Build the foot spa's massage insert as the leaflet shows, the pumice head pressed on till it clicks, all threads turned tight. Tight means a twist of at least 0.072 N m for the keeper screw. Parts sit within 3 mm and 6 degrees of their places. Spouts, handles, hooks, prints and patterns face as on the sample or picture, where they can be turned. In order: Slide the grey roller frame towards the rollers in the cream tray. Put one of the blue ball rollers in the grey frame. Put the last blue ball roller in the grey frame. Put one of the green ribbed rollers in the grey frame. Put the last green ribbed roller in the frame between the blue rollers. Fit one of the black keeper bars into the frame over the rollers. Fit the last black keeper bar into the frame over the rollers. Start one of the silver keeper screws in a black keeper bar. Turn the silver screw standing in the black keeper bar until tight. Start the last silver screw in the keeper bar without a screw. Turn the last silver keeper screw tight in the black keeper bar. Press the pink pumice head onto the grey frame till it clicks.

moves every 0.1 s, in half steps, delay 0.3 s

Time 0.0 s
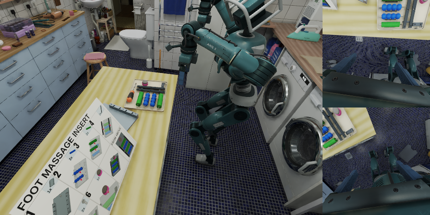C543 R563597514501600500534500594110e593555582 L533609424499600500534501594110e593575383

hold
B500501500
B501503502
B502507504
B502510505
B503514506
B504517508
B505520510
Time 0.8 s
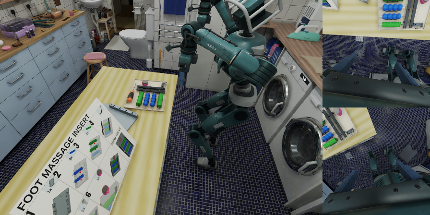C543 R563597513501600500533500594110e592555581 L533609422499600499533501594110e593575382

B505523512
B506525513
B507528514
B507531515
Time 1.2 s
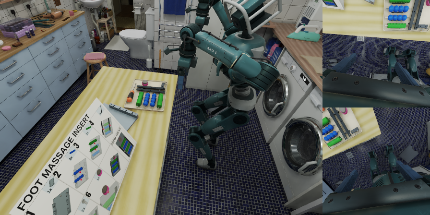C543 R558597505501600500531500595110e586555574 L531609414500600499531501595110e592575375

B507533516
B508535517
B508536518
B509538519
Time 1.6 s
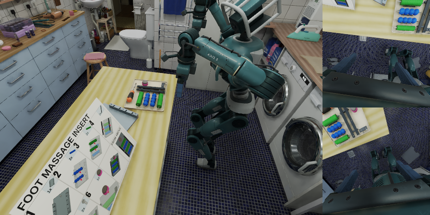C543 R552597492501600500527500596110e577555562 L528609400500600499527501596110e590575363

B509539520
B509540520
B509541520
B509541520
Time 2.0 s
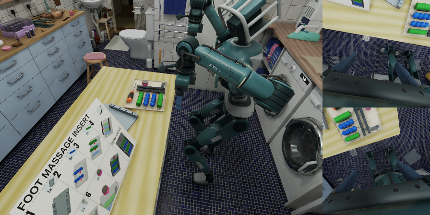C543 R544597474501600500522500597110e566555545 L525609381500600499522501598110e590575348

B509540520
B509540520
B509540520
B509539519
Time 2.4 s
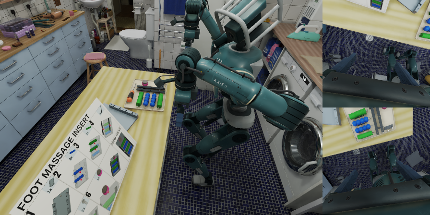C543 R537597454501600500517500599110e554555526 L523609360500600500516501599110e589575331

B508537518
B508535517
B508534517
B507532516
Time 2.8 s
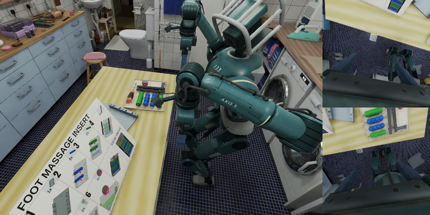C543 R530597431501600500510500599110e541555503 L523609336500600500510500600110e591575310

B507530515
B506528514
B506525513
B505522511
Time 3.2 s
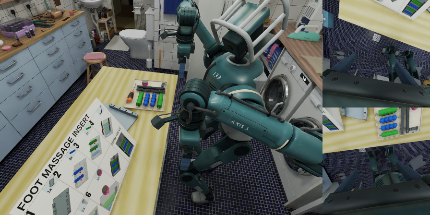C543 R526597416501600500506500600110e536555490 L523609321500600500506500600110e592575299

B504518509
B503515507
B503513506
B503509505
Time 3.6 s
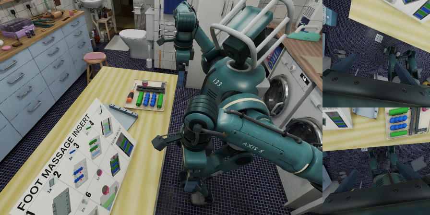C543 R524597402501600500502500600110e530555477 L524609307500600500502500600110e594575288

B502506503
hold
hold
hold
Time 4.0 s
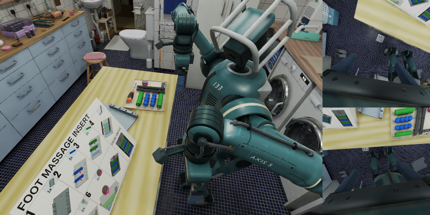C543 R523597396501600500500500600110e528555470 L525609300500600500500500600110e595575283

hold
hold
E498500
E483504
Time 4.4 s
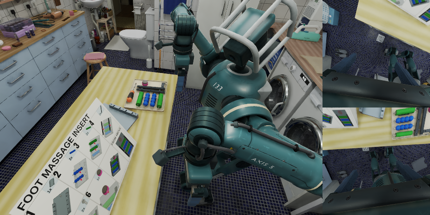C543 R523597395501600500500500600110e527555469 L525609300500600499500501600110e595575282

E455510
E420517
E389523
E370527
E366528
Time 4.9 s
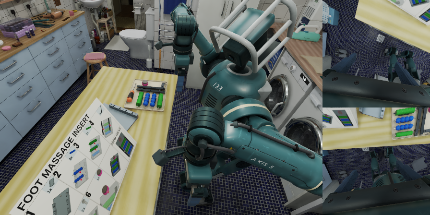C543 R523597395501600500500500600110e527555469 L525609300500600499500501600110e595575282

E378526
E405520
E441512
hold
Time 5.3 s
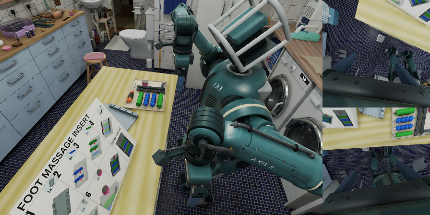C543 R523597395501600500500500600110e527555469 L525609300500600499500501600110e595575282

hold
hold
hold
hold
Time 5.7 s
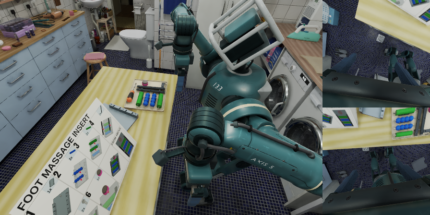C543 R523597395501600500500500600110e527555469 L525609300500600499500501600110e595575282

hold
R481512508500504500460
R461528516500508500460
R439544526500510500460
R424554533500514500460
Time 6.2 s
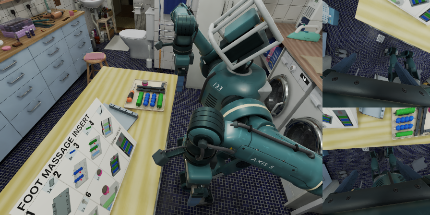C543 R522597395501600500500500600110e527555469 L525609300500600499500501600110e595575282

R417558537500516500460e477532530
R415558538500516500460e479532527
R415560536501516502460e478534523
R417560535501516502465e478536519
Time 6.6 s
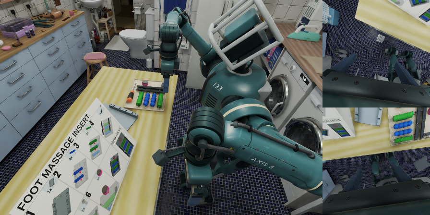C543 R509607401501600500509500600076e523560474 L525609300500600499500501600110e595575282

R415560536498514501500e480536516
R415560538500514500500
R413560536501514502500
R415560536501514502500
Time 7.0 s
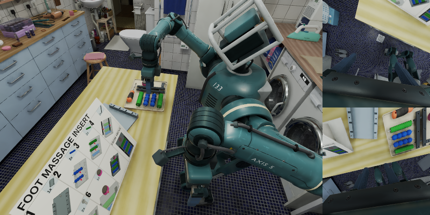C543 R491620409500600500520500598040e518567479 L525609300500600499500501600110e595575282

R415560536500512500500
R415562538500512500500
R420566534501512502500
R426570530501512502500
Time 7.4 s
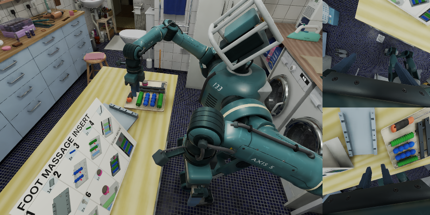C543 R471634417501600500531500595028e512578480 L525609300500600499500501600110e595575282

R442574523501512502500
R461574516500510500500
R479564508498508501500e490528495
R490548503499506502500
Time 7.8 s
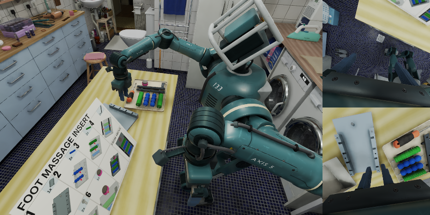C543 R457647423501600500538500592028e509586478 L525609300500600499500501600110e595575282

R498524501501504502500
hold
R500500500
hold
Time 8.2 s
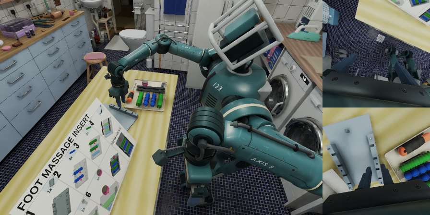C543 R453659425500600500543500590028e506592477 L525609300500600499500501600110e595575282

hold
R502516499
R504530499
R506536500
R504532501
R502530499
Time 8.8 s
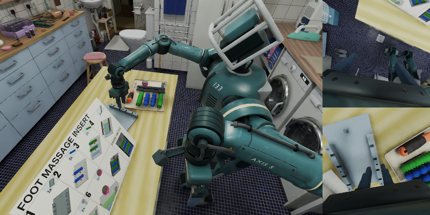C543 R453660425500600500544500590028e506593477 L525609300500600499500501600110e595575282

R500528500
R500524500
R500520500
R500512500
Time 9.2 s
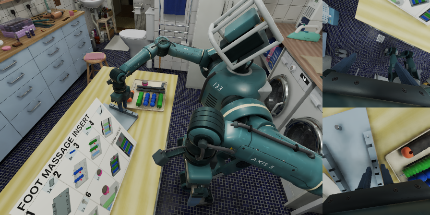C543 R454668425500600500544500590028e506597477 L525609300500600499500501600110e595575282

hold
hold
R500500500500500500482
hold
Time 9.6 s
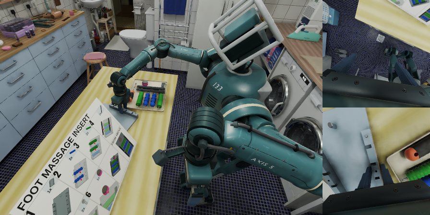C543 R454672425500600500544500590028e505599477 L525609300500600499500501600110e595575282

hold
hold
hold
hold
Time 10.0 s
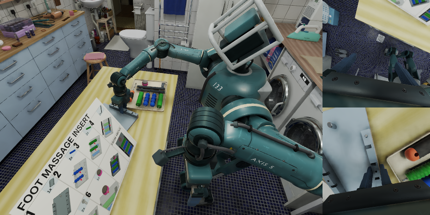C543 R454672425500600500544500590018e505599477 L525609300500600499500501600110e595575282

R508498498500494500500
R517498495500484500500
R530498489500474500500
R539498484498466501500
R544498481498460501500
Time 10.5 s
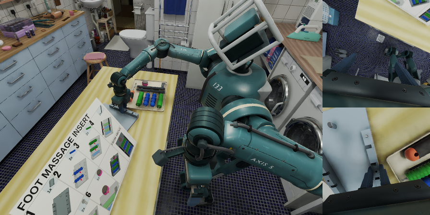C543 R454672425500600500542500591018e505599477 L525609300500600499500501600110e595575282

R548498479499462498500
R553498489499472498500
R559498495498484501500e509480524
R563498502498492501500
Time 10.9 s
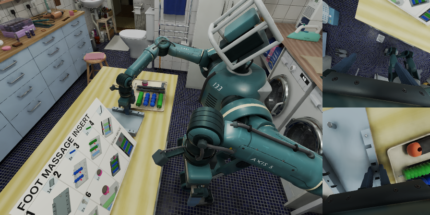C543 R462672422500600500520500598018e506597480 L525609300500600499500501600110e595575282

R568498505
R569498507
R567498507
R558498506
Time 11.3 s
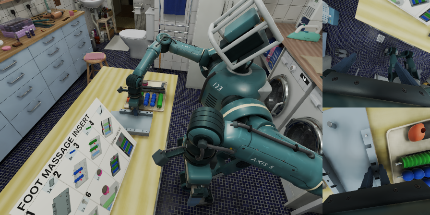C543 R474672422500600500510500599018e508594484 L525609300500600499500501600110e595575282

R545498503
R523498501
hold
hold
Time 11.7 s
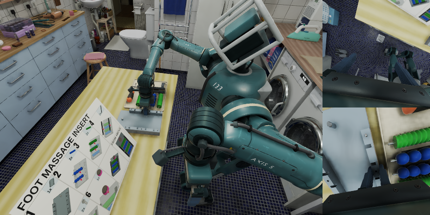C543 R487672423500600500510500599018e510592490 L525609300500600499500501600110e595575282

hold
R500498500500498500510
hold
hold
hold
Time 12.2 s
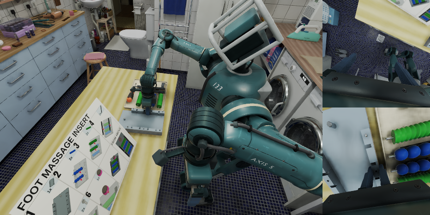C543 R489672423500600500510500599018e510591491 L525609300500600499500501600110e595575282

R500494500498502499500
R500480500499504498500
R500470500500512500500
R499470502501522502500
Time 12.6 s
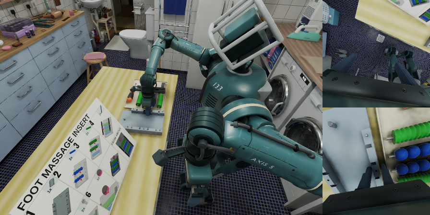C543 R489671423500600500510500600028e511591491 L525609300500600499500501600110e595575282

R500472506500530500500e510476505
R497472511500536500500
R497474518500538500505
R497480524500538500500
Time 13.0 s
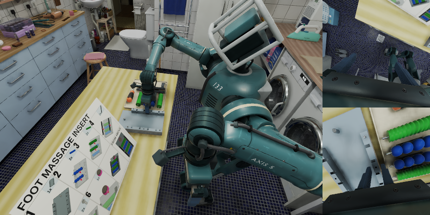C543 R489666424500600500521500598028e512589492 L525609300500600499500501600110e595575282

R495484526500536500500
R496488528500538500500
R496492530500538500500
R495494533500538500500
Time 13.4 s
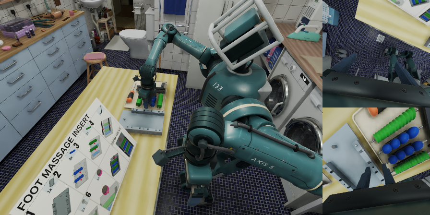C543 R488660428500600500550500587033e515584496 L525609300500600499500501600110e595575282

R493496531500536500500e514492521
R492498529500538500500e514492519
R494500529500538500500e513494517
R495500526500538500500e513496517
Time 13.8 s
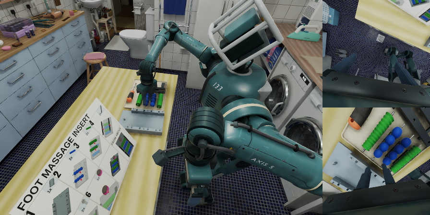C543 R487659434500600500569500572033e517583500 L525609300500600499500501600110e595575282

R497500526500538500500e510498514
R497502524499536498500e511498516
R495502524500536500500
R495502524500538500500
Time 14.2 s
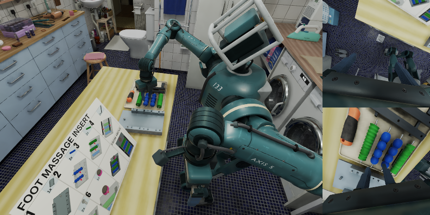C543 R486659441500600500588500547033e521582504 L525609300500600499500501600110e595575282

R495502524500538500500
R497504524500538500500
R497506524500536500500
R496508522500536500500
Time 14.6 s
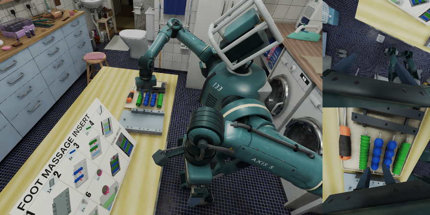C543 R485659446500600500598500522033e523582507 L525609300500600499500501600110e595575282

R496508516500530500500
R498508509500522500500
R499506504500512500500
R501504502
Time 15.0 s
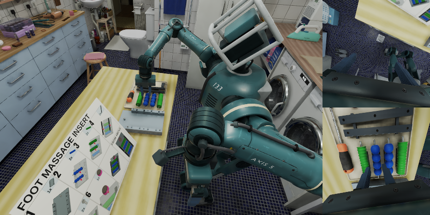C543 R484661450500600500600500499033e524582509 L525609300500600499500501600110e595575282

hold
R500500500500500500500
hold
hold
R504516499e497498497
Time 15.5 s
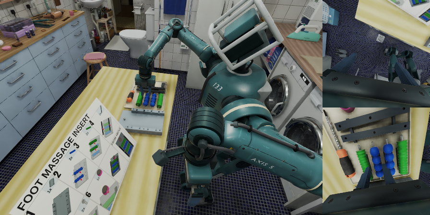C543 R484662451500600500600500491033e524583510 L525609300500600499500501600110e595575282

R506530498500502500500
R506534500
R502530501
R500528500
R500526500
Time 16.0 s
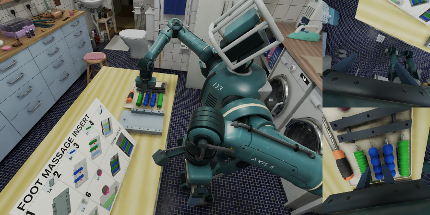C543 R485666451500600500599500490033e524583509 L525609300500600499500501600110e595575282

R500516500
hold
hold
R500500500500500500490
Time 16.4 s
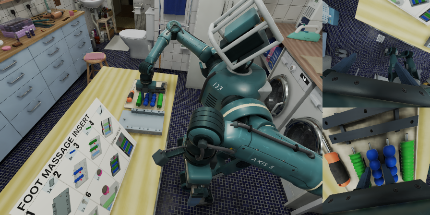C543 R485671451500600500599500490033e522586509 L525609300500600499500501600110e595575282

hold
hold
hold
hold
R500500500500500500493
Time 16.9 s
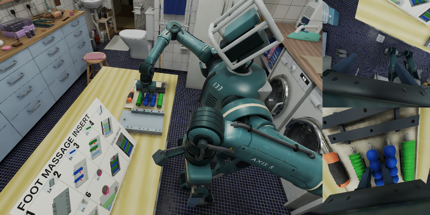C543 R485672451500600500599500490029e522586509 L525609300500600499500501600110e595575282

R500500500500500500504
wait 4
R500484500
R499466498
R499448488
R498442473
R497450447e486470460
R495462418e473472437
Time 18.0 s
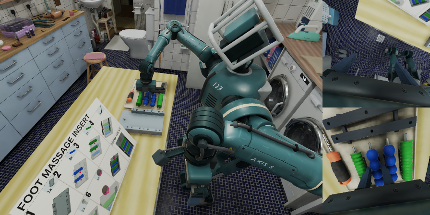C543 R485668451500600500599500490029e523585509 L525609300500600499500501600110e595575282

R494480402e463484423
R493494398e461494418
R493502398e464500415
R493504400e469504415
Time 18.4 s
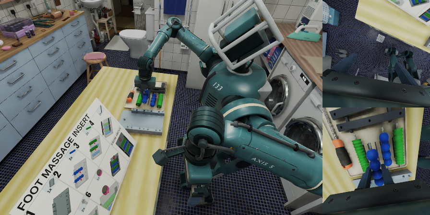C543 R484658440500600500599500490029e520579502 L525609300500600499500501600110e595575282

R494514408e472512421
R496528422e477518430
R496536451
R498532478
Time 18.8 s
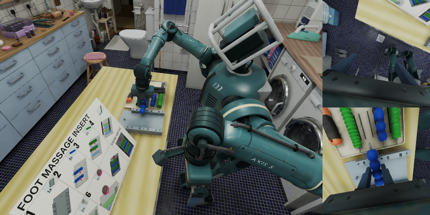C543 R483658419500600501599500490029e513579484 L525609300500600499500501600110e595575282

R498520494
hold
hold
hold
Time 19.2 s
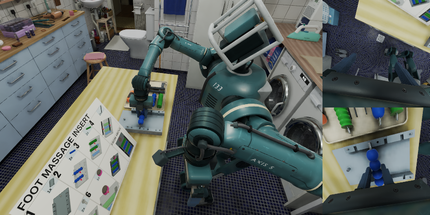C543 R482664407500600500599500490029e509583473 L525609300500600499500501600110e595575282

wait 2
R498508501
R498516501
R499520502
R500518500
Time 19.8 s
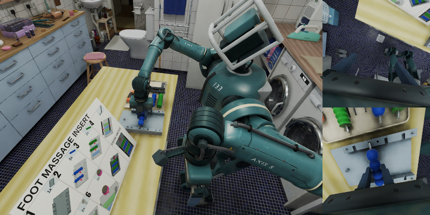C543 R482665407500600500599500490029e509583473 L525609300500600499500501600110e595575282

R500514500
R500512500
R500508500
hold
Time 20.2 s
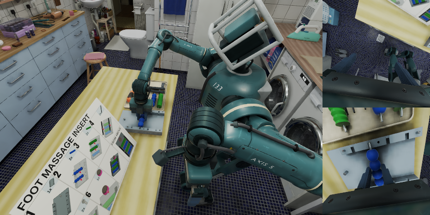C543 R482669407500600500599500490029e508585472 L525609300500600499500501600110e595575282

hold
R500502500500500500510
R500502500500500500504
hold
hold
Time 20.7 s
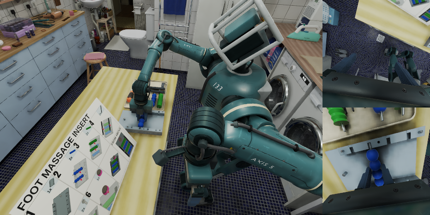C543 R482670407500600500599500490029e508586472 L525609300500600499500501600110e595575282

R500490500
R501472502
R505454515
R512446540
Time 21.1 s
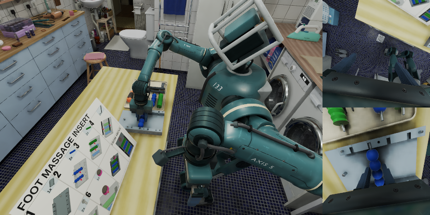C543 R482670407500600500599500490033e508586472 L525609300500600499500501600110e595575282

R520456569
R527474592e534472588
R531490604e540482594
R532498607e545492597
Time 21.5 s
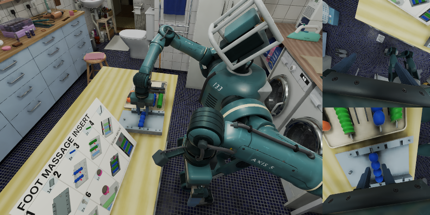C543 R484661413500600500599500490033e510581477 L525609300500600499500501600110e595575282

R531504604e549502594
R529508600e551508587
R524514581e543512569
R516522554e525514541
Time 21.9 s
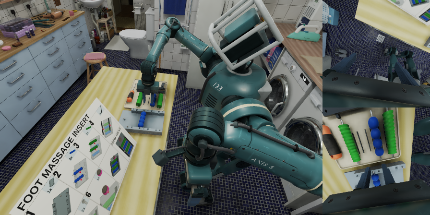C543 R490659434500600500599500490033e518578496 L525609300500600500500500600110e595575282

R508522527
hold
hold
hold
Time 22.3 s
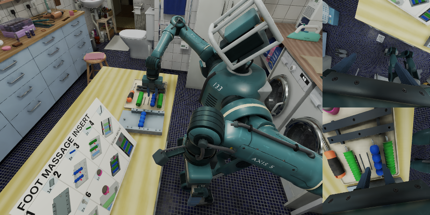C543 R494662449500600500599500490033e527580511 L525609300500600499500501600110e595575282

R500500500
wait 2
R504512499
R508522500
R506528500
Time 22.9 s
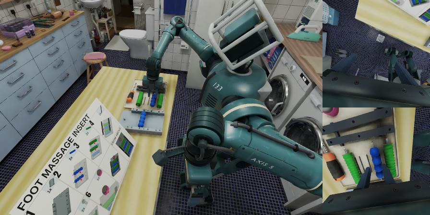C543 R495663450500600500599500490033e527580512 L525609300500600499500501600110e595575282

R502526499e493520504
R500526500e491526505
R500524500e493524506
R500514500
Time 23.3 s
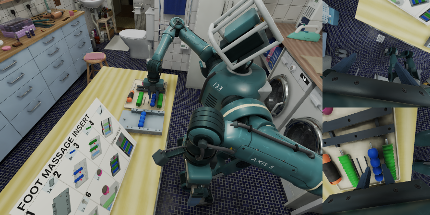C543 R496667450500600500599500490033e526582512 L525609300500600499500501600110e595575282

hold
hold
R500500500500500500490
hold
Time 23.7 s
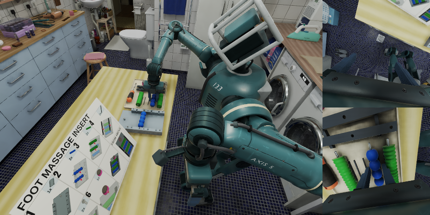C543 R496671450500600500599500490033e525586513 L525609300500600499500501600110e595575282

hold
hold
R500500500500500500493
R500500500500500500504
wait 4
R500484500
R499466498
R500448487
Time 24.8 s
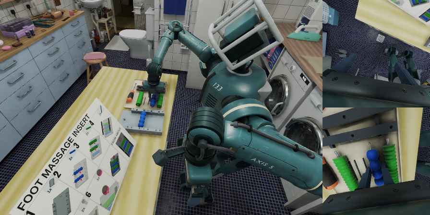C543 R496671450500600500599500490029e525586513 L525609300500600499500501600110e595575282

R506442471
R510448443
R513464417
R515482402e460474420
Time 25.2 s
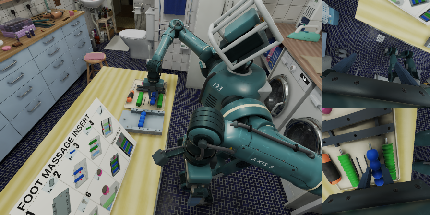C543 R496665449500600500599500490029e526584513 L525609300500600499500501600110e595575282

R517494397e459480412
R517500395e463484409
R516504399
R514516406
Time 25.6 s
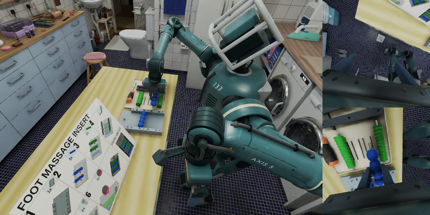C543 R499657431500600501599500490029e518577496 L525609300500600499500501600110e595575282

R514528421
R509534447
R503534476
R500522494
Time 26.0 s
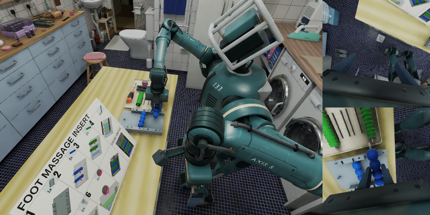C543 R502658412500600501599500490029e513577482 L525609300500600499500501600110e595575282

hold
hold
hold
hold
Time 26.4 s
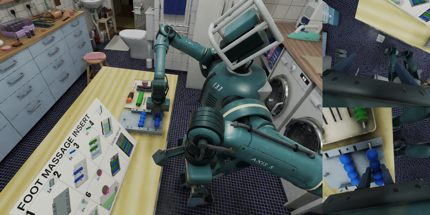C543 R503665405500600500599500490029e510580474 L525609300500600499500501600110e595575282

hold
R499508502
R499516502
R499520502
R500516500
R500514500
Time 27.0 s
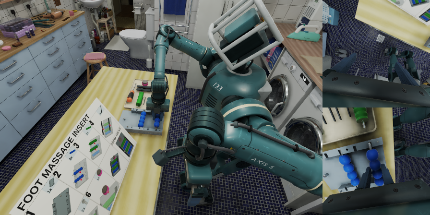C543 R503666405500600500599500490029e510580474 L525609300500600499500501600110e595575282

R500514500
R500508500
hold
hold
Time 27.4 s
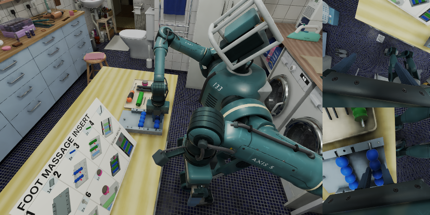C543 R503669405500600500599500490029e509582474 L525609300500600499500501600110e595575282

R500502500500500500510
R500502500500500500504
hold
hold
hold
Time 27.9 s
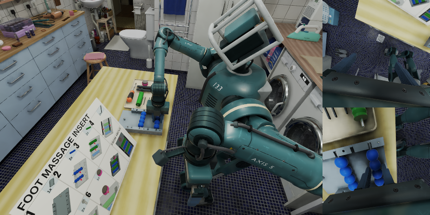C543 R503670405500600500599500490038e509583473 L525609300500600499500501600110e595575282

hold
R500490500
R500472500
R491456513
R479450535
R464458561e520482561
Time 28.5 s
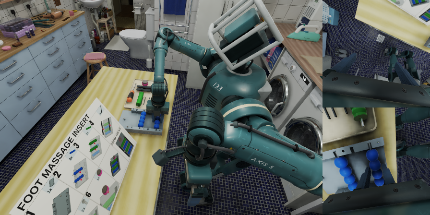C543 R503669405500600500599500490033e510582474 L525609300500600499500501600110e595575282

R452476579500502500500e521494571
R445490589e522506575
R442498594500502500500e522514573
R442500594e521516565
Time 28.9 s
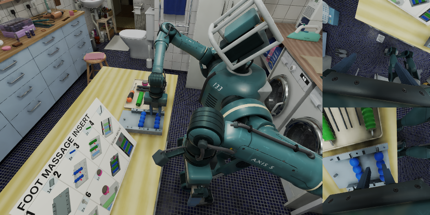C543 R499660412500600500599500490033e512579482 L525609300500600499500501600110e595575282

R442500592500502500500e521516558
R445502589e521518550
R446506587e519518542
R458514569502502499500
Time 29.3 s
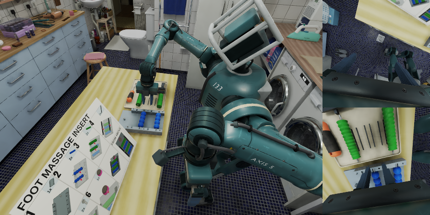C543 R487659431500600500599500488033e517581497 L525609300500600499500501600110e595575282

R471522544
R486520523
R494510508
R498502501
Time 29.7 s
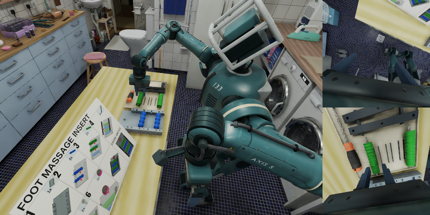C543 R476660449500600500599500487033e521585506 L525609300500600499500501600110e595575282

hold
hold
hold
R504512499500496500500
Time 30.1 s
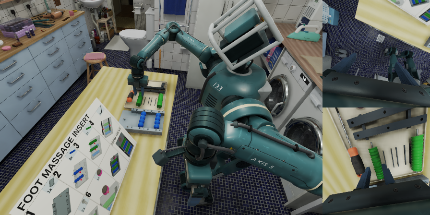C543 R474663452500600500599500487033e521586507 L525609300500600499500501600110e595575282

R506524498500494500500
R504528501
R501528502
R500526500
R499524498
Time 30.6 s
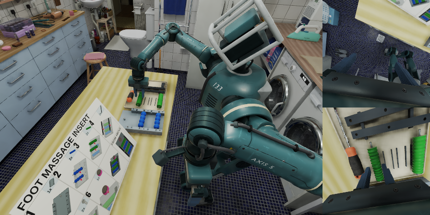C543 R475666452500600500599500489033e520587507 L525609300500600499500501600110e595575282

R500516500
hold
hold
R500498500498500501490
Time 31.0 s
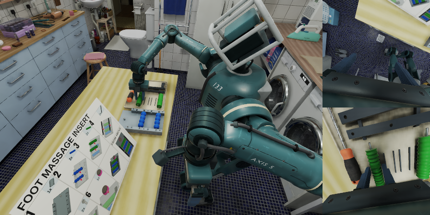C543 R475671452500600500599500489033e519590507 L525609300500600499500501600110e595575282

hold
hold
hold
R499500498500500500493
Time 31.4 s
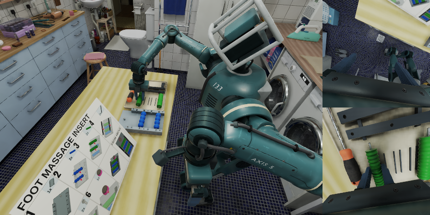C543 R475672452500600499599500489029e519590507 L525609300500600499500501600110e595575282

R500500500500500500504
R500500500
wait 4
R500484500
R499466498
R499448490
R499442475
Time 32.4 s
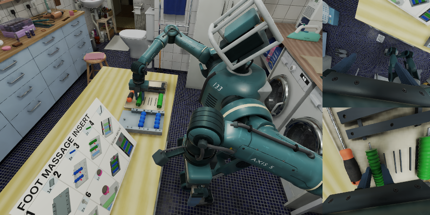C543 R475672452500600499599500489029e519590507 L525609300500600499500501600110e595575282

R497448447e486468460
R495462420502498499500
R493480404
R493494398
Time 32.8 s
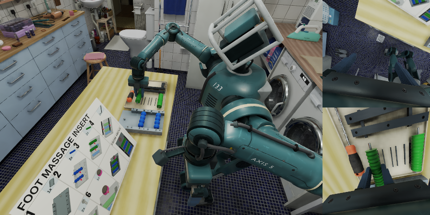C543 R475662449500600499599500489029e520587506 L525609300500600499500501600110e595575282

R492502396
R493504400
R492516409
R494528423
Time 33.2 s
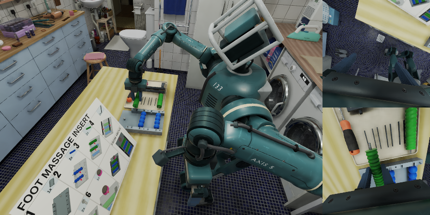C543 R473657431500600500600500490029e513583491 L525609300500600499500501600110e595575282

R496534451e488516453
R498532478e493514477
R498520494e498506494
R500508500
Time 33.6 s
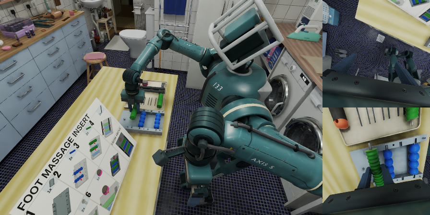C543 R472661410501600500600500490029e507587472 L525609300500600499500501600110e595575282

hold
hold
hold
R500510500
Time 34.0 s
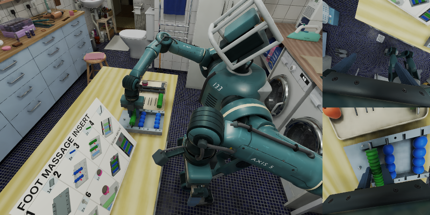C543 R472665408500600500600500490029e507588471 L525609300500600499500501600110e595575282

R502518499
R502522499
R502518499
R500516500
R500514500
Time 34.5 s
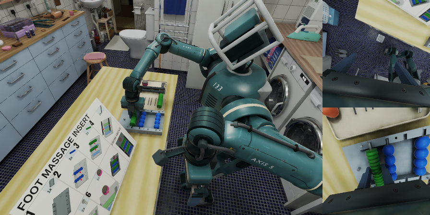C543 R472667408500600500600500490029e507589471 L525609300500600499500501600110e595575282

hold
hold
hold
R502504499500500500510
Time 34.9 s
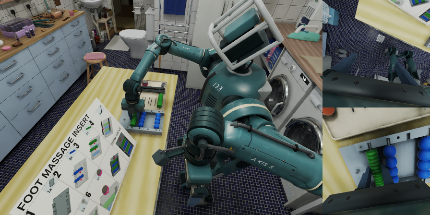C543 R472670408500600500600500490029e506591471 L525609300500600499500501600110e595575282

R502504499500500500504
hold
hold
R500490500
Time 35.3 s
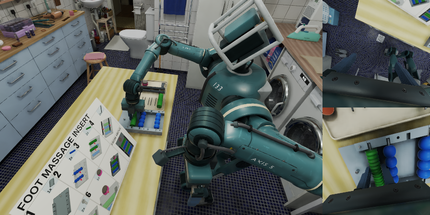C543 R472670408500600500599500490034e506591471 L525609300500600499500501600110e595575282

R500472500
R509456510
R523446529
R542454550
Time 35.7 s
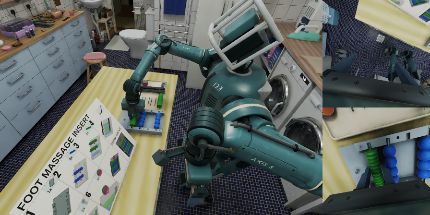C543 R472668408500600500600500490033e506590471 L525609300500600499500501600110e595575282

R555472567
R564488577
R568496580e540478586
R571500583e546482584
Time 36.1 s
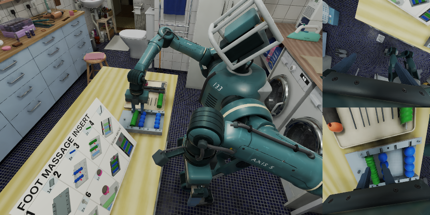C543 R478660416500600500600500490033e509584479 L525609300500600499500501600110e595575282

R570502581e550488583
R569504580
R564508577
R552516562
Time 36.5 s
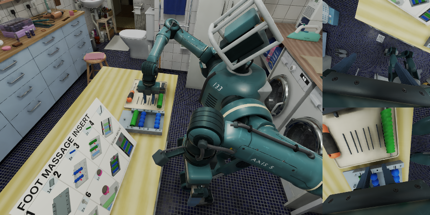C543 R492659432500600500599500490033e518580497 L525609300500600500500500600110e595575282

R532522538
R516520520
R506512507
hold
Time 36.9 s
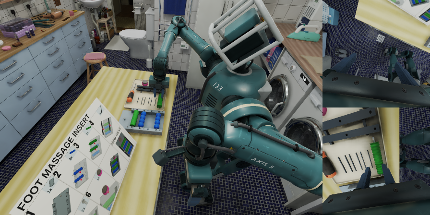C543 R504661447500600500599500490033e528580513 L525609300500600499500501600110e595575282

hold
hold
hold
R501512502
R503524503
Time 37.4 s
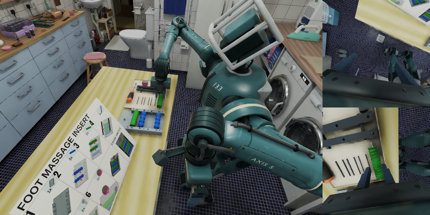C543 R506663448500600500599500490033e529582515 L525609300500600499500501600110e595575282

R502528501
R502526499
R500526500e492504494
R500524500
R500514500
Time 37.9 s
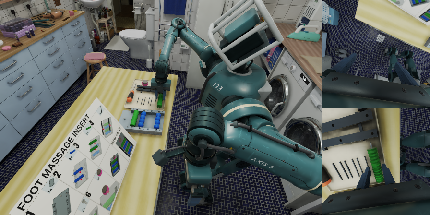C543 R506667449500600500599500490033e528584515 L525609300500600499500501600110e595575282

hold
hold
R500498500500500500490
hold
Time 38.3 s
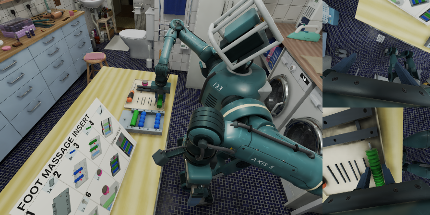C543 R506671449500600500600500490033e527585514 L525609300500600499500501600110e595575282

R500500500
hold
R500500500500500500493
R500500500500500500504
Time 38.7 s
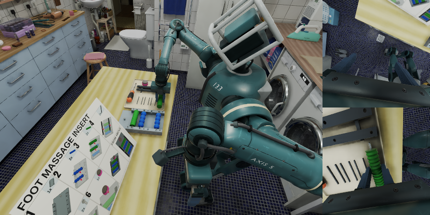C543 R506671449500600500600500490028e527585514 L525609300500600499500501600110e595575282

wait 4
R500484500
R499466498
R497448488
R493440475
R482448447
R474464420e460470428
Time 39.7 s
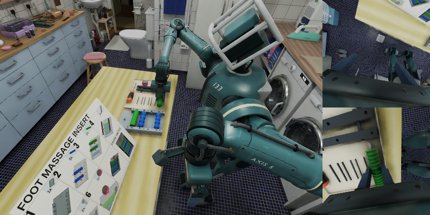C543 R506668448500600500599500490029e528584515 L525609300500600499500501600110e595575282

R470482407e451478412
R469492401e450490408
R469500401e454500407
R469506403e461506409
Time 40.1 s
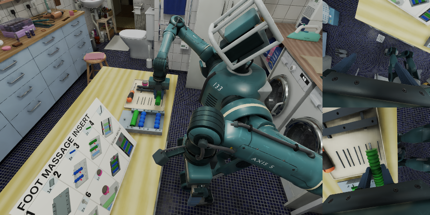C543 R503658438500600500600500490029e524578506 L525609300500600499500501600110e595575282

R471516410e467514416
R475526424
R484534453
R492534479
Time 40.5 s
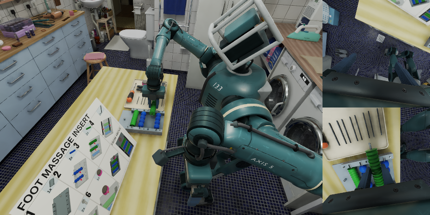C543 R496658415500600500599500490029e512578482 L525609300500600499500501600110e595575282

R497522497
hold
R500500500
hold
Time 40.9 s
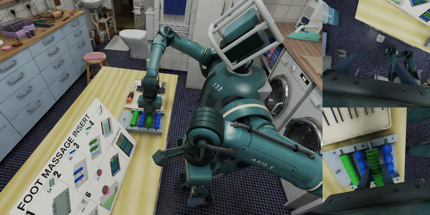C543 R493664406500600500600500490029e510582475 L525609300500600499500501600110e595575282

hold
R500510500
R500518500
R500520500
R498516501
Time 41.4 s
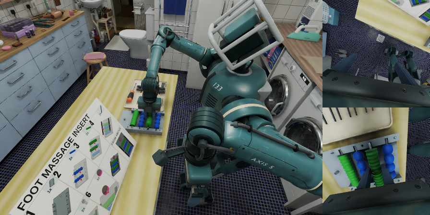C543 R493665406500600500600500490029e509583474 L525609300500600499500501600110e595575282

R500516500
R500514500
R500508500
hold
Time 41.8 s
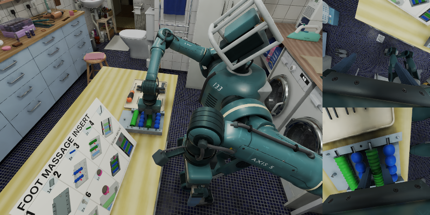C543 R492669406500600500600500490029e509584474 L525609300500600499500501600110e595575282

hold
R500502500500500500510
R500502500500500500504
hold
hold
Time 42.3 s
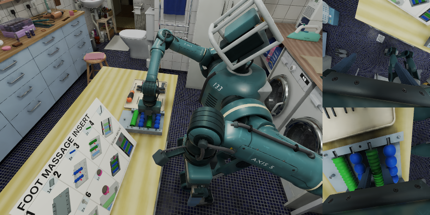C543 R493670406500600500600500490029e508585474 L525609300500600499500501600110e595575282

R500492500
R500478500500498500500
R500464506500490500500
R501458516500478500500
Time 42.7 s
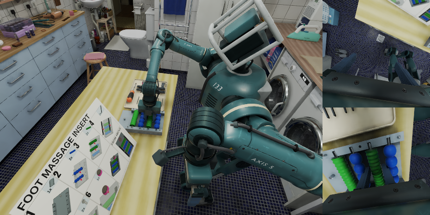C543 R493670406500600500600500490033e508585474 L525609300500600499500501600110e595575282

R503460530500470500500
R505468544500466500500
R506480555500464500493e518490555
R504490562500462500500e520494559
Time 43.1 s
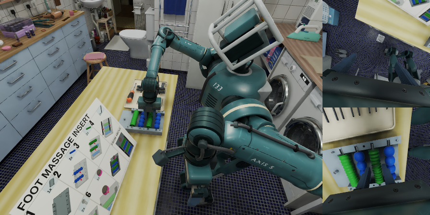C543 R493664408500600500600500498033e509582476 L525609300500600499500501600110e595575282

R504496563500462500500
R506500563502464499500
R506500563502464499500
R504500563502462499500
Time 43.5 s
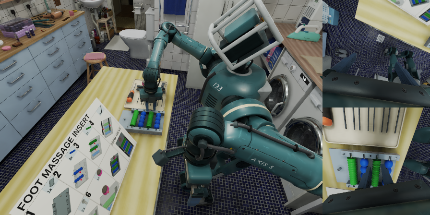C543 R493659418500600499597501524026e513580488 L525609300500600499500501600110e595575282

R504500563500462500500
R504500562500464500500
R506500561500464500500
R505500559502462499500
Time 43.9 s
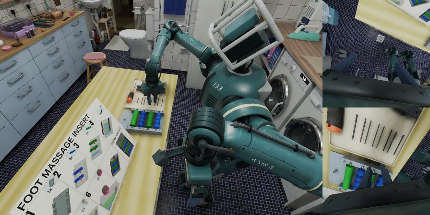C543 R495659433500600500585500552026e520583504 L525609300500600499500501600110e595575282

R505500559502462499500e534508544
R504502557502464499500e535508542
R504500557500464500500e537514541
R505500559500462500500e540516542
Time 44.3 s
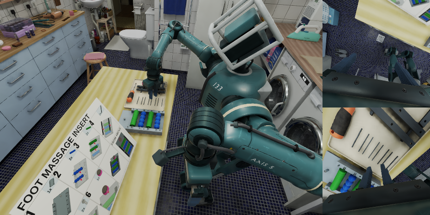C543 R496659446500600500568500573026e527586514 L525609300500600499500501600110e595575282

R505500559500462500500
R505504559502462499500
R504508555502464499500
R503512553500466500500
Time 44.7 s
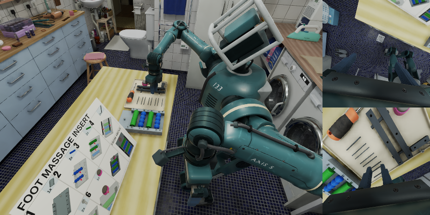C543 R497659458500600499546500589026e535589524 L525609300500600499500501600110e595575282

R504516541500470500500
R501518525501478502500
R500514508502488499500
R499508502502494499500
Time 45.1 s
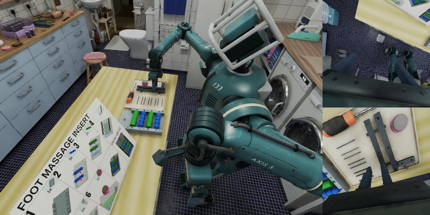C543 R497661470500600499522501598026e543594530 L525609300500600499500501600110e595575282

hold
R500500500
hold
hold
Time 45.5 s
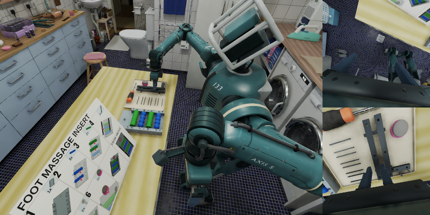C543 R498663472500600500513500599026e543595531 L525609300500600499500501600110e595575282

R486508502
R473518506
R466526506500502500500
R470526505
R480526504
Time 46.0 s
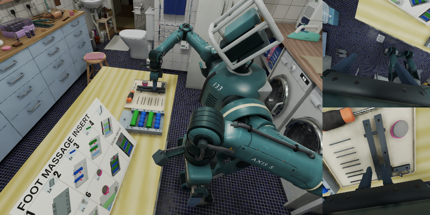C543 R497664472500600500513500599026e542595530 L525609300500600499500501600110e595575282

R492522502e495502497
R498514501e500496500
hold
hold
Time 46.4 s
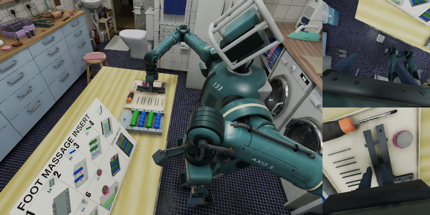C543 R491669473500600500514500599026e539597528 L525609300500600499500501600110e595575282

R500500500500500500486
hold
hold
hold
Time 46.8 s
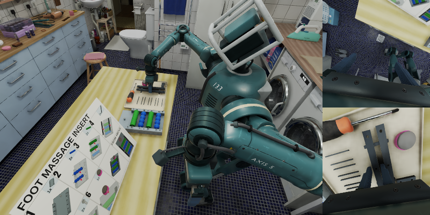C543 R491671473500600500514500599025e539596528 L525609300500600499500501600110e595575282

hold
R500500500500500500494
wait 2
R500482500
R499464498
R501448489
R501444475
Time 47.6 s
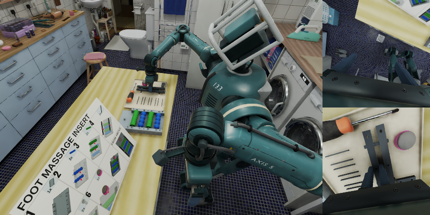C543 R491671473500600500514500599017e539596528 L525609300500600499500501600110e595575282

R498454442500498500500
R495468412e447466449
R494484393e434468432
R492494390e434476426
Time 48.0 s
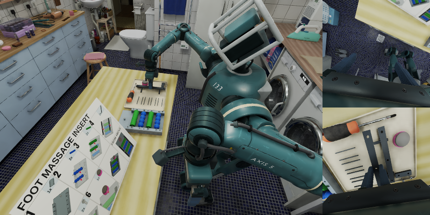C543 R491660470500600500514500599017e537592526 L525609300500600499500501600110e595575282

R494500389498498501500e437484421
R494500389e442488417
R494500389498498501500e447490411
R495500391500498500500e452494408
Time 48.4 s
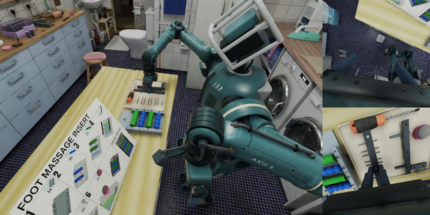C543 R489657447500600501513499599017e523586510 L525609300500600499500501600110e595575282

R494500389e457498404
R492500390498498501500e465500404
R494506395498498501500
R495512406
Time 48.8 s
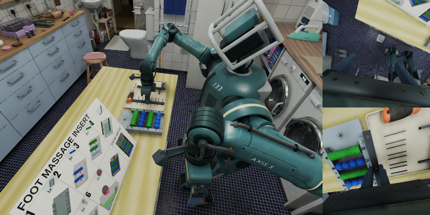C543 R488657424500600501512499599017e512585490 L525609300500600499500501600110e595575282

R497522434500498500500
R497526463
R498518486
hold
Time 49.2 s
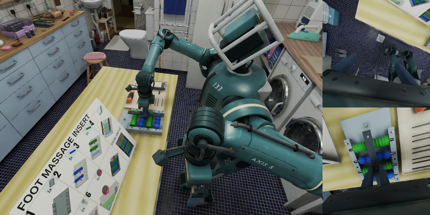C543 R487658405500600500511500599017e508586475 L525609300500600499500501600110e595575282

hold
hold
hold
hold
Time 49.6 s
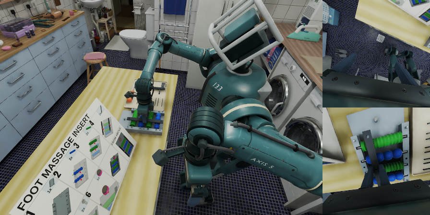C543 R487662400500600500510500599017e507588470 L525609300500600499500501600110e595575282

R500500500
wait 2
R497502484
R497502468
R496502459
R496504459
R497508470
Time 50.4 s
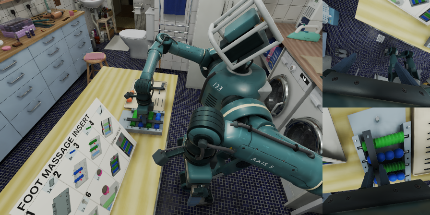C543 R486662398500600500510500599017e507589469 L525609300500600499500501600110e595575282

R499512482
R498510492
R499504498
hold
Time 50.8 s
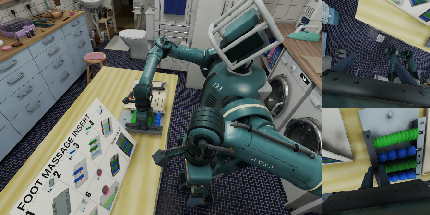C543 R486663391500600500510500599017e506591461 L525609300500600499500501600110e595575282

hold
R500500500
R500504500
R500510500
R500512500
R500512500
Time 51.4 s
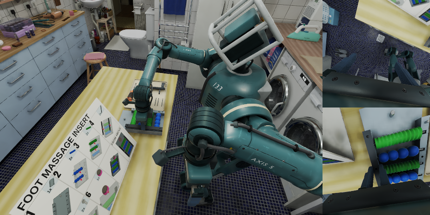C543 R486664390500600500510500599017e506591461 L525609300500600499500501600110e595575282

hold
hold
hold
R500500500500500500510
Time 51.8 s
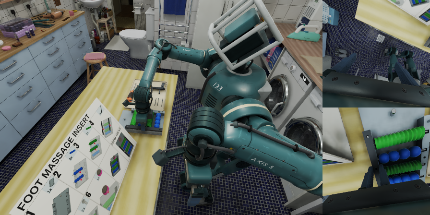C543 R486666390500600500510500599017e506593460 L525609300500600499500501600110e595575282

R500500500500500500505
R501500502500500500500
hold
R501490502
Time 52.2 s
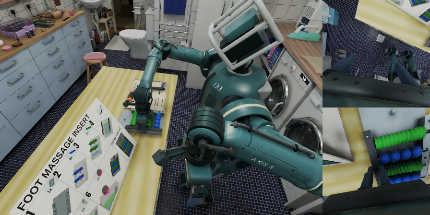C543 R486667390500600500510500599023e505593460 L525609300500600499500501600110e595575282

R501474502
R502464520e506472521
R507464552
R512474582
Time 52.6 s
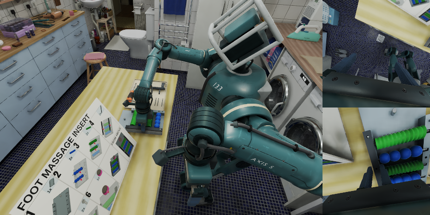C543 R486666390500600500510500599022e506592461 L525609300500600499500501600110e595575282

R515486600
R517496606500500500503
R517500608
R516502610e537490597
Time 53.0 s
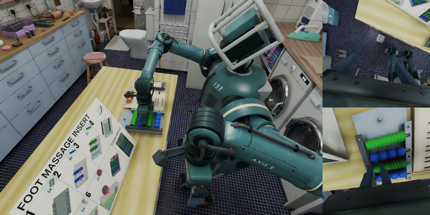C543 R487659400500600500510500599022e507587471 L525609300500600499500501600110e595575282

R516500610e543496596
R515498608e549502594
R515500608
R515502608
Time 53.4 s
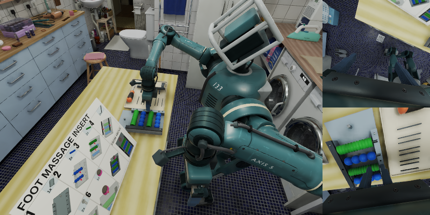C543 R491659426500600499510501599025e516585498 L525609300500600500500500600110e595575282

R517502608
R517500608
R516500610e580520572
R515502606e579522562
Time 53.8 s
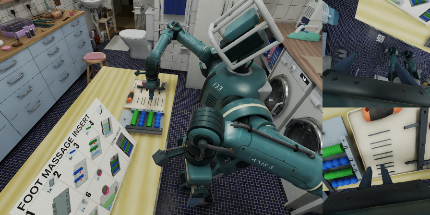C543 R494659446500600499510501599025e525587513 L525609300500600500500500600110e595575282

R515508600e577528555
R514516581
R507522552
R504520526
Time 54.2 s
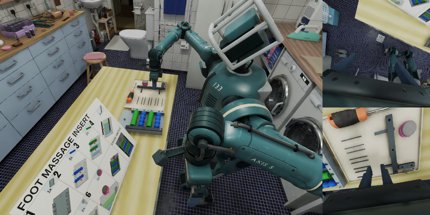C543 R498659471500600499510501599025e545594532 L525609300500600500500500600110e595575282

R501512510
hold
hold
hold
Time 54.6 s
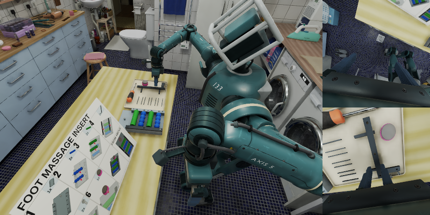C543 R499663481500600499510501599025e551597535 L525609300500600499500501600110e595575282

hold
R484508501
R468518503
R459524504
R464524504
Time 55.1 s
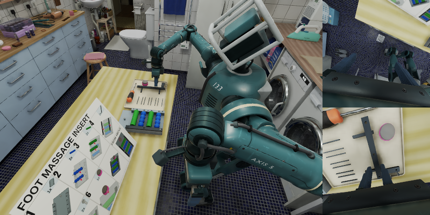C543 R499663481500600499510501599025e551597535 L525609300500600499500501600110e595575282

R476524503
R490524501
R498516501
hold
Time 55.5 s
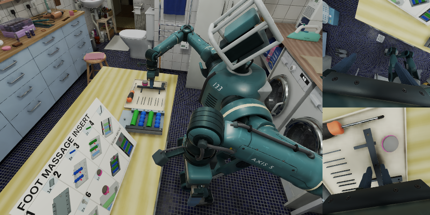C543 R491668482500600500510500599025e546597533 L525609300500600499500501600110e595575282

hold
R500500500500500500487
hold
hold
hold
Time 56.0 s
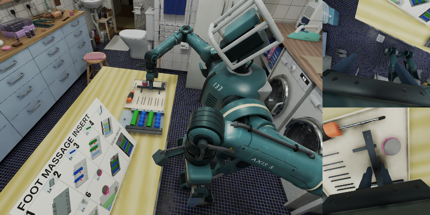C543 R491671482500600500510500599025e544598532 L525609300500600499500501600110e595575282

hold
R502500499500500500494
hold
R500500500
hold
R500498500
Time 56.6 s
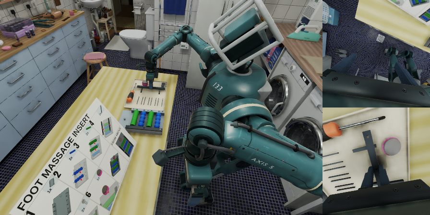C543 R491671482500600500510500599017e544598532 L525609300500600499500501600110e595575282

R500484500
R499466498
R500452492
R501448481e495474491
R498452451
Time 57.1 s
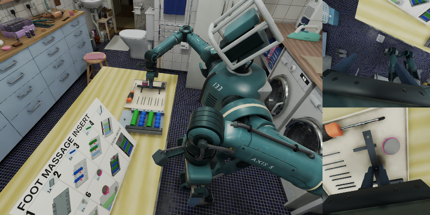C543 R491669482500600499510500599017e545598532 L525609300500600499500501600110e595575282

R497464420
R496480401
R496492395
R495498393e435472434
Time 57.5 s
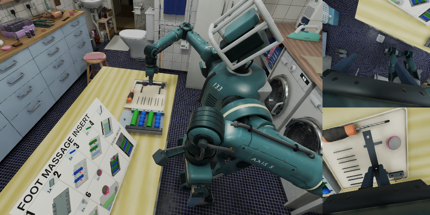C543 R490659475500600500510500599017e543593530 L525609300500600499500501600110e595576282

R496500395
R494500395
R495502393
R496502395
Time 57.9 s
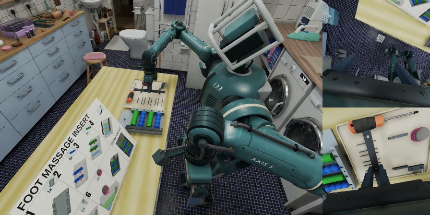C543 R490657453500600500510500599017e529588518 L525609300500600499500501600110e595575282

R496500395e455490411
R496506401e462494413
R495512412e468502420
R497522440
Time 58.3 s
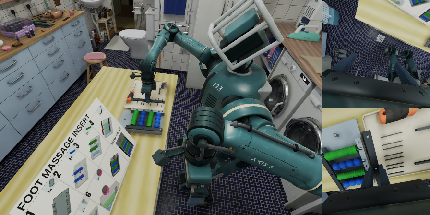C543 R489657430500600500510500599017e517585501 L525609300500600499500501600110e595575282

R499526467
R499518488
hold
hold
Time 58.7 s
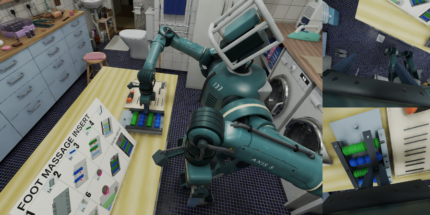C543 R488661414500600500510500599017e510585485 L525609300500600499500501600110e595575282

hold
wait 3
R503500516
R503502532
R505502544
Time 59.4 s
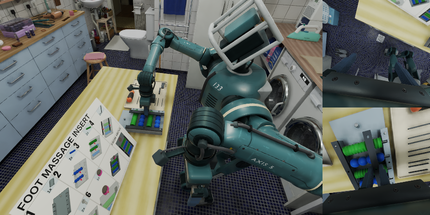C543 R488662413500600500510500599017e509587483 L525609300500600499500501600110e595575282

R504502543500498500500
R503506532
R501512518
R502510508502500499500
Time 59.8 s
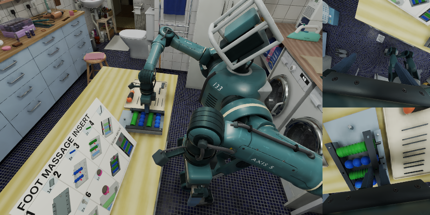C543 R489662419500600499510501599017e511587488 L525609300500600499500501600110e595575282

hold
hold
hold
R500502500
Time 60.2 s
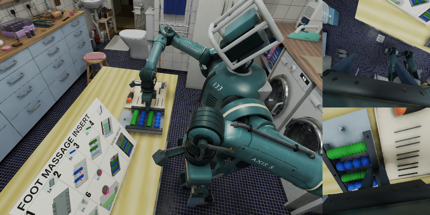C543 R489664424500600500509500600017e512588492 L525609300500600499500501600110e595575282

R500508500
R500512500
R500512500
R500510500
hold
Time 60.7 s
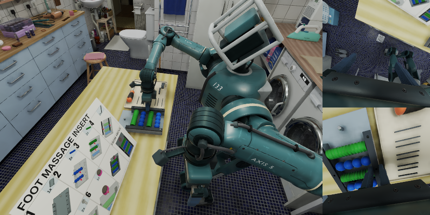C543 R489665424500600500509500600017e512588492 L525609300500600499500501600110e595575282

hold
hold
R502500499500500500510
R502500499500500500505
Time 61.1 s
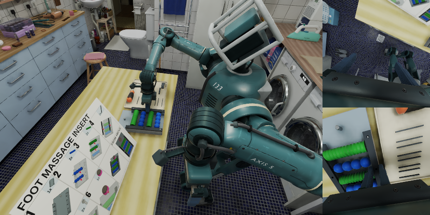C543 R489666424500600500509500600017e512589492 L525609300500600499500501600110e595575282

hold
R500502500
R501492502
R501474504
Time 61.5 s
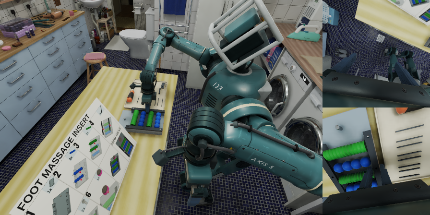C543 R489666424500600500509500600022e512589492 L525609300500600499500501600110e595575282

R506462521e519474523
R519466551500498500500
R530478581
R537488596500498500500
R538496601500498500496
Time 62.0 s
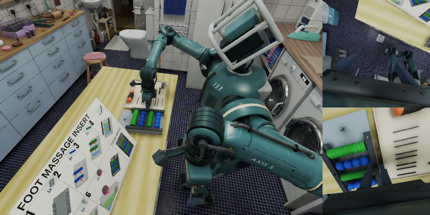C543 R490661427500600500509500600022e515585497 L525609300500600499500501600110e595576282

R539500603e575510591
R539502605502498499500
R539500603
R538500601500498500500
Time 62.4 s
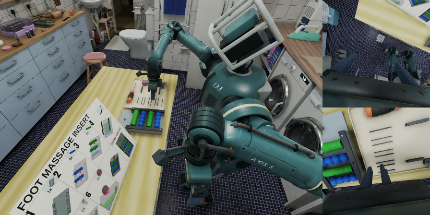C543 R497659444499600500508500600022e525586512 L525609300500600499500501600110e595575282

R539502605499498498500
R539504603501498498500
R537508597502498499500
R530516579
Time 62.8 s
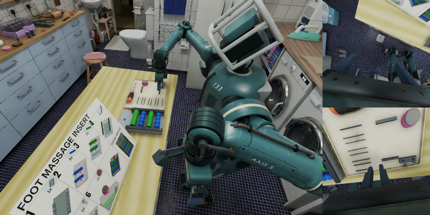C543 R505659466499600499506501600018e544592530 L525609300500600500500500600110e595576282

R519524551502498499500
R510522526
R503512510
hold
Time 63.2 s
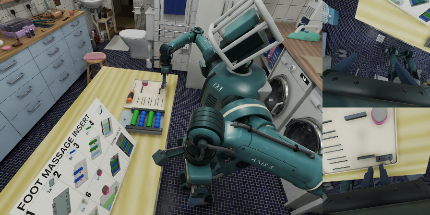C543 R513660486499600499505501600018e565604540 L525609300500600500500500600110e595576282

R498500501
hold
hold
hold
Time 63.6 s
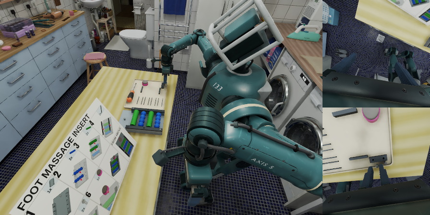C543 R514663489500600500504500600018e568606541 L525609300500600499500501600110e595575282

R507514502
R513528502500502500500
R511532501
R504526501
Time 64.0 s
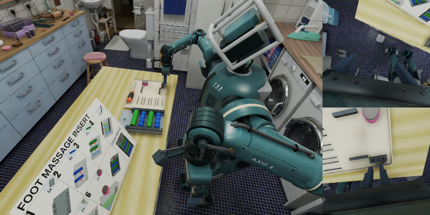C543 R514663489500600500504500600018e568606541 L525609300500600499500501600110e595575282

R502516499
R500506500
hold
R500500500500500500482
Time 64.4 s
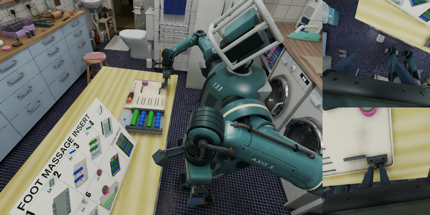C543 R516670489500600500505500600018e570608541 L525609300500600499500501600110e595575282

hold
hold
hold
hold
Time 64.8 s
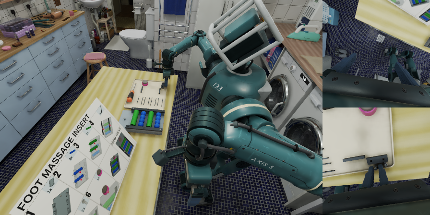C543 R516670489500600500505500600010e570608541 L525609300500600499500501600110e595575282

hold
R500482500
R499464498
R497452488500494500500
R493450475500488500500
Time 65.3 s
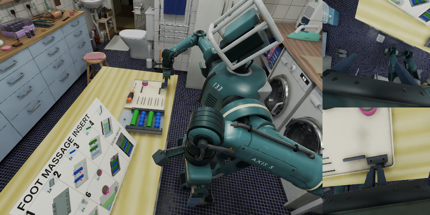C543 R516669489500600500505500600008e570608541 L525609300500600499500501600110e595575282

R482458447500482500500
R473470416500478500500e409436468
R468486399500476500500
R466494398500478500500
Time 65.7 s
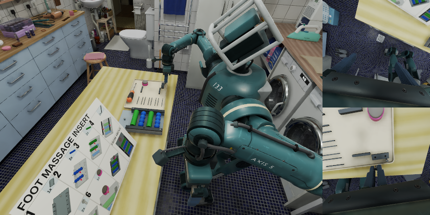C543 R514660486500600500500500600008e568606541 L525609300500600499500501600110e595575282

R467500397498476499500
R467500395498476501500
R465502396498476501500e409468418
R465500396500476500500e416472412
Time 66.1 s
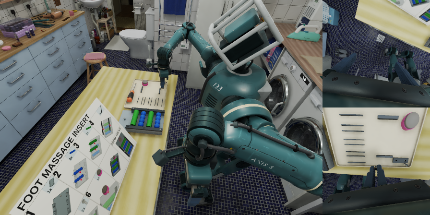C543 R508657465500600501483499598008e547593532 L525609300500600499500501600110e595576282

R467500397500476500500e425482409
R467500397498476501500e435490409
R466500398498474501500
R466500398498474501500
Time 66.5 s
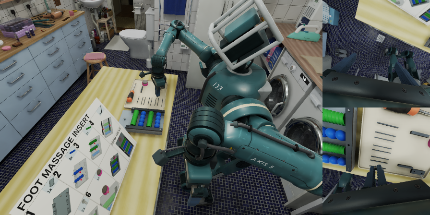C543 R500657440500600501463499593008e523585510 L525609300500600499500501600110e595575282

R467500395498474501500
R466500398501476502500
R466500399501476502500e471508400
R466500399498474501500e477512400
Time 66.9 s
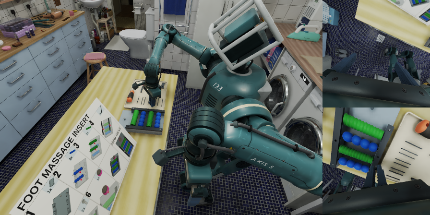C543 R494657421501600500449500586008e514585495 L525609300500600499500501600110e595575282

R467502403498476501500e484516405
R471506410498478501500
R478514433501482502500
R484518461501488502500
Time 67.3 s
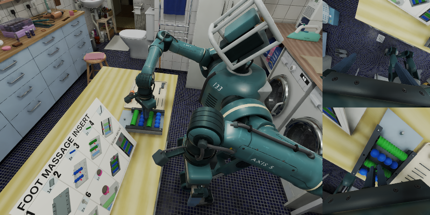C543 R487657400501600500434500575008e507588474 L525609300500600499500501600110e595575282

R493512483
R496504495
hold
hold
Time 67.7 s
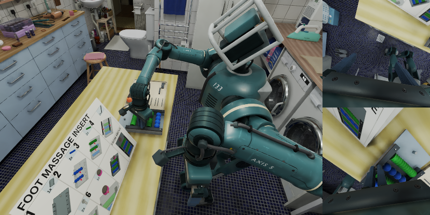C543 R483660387500600500426500567008e506592458 L525609300500600499500501600110e595575282

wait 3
R506502507
R512504513
R513506517
R511506516
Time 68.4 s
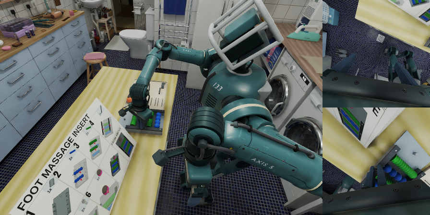C543 R483660387500600500426500567008e506592458 L525609300500600499500501600110e595575282

R507504510
R503500503
hold
hold
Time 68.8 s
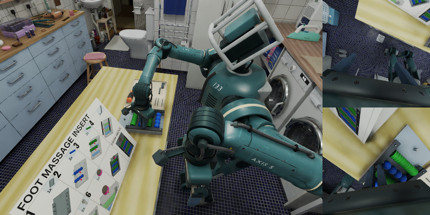C543 R485661391500600500426500567008e506592462 L525609300500600499500501600110e595576282

hold
R500506500
R500510500
R500512500
R500512500
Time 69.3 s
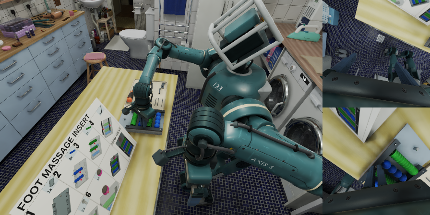C543 R486661390500600500426500567008e506592462 L525609300500600499500501600110e595576282

R502512499
R502512499
R500510500
R500506500
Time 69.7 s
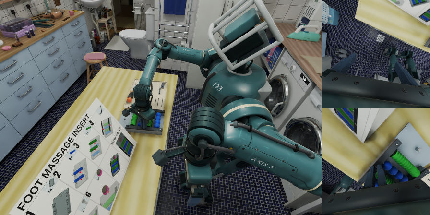C543 R486664390500600500426500567008e505593462 L525609300500600499500501600110e595575282

hold
hold
R500502500500542500500
R500502500498586501500e503486497
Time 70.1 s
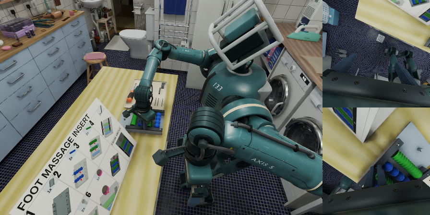C543 R486665390500600500426500567008e505594461 L525609300500600499500501600110e595575282

R500502500498606499500
R500502500498610499500
R500502500499608498500e505480490
R500502500500608500500
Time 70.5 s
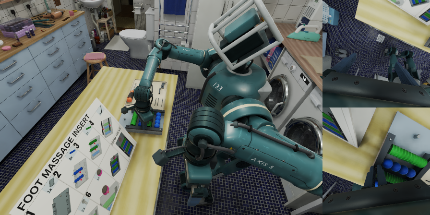C543 R486665390500600500457500590008e505593461 L525609300500600499500501600110e595576282

R500502500500608500500
R499502498500608500500
R499502498498608501500
R499502498498608501500
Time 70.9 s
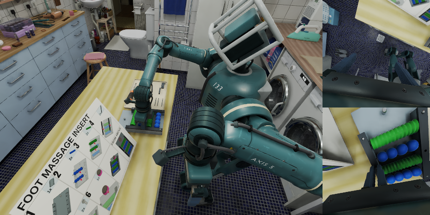C543 R486665390500600500534500594008e507588460 L525609300500600499500501600110e595575282

R499502498500608500500e509478487
R499502498500608500500
R499502498498608501500
R499502498498608501500e513476486
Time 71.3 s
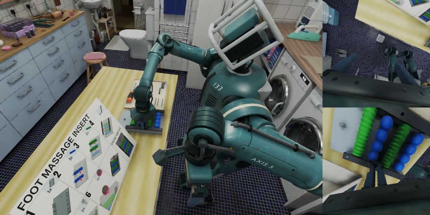C543 R486665391500600500590500543008e508585458 L525609300500600499500501600110e595575282

R499502498500608500500
R499502498500608500500
R499502498498606501500
R499502498498608501500
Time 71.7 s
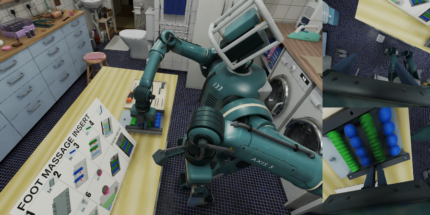C543 R486665391500600500594500466008e510580455 L525609300500600499500501600110e595575282

R499502498500608500500
R499502498500606500500e509488487
R499502498500606500500e501498498
R499502498500608500500e497504503
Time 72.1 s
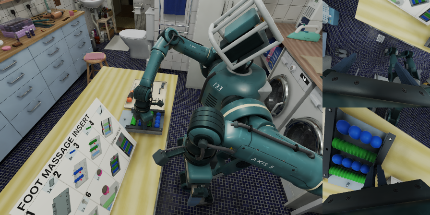C543 R486665391500600500543500410008e513576452 L525609300500600499500501600110e595576282

R499502498498610501500e498502501
R499502498498608501500e499502502
R499502498500608500500e502500499
R499502498500608500500e500500500
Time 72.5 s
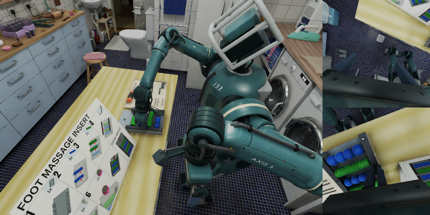C543 R486665390500600500458500409008e514574451 L525609300500600499500501600110e595575282

R499502498498608501500
R499502498498600501500
R499502498500564500500
hold
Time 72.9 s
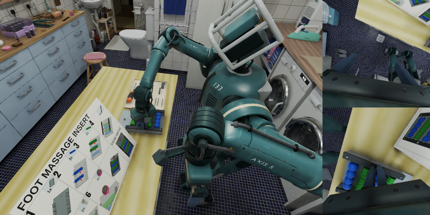C543 R486665390500600500410500457008e514574450 L525609300500600499500501600110e595575282

R500502500500504500500
hold
hold
R499502498500498500510
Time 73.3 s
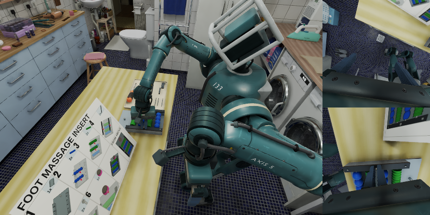C543 R486665390500600500400500494008e515572448 L525609300500600499500501600110e595575282

R499502498500498500505
hold
hold
R501500502500492500500
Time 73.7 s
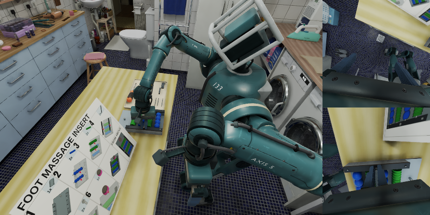C543 R486665390500600500400500494014e515572448 L525609300500600499500501600110e595575282

R501498502500456500500
R500496500500416500500
R500496500500394500500
R500498500500392500500
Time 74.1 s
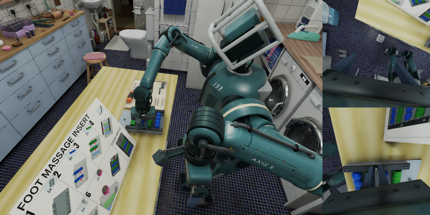C543 R486666390500600500401500488013e515572448 L525609300500600499500501600110e595575282

R500498500500392500500
R500500500500392500500
R500500500501390502500
R500500500501392502500
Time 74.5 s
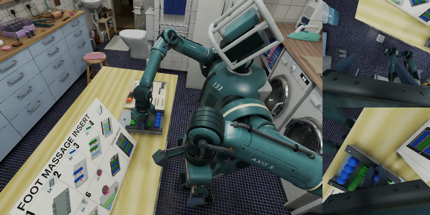C543 R486665390500600500435500424013e512576453 L525609300500600499500501600110e595575282

R500500500500392500500
R498500501500390500500
R498500501500392500500
R500500500502392499500
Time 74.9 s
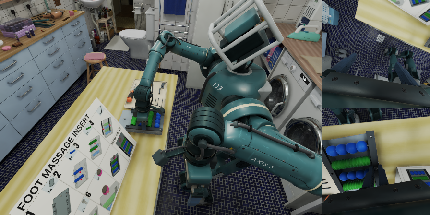C543 R486665390500600500508500400013e509582456 L525609300500600499500501600110e595575282

R500500500501392502500e495514506
R500500500500390500500
R501500502500390500500
R500500500500392500500
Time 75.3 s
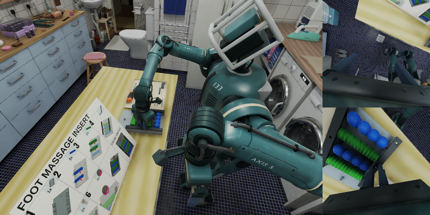C543 R486665390500600500577500436013e507587459 L525609300500600499500501600110e595575282

R500502500500390500500
R500500500500392500500
R500500500500390500500e497512503
R500500500501392502500
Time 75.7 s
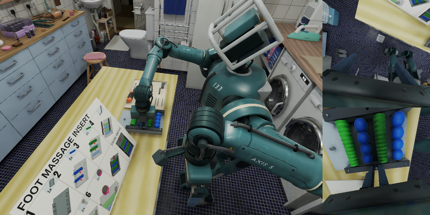C543 R486665390500600500600500509013e506590461 L525609300500600499500501600110e595575282

R500500500501390502500
R500500500502390499500
R500502500502392499500
R499500498500390500500
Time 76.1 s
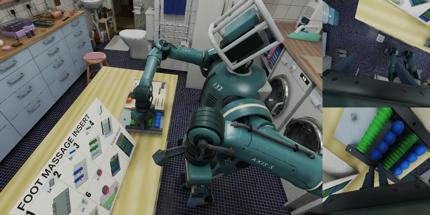C543 R486665390500600500563500577013e505594462 L525609300500600499500501600110e595575282

R500500500500392500500
R500500500500390500500e499506502
R500502500501392502500
R500502500501398502500
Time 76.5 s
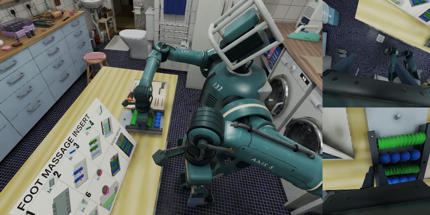C543 R486665390500600500479500598013e504598463 L525609300500600499500501600110e595575282

R501502502502434499500
R501500502502474499500
hold
R499500498500500500487
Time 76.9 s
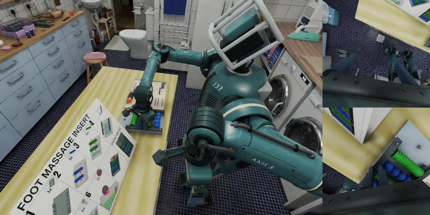C543 R486665390500600500423500564013e504599463 L525609300500600499500501600110e595575282

hold
hold
R500500500
R500500500500508500500
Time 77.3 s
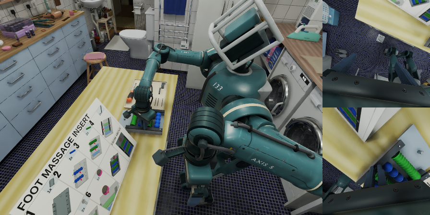C543 R486665390500600500422500562009e504599463 L525609300500600499500501600110e595575282

R500500500498546501500
R500500500498588501500
R500500500500608500500
R500500500500612500500e503484495
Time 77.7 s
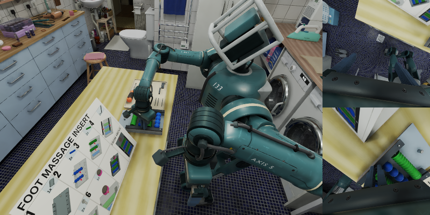C543 R486665390500600500426500567008e504599463 L525609300500600499500501600110e595575282

R500500500500614500500
R500500500500614500500
R500500500498614501500
R500500500498614501500e504484499
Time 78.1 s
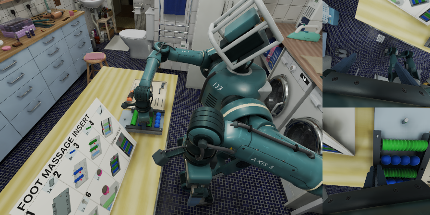C543 R486665390500600500493500600008e504597462 L525609300500600499500501600110e595575282

R500500500498614501500
R500500500500614500500
R499500498500612500500
R499500498498612501500e505482494
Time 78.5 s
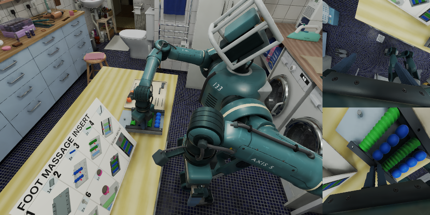C543 R486665390500600500569500572008e505594462 L525609300500600499500501600110e595575282

R499500498498614501500
R499500498498614501500
R499500498498614501500e508476491
R499500498498614501500
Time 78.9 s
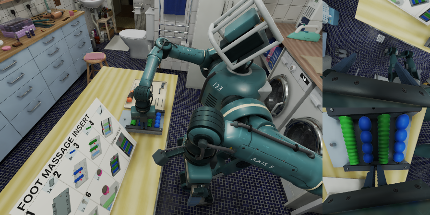C543 R486665390500600500600500499008e506591461 L525609300500600499500501600110e595575282

R499500498500614500500
R499500498500612500500
R499500498498612501500
R499500498498614501500
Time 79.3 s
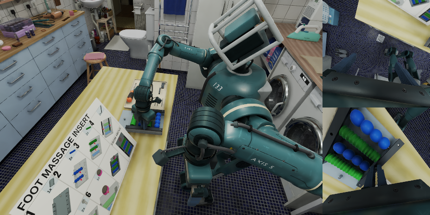C543 R486665390500600500567500426008e507587459 L525609300500600499500501600110e595576282

R499500498498614501500
R499500498500614500500e514472483
R499500498500614500500
R499500498500614500500
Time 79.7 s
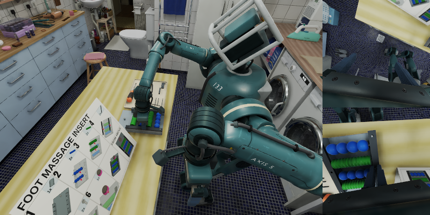C543 R486665390500600500492500400008e509583457 L525609300500600499500501600110e595576282

R499500498498614501500
R499500498498612501500
R499500498500614500500
R499500498500606500500
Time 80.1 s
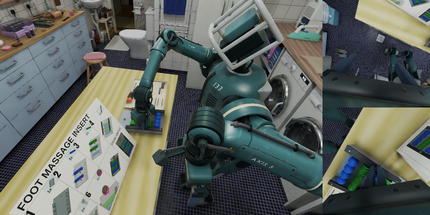C543 R486665390500600500421500438008e512577453 L525609300500600499500501600110e595575282

R499500498498568501500
R500500500498526501500
hold
hold
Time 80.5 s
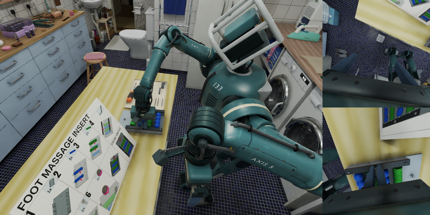C543 R486665390500600500401500511008e515572449 L525609300500600499500501600110e595575282

R501500498500498500510
R501500498500498500505
hold
R501500502500500500500
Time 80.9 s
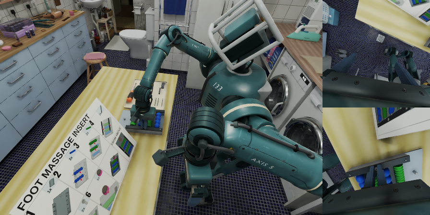C543 R486665390500600500401500516008e516572448 L525609300500600499500501600110e595575282

R499500502500494500500
R498498501500454500500
R500498500500412500500
R500500500500392500500
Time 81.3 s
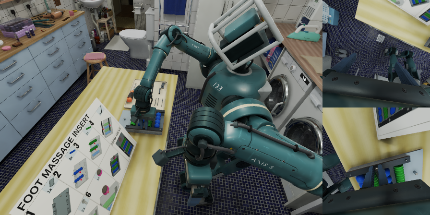C543 R486665390500600500401500515013e516572448 L525609300500600499500501600110e595575282

R500500500500388500500
R500500500502388499500
R501500502502386501500
R500500500501388502500e489520514
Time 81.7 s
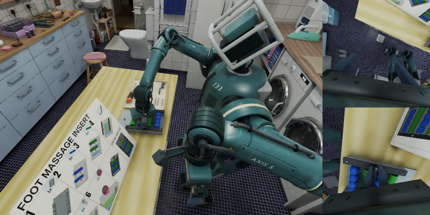C543 R486665390500600500411500455013e513575452 L525609300500600499500501600110e595575282

R500500500500386500500
R500500500500386500500
R498500501500386500500
R500500500500388500500
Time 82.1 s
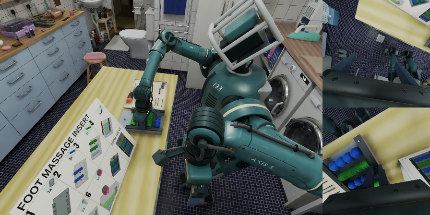C543 R486665390500600500472500404013e510580455 L525609300500600499500501600110e595576282

R500502500500388500500e493516506
R500500500500386500500
R500500500501386502500
R500500500501386502500
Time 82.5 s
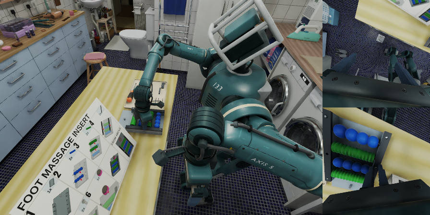C543 R486665390500600500552500414013e508585458 L525609300500600499500501600110e595576282

R500500500502386499500
R500500500502388499500
R500500500500388500500
R501500502500388500500
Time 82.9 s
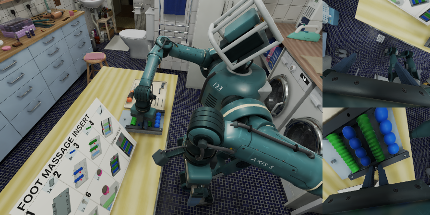C543 R486665390500600500598500480013e506589460 L525609300500600499500501600110e595575282

R500500500500386500500
R500502500500386500500e498508501
R500502500500386500500
R500500500500386500500
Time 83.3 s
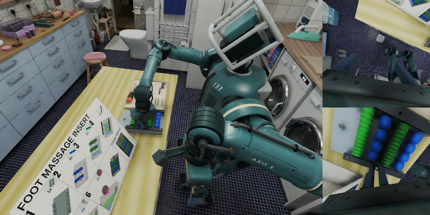C543 R486665390500600500582500557013e505593462 L525609300500600499500501600110e595575282

R500500500502386499500
R498500501501388502500
R500500500501388502500
R500500500500386500500
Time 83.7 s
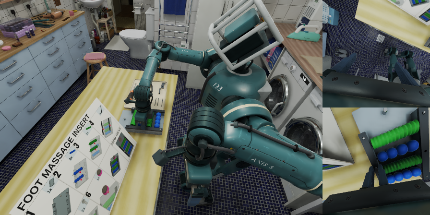C543 R486665390500600500513500599013e505596462 L525609300500600499500501600110e595576282

R500502500502394499500
R500502500502432499500
R500502500500474500500
R500500500
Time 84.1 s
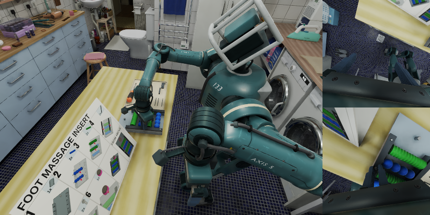C543 R486665390500600500437500577013e504599463 L525609300500600499500501600110e595576282

R500500500500500500488
hold
hold
hold
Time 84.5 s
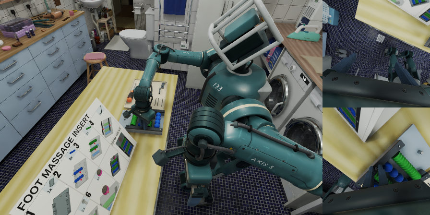C543 R486665390500600500422500563009e504600463 L525609300500600499500501600110e595576282

R500500500500508500500
R500500500500546500500e502488499
R500500500500588500500
R500500500500608500500
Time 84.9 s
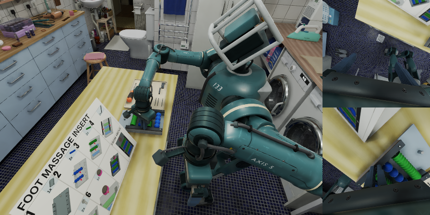C543 R486665390500600500422500563007e504600463 L525609300500600499500501600110e595576282

R500500500500612500500
R500500500500612500500
R500500500498614501500
R500500500498614501500e503482497
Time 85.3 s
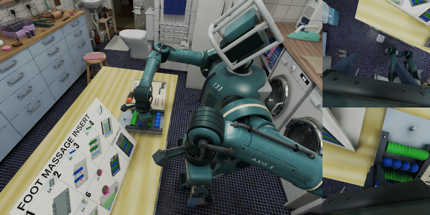C543 R486665390500600500473500596007e504598462 L525609300500600499500501600110e595576282

R500500500500614500500
R500500500500614500500
R500500500500614500500
R499500498500614500500
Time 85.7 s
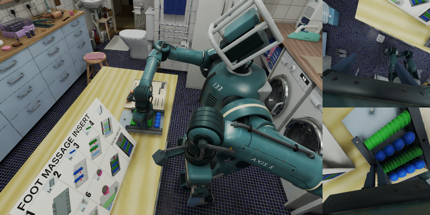C543 R486665390500600500552500585007e505596462 L525609300500600499500501600110e595576282

R499500498498614501500
R499500498498614501500e507476494
R499500498498614501500
R499500498500614500500
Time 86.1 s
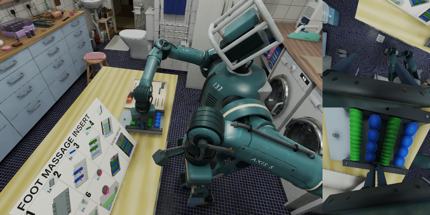C543 R486665390500600500600500509007e506592461 L525609300500600499500501600110e595576282

R499500498500612500500
R499500498498614501500
R499500498498614501500
R499500498498612501500
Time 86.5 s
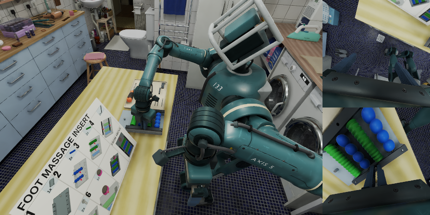C543 R486665390500600501581500441007e507588459 L525609300500600499500501600110e595575282

R499500498500612500500
R499500498500614500500e512474484
R499500498500614500500
R499500498498612501500
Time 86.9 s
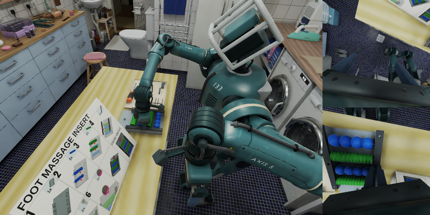C543 R486665390500600500512500401007e508585458 L525609300500600499500501600110e595575282

R499500498498612501500
R499500498500612500500
R500500500500614500500
R500500500500614500500
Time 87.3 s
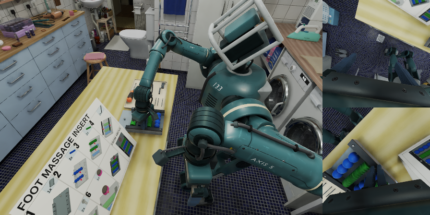C543 R486665390500600500435500424007e510579455 L525609300500600499500501600110e595576282

R500500500500606500500
R500500500500568500500
hold
hold
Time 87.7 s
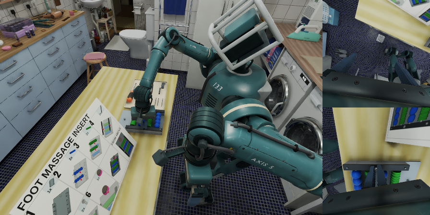C543 R486665390500600500400500504007e514573450 L525609300500600499500501600110e595576282

hold
R500500500498500501510
R500500500498500501505
R500500500500500500500
hold
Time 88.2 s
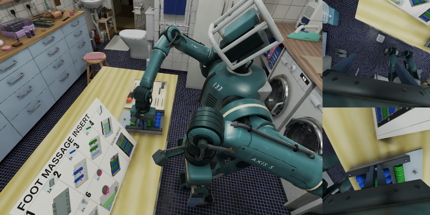C543 R486665390500600500401500516007e515573449 L525609300500600499500501600110e595576282

R500500500500476500500
R502498499500432500500
R500496500500398500500
R500498500500388500500
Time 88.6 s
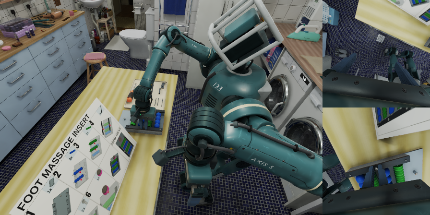C543 R486665390500600500401500516012e515573449 L525609300500600499500501600110e595576282

R498500501500388500500
R500500500501386502500
R500500500501386502500e489520512
R500500500502384499500
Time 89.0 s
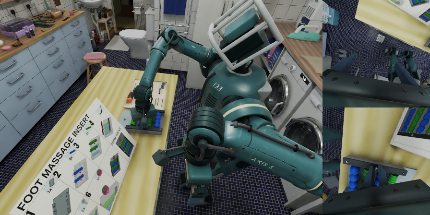C543 R486665390500600500411500455012e512577453 L525609300500600499500501600110e595576282

R500500500502386499500
R500500500500388500500
R500500500500386500500
R500502500500386500500
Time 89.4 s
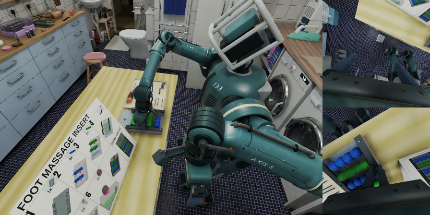C543 R486665390500600501483501402012e509583457 L525609300500600499500501600110e595575282

R498500501500386500500
R500500500500388500500e496514507
R500500500500388500500
R500500500500386500500
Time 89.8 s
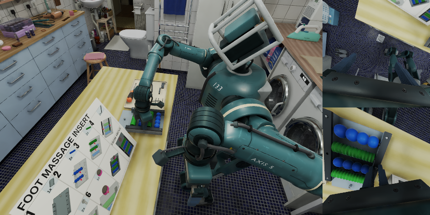C543 R486665390500600500561500421012e507588459 L525609300500600499500501600110e595576282

R500500500500386500500
R500500500500386500500
R500500500501386502500
R500502500501386502500e497510505
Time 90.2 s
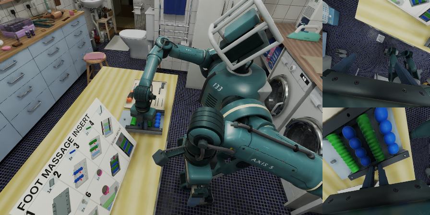C543 R486665390500600500598500480012e506591460 L525609300500600499500501600110e595576282

R500500500500388500500
R500500500502388499500
R500500500502386499500
R500500500500386500500
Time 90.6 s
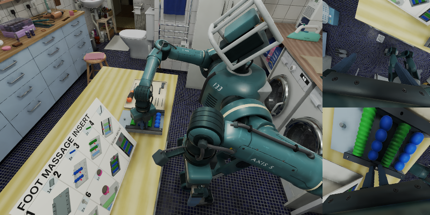C543 R486665390499600500581501559012e505594462 L525609300500600499500501600110e595576282

R501500502500386500500
R500500500500386500500
R500502500502386499500e499504498
R500504500502386499500
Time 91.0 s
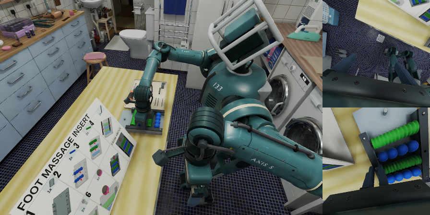C543 R486665390500600500512500599012e504597462 L525609300500600499500501600110e595576282

R500502500500412500500
R500502500500456500500
hold
hold
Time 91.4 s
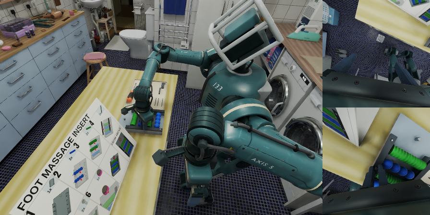C543 R486665390500600500435500576012e504599463 L525609300500600499500501600110e595575282

R500500500500500500488
hold
hold
hold
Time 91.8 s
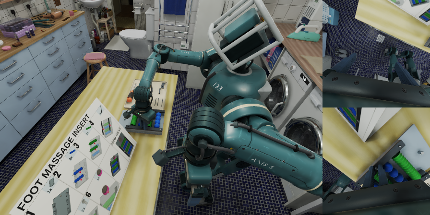C543 R486665390500600500421500562011e504600463 L525609300500600499500501600110e595575282

R500500500500526500500
R500500500500568500500
R500500500498600501500
R500500500498612501500
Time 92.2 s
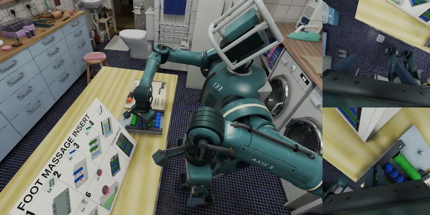C543 R486665390500600500422500563007e504600463 L525609300500600499500501600110e595575282

R500500500500614500500
R500500500500614500500e503484495
R500500500500614500500
R500500500500612500500
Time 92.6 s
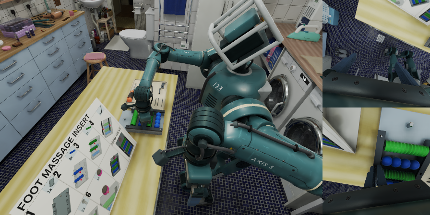C543 R486665390500600500492500600007e504598463 L525609300500600499500501600110e595575282

R500500500498612501500
R500500500498614501500
R500500500498614501500e505480494
R500500500500612500500
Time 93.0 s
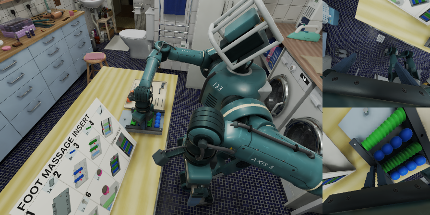C543 R486665390500600500568500573007e505595462 L525609300500600499500501600110e595575282

R500500500500612500500
R500500500498614501500
R500500500498614501500
R500500500500612500500
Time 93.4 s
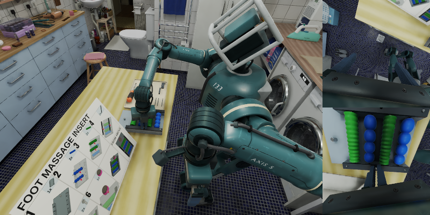C543 R486665390500600501600500500007e506592461 L525609300500600499500501600110e595576282

R500500500500614500500e507478489
R500500500500614500500
R499500498498612501500
R499500498498612501500
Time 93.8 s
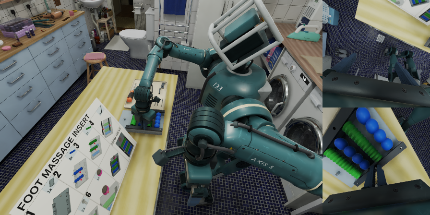C543 R486665390500600500568500426007e507588459 L525609300500600499500501600110e595576282

R500500500498612501500
R500500500500614500500e511474486
R500500500500614500500
R499500498500614500500
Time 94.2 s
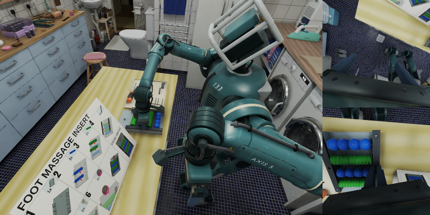C543 R486665390500600500503500400007e508585458 L525609300500600499500501600110e595576282

R499500498500614500500
R499500498498612501500
R500500500498614501500
R500500500500614500500e520470475
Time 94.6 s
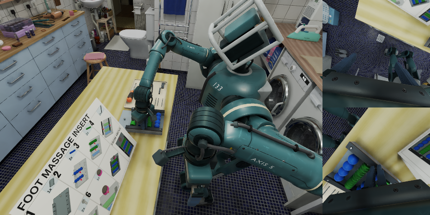C543 R486665390500600500429500430007e510580455 L525609300500600499500501600110e595575282

R499500498500588500500
R499500498500546500500
hold
hold
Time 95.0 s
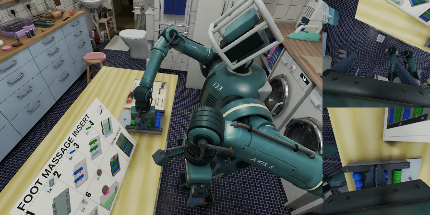C543 R486666390500600500400500509007e514573450 L525609300500600499500501600110e595575282

R499500498500498500510
R499500498500498500505
hold
hold
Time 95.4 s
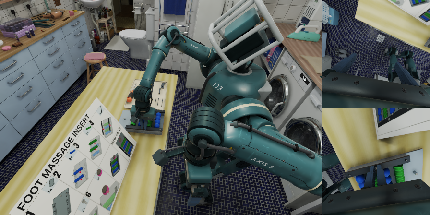C543 R486665390500600500401500515008e515573449 L525609300500600499500501600110e595575282

R501498502500492500500
R502498501500454500500
R500498500500414500500
R500498500500392500500
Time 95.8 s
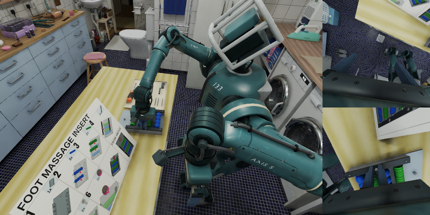C543 R486666390500600500401500514012e514573449 L525609300500600499500501600110e595575282

R498498501500386500500
R501500502500386500500
R500500500500388500500
R500500500501388502500
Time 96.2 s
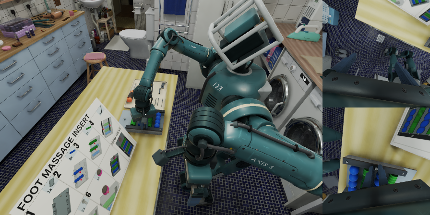C543 R486665390500600500411500454012e512576453 L525609300500600499500501600110e595575282

R500500500501386502500
R500500500502386499500
R500500500502386499500
R500500500500386500500
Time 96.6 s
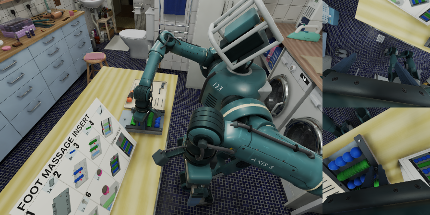C543 R486665390500600500473500404012e509582457 L525609300500600499500501600110e595575282

R500500500500386500500
R498500501500386500500e496514507
R500500500500386500500
R500500500500386500500
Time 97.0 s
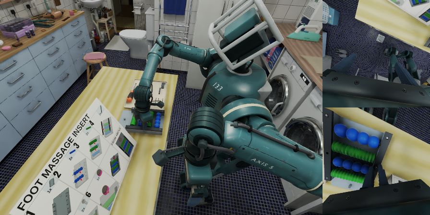C543 R486665390500600500553500415012e507587459 L525609300500600499500501600110e595575282

R500500500500386500500
R500500500500386500500
R500500500500388500500
R500502500500386500500
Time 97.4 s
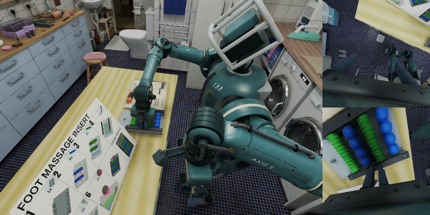C543 R486665390500600500600500492012e506592461 L525609300500600499500501600110e595576282

R500500500501386502500e499506502
R500500500500386500500
R500500500500386500500
R500502500500388500500
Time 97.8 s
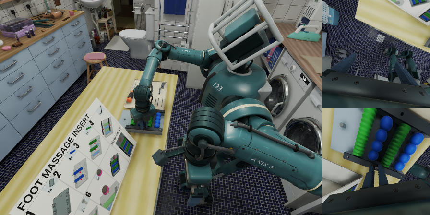C543 R486665390500600500574500568012e505595462 L525609300500600499500501600110e595576282

R500500500502386501500
R500500500502386501500
R500502500500386500500
R500504500500386500500
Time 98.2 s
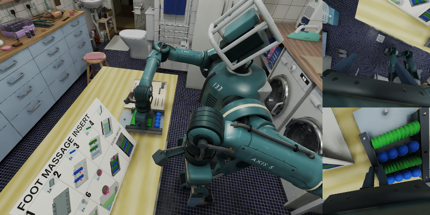C543 R486665390500600500511500599012e504597463 L525609300500600499500501600110e595576282

R500502500500394500500
R500502500502432499500
R500500500500474500500
R500500500
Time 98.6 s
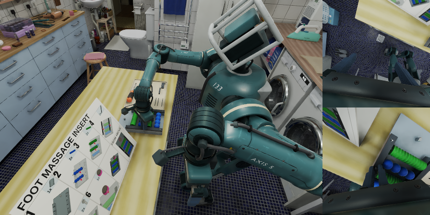C543 R486665390500600500428500570012e504601463 L525609300500600499500501600110e595576282

R500500500500500500488
hold
hold
hold
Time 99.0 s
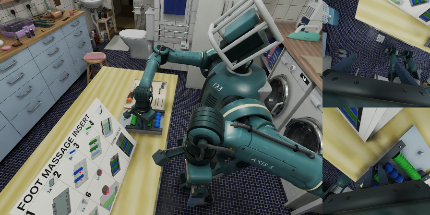C543 R486665390500600499421500561012e504601463 L525609300500600499500501600110e595576282

R500500500500508500500
R500500500500546500500e501488498
R500500500500588500500
R500500500500608500500
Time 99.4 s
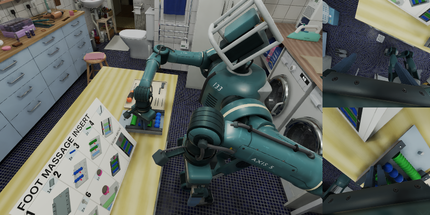C543 R486665390500600500421500561008e504601463 L525609300500600499500501600110e595576282

R500500500500612500500
R500500500500612500500
R500500500498614501500
R500500500498614501500e503482495
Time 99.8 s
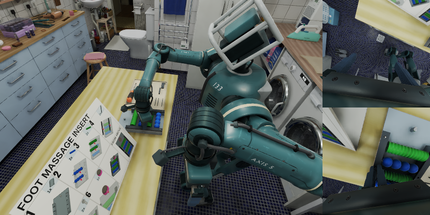C543 R486665390500600500481500598008e504599463 L525609300500600499500501600110e595575282

R500500500498614501500
R500500500500614500500
R500500500500614500500
R500500500498614501500
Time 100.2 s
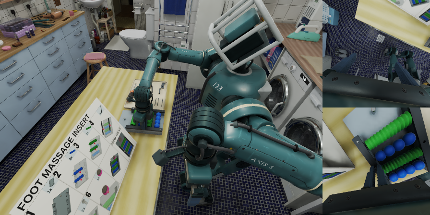C543 R486665390500600500550500587008e505597462 L525609300500600499500501600110e595575282

R500500500498614501500
R500500500500614500500
R500500500500612500500e506480492
R500500500500614500500
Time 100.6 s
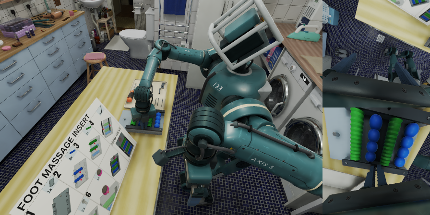C543 R486665390500600500598500521008e505594461 L525609300500600499500501600110e595575282

R500500500498614501500
R499500498498614501500
R499500498500614500500
R499500498500614500500e508476485
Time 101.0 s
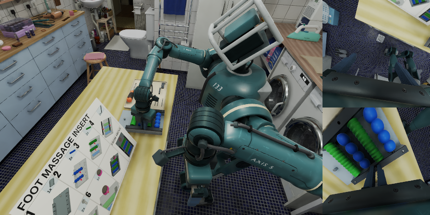C543 R486665390500600501582500443008e506590460 L525609300500600499500501600110e595576282

R500500500500614500500
R500500500498612501500
R500500500498612501500
R499500498500612500500
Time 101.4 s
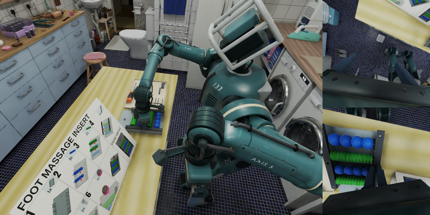C543 R486666390500600501514501401008e507586458 L525609300500600499500501600110e595576282

R499500498500614500500
R500500500498614501500
R500500500498612501500
R500500500500612500500e517472478
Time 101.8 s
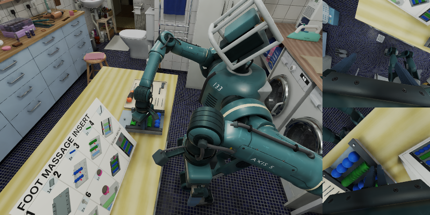C543 R486666390500600500437500422008e509582456 L525609300500600499500501600110e595576282

R500500500500608500500
R500500500500568500500
hold
R500500500500504500500
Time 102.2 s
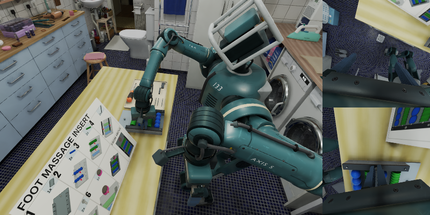C543 R486666390500600500400500492008e512576452 L525609300500600499500501600110e595575282

hold
hold
R500500500500500500510
R500500500500500500505
hold
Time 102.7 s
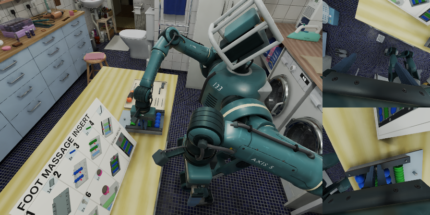C543 R486666390500600500401500513008e514574451 L525609300500600499500501600110e595575282

hold
R500500500500492500500
R500498500500456500500
R500498500500416500500
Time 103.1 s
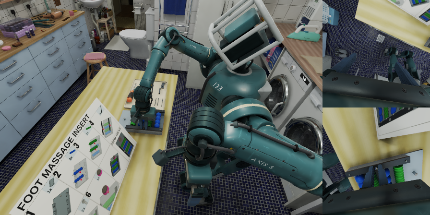C543 R486666390500600500401500513013e514574451 L525609300500600499500501600110e595575282

R500498500500394500500
R500498500500390500500
R500498500500390500500
R500498500500388500500
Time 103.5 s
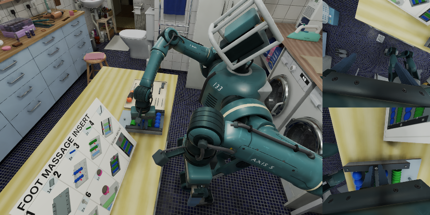C543 R486665390500600500401500483013e512576452 L525609300500600499500501600110e595575282

R500500500502388499500
R500500500501392502500
R500500500501390502500
R500500500500388500500
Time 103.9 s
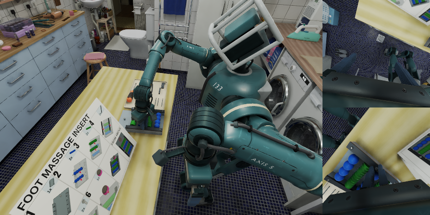C543 R486665390500600500444500417013e509582456 L525609300500600499500501600110e595575282

R498500501500390500500e493516506
R500502500500390500500
R500500500502390499500
R500500500502392499500
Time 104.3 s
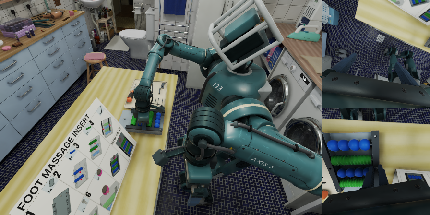C543 R486665390500600500521500402013e507587459 L525609300500600499500501600110e595575282

R500500500500390500500
R502500499500388500500
R500502500500390500500
R498504501500392500500
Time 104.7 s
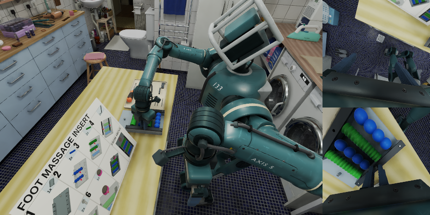C543 R486665390500600501584500446013e506590460 L525609300500600499500501600110e595575282

R500504500500390500500
R500504500500398500500e499508502
R500506500500432500500
R500506500
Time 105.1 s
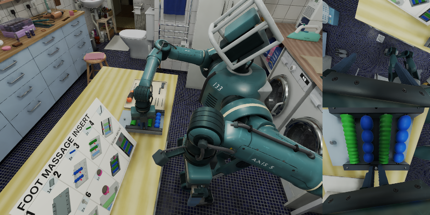C543 R486665390500600500597500523013e505594461 L525609300500600499500501600110e595575282

hold
R500504500
hold
hold
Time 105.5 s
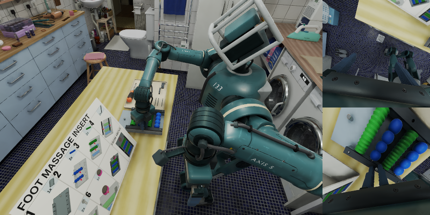C543 R486666390500600500574500567013e505596462 L525609300500600499500501600110e595575282

R500500500
R500498500500498500500
R500496500500480500500
R500496500501460502500
R500498500501450502500
R500502500500452500500
R500502500499470498500
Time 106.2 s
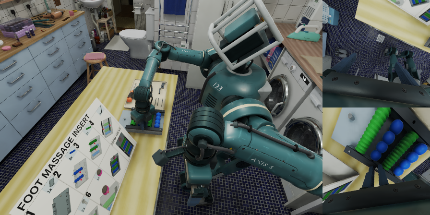C543 R486666390500600500570500571013e505596462 L525609300500600499500501600110e595576282

hold
R500500500500498500500
hold
R500500500500500500487
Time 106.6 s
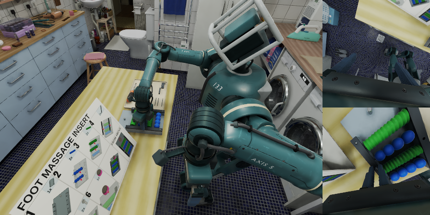C543 R486666390500600500545500589013e504597462 L525609300500600499500501600110e595575282

hold
hold
hold
R500500500500508500500
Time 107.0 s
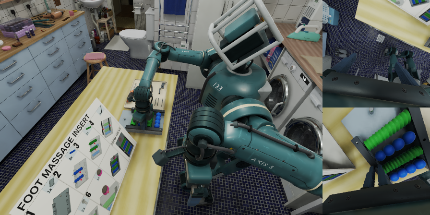C543 R486666390500600500544500590008e504597462 L525609300500600499500501600110e595575282

R500500500500544500500
R500500500500584500500
R500500500500604500500
R500500500500608500500
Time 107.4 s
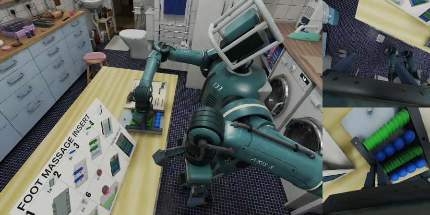C543 R486666390500600500549500587007e504597462 L525609300500600499500501600110e595575282

R499500498500610500500e504482493
R499500498500610500500
R499500498500608500500
R499500498498608501500
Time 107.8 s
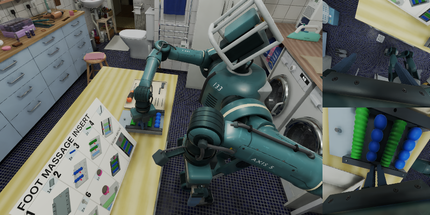C543 R486666390500600500595500531007e505595462 L525609300500600499500501600110e595575282

R499500498498608501500
R499500498500610500500e507480494
R499500498500610500500
R499500498500608500500
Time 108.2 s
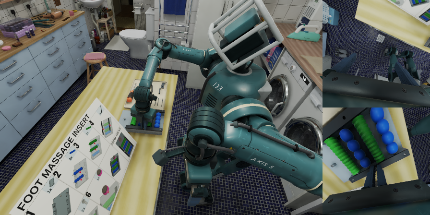C543 R486666390500600500589500454007e506592461 L525609300500600499500501600110e595575282

R499500498498608501500
R499500498498606501500
R499500498500582500500e508480491
R500500500500560500500
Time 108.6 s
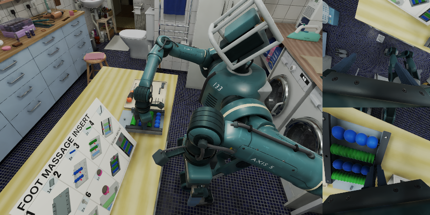C543 R486666390500600500529500404007e507588459 L525609300500600499500501600110e595576282

R500500500500546500500
R500500500500542500500
R500500500500532500500
R500500500500522500500
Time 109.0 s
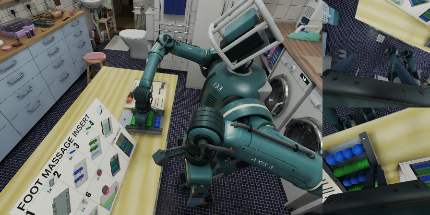C543 R486666390500600500475500403007e508584457 L525609300500600499500501600110e595575282

R500500500500500500500
hold
hold
hold
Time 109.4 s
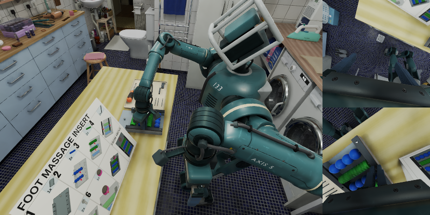C543 R486666390500600500456500410007e509583457 L525609300500600499500501600110e595575282

hold
R500500500500500500510
R500500500500500500506
hold
hold
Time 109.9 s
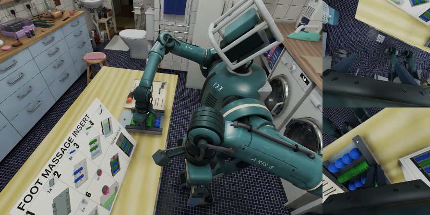C543 R486666390500600500459500409007e509583457 L525609300500600499500501600110e595575282

hold
R501490502500498500500
R501472504500496500500
R507466523500490500500
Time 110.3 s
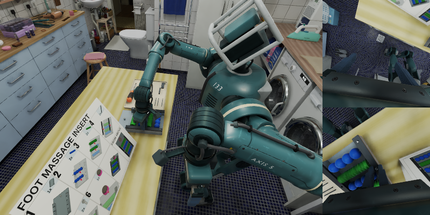C543 R486666390500600500459500409013e509583457 L525609300500600499500501600110e595575282

R516470554500482500500
R522482581500476500500
R526490595500472500505
R528498602500470500500
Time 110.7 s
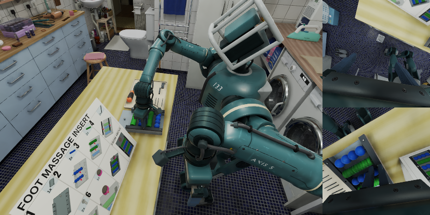C543 R487661394500600500464500407013e509581459 L525609300500600499500501600110e595575282

R529500604500470500500
R529502604502470499500
R528500602502470499500
R528500602502470499500e545504595
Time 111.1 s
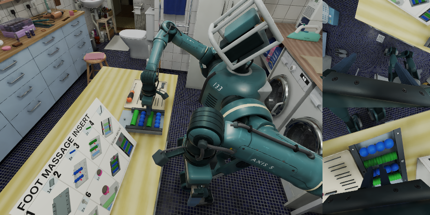C543 R492659414500600500484500401018e512577479 L525609300500600500500500600110e595576282

R528500602500470500500e555506594
R528500602500470500500e561512594
R529500604502470499500e567520593
R529502604502470499500e574528589
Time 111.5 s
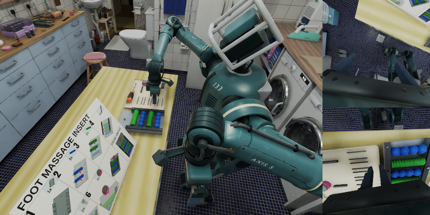C543 R498659435500600500506500400018e520577500 L525609300500600500500500600110e595576282

R530502602502470499500e582540586
R530500602502470499500e587562583
R528500602502470499500
R526502603502470499500
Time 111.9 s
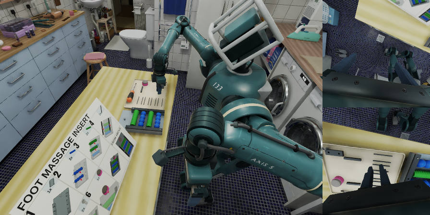C543 R505659460500600499531500405018e539584525 L525609300500600500500500600110e595576282

R528500602502470499500
R528504600502472499500
R526508596502472499500
R520516575502476499500
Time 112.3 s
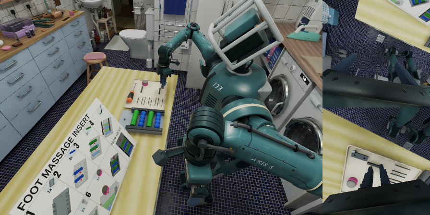C543 R510659479500600500548500412018e555595536 L525609300500600499500500600110e595576282

R512524547502484499500
R502520522502492499500
R500510508
R499502502500498500500
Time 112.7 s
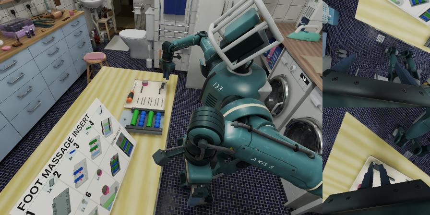C543 R516661496500600499564500423018e574609542 L525609300500600499500501600110e595576282

hold
hold
R500502500
R494514495
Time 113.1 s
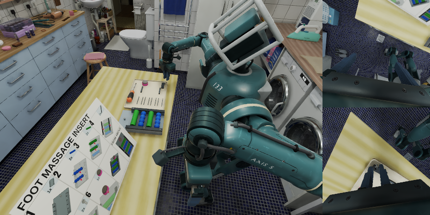C543 R516663498500600500566500425018e577611542 L525609300500600499500501600110e595576282

R491526490
R491530492
R496526495
R499516498
R500506500
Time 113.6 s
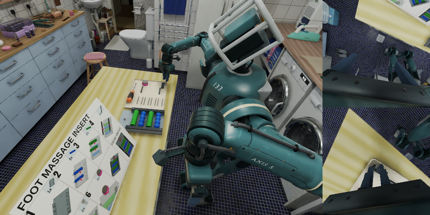C543 R515667497500600500566500425018e574610542 L525609300500600499500501600110e595576282

hold
R500500500500500500482
hold
hold
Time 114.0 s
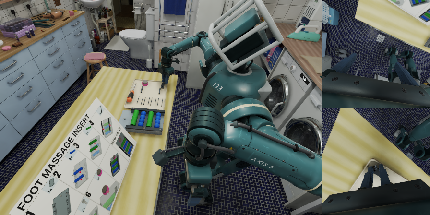C543 R514670496500600500566500425018e574610542 L525609300500600499500501600110e595575282

hold
hold
hold
R500482500
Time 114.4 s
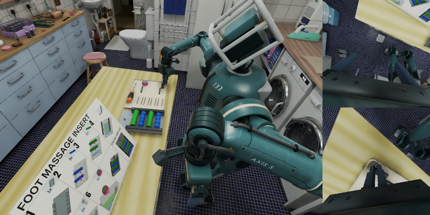C543 R514670496500600500566500425008e574610542 L525609300500600499500501600110e595576282

R500466500
R498456494500492500500
R495454483502482499500
R484460461502474499500
R476468438500468500500
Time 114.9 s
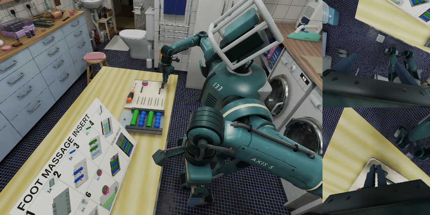C543 R514666496500600500566500425008e574610542 L525609300500600499500501600110e595576282

R469482424500464500500
R467492418500462500500
R467498418498464501500
R467500418498464501500
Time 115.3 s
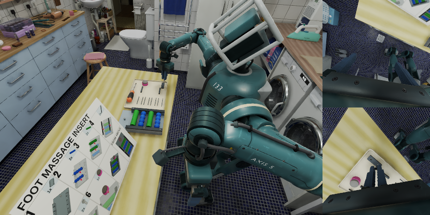C543 R511658489500600501578500438008e566603540 L525609300500600499500501600110e595575282

R468500420498464501500
R468500420500464500500
R470498421500464500500
R471500423500462500500
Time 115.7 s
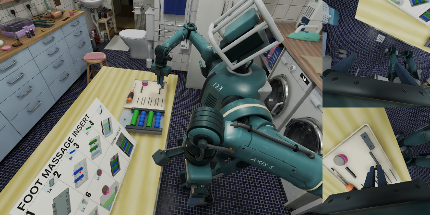C543 R505657472500600501592500461008e548594533 L525609300500600499500501600110e595575282

R469500424498462501500
R469500424498464501500
R470500426500464500500
R470500426500464500500
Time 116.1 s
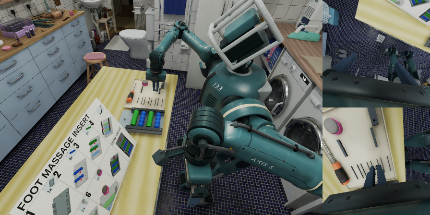C543 R497657453500600501600500491008e528589517 L525609300500600499500501600110e595575282

R473504429500466500500
R474508435499468502500e464500442
R482512453499474502500
R490516472500482500500
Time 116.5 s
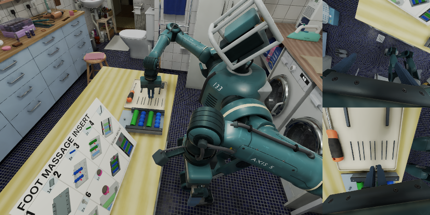C543 R491657437501600501599499517008e517589504 L525609300500600499500501600110e595575282

R495512489
hold
hold
hold
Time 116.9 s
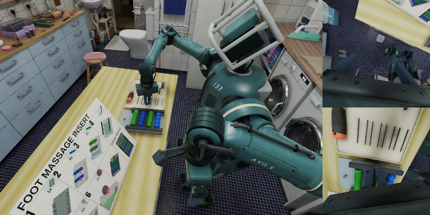C543 R488660428500600501595500532008e514589497 L525609300500600499500501600110e595575282

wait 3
R503502491
R507504481
R508504477
R507504481
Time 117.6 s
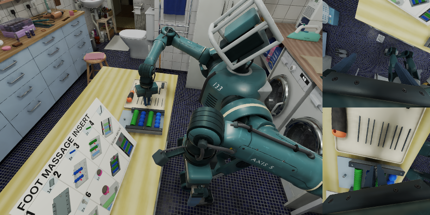C543 R487660428500600500594500533008e513590497 L525609300500600499500501600110e595575282

R503504489
R501502496
hold
hold
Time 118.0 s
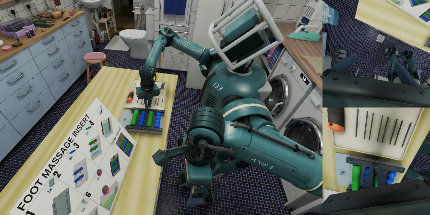C543 R489661424500600501594500533008e512590494 L525609300500600499500501600110e595575282

R500502500
R500506500
R500510500
R500512500
R500512500
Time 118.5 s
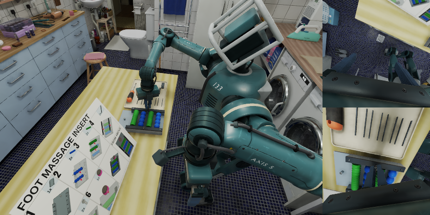C543 R489661423500600500594500533008e512590493 L525609300500600499500501600110e595575282

R500512500
R502512501
R502510501
R500504500
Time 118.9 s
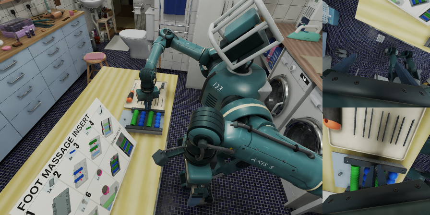C543 R489664423500600500594500533008e511591493 L525609300500600499500501600110e595575282

hold
hold
R500502500498542501500
R500502500498584501500e503486497
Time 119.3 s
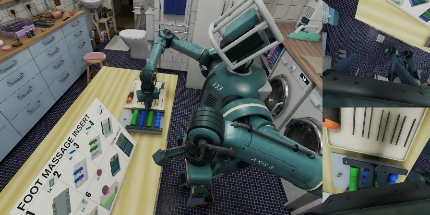C543 R489665424500600500594500533008e511592493 L525609300500600499500501600110e595575282

R500502500500604500500
R500502500500606500500
R500502500500608500500
R502502499498606501500
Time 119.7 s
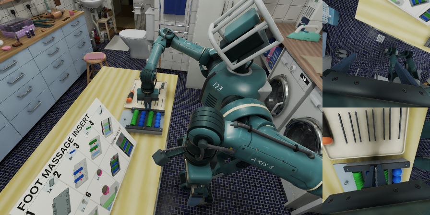C543 R489665424500600500600500495008e511591493 L525609300500600499500501600110e595576282

R502502499498606501500e503484495
R502502499498604499500
R502502499499606498500
R502502499499606498500e503482491
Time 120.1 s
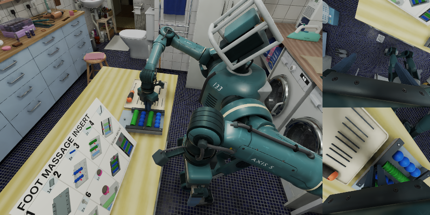C543 R489665424499600500568501427008e512588492 L525609300500600499500501600110e595576282

R502502499498606499500
R502502499498606501500
R503502497498606501500
R503502497499606498500e504478486
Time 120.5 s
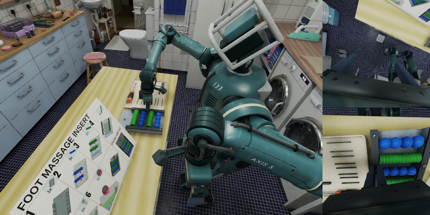C543 R489665424500600501498501400008e512584490 L525609300500600499500501600110e595575282

R503502497498606499500
R503502497498606499500
R501502498498606499500
R501502498498598499500
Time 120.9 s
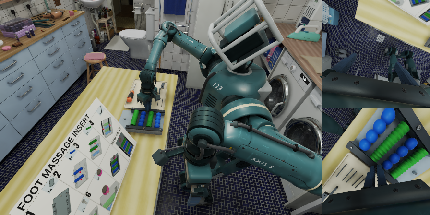C543 R489665424500600501429500429008e513580488 L525609300500600499500501600110e595575282

R501502498500562500500
R501502496500526500500
hold
hold
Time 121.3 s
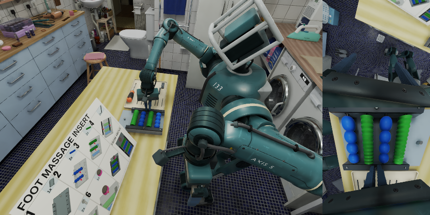C543 R489665424500600500400500493008e515576486 L525609300500600499500501600110e595575282

R500500500500500500500
hold
hold
hold
R500500500500498500510
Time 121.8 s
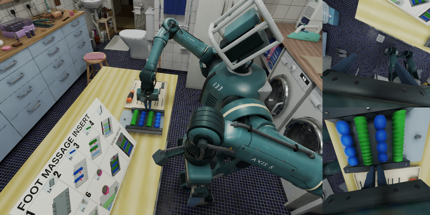C543 R489665424500600501400500499008e515575485 L525609300500600499500501600110e595575282

R500500500500500500505
hold
hold
R499500498500496500500
R499498498498460501500
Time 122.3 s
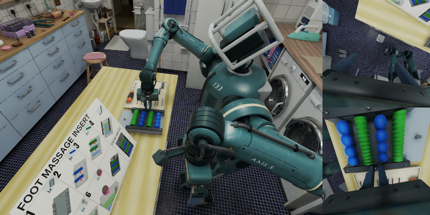C543 R489665424500600501400500499013e515575485 L525609300500600499500501600110e595575282

R501498498498418501500
R502498499500396500500
R500500500502390499500
R500500500502388499500
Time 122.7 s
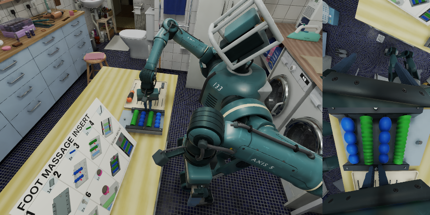C543 R489665424500600500402500479013e515576486 L525609300500600499500501600110e595575282

R500500500500388500500
R500500500500388500500e497516509
R500500500500388500500
R500500500500388500500
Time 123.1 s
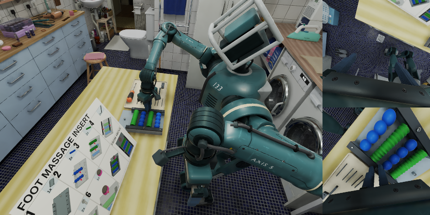C543 R489665424500600500455500411013e513583490 L525609300500600499500501600110e595575282

R500500500500386500500
R500500500501388502500
R500500500501388502500e497514503
R500500500502388499500
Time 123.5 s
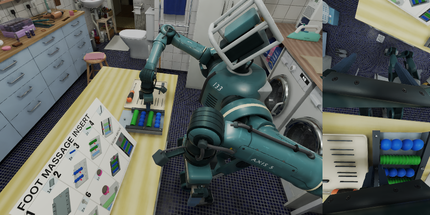C543 R489665424500600500524500403013e512585491 L525609300500600499500501600110e595575282

R498500501502388499500
R498500501500388500500e499512504
R500502500500388500500
R502500499500388500500
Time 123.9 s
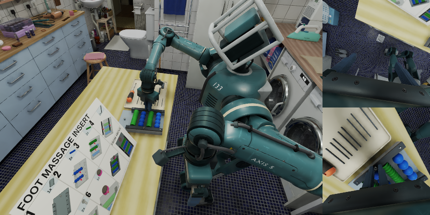C543 R489665424500600501587500451013e512589492 L525609300500600499500501600110e595575282

R500500500500388500500
R500500500502388499500e499506502
R500500500502390499500
R500500500500388500500
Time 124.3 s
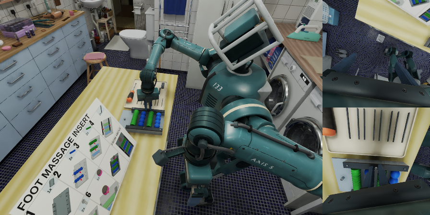C543 R489665424500600500592500540013e511593494 L525609300500600499500501600110e595576282

R500502500500388500500
R500500500500388500500
R500500500500390500500e498508501
R500500500502390499500
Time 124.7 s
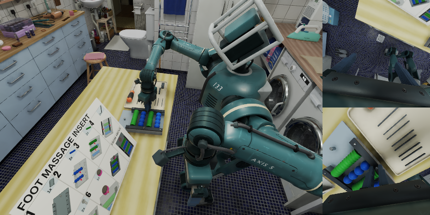C543 R489665424500600500544500590013e511594494 L525609300500600499500501600110e595575282

R500500500502388501500
R500500500500388500500
R500500500500390500500e501504502
R500500500500426500500
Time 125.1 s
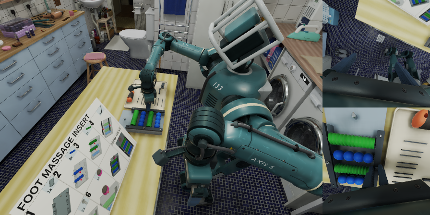C543 R489665424500600500466500594013e511596495 L525609300500600499500501600110e595575282

R500500500500468500500
hold
R500500500500500500487
hold
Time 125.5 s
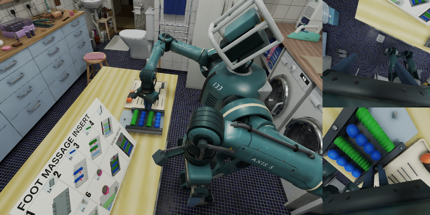C543 R489665424500600500416500555013e511598495 L525609300500600499500501600110e595575282

hold
hold
R502500499500502500500
R502500499500536500500
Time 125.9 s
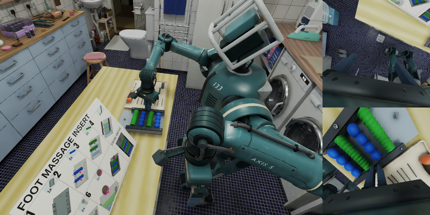C543 R489665424500600500416500555007e511598495 L525609300500600499500501600110e595575282

R502500499500580500500
R502500499500608500500
R501500498500614500500e501488496
R501500498500614500500
R501500498498614501500
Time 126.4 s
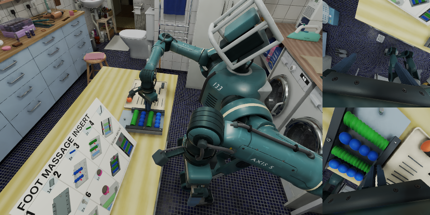C543 R489665424500600500441500581007e511598495 L525609300500600499500501600110e595575282

R501500498498614501500e501488498
R501500498498614501500
R501500498498614499500
R501500498498614499500e501490498
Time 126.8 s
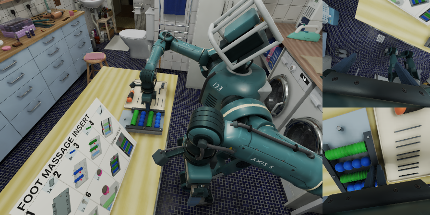C543 R489665424500600500520500598007e511596494 L525609300500600499500501600110e595576282

R501500498498616501500
R501500498498614501500
R501500498498614501500e503484497
R501500498498614501500
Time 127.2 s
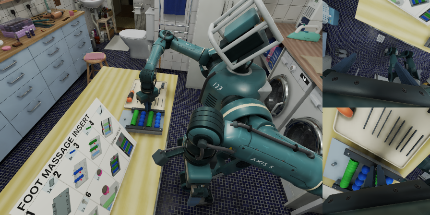C543 R489665424500600501590500543007e511593493 L525609300500600499500501600110e595575282

R501500498498612501500
R501500498498614501500
R501500498498614501500e503482495
R501500498498614501500
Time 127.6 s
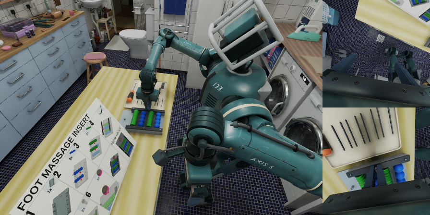C543 R489665424500600501596500472007e511590493 L525609300500600499500501600110e595576282

R499500498498612501500
R499500498498614501500
R499500498500614500500e505478490
R501500498500614500500
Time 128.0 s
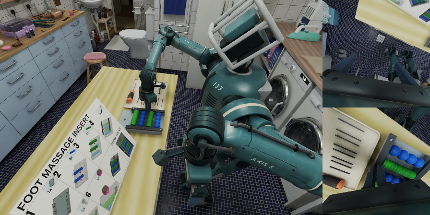C543 R489665424500600500545500411007e512587492 L525609300500600499500501600110e595575282

R501500498498614501500
R501500498498614501500
R501500498498612501500
R501500498498612501500e506474486
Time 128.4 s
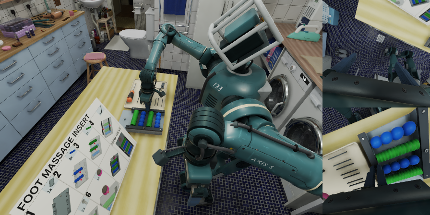C543 R489665424500600501465501406007e513584490 L525609300500600499500501600110e595576282

R501500498498614499500
R501500498498612499500
R501500498500576500500
R501500498500532500500
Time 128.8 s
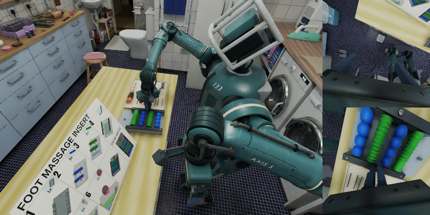C543 R489665424500600501408500461007e514579488 L525609300500600499500501600110e595576282

hold
hold
R501500498498500499510
R501500498498500499505
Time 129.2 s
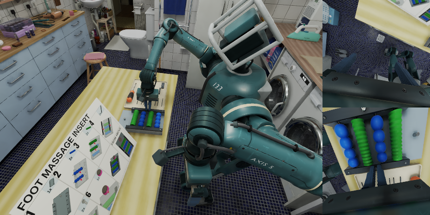C543 R489665424500600501400500505007e515576486 L525609300500600499500501600110e595576282

hold
hold
R500500500500482500500
R500500500501440502500
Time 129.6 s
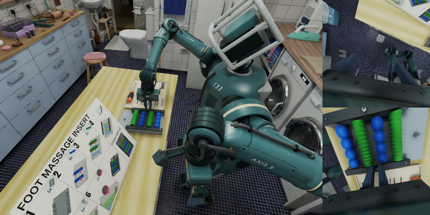C543 R489665423500600500400500506012e515576486 L525609300500600499500501600110e595576282

R501498502501404502500
R501498502502388499500
R498500501502386499500
R498502499500388500500e494518508
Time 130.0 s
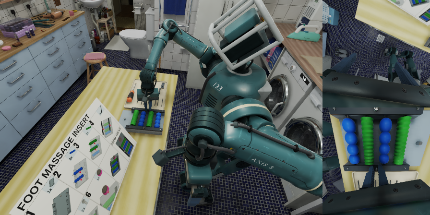C543 R489665423500600500405500468012e514578488 L525609300500600499500501600110e595576282

R500500500500388500500
R500498500501386502500
R501500502500386500500
R500500500500386500500
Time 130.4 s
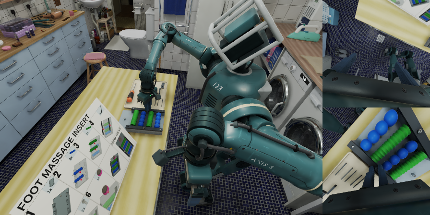C543 R489665423500600500459500409012e513583490 L525609300500600499500501600110e595575282

R500502500502388499500e497514505
R500500500501386502500
R500500500500388500500
R500500500500386500500
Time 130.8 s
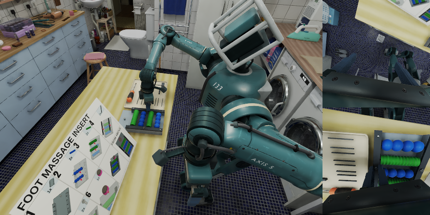C543 R489665424500600500530500404012e512586492 L525609300500600499500501600110e595575282

R498500501500386500500e499510502
R500500500500386500500
R500500500501386502500
R500500500502388501500
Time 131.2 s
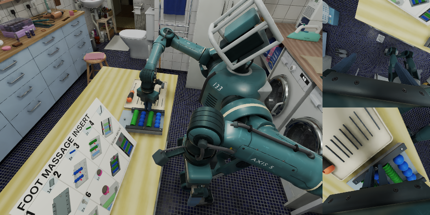C543 R489665424500600500590500456012e512590493 L525609300500600499500501600110e595575282

R500500500502386499500
R499500498500388500500e499508502
R500500500500386500500
R501500502502386499500
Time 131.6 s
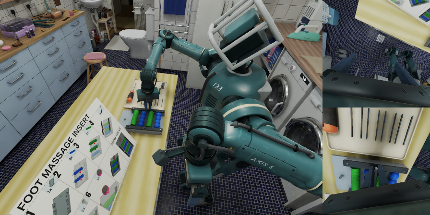C543 R489665424500600500593500536012e511592494 L525609300500600499500501600110e595576282

R500502500502388499500
R500500500500388500500
R500500500500386500500e501504502
R500500500500386500500
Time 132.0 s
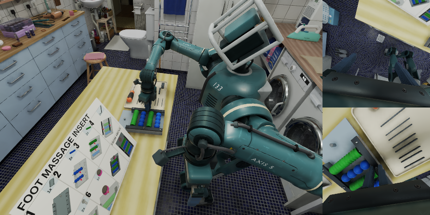C543 R489665424500600500537500593012e511595494 L525609300500600499500501600110e595575282

R500500500500386500500
R500502500502388499500
R500502500502402501500
R500502500500444500500
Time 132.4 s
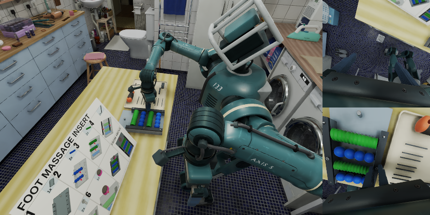C543 R489665424500600500448500586012e511597495 L525609300500600499500501600110e595576282

R500500500500482500500
R500500500
R500500500500500500488
R500500500
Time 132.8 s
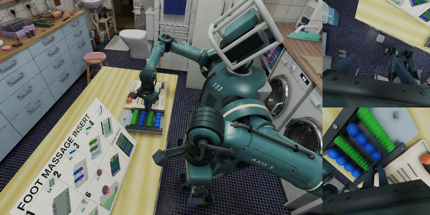C543 R489665424500600500416500555012e510599495 L525609300500600499500501600110e595576282

hold
hold
R500500500500518500500
R500500500500560500500e501486498
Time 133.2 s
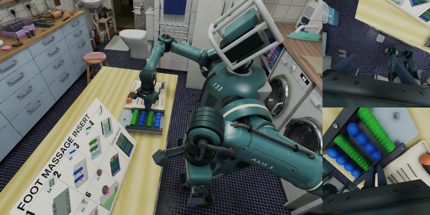C543 R489665424500600500416500554008e510599495 L525609300500600499500501600110e595576282

R500500500500596500500
R500500500500610500500
R500500500498612501500
R500500500498614501500
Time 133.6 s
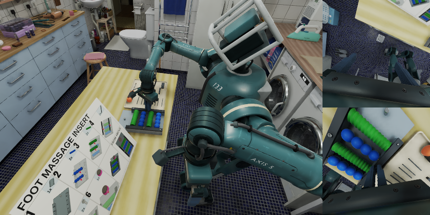C543 R489665424500600500435500576008e511598495 L525609300500600499500501600110e595576282

R500500500500614500500e501486498
R501500498500614500500
R501500498498614501500
R501500498498612501500
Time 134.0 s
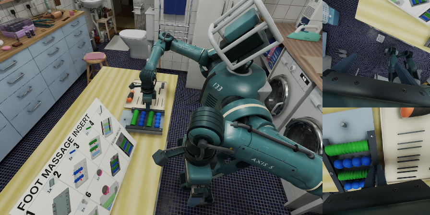C543 R489665424500600500510500600008e511596495 L525609300500600499500501600110e595576282

R501500498498614501500e501488498
R499500498498614501500
R499500498498612501500
R499500498498612501500e503486497
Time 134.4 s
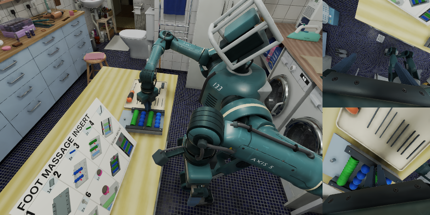C543 R489665424500600500580500560008e511594494 L525609300500600499500501600110e595576282

R499500498498614501500
R499500498498614501500
R499500498498614501500
R499500498498614501500e502482493
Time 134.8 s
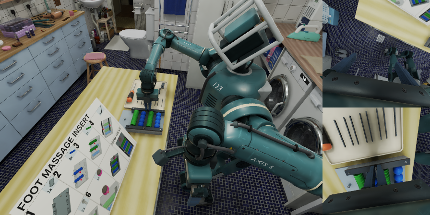C543 R489665424500600500598500483008e511591493 L525609300500600499500501600110e595576282

R499500498498612501500
R499500498500614500500
R499500498500614500500
R499500498498614501500e504480493
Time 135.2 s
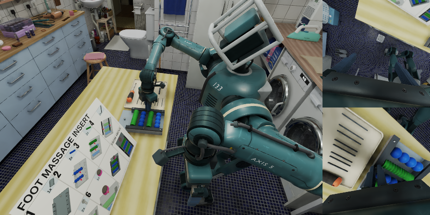C543 R489665424500600500546500411008e512587492 L525609300500600499500501600110e595575282

R499500498498614501500
R499500498498616501500
R499500498498614501500
R499500498498612501500e507476488
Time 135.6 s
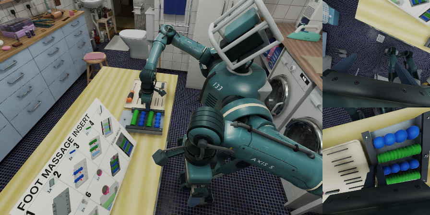C543 R489665424500600500476500403008e512585491 L525609300500600499500501600110e595575282

R501500498498614501500
R501500498500614500500
R501500498500598500500
R501500498498556501500
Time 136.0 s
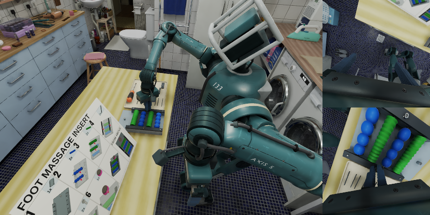C543 R489665424500600500412500452008e513581489 L525609300500600499500501600110e595575282

hold
hold
R501500498499498498510
R501500498499498498505
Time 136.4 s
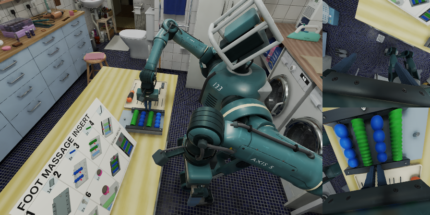C543 R489665424500600500400500506008e514577486 L525609300500600499500501600110e595576282

R500502500500496500500
R501500502500462500500
R501496502500418500500
R500496500500394500500
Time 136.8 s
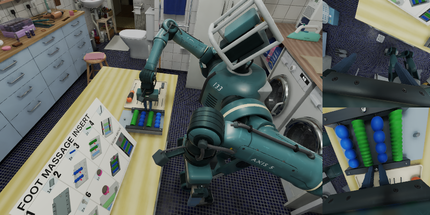C543 R489665423500600500400500505013e514577486 L525609300500600499500501600110e595576282

R500500500500388500500
R498502501501386502500e497516509
R498500501501386502500
R500498500500386500500
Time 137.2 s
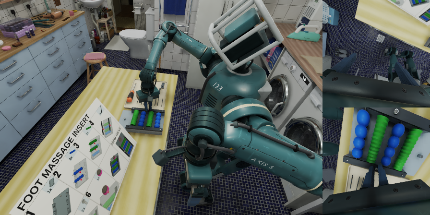C543 R489665423500600500414500450013e514580488 L525609300500600499500501600110e595576282

R501500502502386499500
R500500500500386500500
R500500500500388500500
R500500500501386502500e497512505
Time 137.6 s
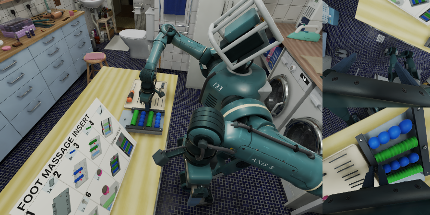C543 R489665424500600500479500402013e513584491 L525609300500600499500501600110e595576282

R500500500501386502500
R500500500502386499500
R500502500502386499500
R500502500500386500500e499512502
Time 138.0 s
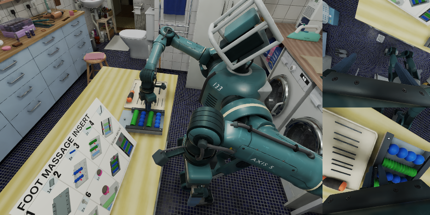C543 R489665424500600500557500418013e512588492 L525609300500600499500501600110e595575282

R500500500500386500500
R500498500500386500500
R500500500500386500500
R500500500500386500500e499510502
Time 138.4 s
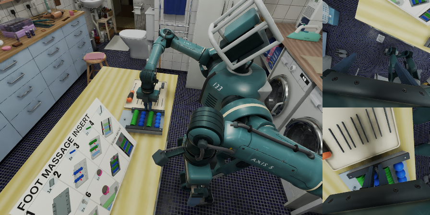C543 R489665424500600500600500497013e511592493 L525609300500600499500501600110e595576282

R500500500502386499500
R500500500502388501500
R500502500500388500500
R500500500500386500500e499508502
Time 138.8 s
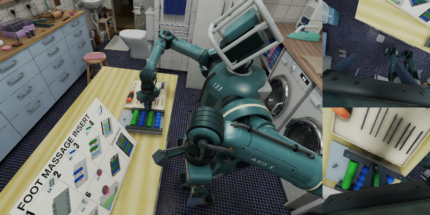C543 R489665424500600500577500564013e511594494 L525609300500600499500501600110e595576282

R500500500500386500500
R500500500500384500500
R500500500502384499500
R500502500502386501500e499502498
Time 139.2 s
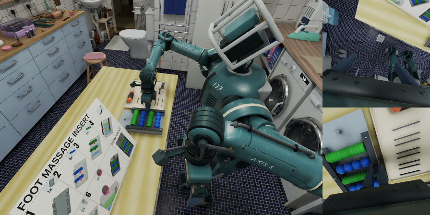C543 R489665423500600500507500600013e511596495 L525609300500600499500501600110e595575282

R500502500500388500500
R500502500500424500500
R500500500500468500500
hold
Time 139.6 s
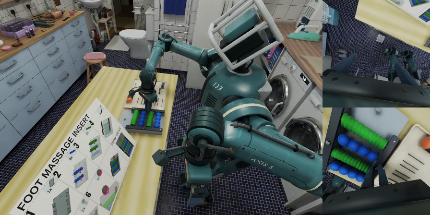C543 R489665423500600500431500572013e510598495 L525609300500600499500501600110e595576282

R500500500500500500488
hold
hold
hold
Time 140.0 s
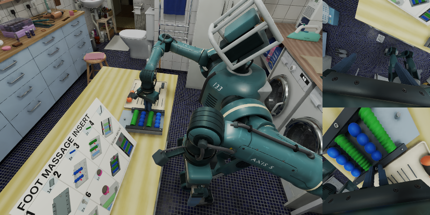C543 R489665423500600500415500553010e510599495 L525609300500600499500501600110e595576282

R500500500500504500500
R500500500500538500500
R500500500500580500500
R500500500500606500500
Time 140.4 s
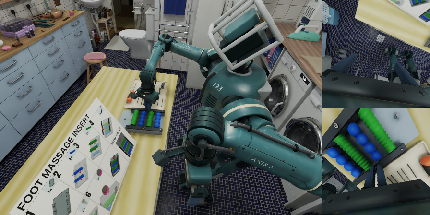C543 R489665424500600500415500553007e511599495 L525609300500600499500501600110e595576282

R502502499500612500500e501486498
R502500499499614498500
R502500499498614499500
R502500499498614501500
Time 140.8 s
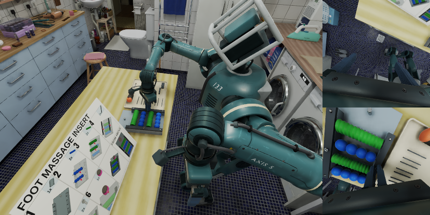C543 R489665424500600500459500591007e511598495 L525609300500600499500501600110e595576282

R502500499498612501500
R501500498498612501500e501486496
R501500498498614499500
R501500498498614499500
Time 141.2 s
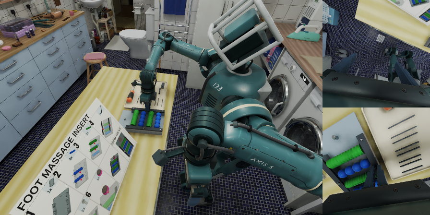C543 R489665424500600500539500592007e511596494 L525609300500600499500501600110e595576282

R501500498498612501500
R501500498498612501500e503484495
R499500498498614501500
R499500498498614501500
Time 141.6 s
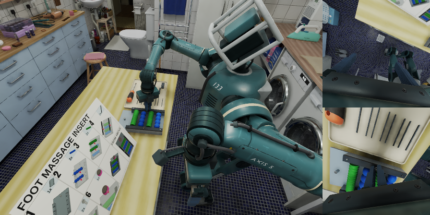C543 R489665424500600500594500534007e511594494 L525609300500600499500501600110e595575282

R499500498498614501500
R499500498498614501500e503484495
R499500498498614501500
R499500498498614501500
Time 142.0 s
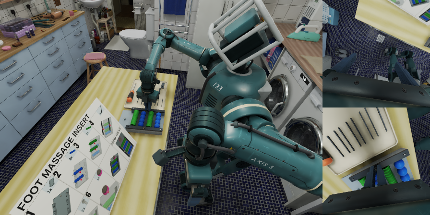C543 R489665424500600501589500455007e511591493 L525609300500600499500501600110e595576282

R499500498498614501500
R499500498498614501500e502484493
R499500498498614501500
R499500498498612501500
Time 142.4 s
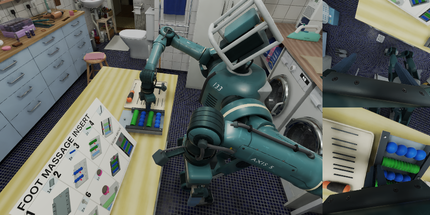C543 R489665424500600501527501404007e512588492 L525609300500600499500501600110e595576282

R499500498498614501500e505478490
R499500498498614499500
R499500498498612499500
R499500498498614501500
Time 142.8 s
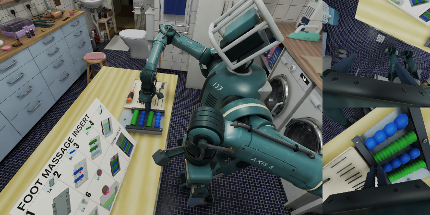C543 R489665424500600501439500420007e513583490 L525609300500600499500501600110e595576282

R499500498500610500500
R500500500500576500500
R500500500500532500500
hold
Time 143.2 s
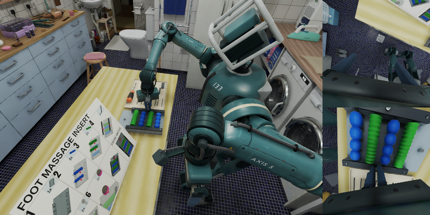C543 R489665424500600500401500490007e514579488 L525609300500600499500501600110e595576282

hold
R501500498500500500510
R501500498500500500505
R500500500
hold
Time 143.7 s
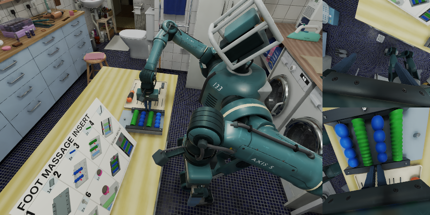C543 R489665424500600500400500504007e514579487 L525609300500600499500501600110e595576282

R501500502500484500500
R500498500500442500500e499506504
R500498500500404500500
R498498501500388500500
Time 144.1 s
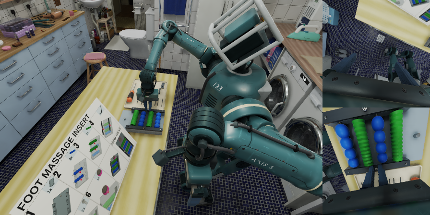C543 R489665423500600500400500504012e514579487 L525609300500600499500501600110e595576282

R500500500500386500500
R500500500500386500500
R500500500500386500500
R500500500501386502500e497512505
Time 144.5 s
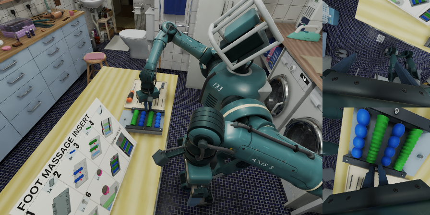C543 R489665423500600500414500449012e513581489 L525609300500600499500501600110e595576282

R500500500501386502500
R500500500500386500500
R500500500502386499500
R500500500502386499500
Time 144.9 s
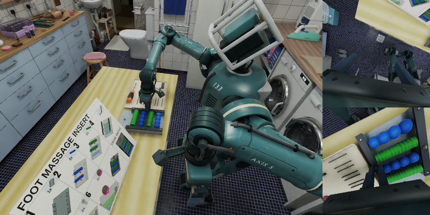C543 R489665424500600500479500402012e512586491 L525609300500600499500501600110e595576282

R500500500500388500500e499508504
R499500502500386500500
R501500502500386500500
R500500500500386500500
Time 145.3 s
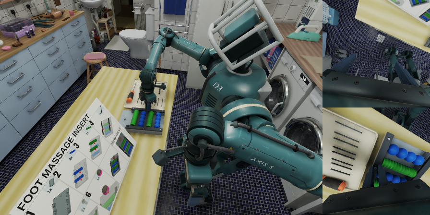C543 R489665423500600501558500418012e511589492 L525609300500600499500501600110e595576282

R499500498500388500500
R500502500500388500500
R500500500500386500500e499508502
R500500500502386501500
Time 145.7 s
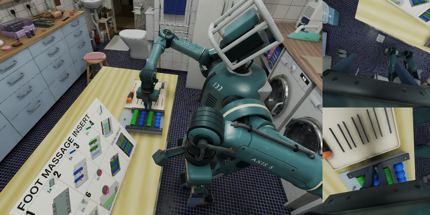C543 R489665424500600500599500487012e511592494 L525609300500600499500501600110e595576282

R500500500501386502500
R500500500500386500500
R500500500502388499500e500504500
R500500500502386499500
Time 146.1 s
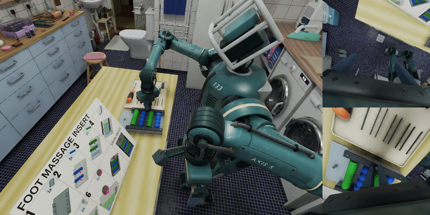C543 R489665423499600500570500572012e511595494 L525609300500600499500501600110e595575282

R500500500502386499500
R500500500500388500500
R500502500500386500500
R500502500500386500500e498508501
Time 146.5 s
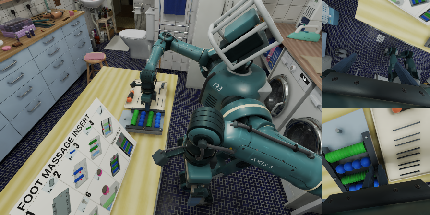C543 R489665423500600500505500600012e511596494 L525609300500600499500501600110e595576282

R500504500502404499500
R500502500500446500500
R500502500500482500500
hold
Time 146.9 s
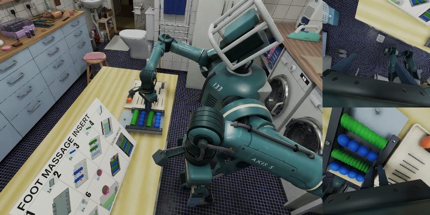C543 R489665424500600500431500572012e510599495 L525609300500600499500501600110e595576282

R500500500500500500488
hold
hold
hold
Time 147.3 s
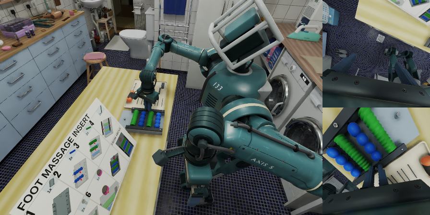C543 R489665424500600500415500553012e510599495 L525609300500600499500501600110e595575282

R500500500500518500500
R500500500500560500500
R500500500500596500500e501488498
R500500500500612500500
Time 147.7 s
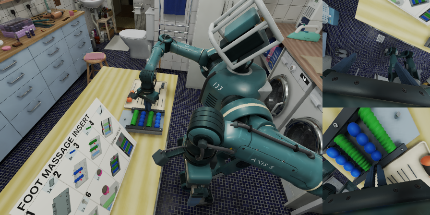C543 R489665424500600500415500553007e510599495 L525609300500600499500501600110e595575282

R500500500500614500500
R500500500500614500500
R500500500498614501500e501488498
R500500500498614501500
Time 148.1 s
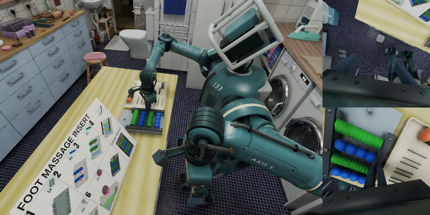C543 R489665424500600500459500591007e511598495 L525609300500600499500501600110e595576282

R500500500498614501500
R500500500500614500500
R499500498500612500500e501488496
R499500498498614501500
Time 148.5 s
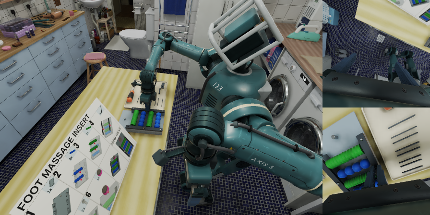C543 R489665424500600500548500588007e511596494 L525609300500600499500501600110e595575282

R499500498498614501500
R499500498498614501500e501488498
R499500498498614501500
R499500498498614501500
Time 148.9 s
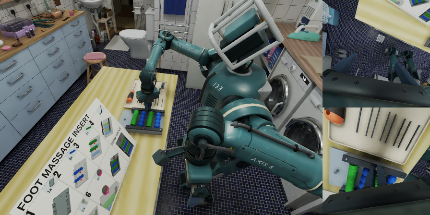C543 R489665424500600501594500534007e511594494 L525609300500600499500501600110e595576282

R499500498500614500500e503484495
R499500498500612500500
R499500498500614500500
R499500498498614501500
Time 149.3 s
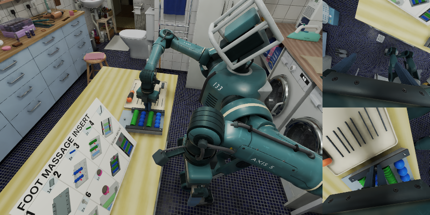C543 R489665424500600500589500454007e511592493 L525609300500600499500501600110e595575282

R499500498498614501500e505480494
R499500498498614501500
R499500498500614500500
R499500498500614500500
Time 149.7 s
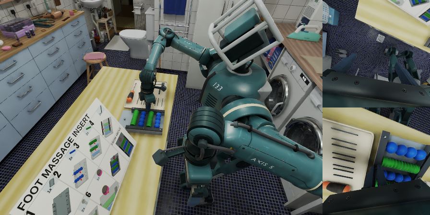C543 R489666424500600500517500401007e512588492 L525609300500600499500501600110e595576282

R499500498500612500500
R499500498498614501500
R499500498498612501500e505476490
R501500498500612500500
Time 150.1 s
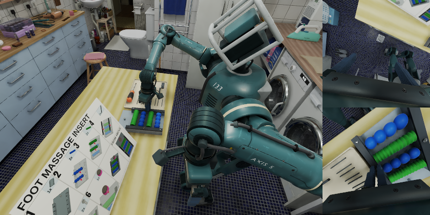C543 R489666424500600500448501415007e512585490 L525609300500600499500501600110e595576282

R501500498500598500500
R501500498500556500500
hold
hold
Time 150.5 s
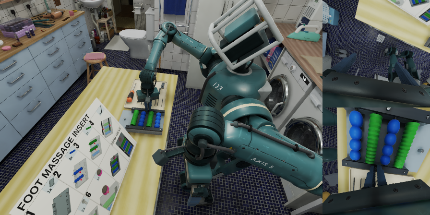C543 R489666424500600500402500480007e513580488 L525609300500600499500501600110e595575282

R501500498498498501510
R501500498498498501505
hold
hold
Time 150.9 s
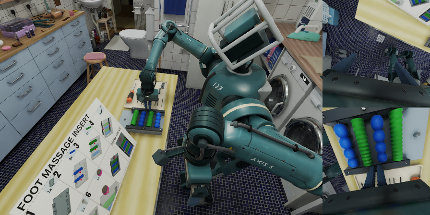C543 R489666424500600501400500505007e514579488 L525609300500600499500501600110e595576282

R499500502500496500500
R499498502500464500500
R500496500502424499500
R500498500502400499500
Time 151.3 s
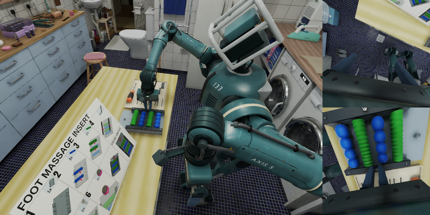C543 R489666423500600500400500504012e514579488 L525609300500600499500501600110e595576282

R500498500500396500500
R500498500500394500500
R500500500500392500500
R500500500500392500500e497512505
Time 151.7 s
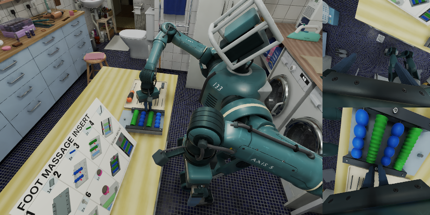C543 R489665423500600500413500452012e513582489 L525609300500600499500501600110e595576282

R500500500500392500500
R500500500501394502500
R500500500501394502500
R500500500502394499500
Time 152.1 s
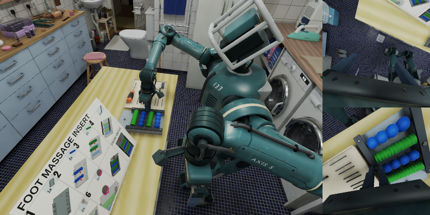C543 R489665424500600500472500404012e512586491 L525609300500600499500501600110e595575282

R500500500502392499500
R500500500500392500500e499510504
R500500500500392500500
R500500500500394500500
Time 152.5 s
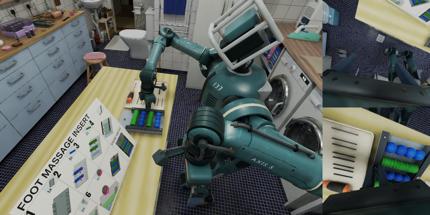C543 R489665423500600501546501411012e512589492 L525609300500600499500501600110e595575282

R500500500500394500500
R501502502500394500500
R500500500500394500500e498508501
R500500500502392499500
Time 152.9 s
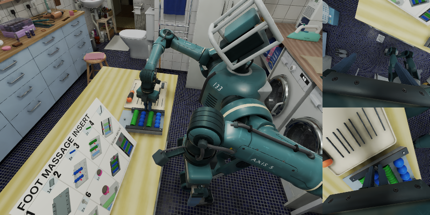C543 R489665423500600500595500469012e511592493 L525609300500600499500501600110e595576282

R500500500502392501500
R500500500500392500500
R500500500500394500500e501504502
R498500501500394500500
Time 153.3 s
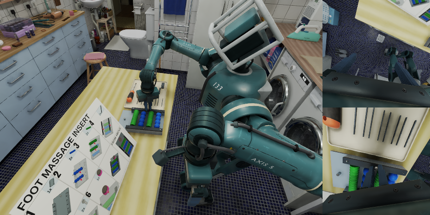C543 R489665424500600500589500545012e511594494 L525609300500600499500501600110e595575282

R500500500502394499500
R500502500502394499500
R500504500500394500500
R500504500500392500500
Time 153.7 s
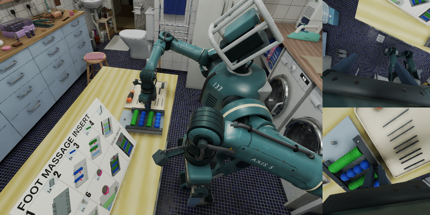C543 R489665423500600500532500595012e511596494 L525609300500600499500501600110e595576282

R500504500500396500500e500502500
R500504500500428500500
R500506500500470500500
R500506500500494500500
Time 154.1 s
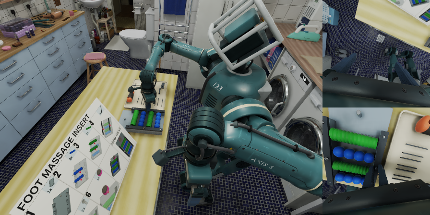C543 R489665424500600500457500590012e510599495 L525609300500600499500501600110e595576282

hold
hold
R500500500
R500498500500498500500
R500496500500482500500
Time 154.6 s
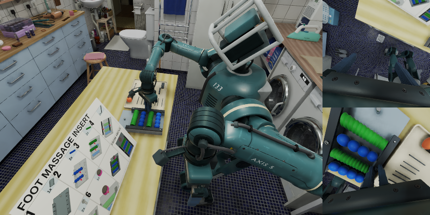C543 R489666424500600500438500578012e510599495 L525609300500600499500501600110e595576282

R502494499500464500500
R500498500502454499500
R500502500502456499500
R500502500500472500500
hold
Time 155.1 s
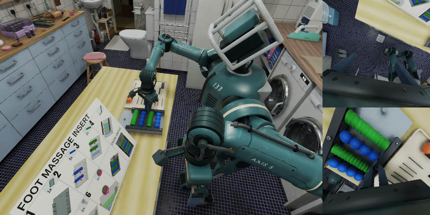C543 R489665423500600500428500569012e511599495 L525609300500600499500501600110e595576282

R500500500
hold
R500500500500500500488
hold
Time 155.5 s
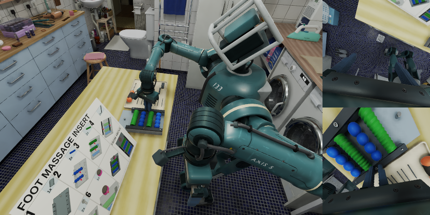C543 R489665424500600500415500552012e510600495 L525609300500600499500501600110e595576282

R500500500
hold
R500500500500508500500
R500500500500544500500
R500500500500582500500
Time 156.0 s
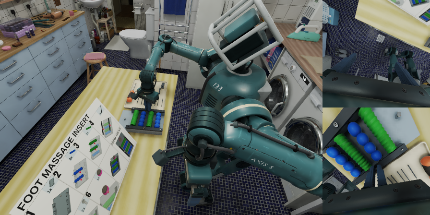C543 R489665424500600500415500552007e510600495 L525609300500600499500501600110e595576282

R500500500500602500500
R500500500500606500500e501486498
R500500500500608500500
R500500500498608501500
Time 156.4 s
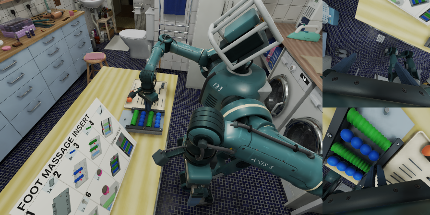C543 R489665424500600500434500575007e510599495 L525609300500600499500501600110e595576282

R500500500498608501500
R500500500500608500500
R500500500500608500500e501486496
R500500500498608501500
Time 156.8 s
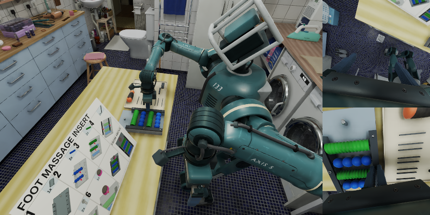C543 R489665424500600500516500599007e511597495 L525609300500600499500501600110e595576282

R500500500498608501500
R500500500498606501500
R499500498500608500500
R499500498500608500500e501486496
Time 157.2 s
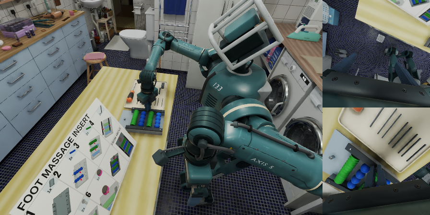C543 R489665424500600500575500566007e511595494 L525609300500600499500501600110e595576282

R499500498500608500500
R500500500498608501500
R500500500499608502500
R499500498500608500500e503484495
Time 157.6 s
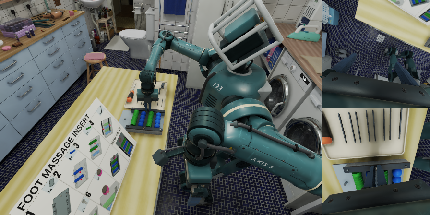C543 R489666424501600500600500495008e511593493 L525609300500600499500501600110e595576282

R499500498500608500500
R499500498500606500500
R499500498500608500500
R499500498500608500500
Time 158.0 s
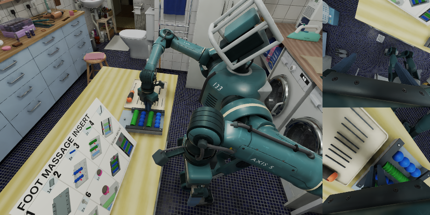C543 R489666424500600500567500426008e511591493 L525609300500600499500501600110e595576282

R499500498498608501500e502484493
R499500498498602501500
R499500498498584501500
R499500498500562500500
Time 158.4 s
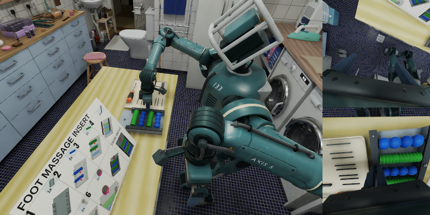C543 R489666424500600501496501400008e512588492 L525609300500600499500501600110e595576282

R499500498500550500500
R499500498500548500500
R499500498498548501500
R499500498498546501500e503488495
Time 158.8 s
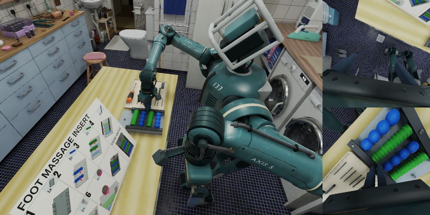C543 R489666424500600500436501423008e512585491 L525609300500600499500501600110e595575282

R500500500500536500500
R500500500500524500500
R500500500500518500500
R500500500500494500500
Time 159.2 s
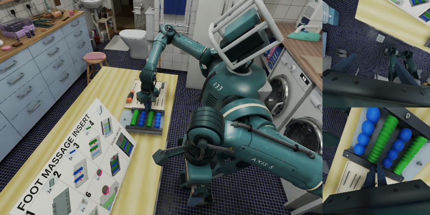C543 R489666424500600500416500446008e513584490 L525609300500600499500501600110e595575282

hold
hold
hold
R500500500500500500500
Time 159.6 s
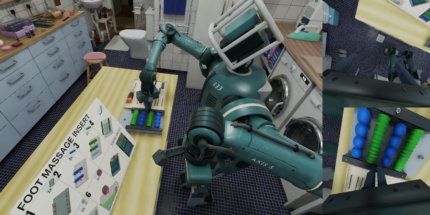C543 R489666424500600500411500454008e513583490 L525609300500600499500501600110e595575282

R500500500500500500510
R500500500500500500506
hold
hold
R499494502
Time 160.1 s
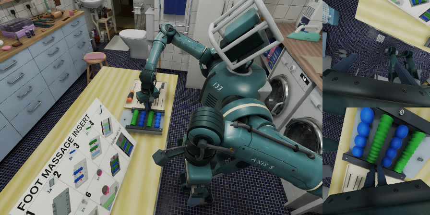C543 R489666424500600500413500451012e513583490 L525609300500600499500501600110e595575282

R499478504
R497466520
R494468552
R489478583
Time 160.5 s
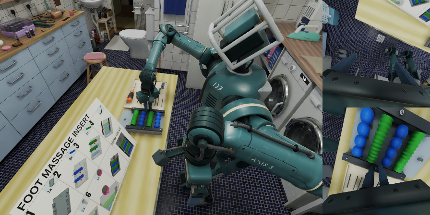C543 R489665424500600500413500451014e513583490 L525609300500600499500501600110e595575282

R486490600
R484496609500500500536
R485500611e551510575
R485502613
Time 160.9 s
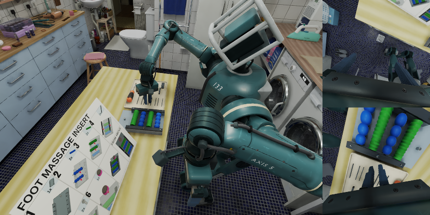C543 R487659436500600500413500451014e520582503 L525609300500600499500501600110e595575282

R485500611
R483500611
R483500611
R484502609
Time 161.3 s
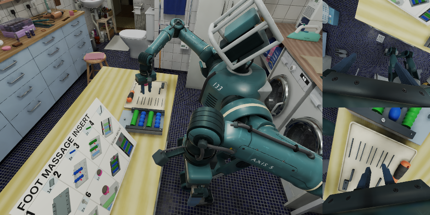C543 R484659460500600500413500451041e531585519 L525609300500600500500500600110e595576282

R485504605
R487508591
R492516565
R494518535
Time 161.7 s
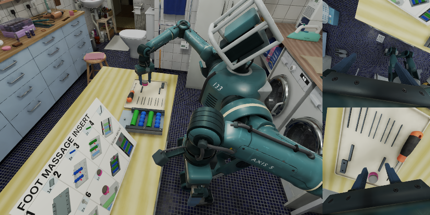C543 R481659483500600500413500451050e541591528 L525609300500600499500501600110e595576282

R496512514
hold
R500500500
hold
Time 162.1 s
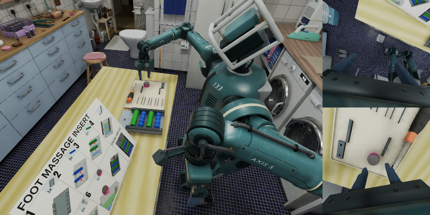C543 R479662494500600500413500451050e544594531 L525609300500600499500501600110e595576282

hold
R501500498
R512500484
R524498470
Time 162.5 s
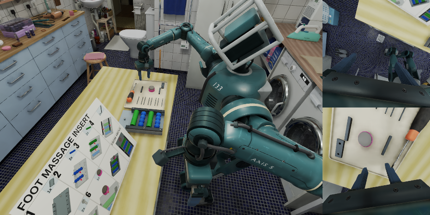C543 R479662495500600500413500451050e544594531 L525609300500600499500501600110e595575282

R534498459
R537500456
R534500461
R526500469
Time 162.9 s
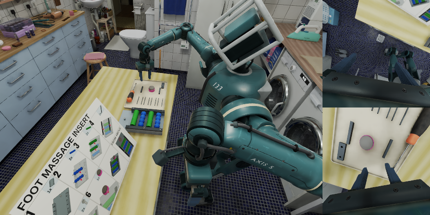C543 R481662492500600500413500451050e544594531 L525609300500600499500501600110e595575282

R514500483
R504500493
hold
hold
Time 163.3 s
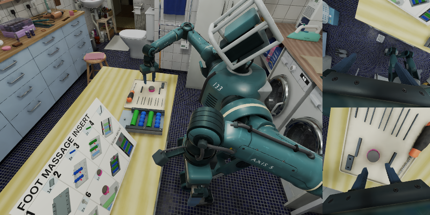C543 R488662484500600500413500451050e545593531 L525609300500600499500501600110e595575282

hold
R508500491
R513502481
R515500479
R512500484
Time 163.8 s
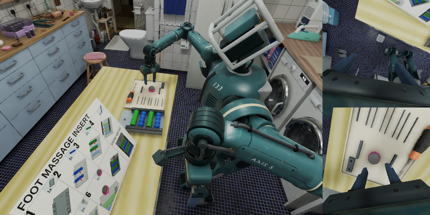C543 R489662483500600500413500451050e545593531 L525609300500600499500501600110e595575282

R505500490
hold
hold
hold
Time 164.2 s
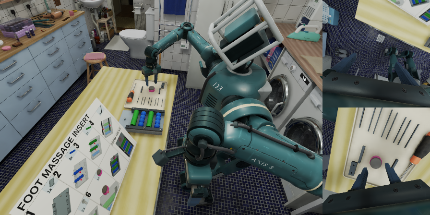C543 R492662479500600500413500451050e544593531 L525609300500600499500501600110e595575282

hold
R502516501
R501532502
R501536502
R500532500
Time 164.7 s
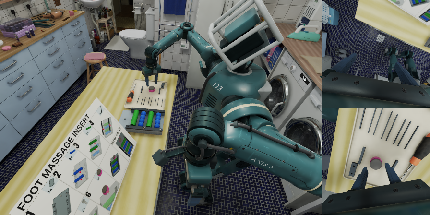C543 R492662479500600500413500451050e544593531 L525609300500600499500501600110e595575282

R499528498
R500526500
R500516500
R500506500
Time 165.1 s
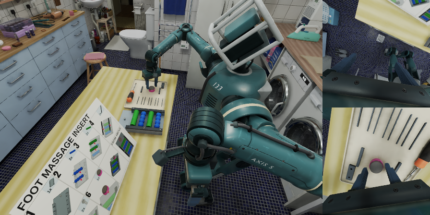C543 R492669479500600500413500451050e543595531 L525609300500600499500501600110e595575282

hold
R500500500501500502476
hold
R500500500500500500500
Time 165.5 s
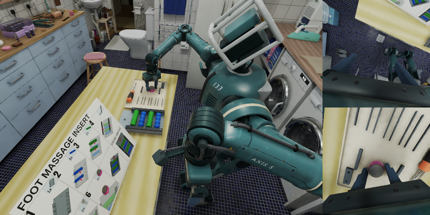C543 R492672479500600500413500451050e542596531 L525609300500600499500501600110e595575282

hold
hold
hold
R500482500
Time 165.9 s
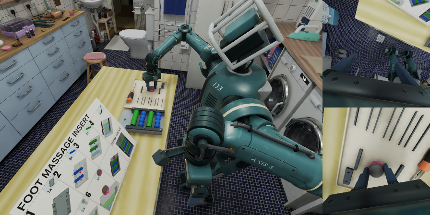C543 R492672479500600500413500451041e543596531 L525609300500600499500501600110e595575282

R499464498
R497446488
R491440476
R479446450
R467460424
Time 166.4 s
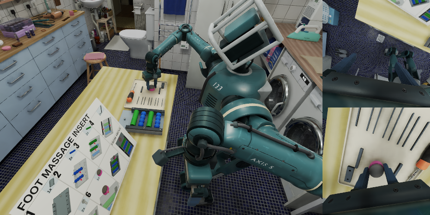C543 R492669479500600500413500451041e543595531 L525609300500600499500501600110e595575282

R460478408e428466434
R459492404e428472425
R459500404e434482424
R459500404
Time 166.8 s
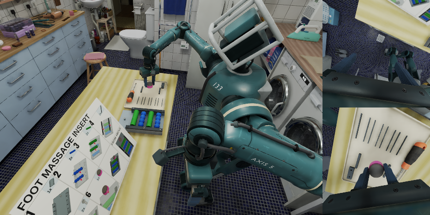C543 R488658469500600500413500451041e536590525 L525609300500600499500501600110e595575282

R459500404
R459500404
R459500404
R460500406
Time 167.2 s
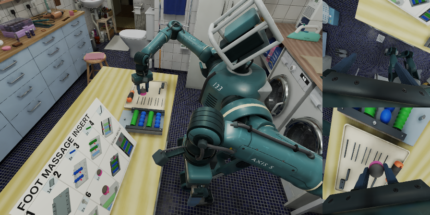C543 R479657448500600501413500451041e522586508 L525609300500600499500501600110e595576282

R459500404
R460500406
R461506409
R464512421
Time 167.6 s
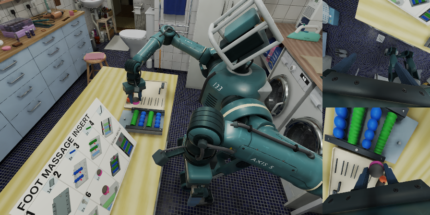C543 R469657426500600501413500451041e509587484 L525609300500600499500501600110e595576282

R475520443
R485524469
R493518490
hold
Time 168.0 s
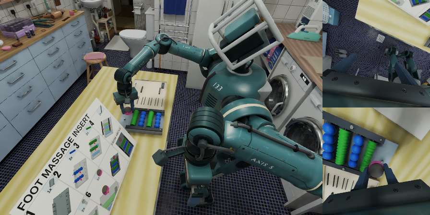C543 R462658409500600500413500451041e506591469 L525609300500600499500501600110e595576282

hold
hold
hold
R495506510
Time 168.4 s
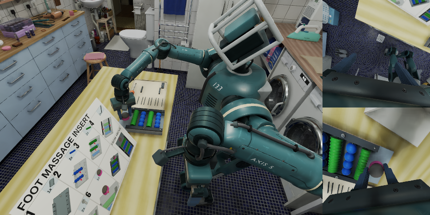C543 R460662405500600500413500451041e505594464 L525609300500600499500501600110e595576282

R491512517
R488516522
R487518520
R492518515
R496516507
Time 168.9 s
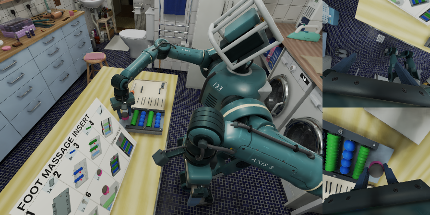C543 R459663407500600500413500451041e505594465 L525609300500600499500501600110e595576282

hold
R500504500
hold
hold
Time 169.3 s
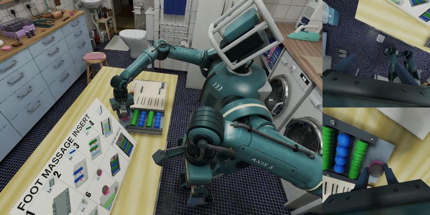C543 R458667410500600500413500451041e505596467 L525609300500600499500501600110e595576282

hold
R500504500
R500508500
R500512500
R500512500
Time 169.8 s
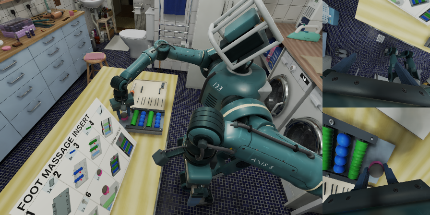C543 R458667410500600500413500451041e505597467 L525609300500600499500501600110e595576282

R500512500
R500512500
R500512500
hold
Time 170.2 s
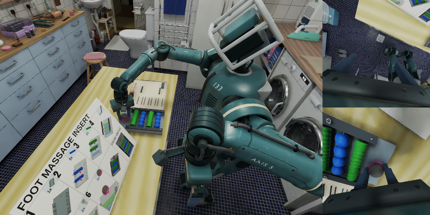C543 R458669410500600500413500451041e504598467 L525609300500600499500501600110e595576282

hold
hold
R501510502
R501516502
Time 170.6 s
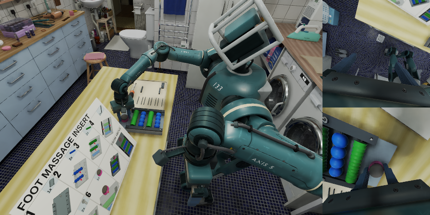C543 R458671410499600500413500451041e504599467 L525609300500600499500501600110e595576282

R501520502
R501526502
R501528502
hold
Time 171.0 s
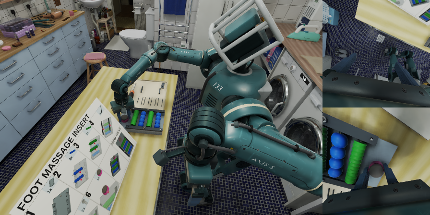C543 R458671410499600500413499451041e504599467 L525609300500600499500501600110e595576282

hold
R501520502
R501510502
R501502502
R501496502
R501494502
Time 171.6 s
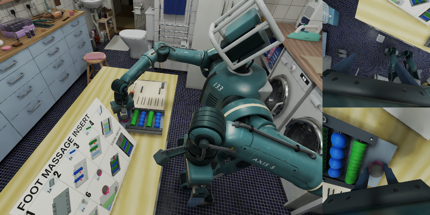C543 R458671410499600500413499451041e504599467 L525609300499600499500501600110e595576282

hold
R500494500
hold
hold
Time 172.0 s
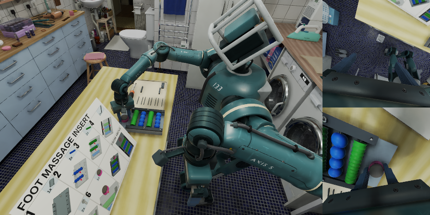C543 R458671410500600500413500451041e504599467 L525609300500600499500501600110e595576282

hold
R500502500
R500506500
hold
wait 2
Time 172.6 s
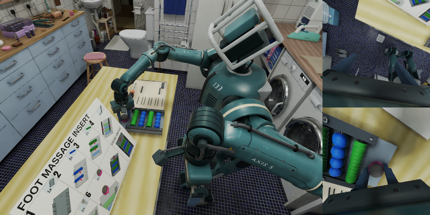C543 R458671410500600500413500451041e504599467 L525609300500600499500501600110e595576282

hold
R500504500500500500510
hold
hold
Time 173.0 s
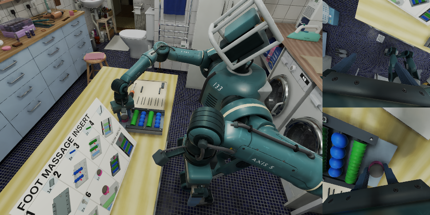C543 R458671410500600500413500451041e504599467 L525609300500600499500501600110e595576282

hold
R500490500
R500472500
R500456500
R500450500
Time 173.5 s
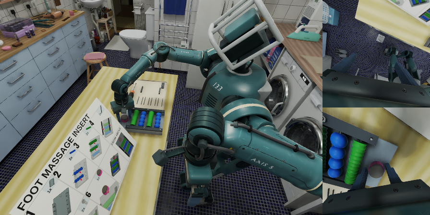C543 R458672410500600500413500451051e504599467 L525609300500600499500501600110e595576282

R500440500e508464500
R500422500
R500412500
R502414499
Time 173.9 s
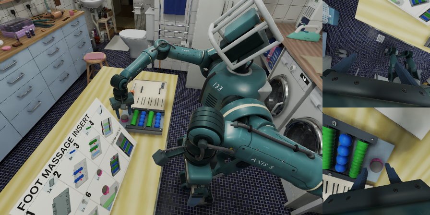C543 R458664410499600500413500451051e505595467 L525609300500600499500501600110e595576282

R502428499
R500446500
R500470500
R500486500
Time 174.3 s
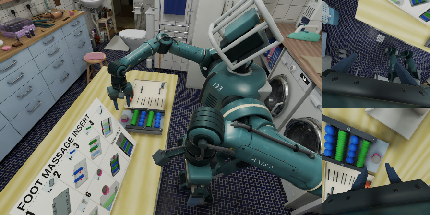C543 R458647410499600500413500451051e507587467 L525609300500600499500501600110e595576282

hold
hold
hold
hold
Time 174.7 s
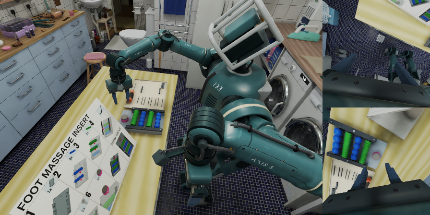C543 R458639410500600500413500451051e508583466 L525609300500600499500501600110e595576282

hold
hold
hold
hold
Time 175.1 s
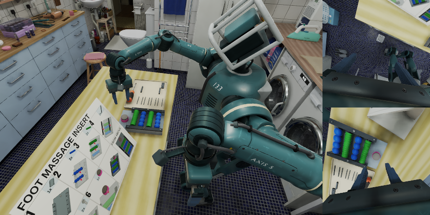C543 R458639410500600500413500451051e508583466 L525609300500600499500501600110e595576282

hold
hold
hold
hold
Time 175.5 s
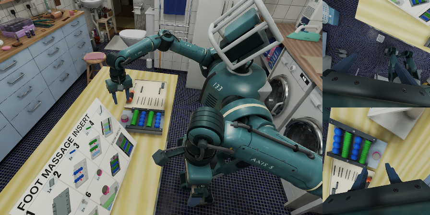C543 R458639410500600500413500451051e508583466 L525609300500600499500501600110e595576282

done
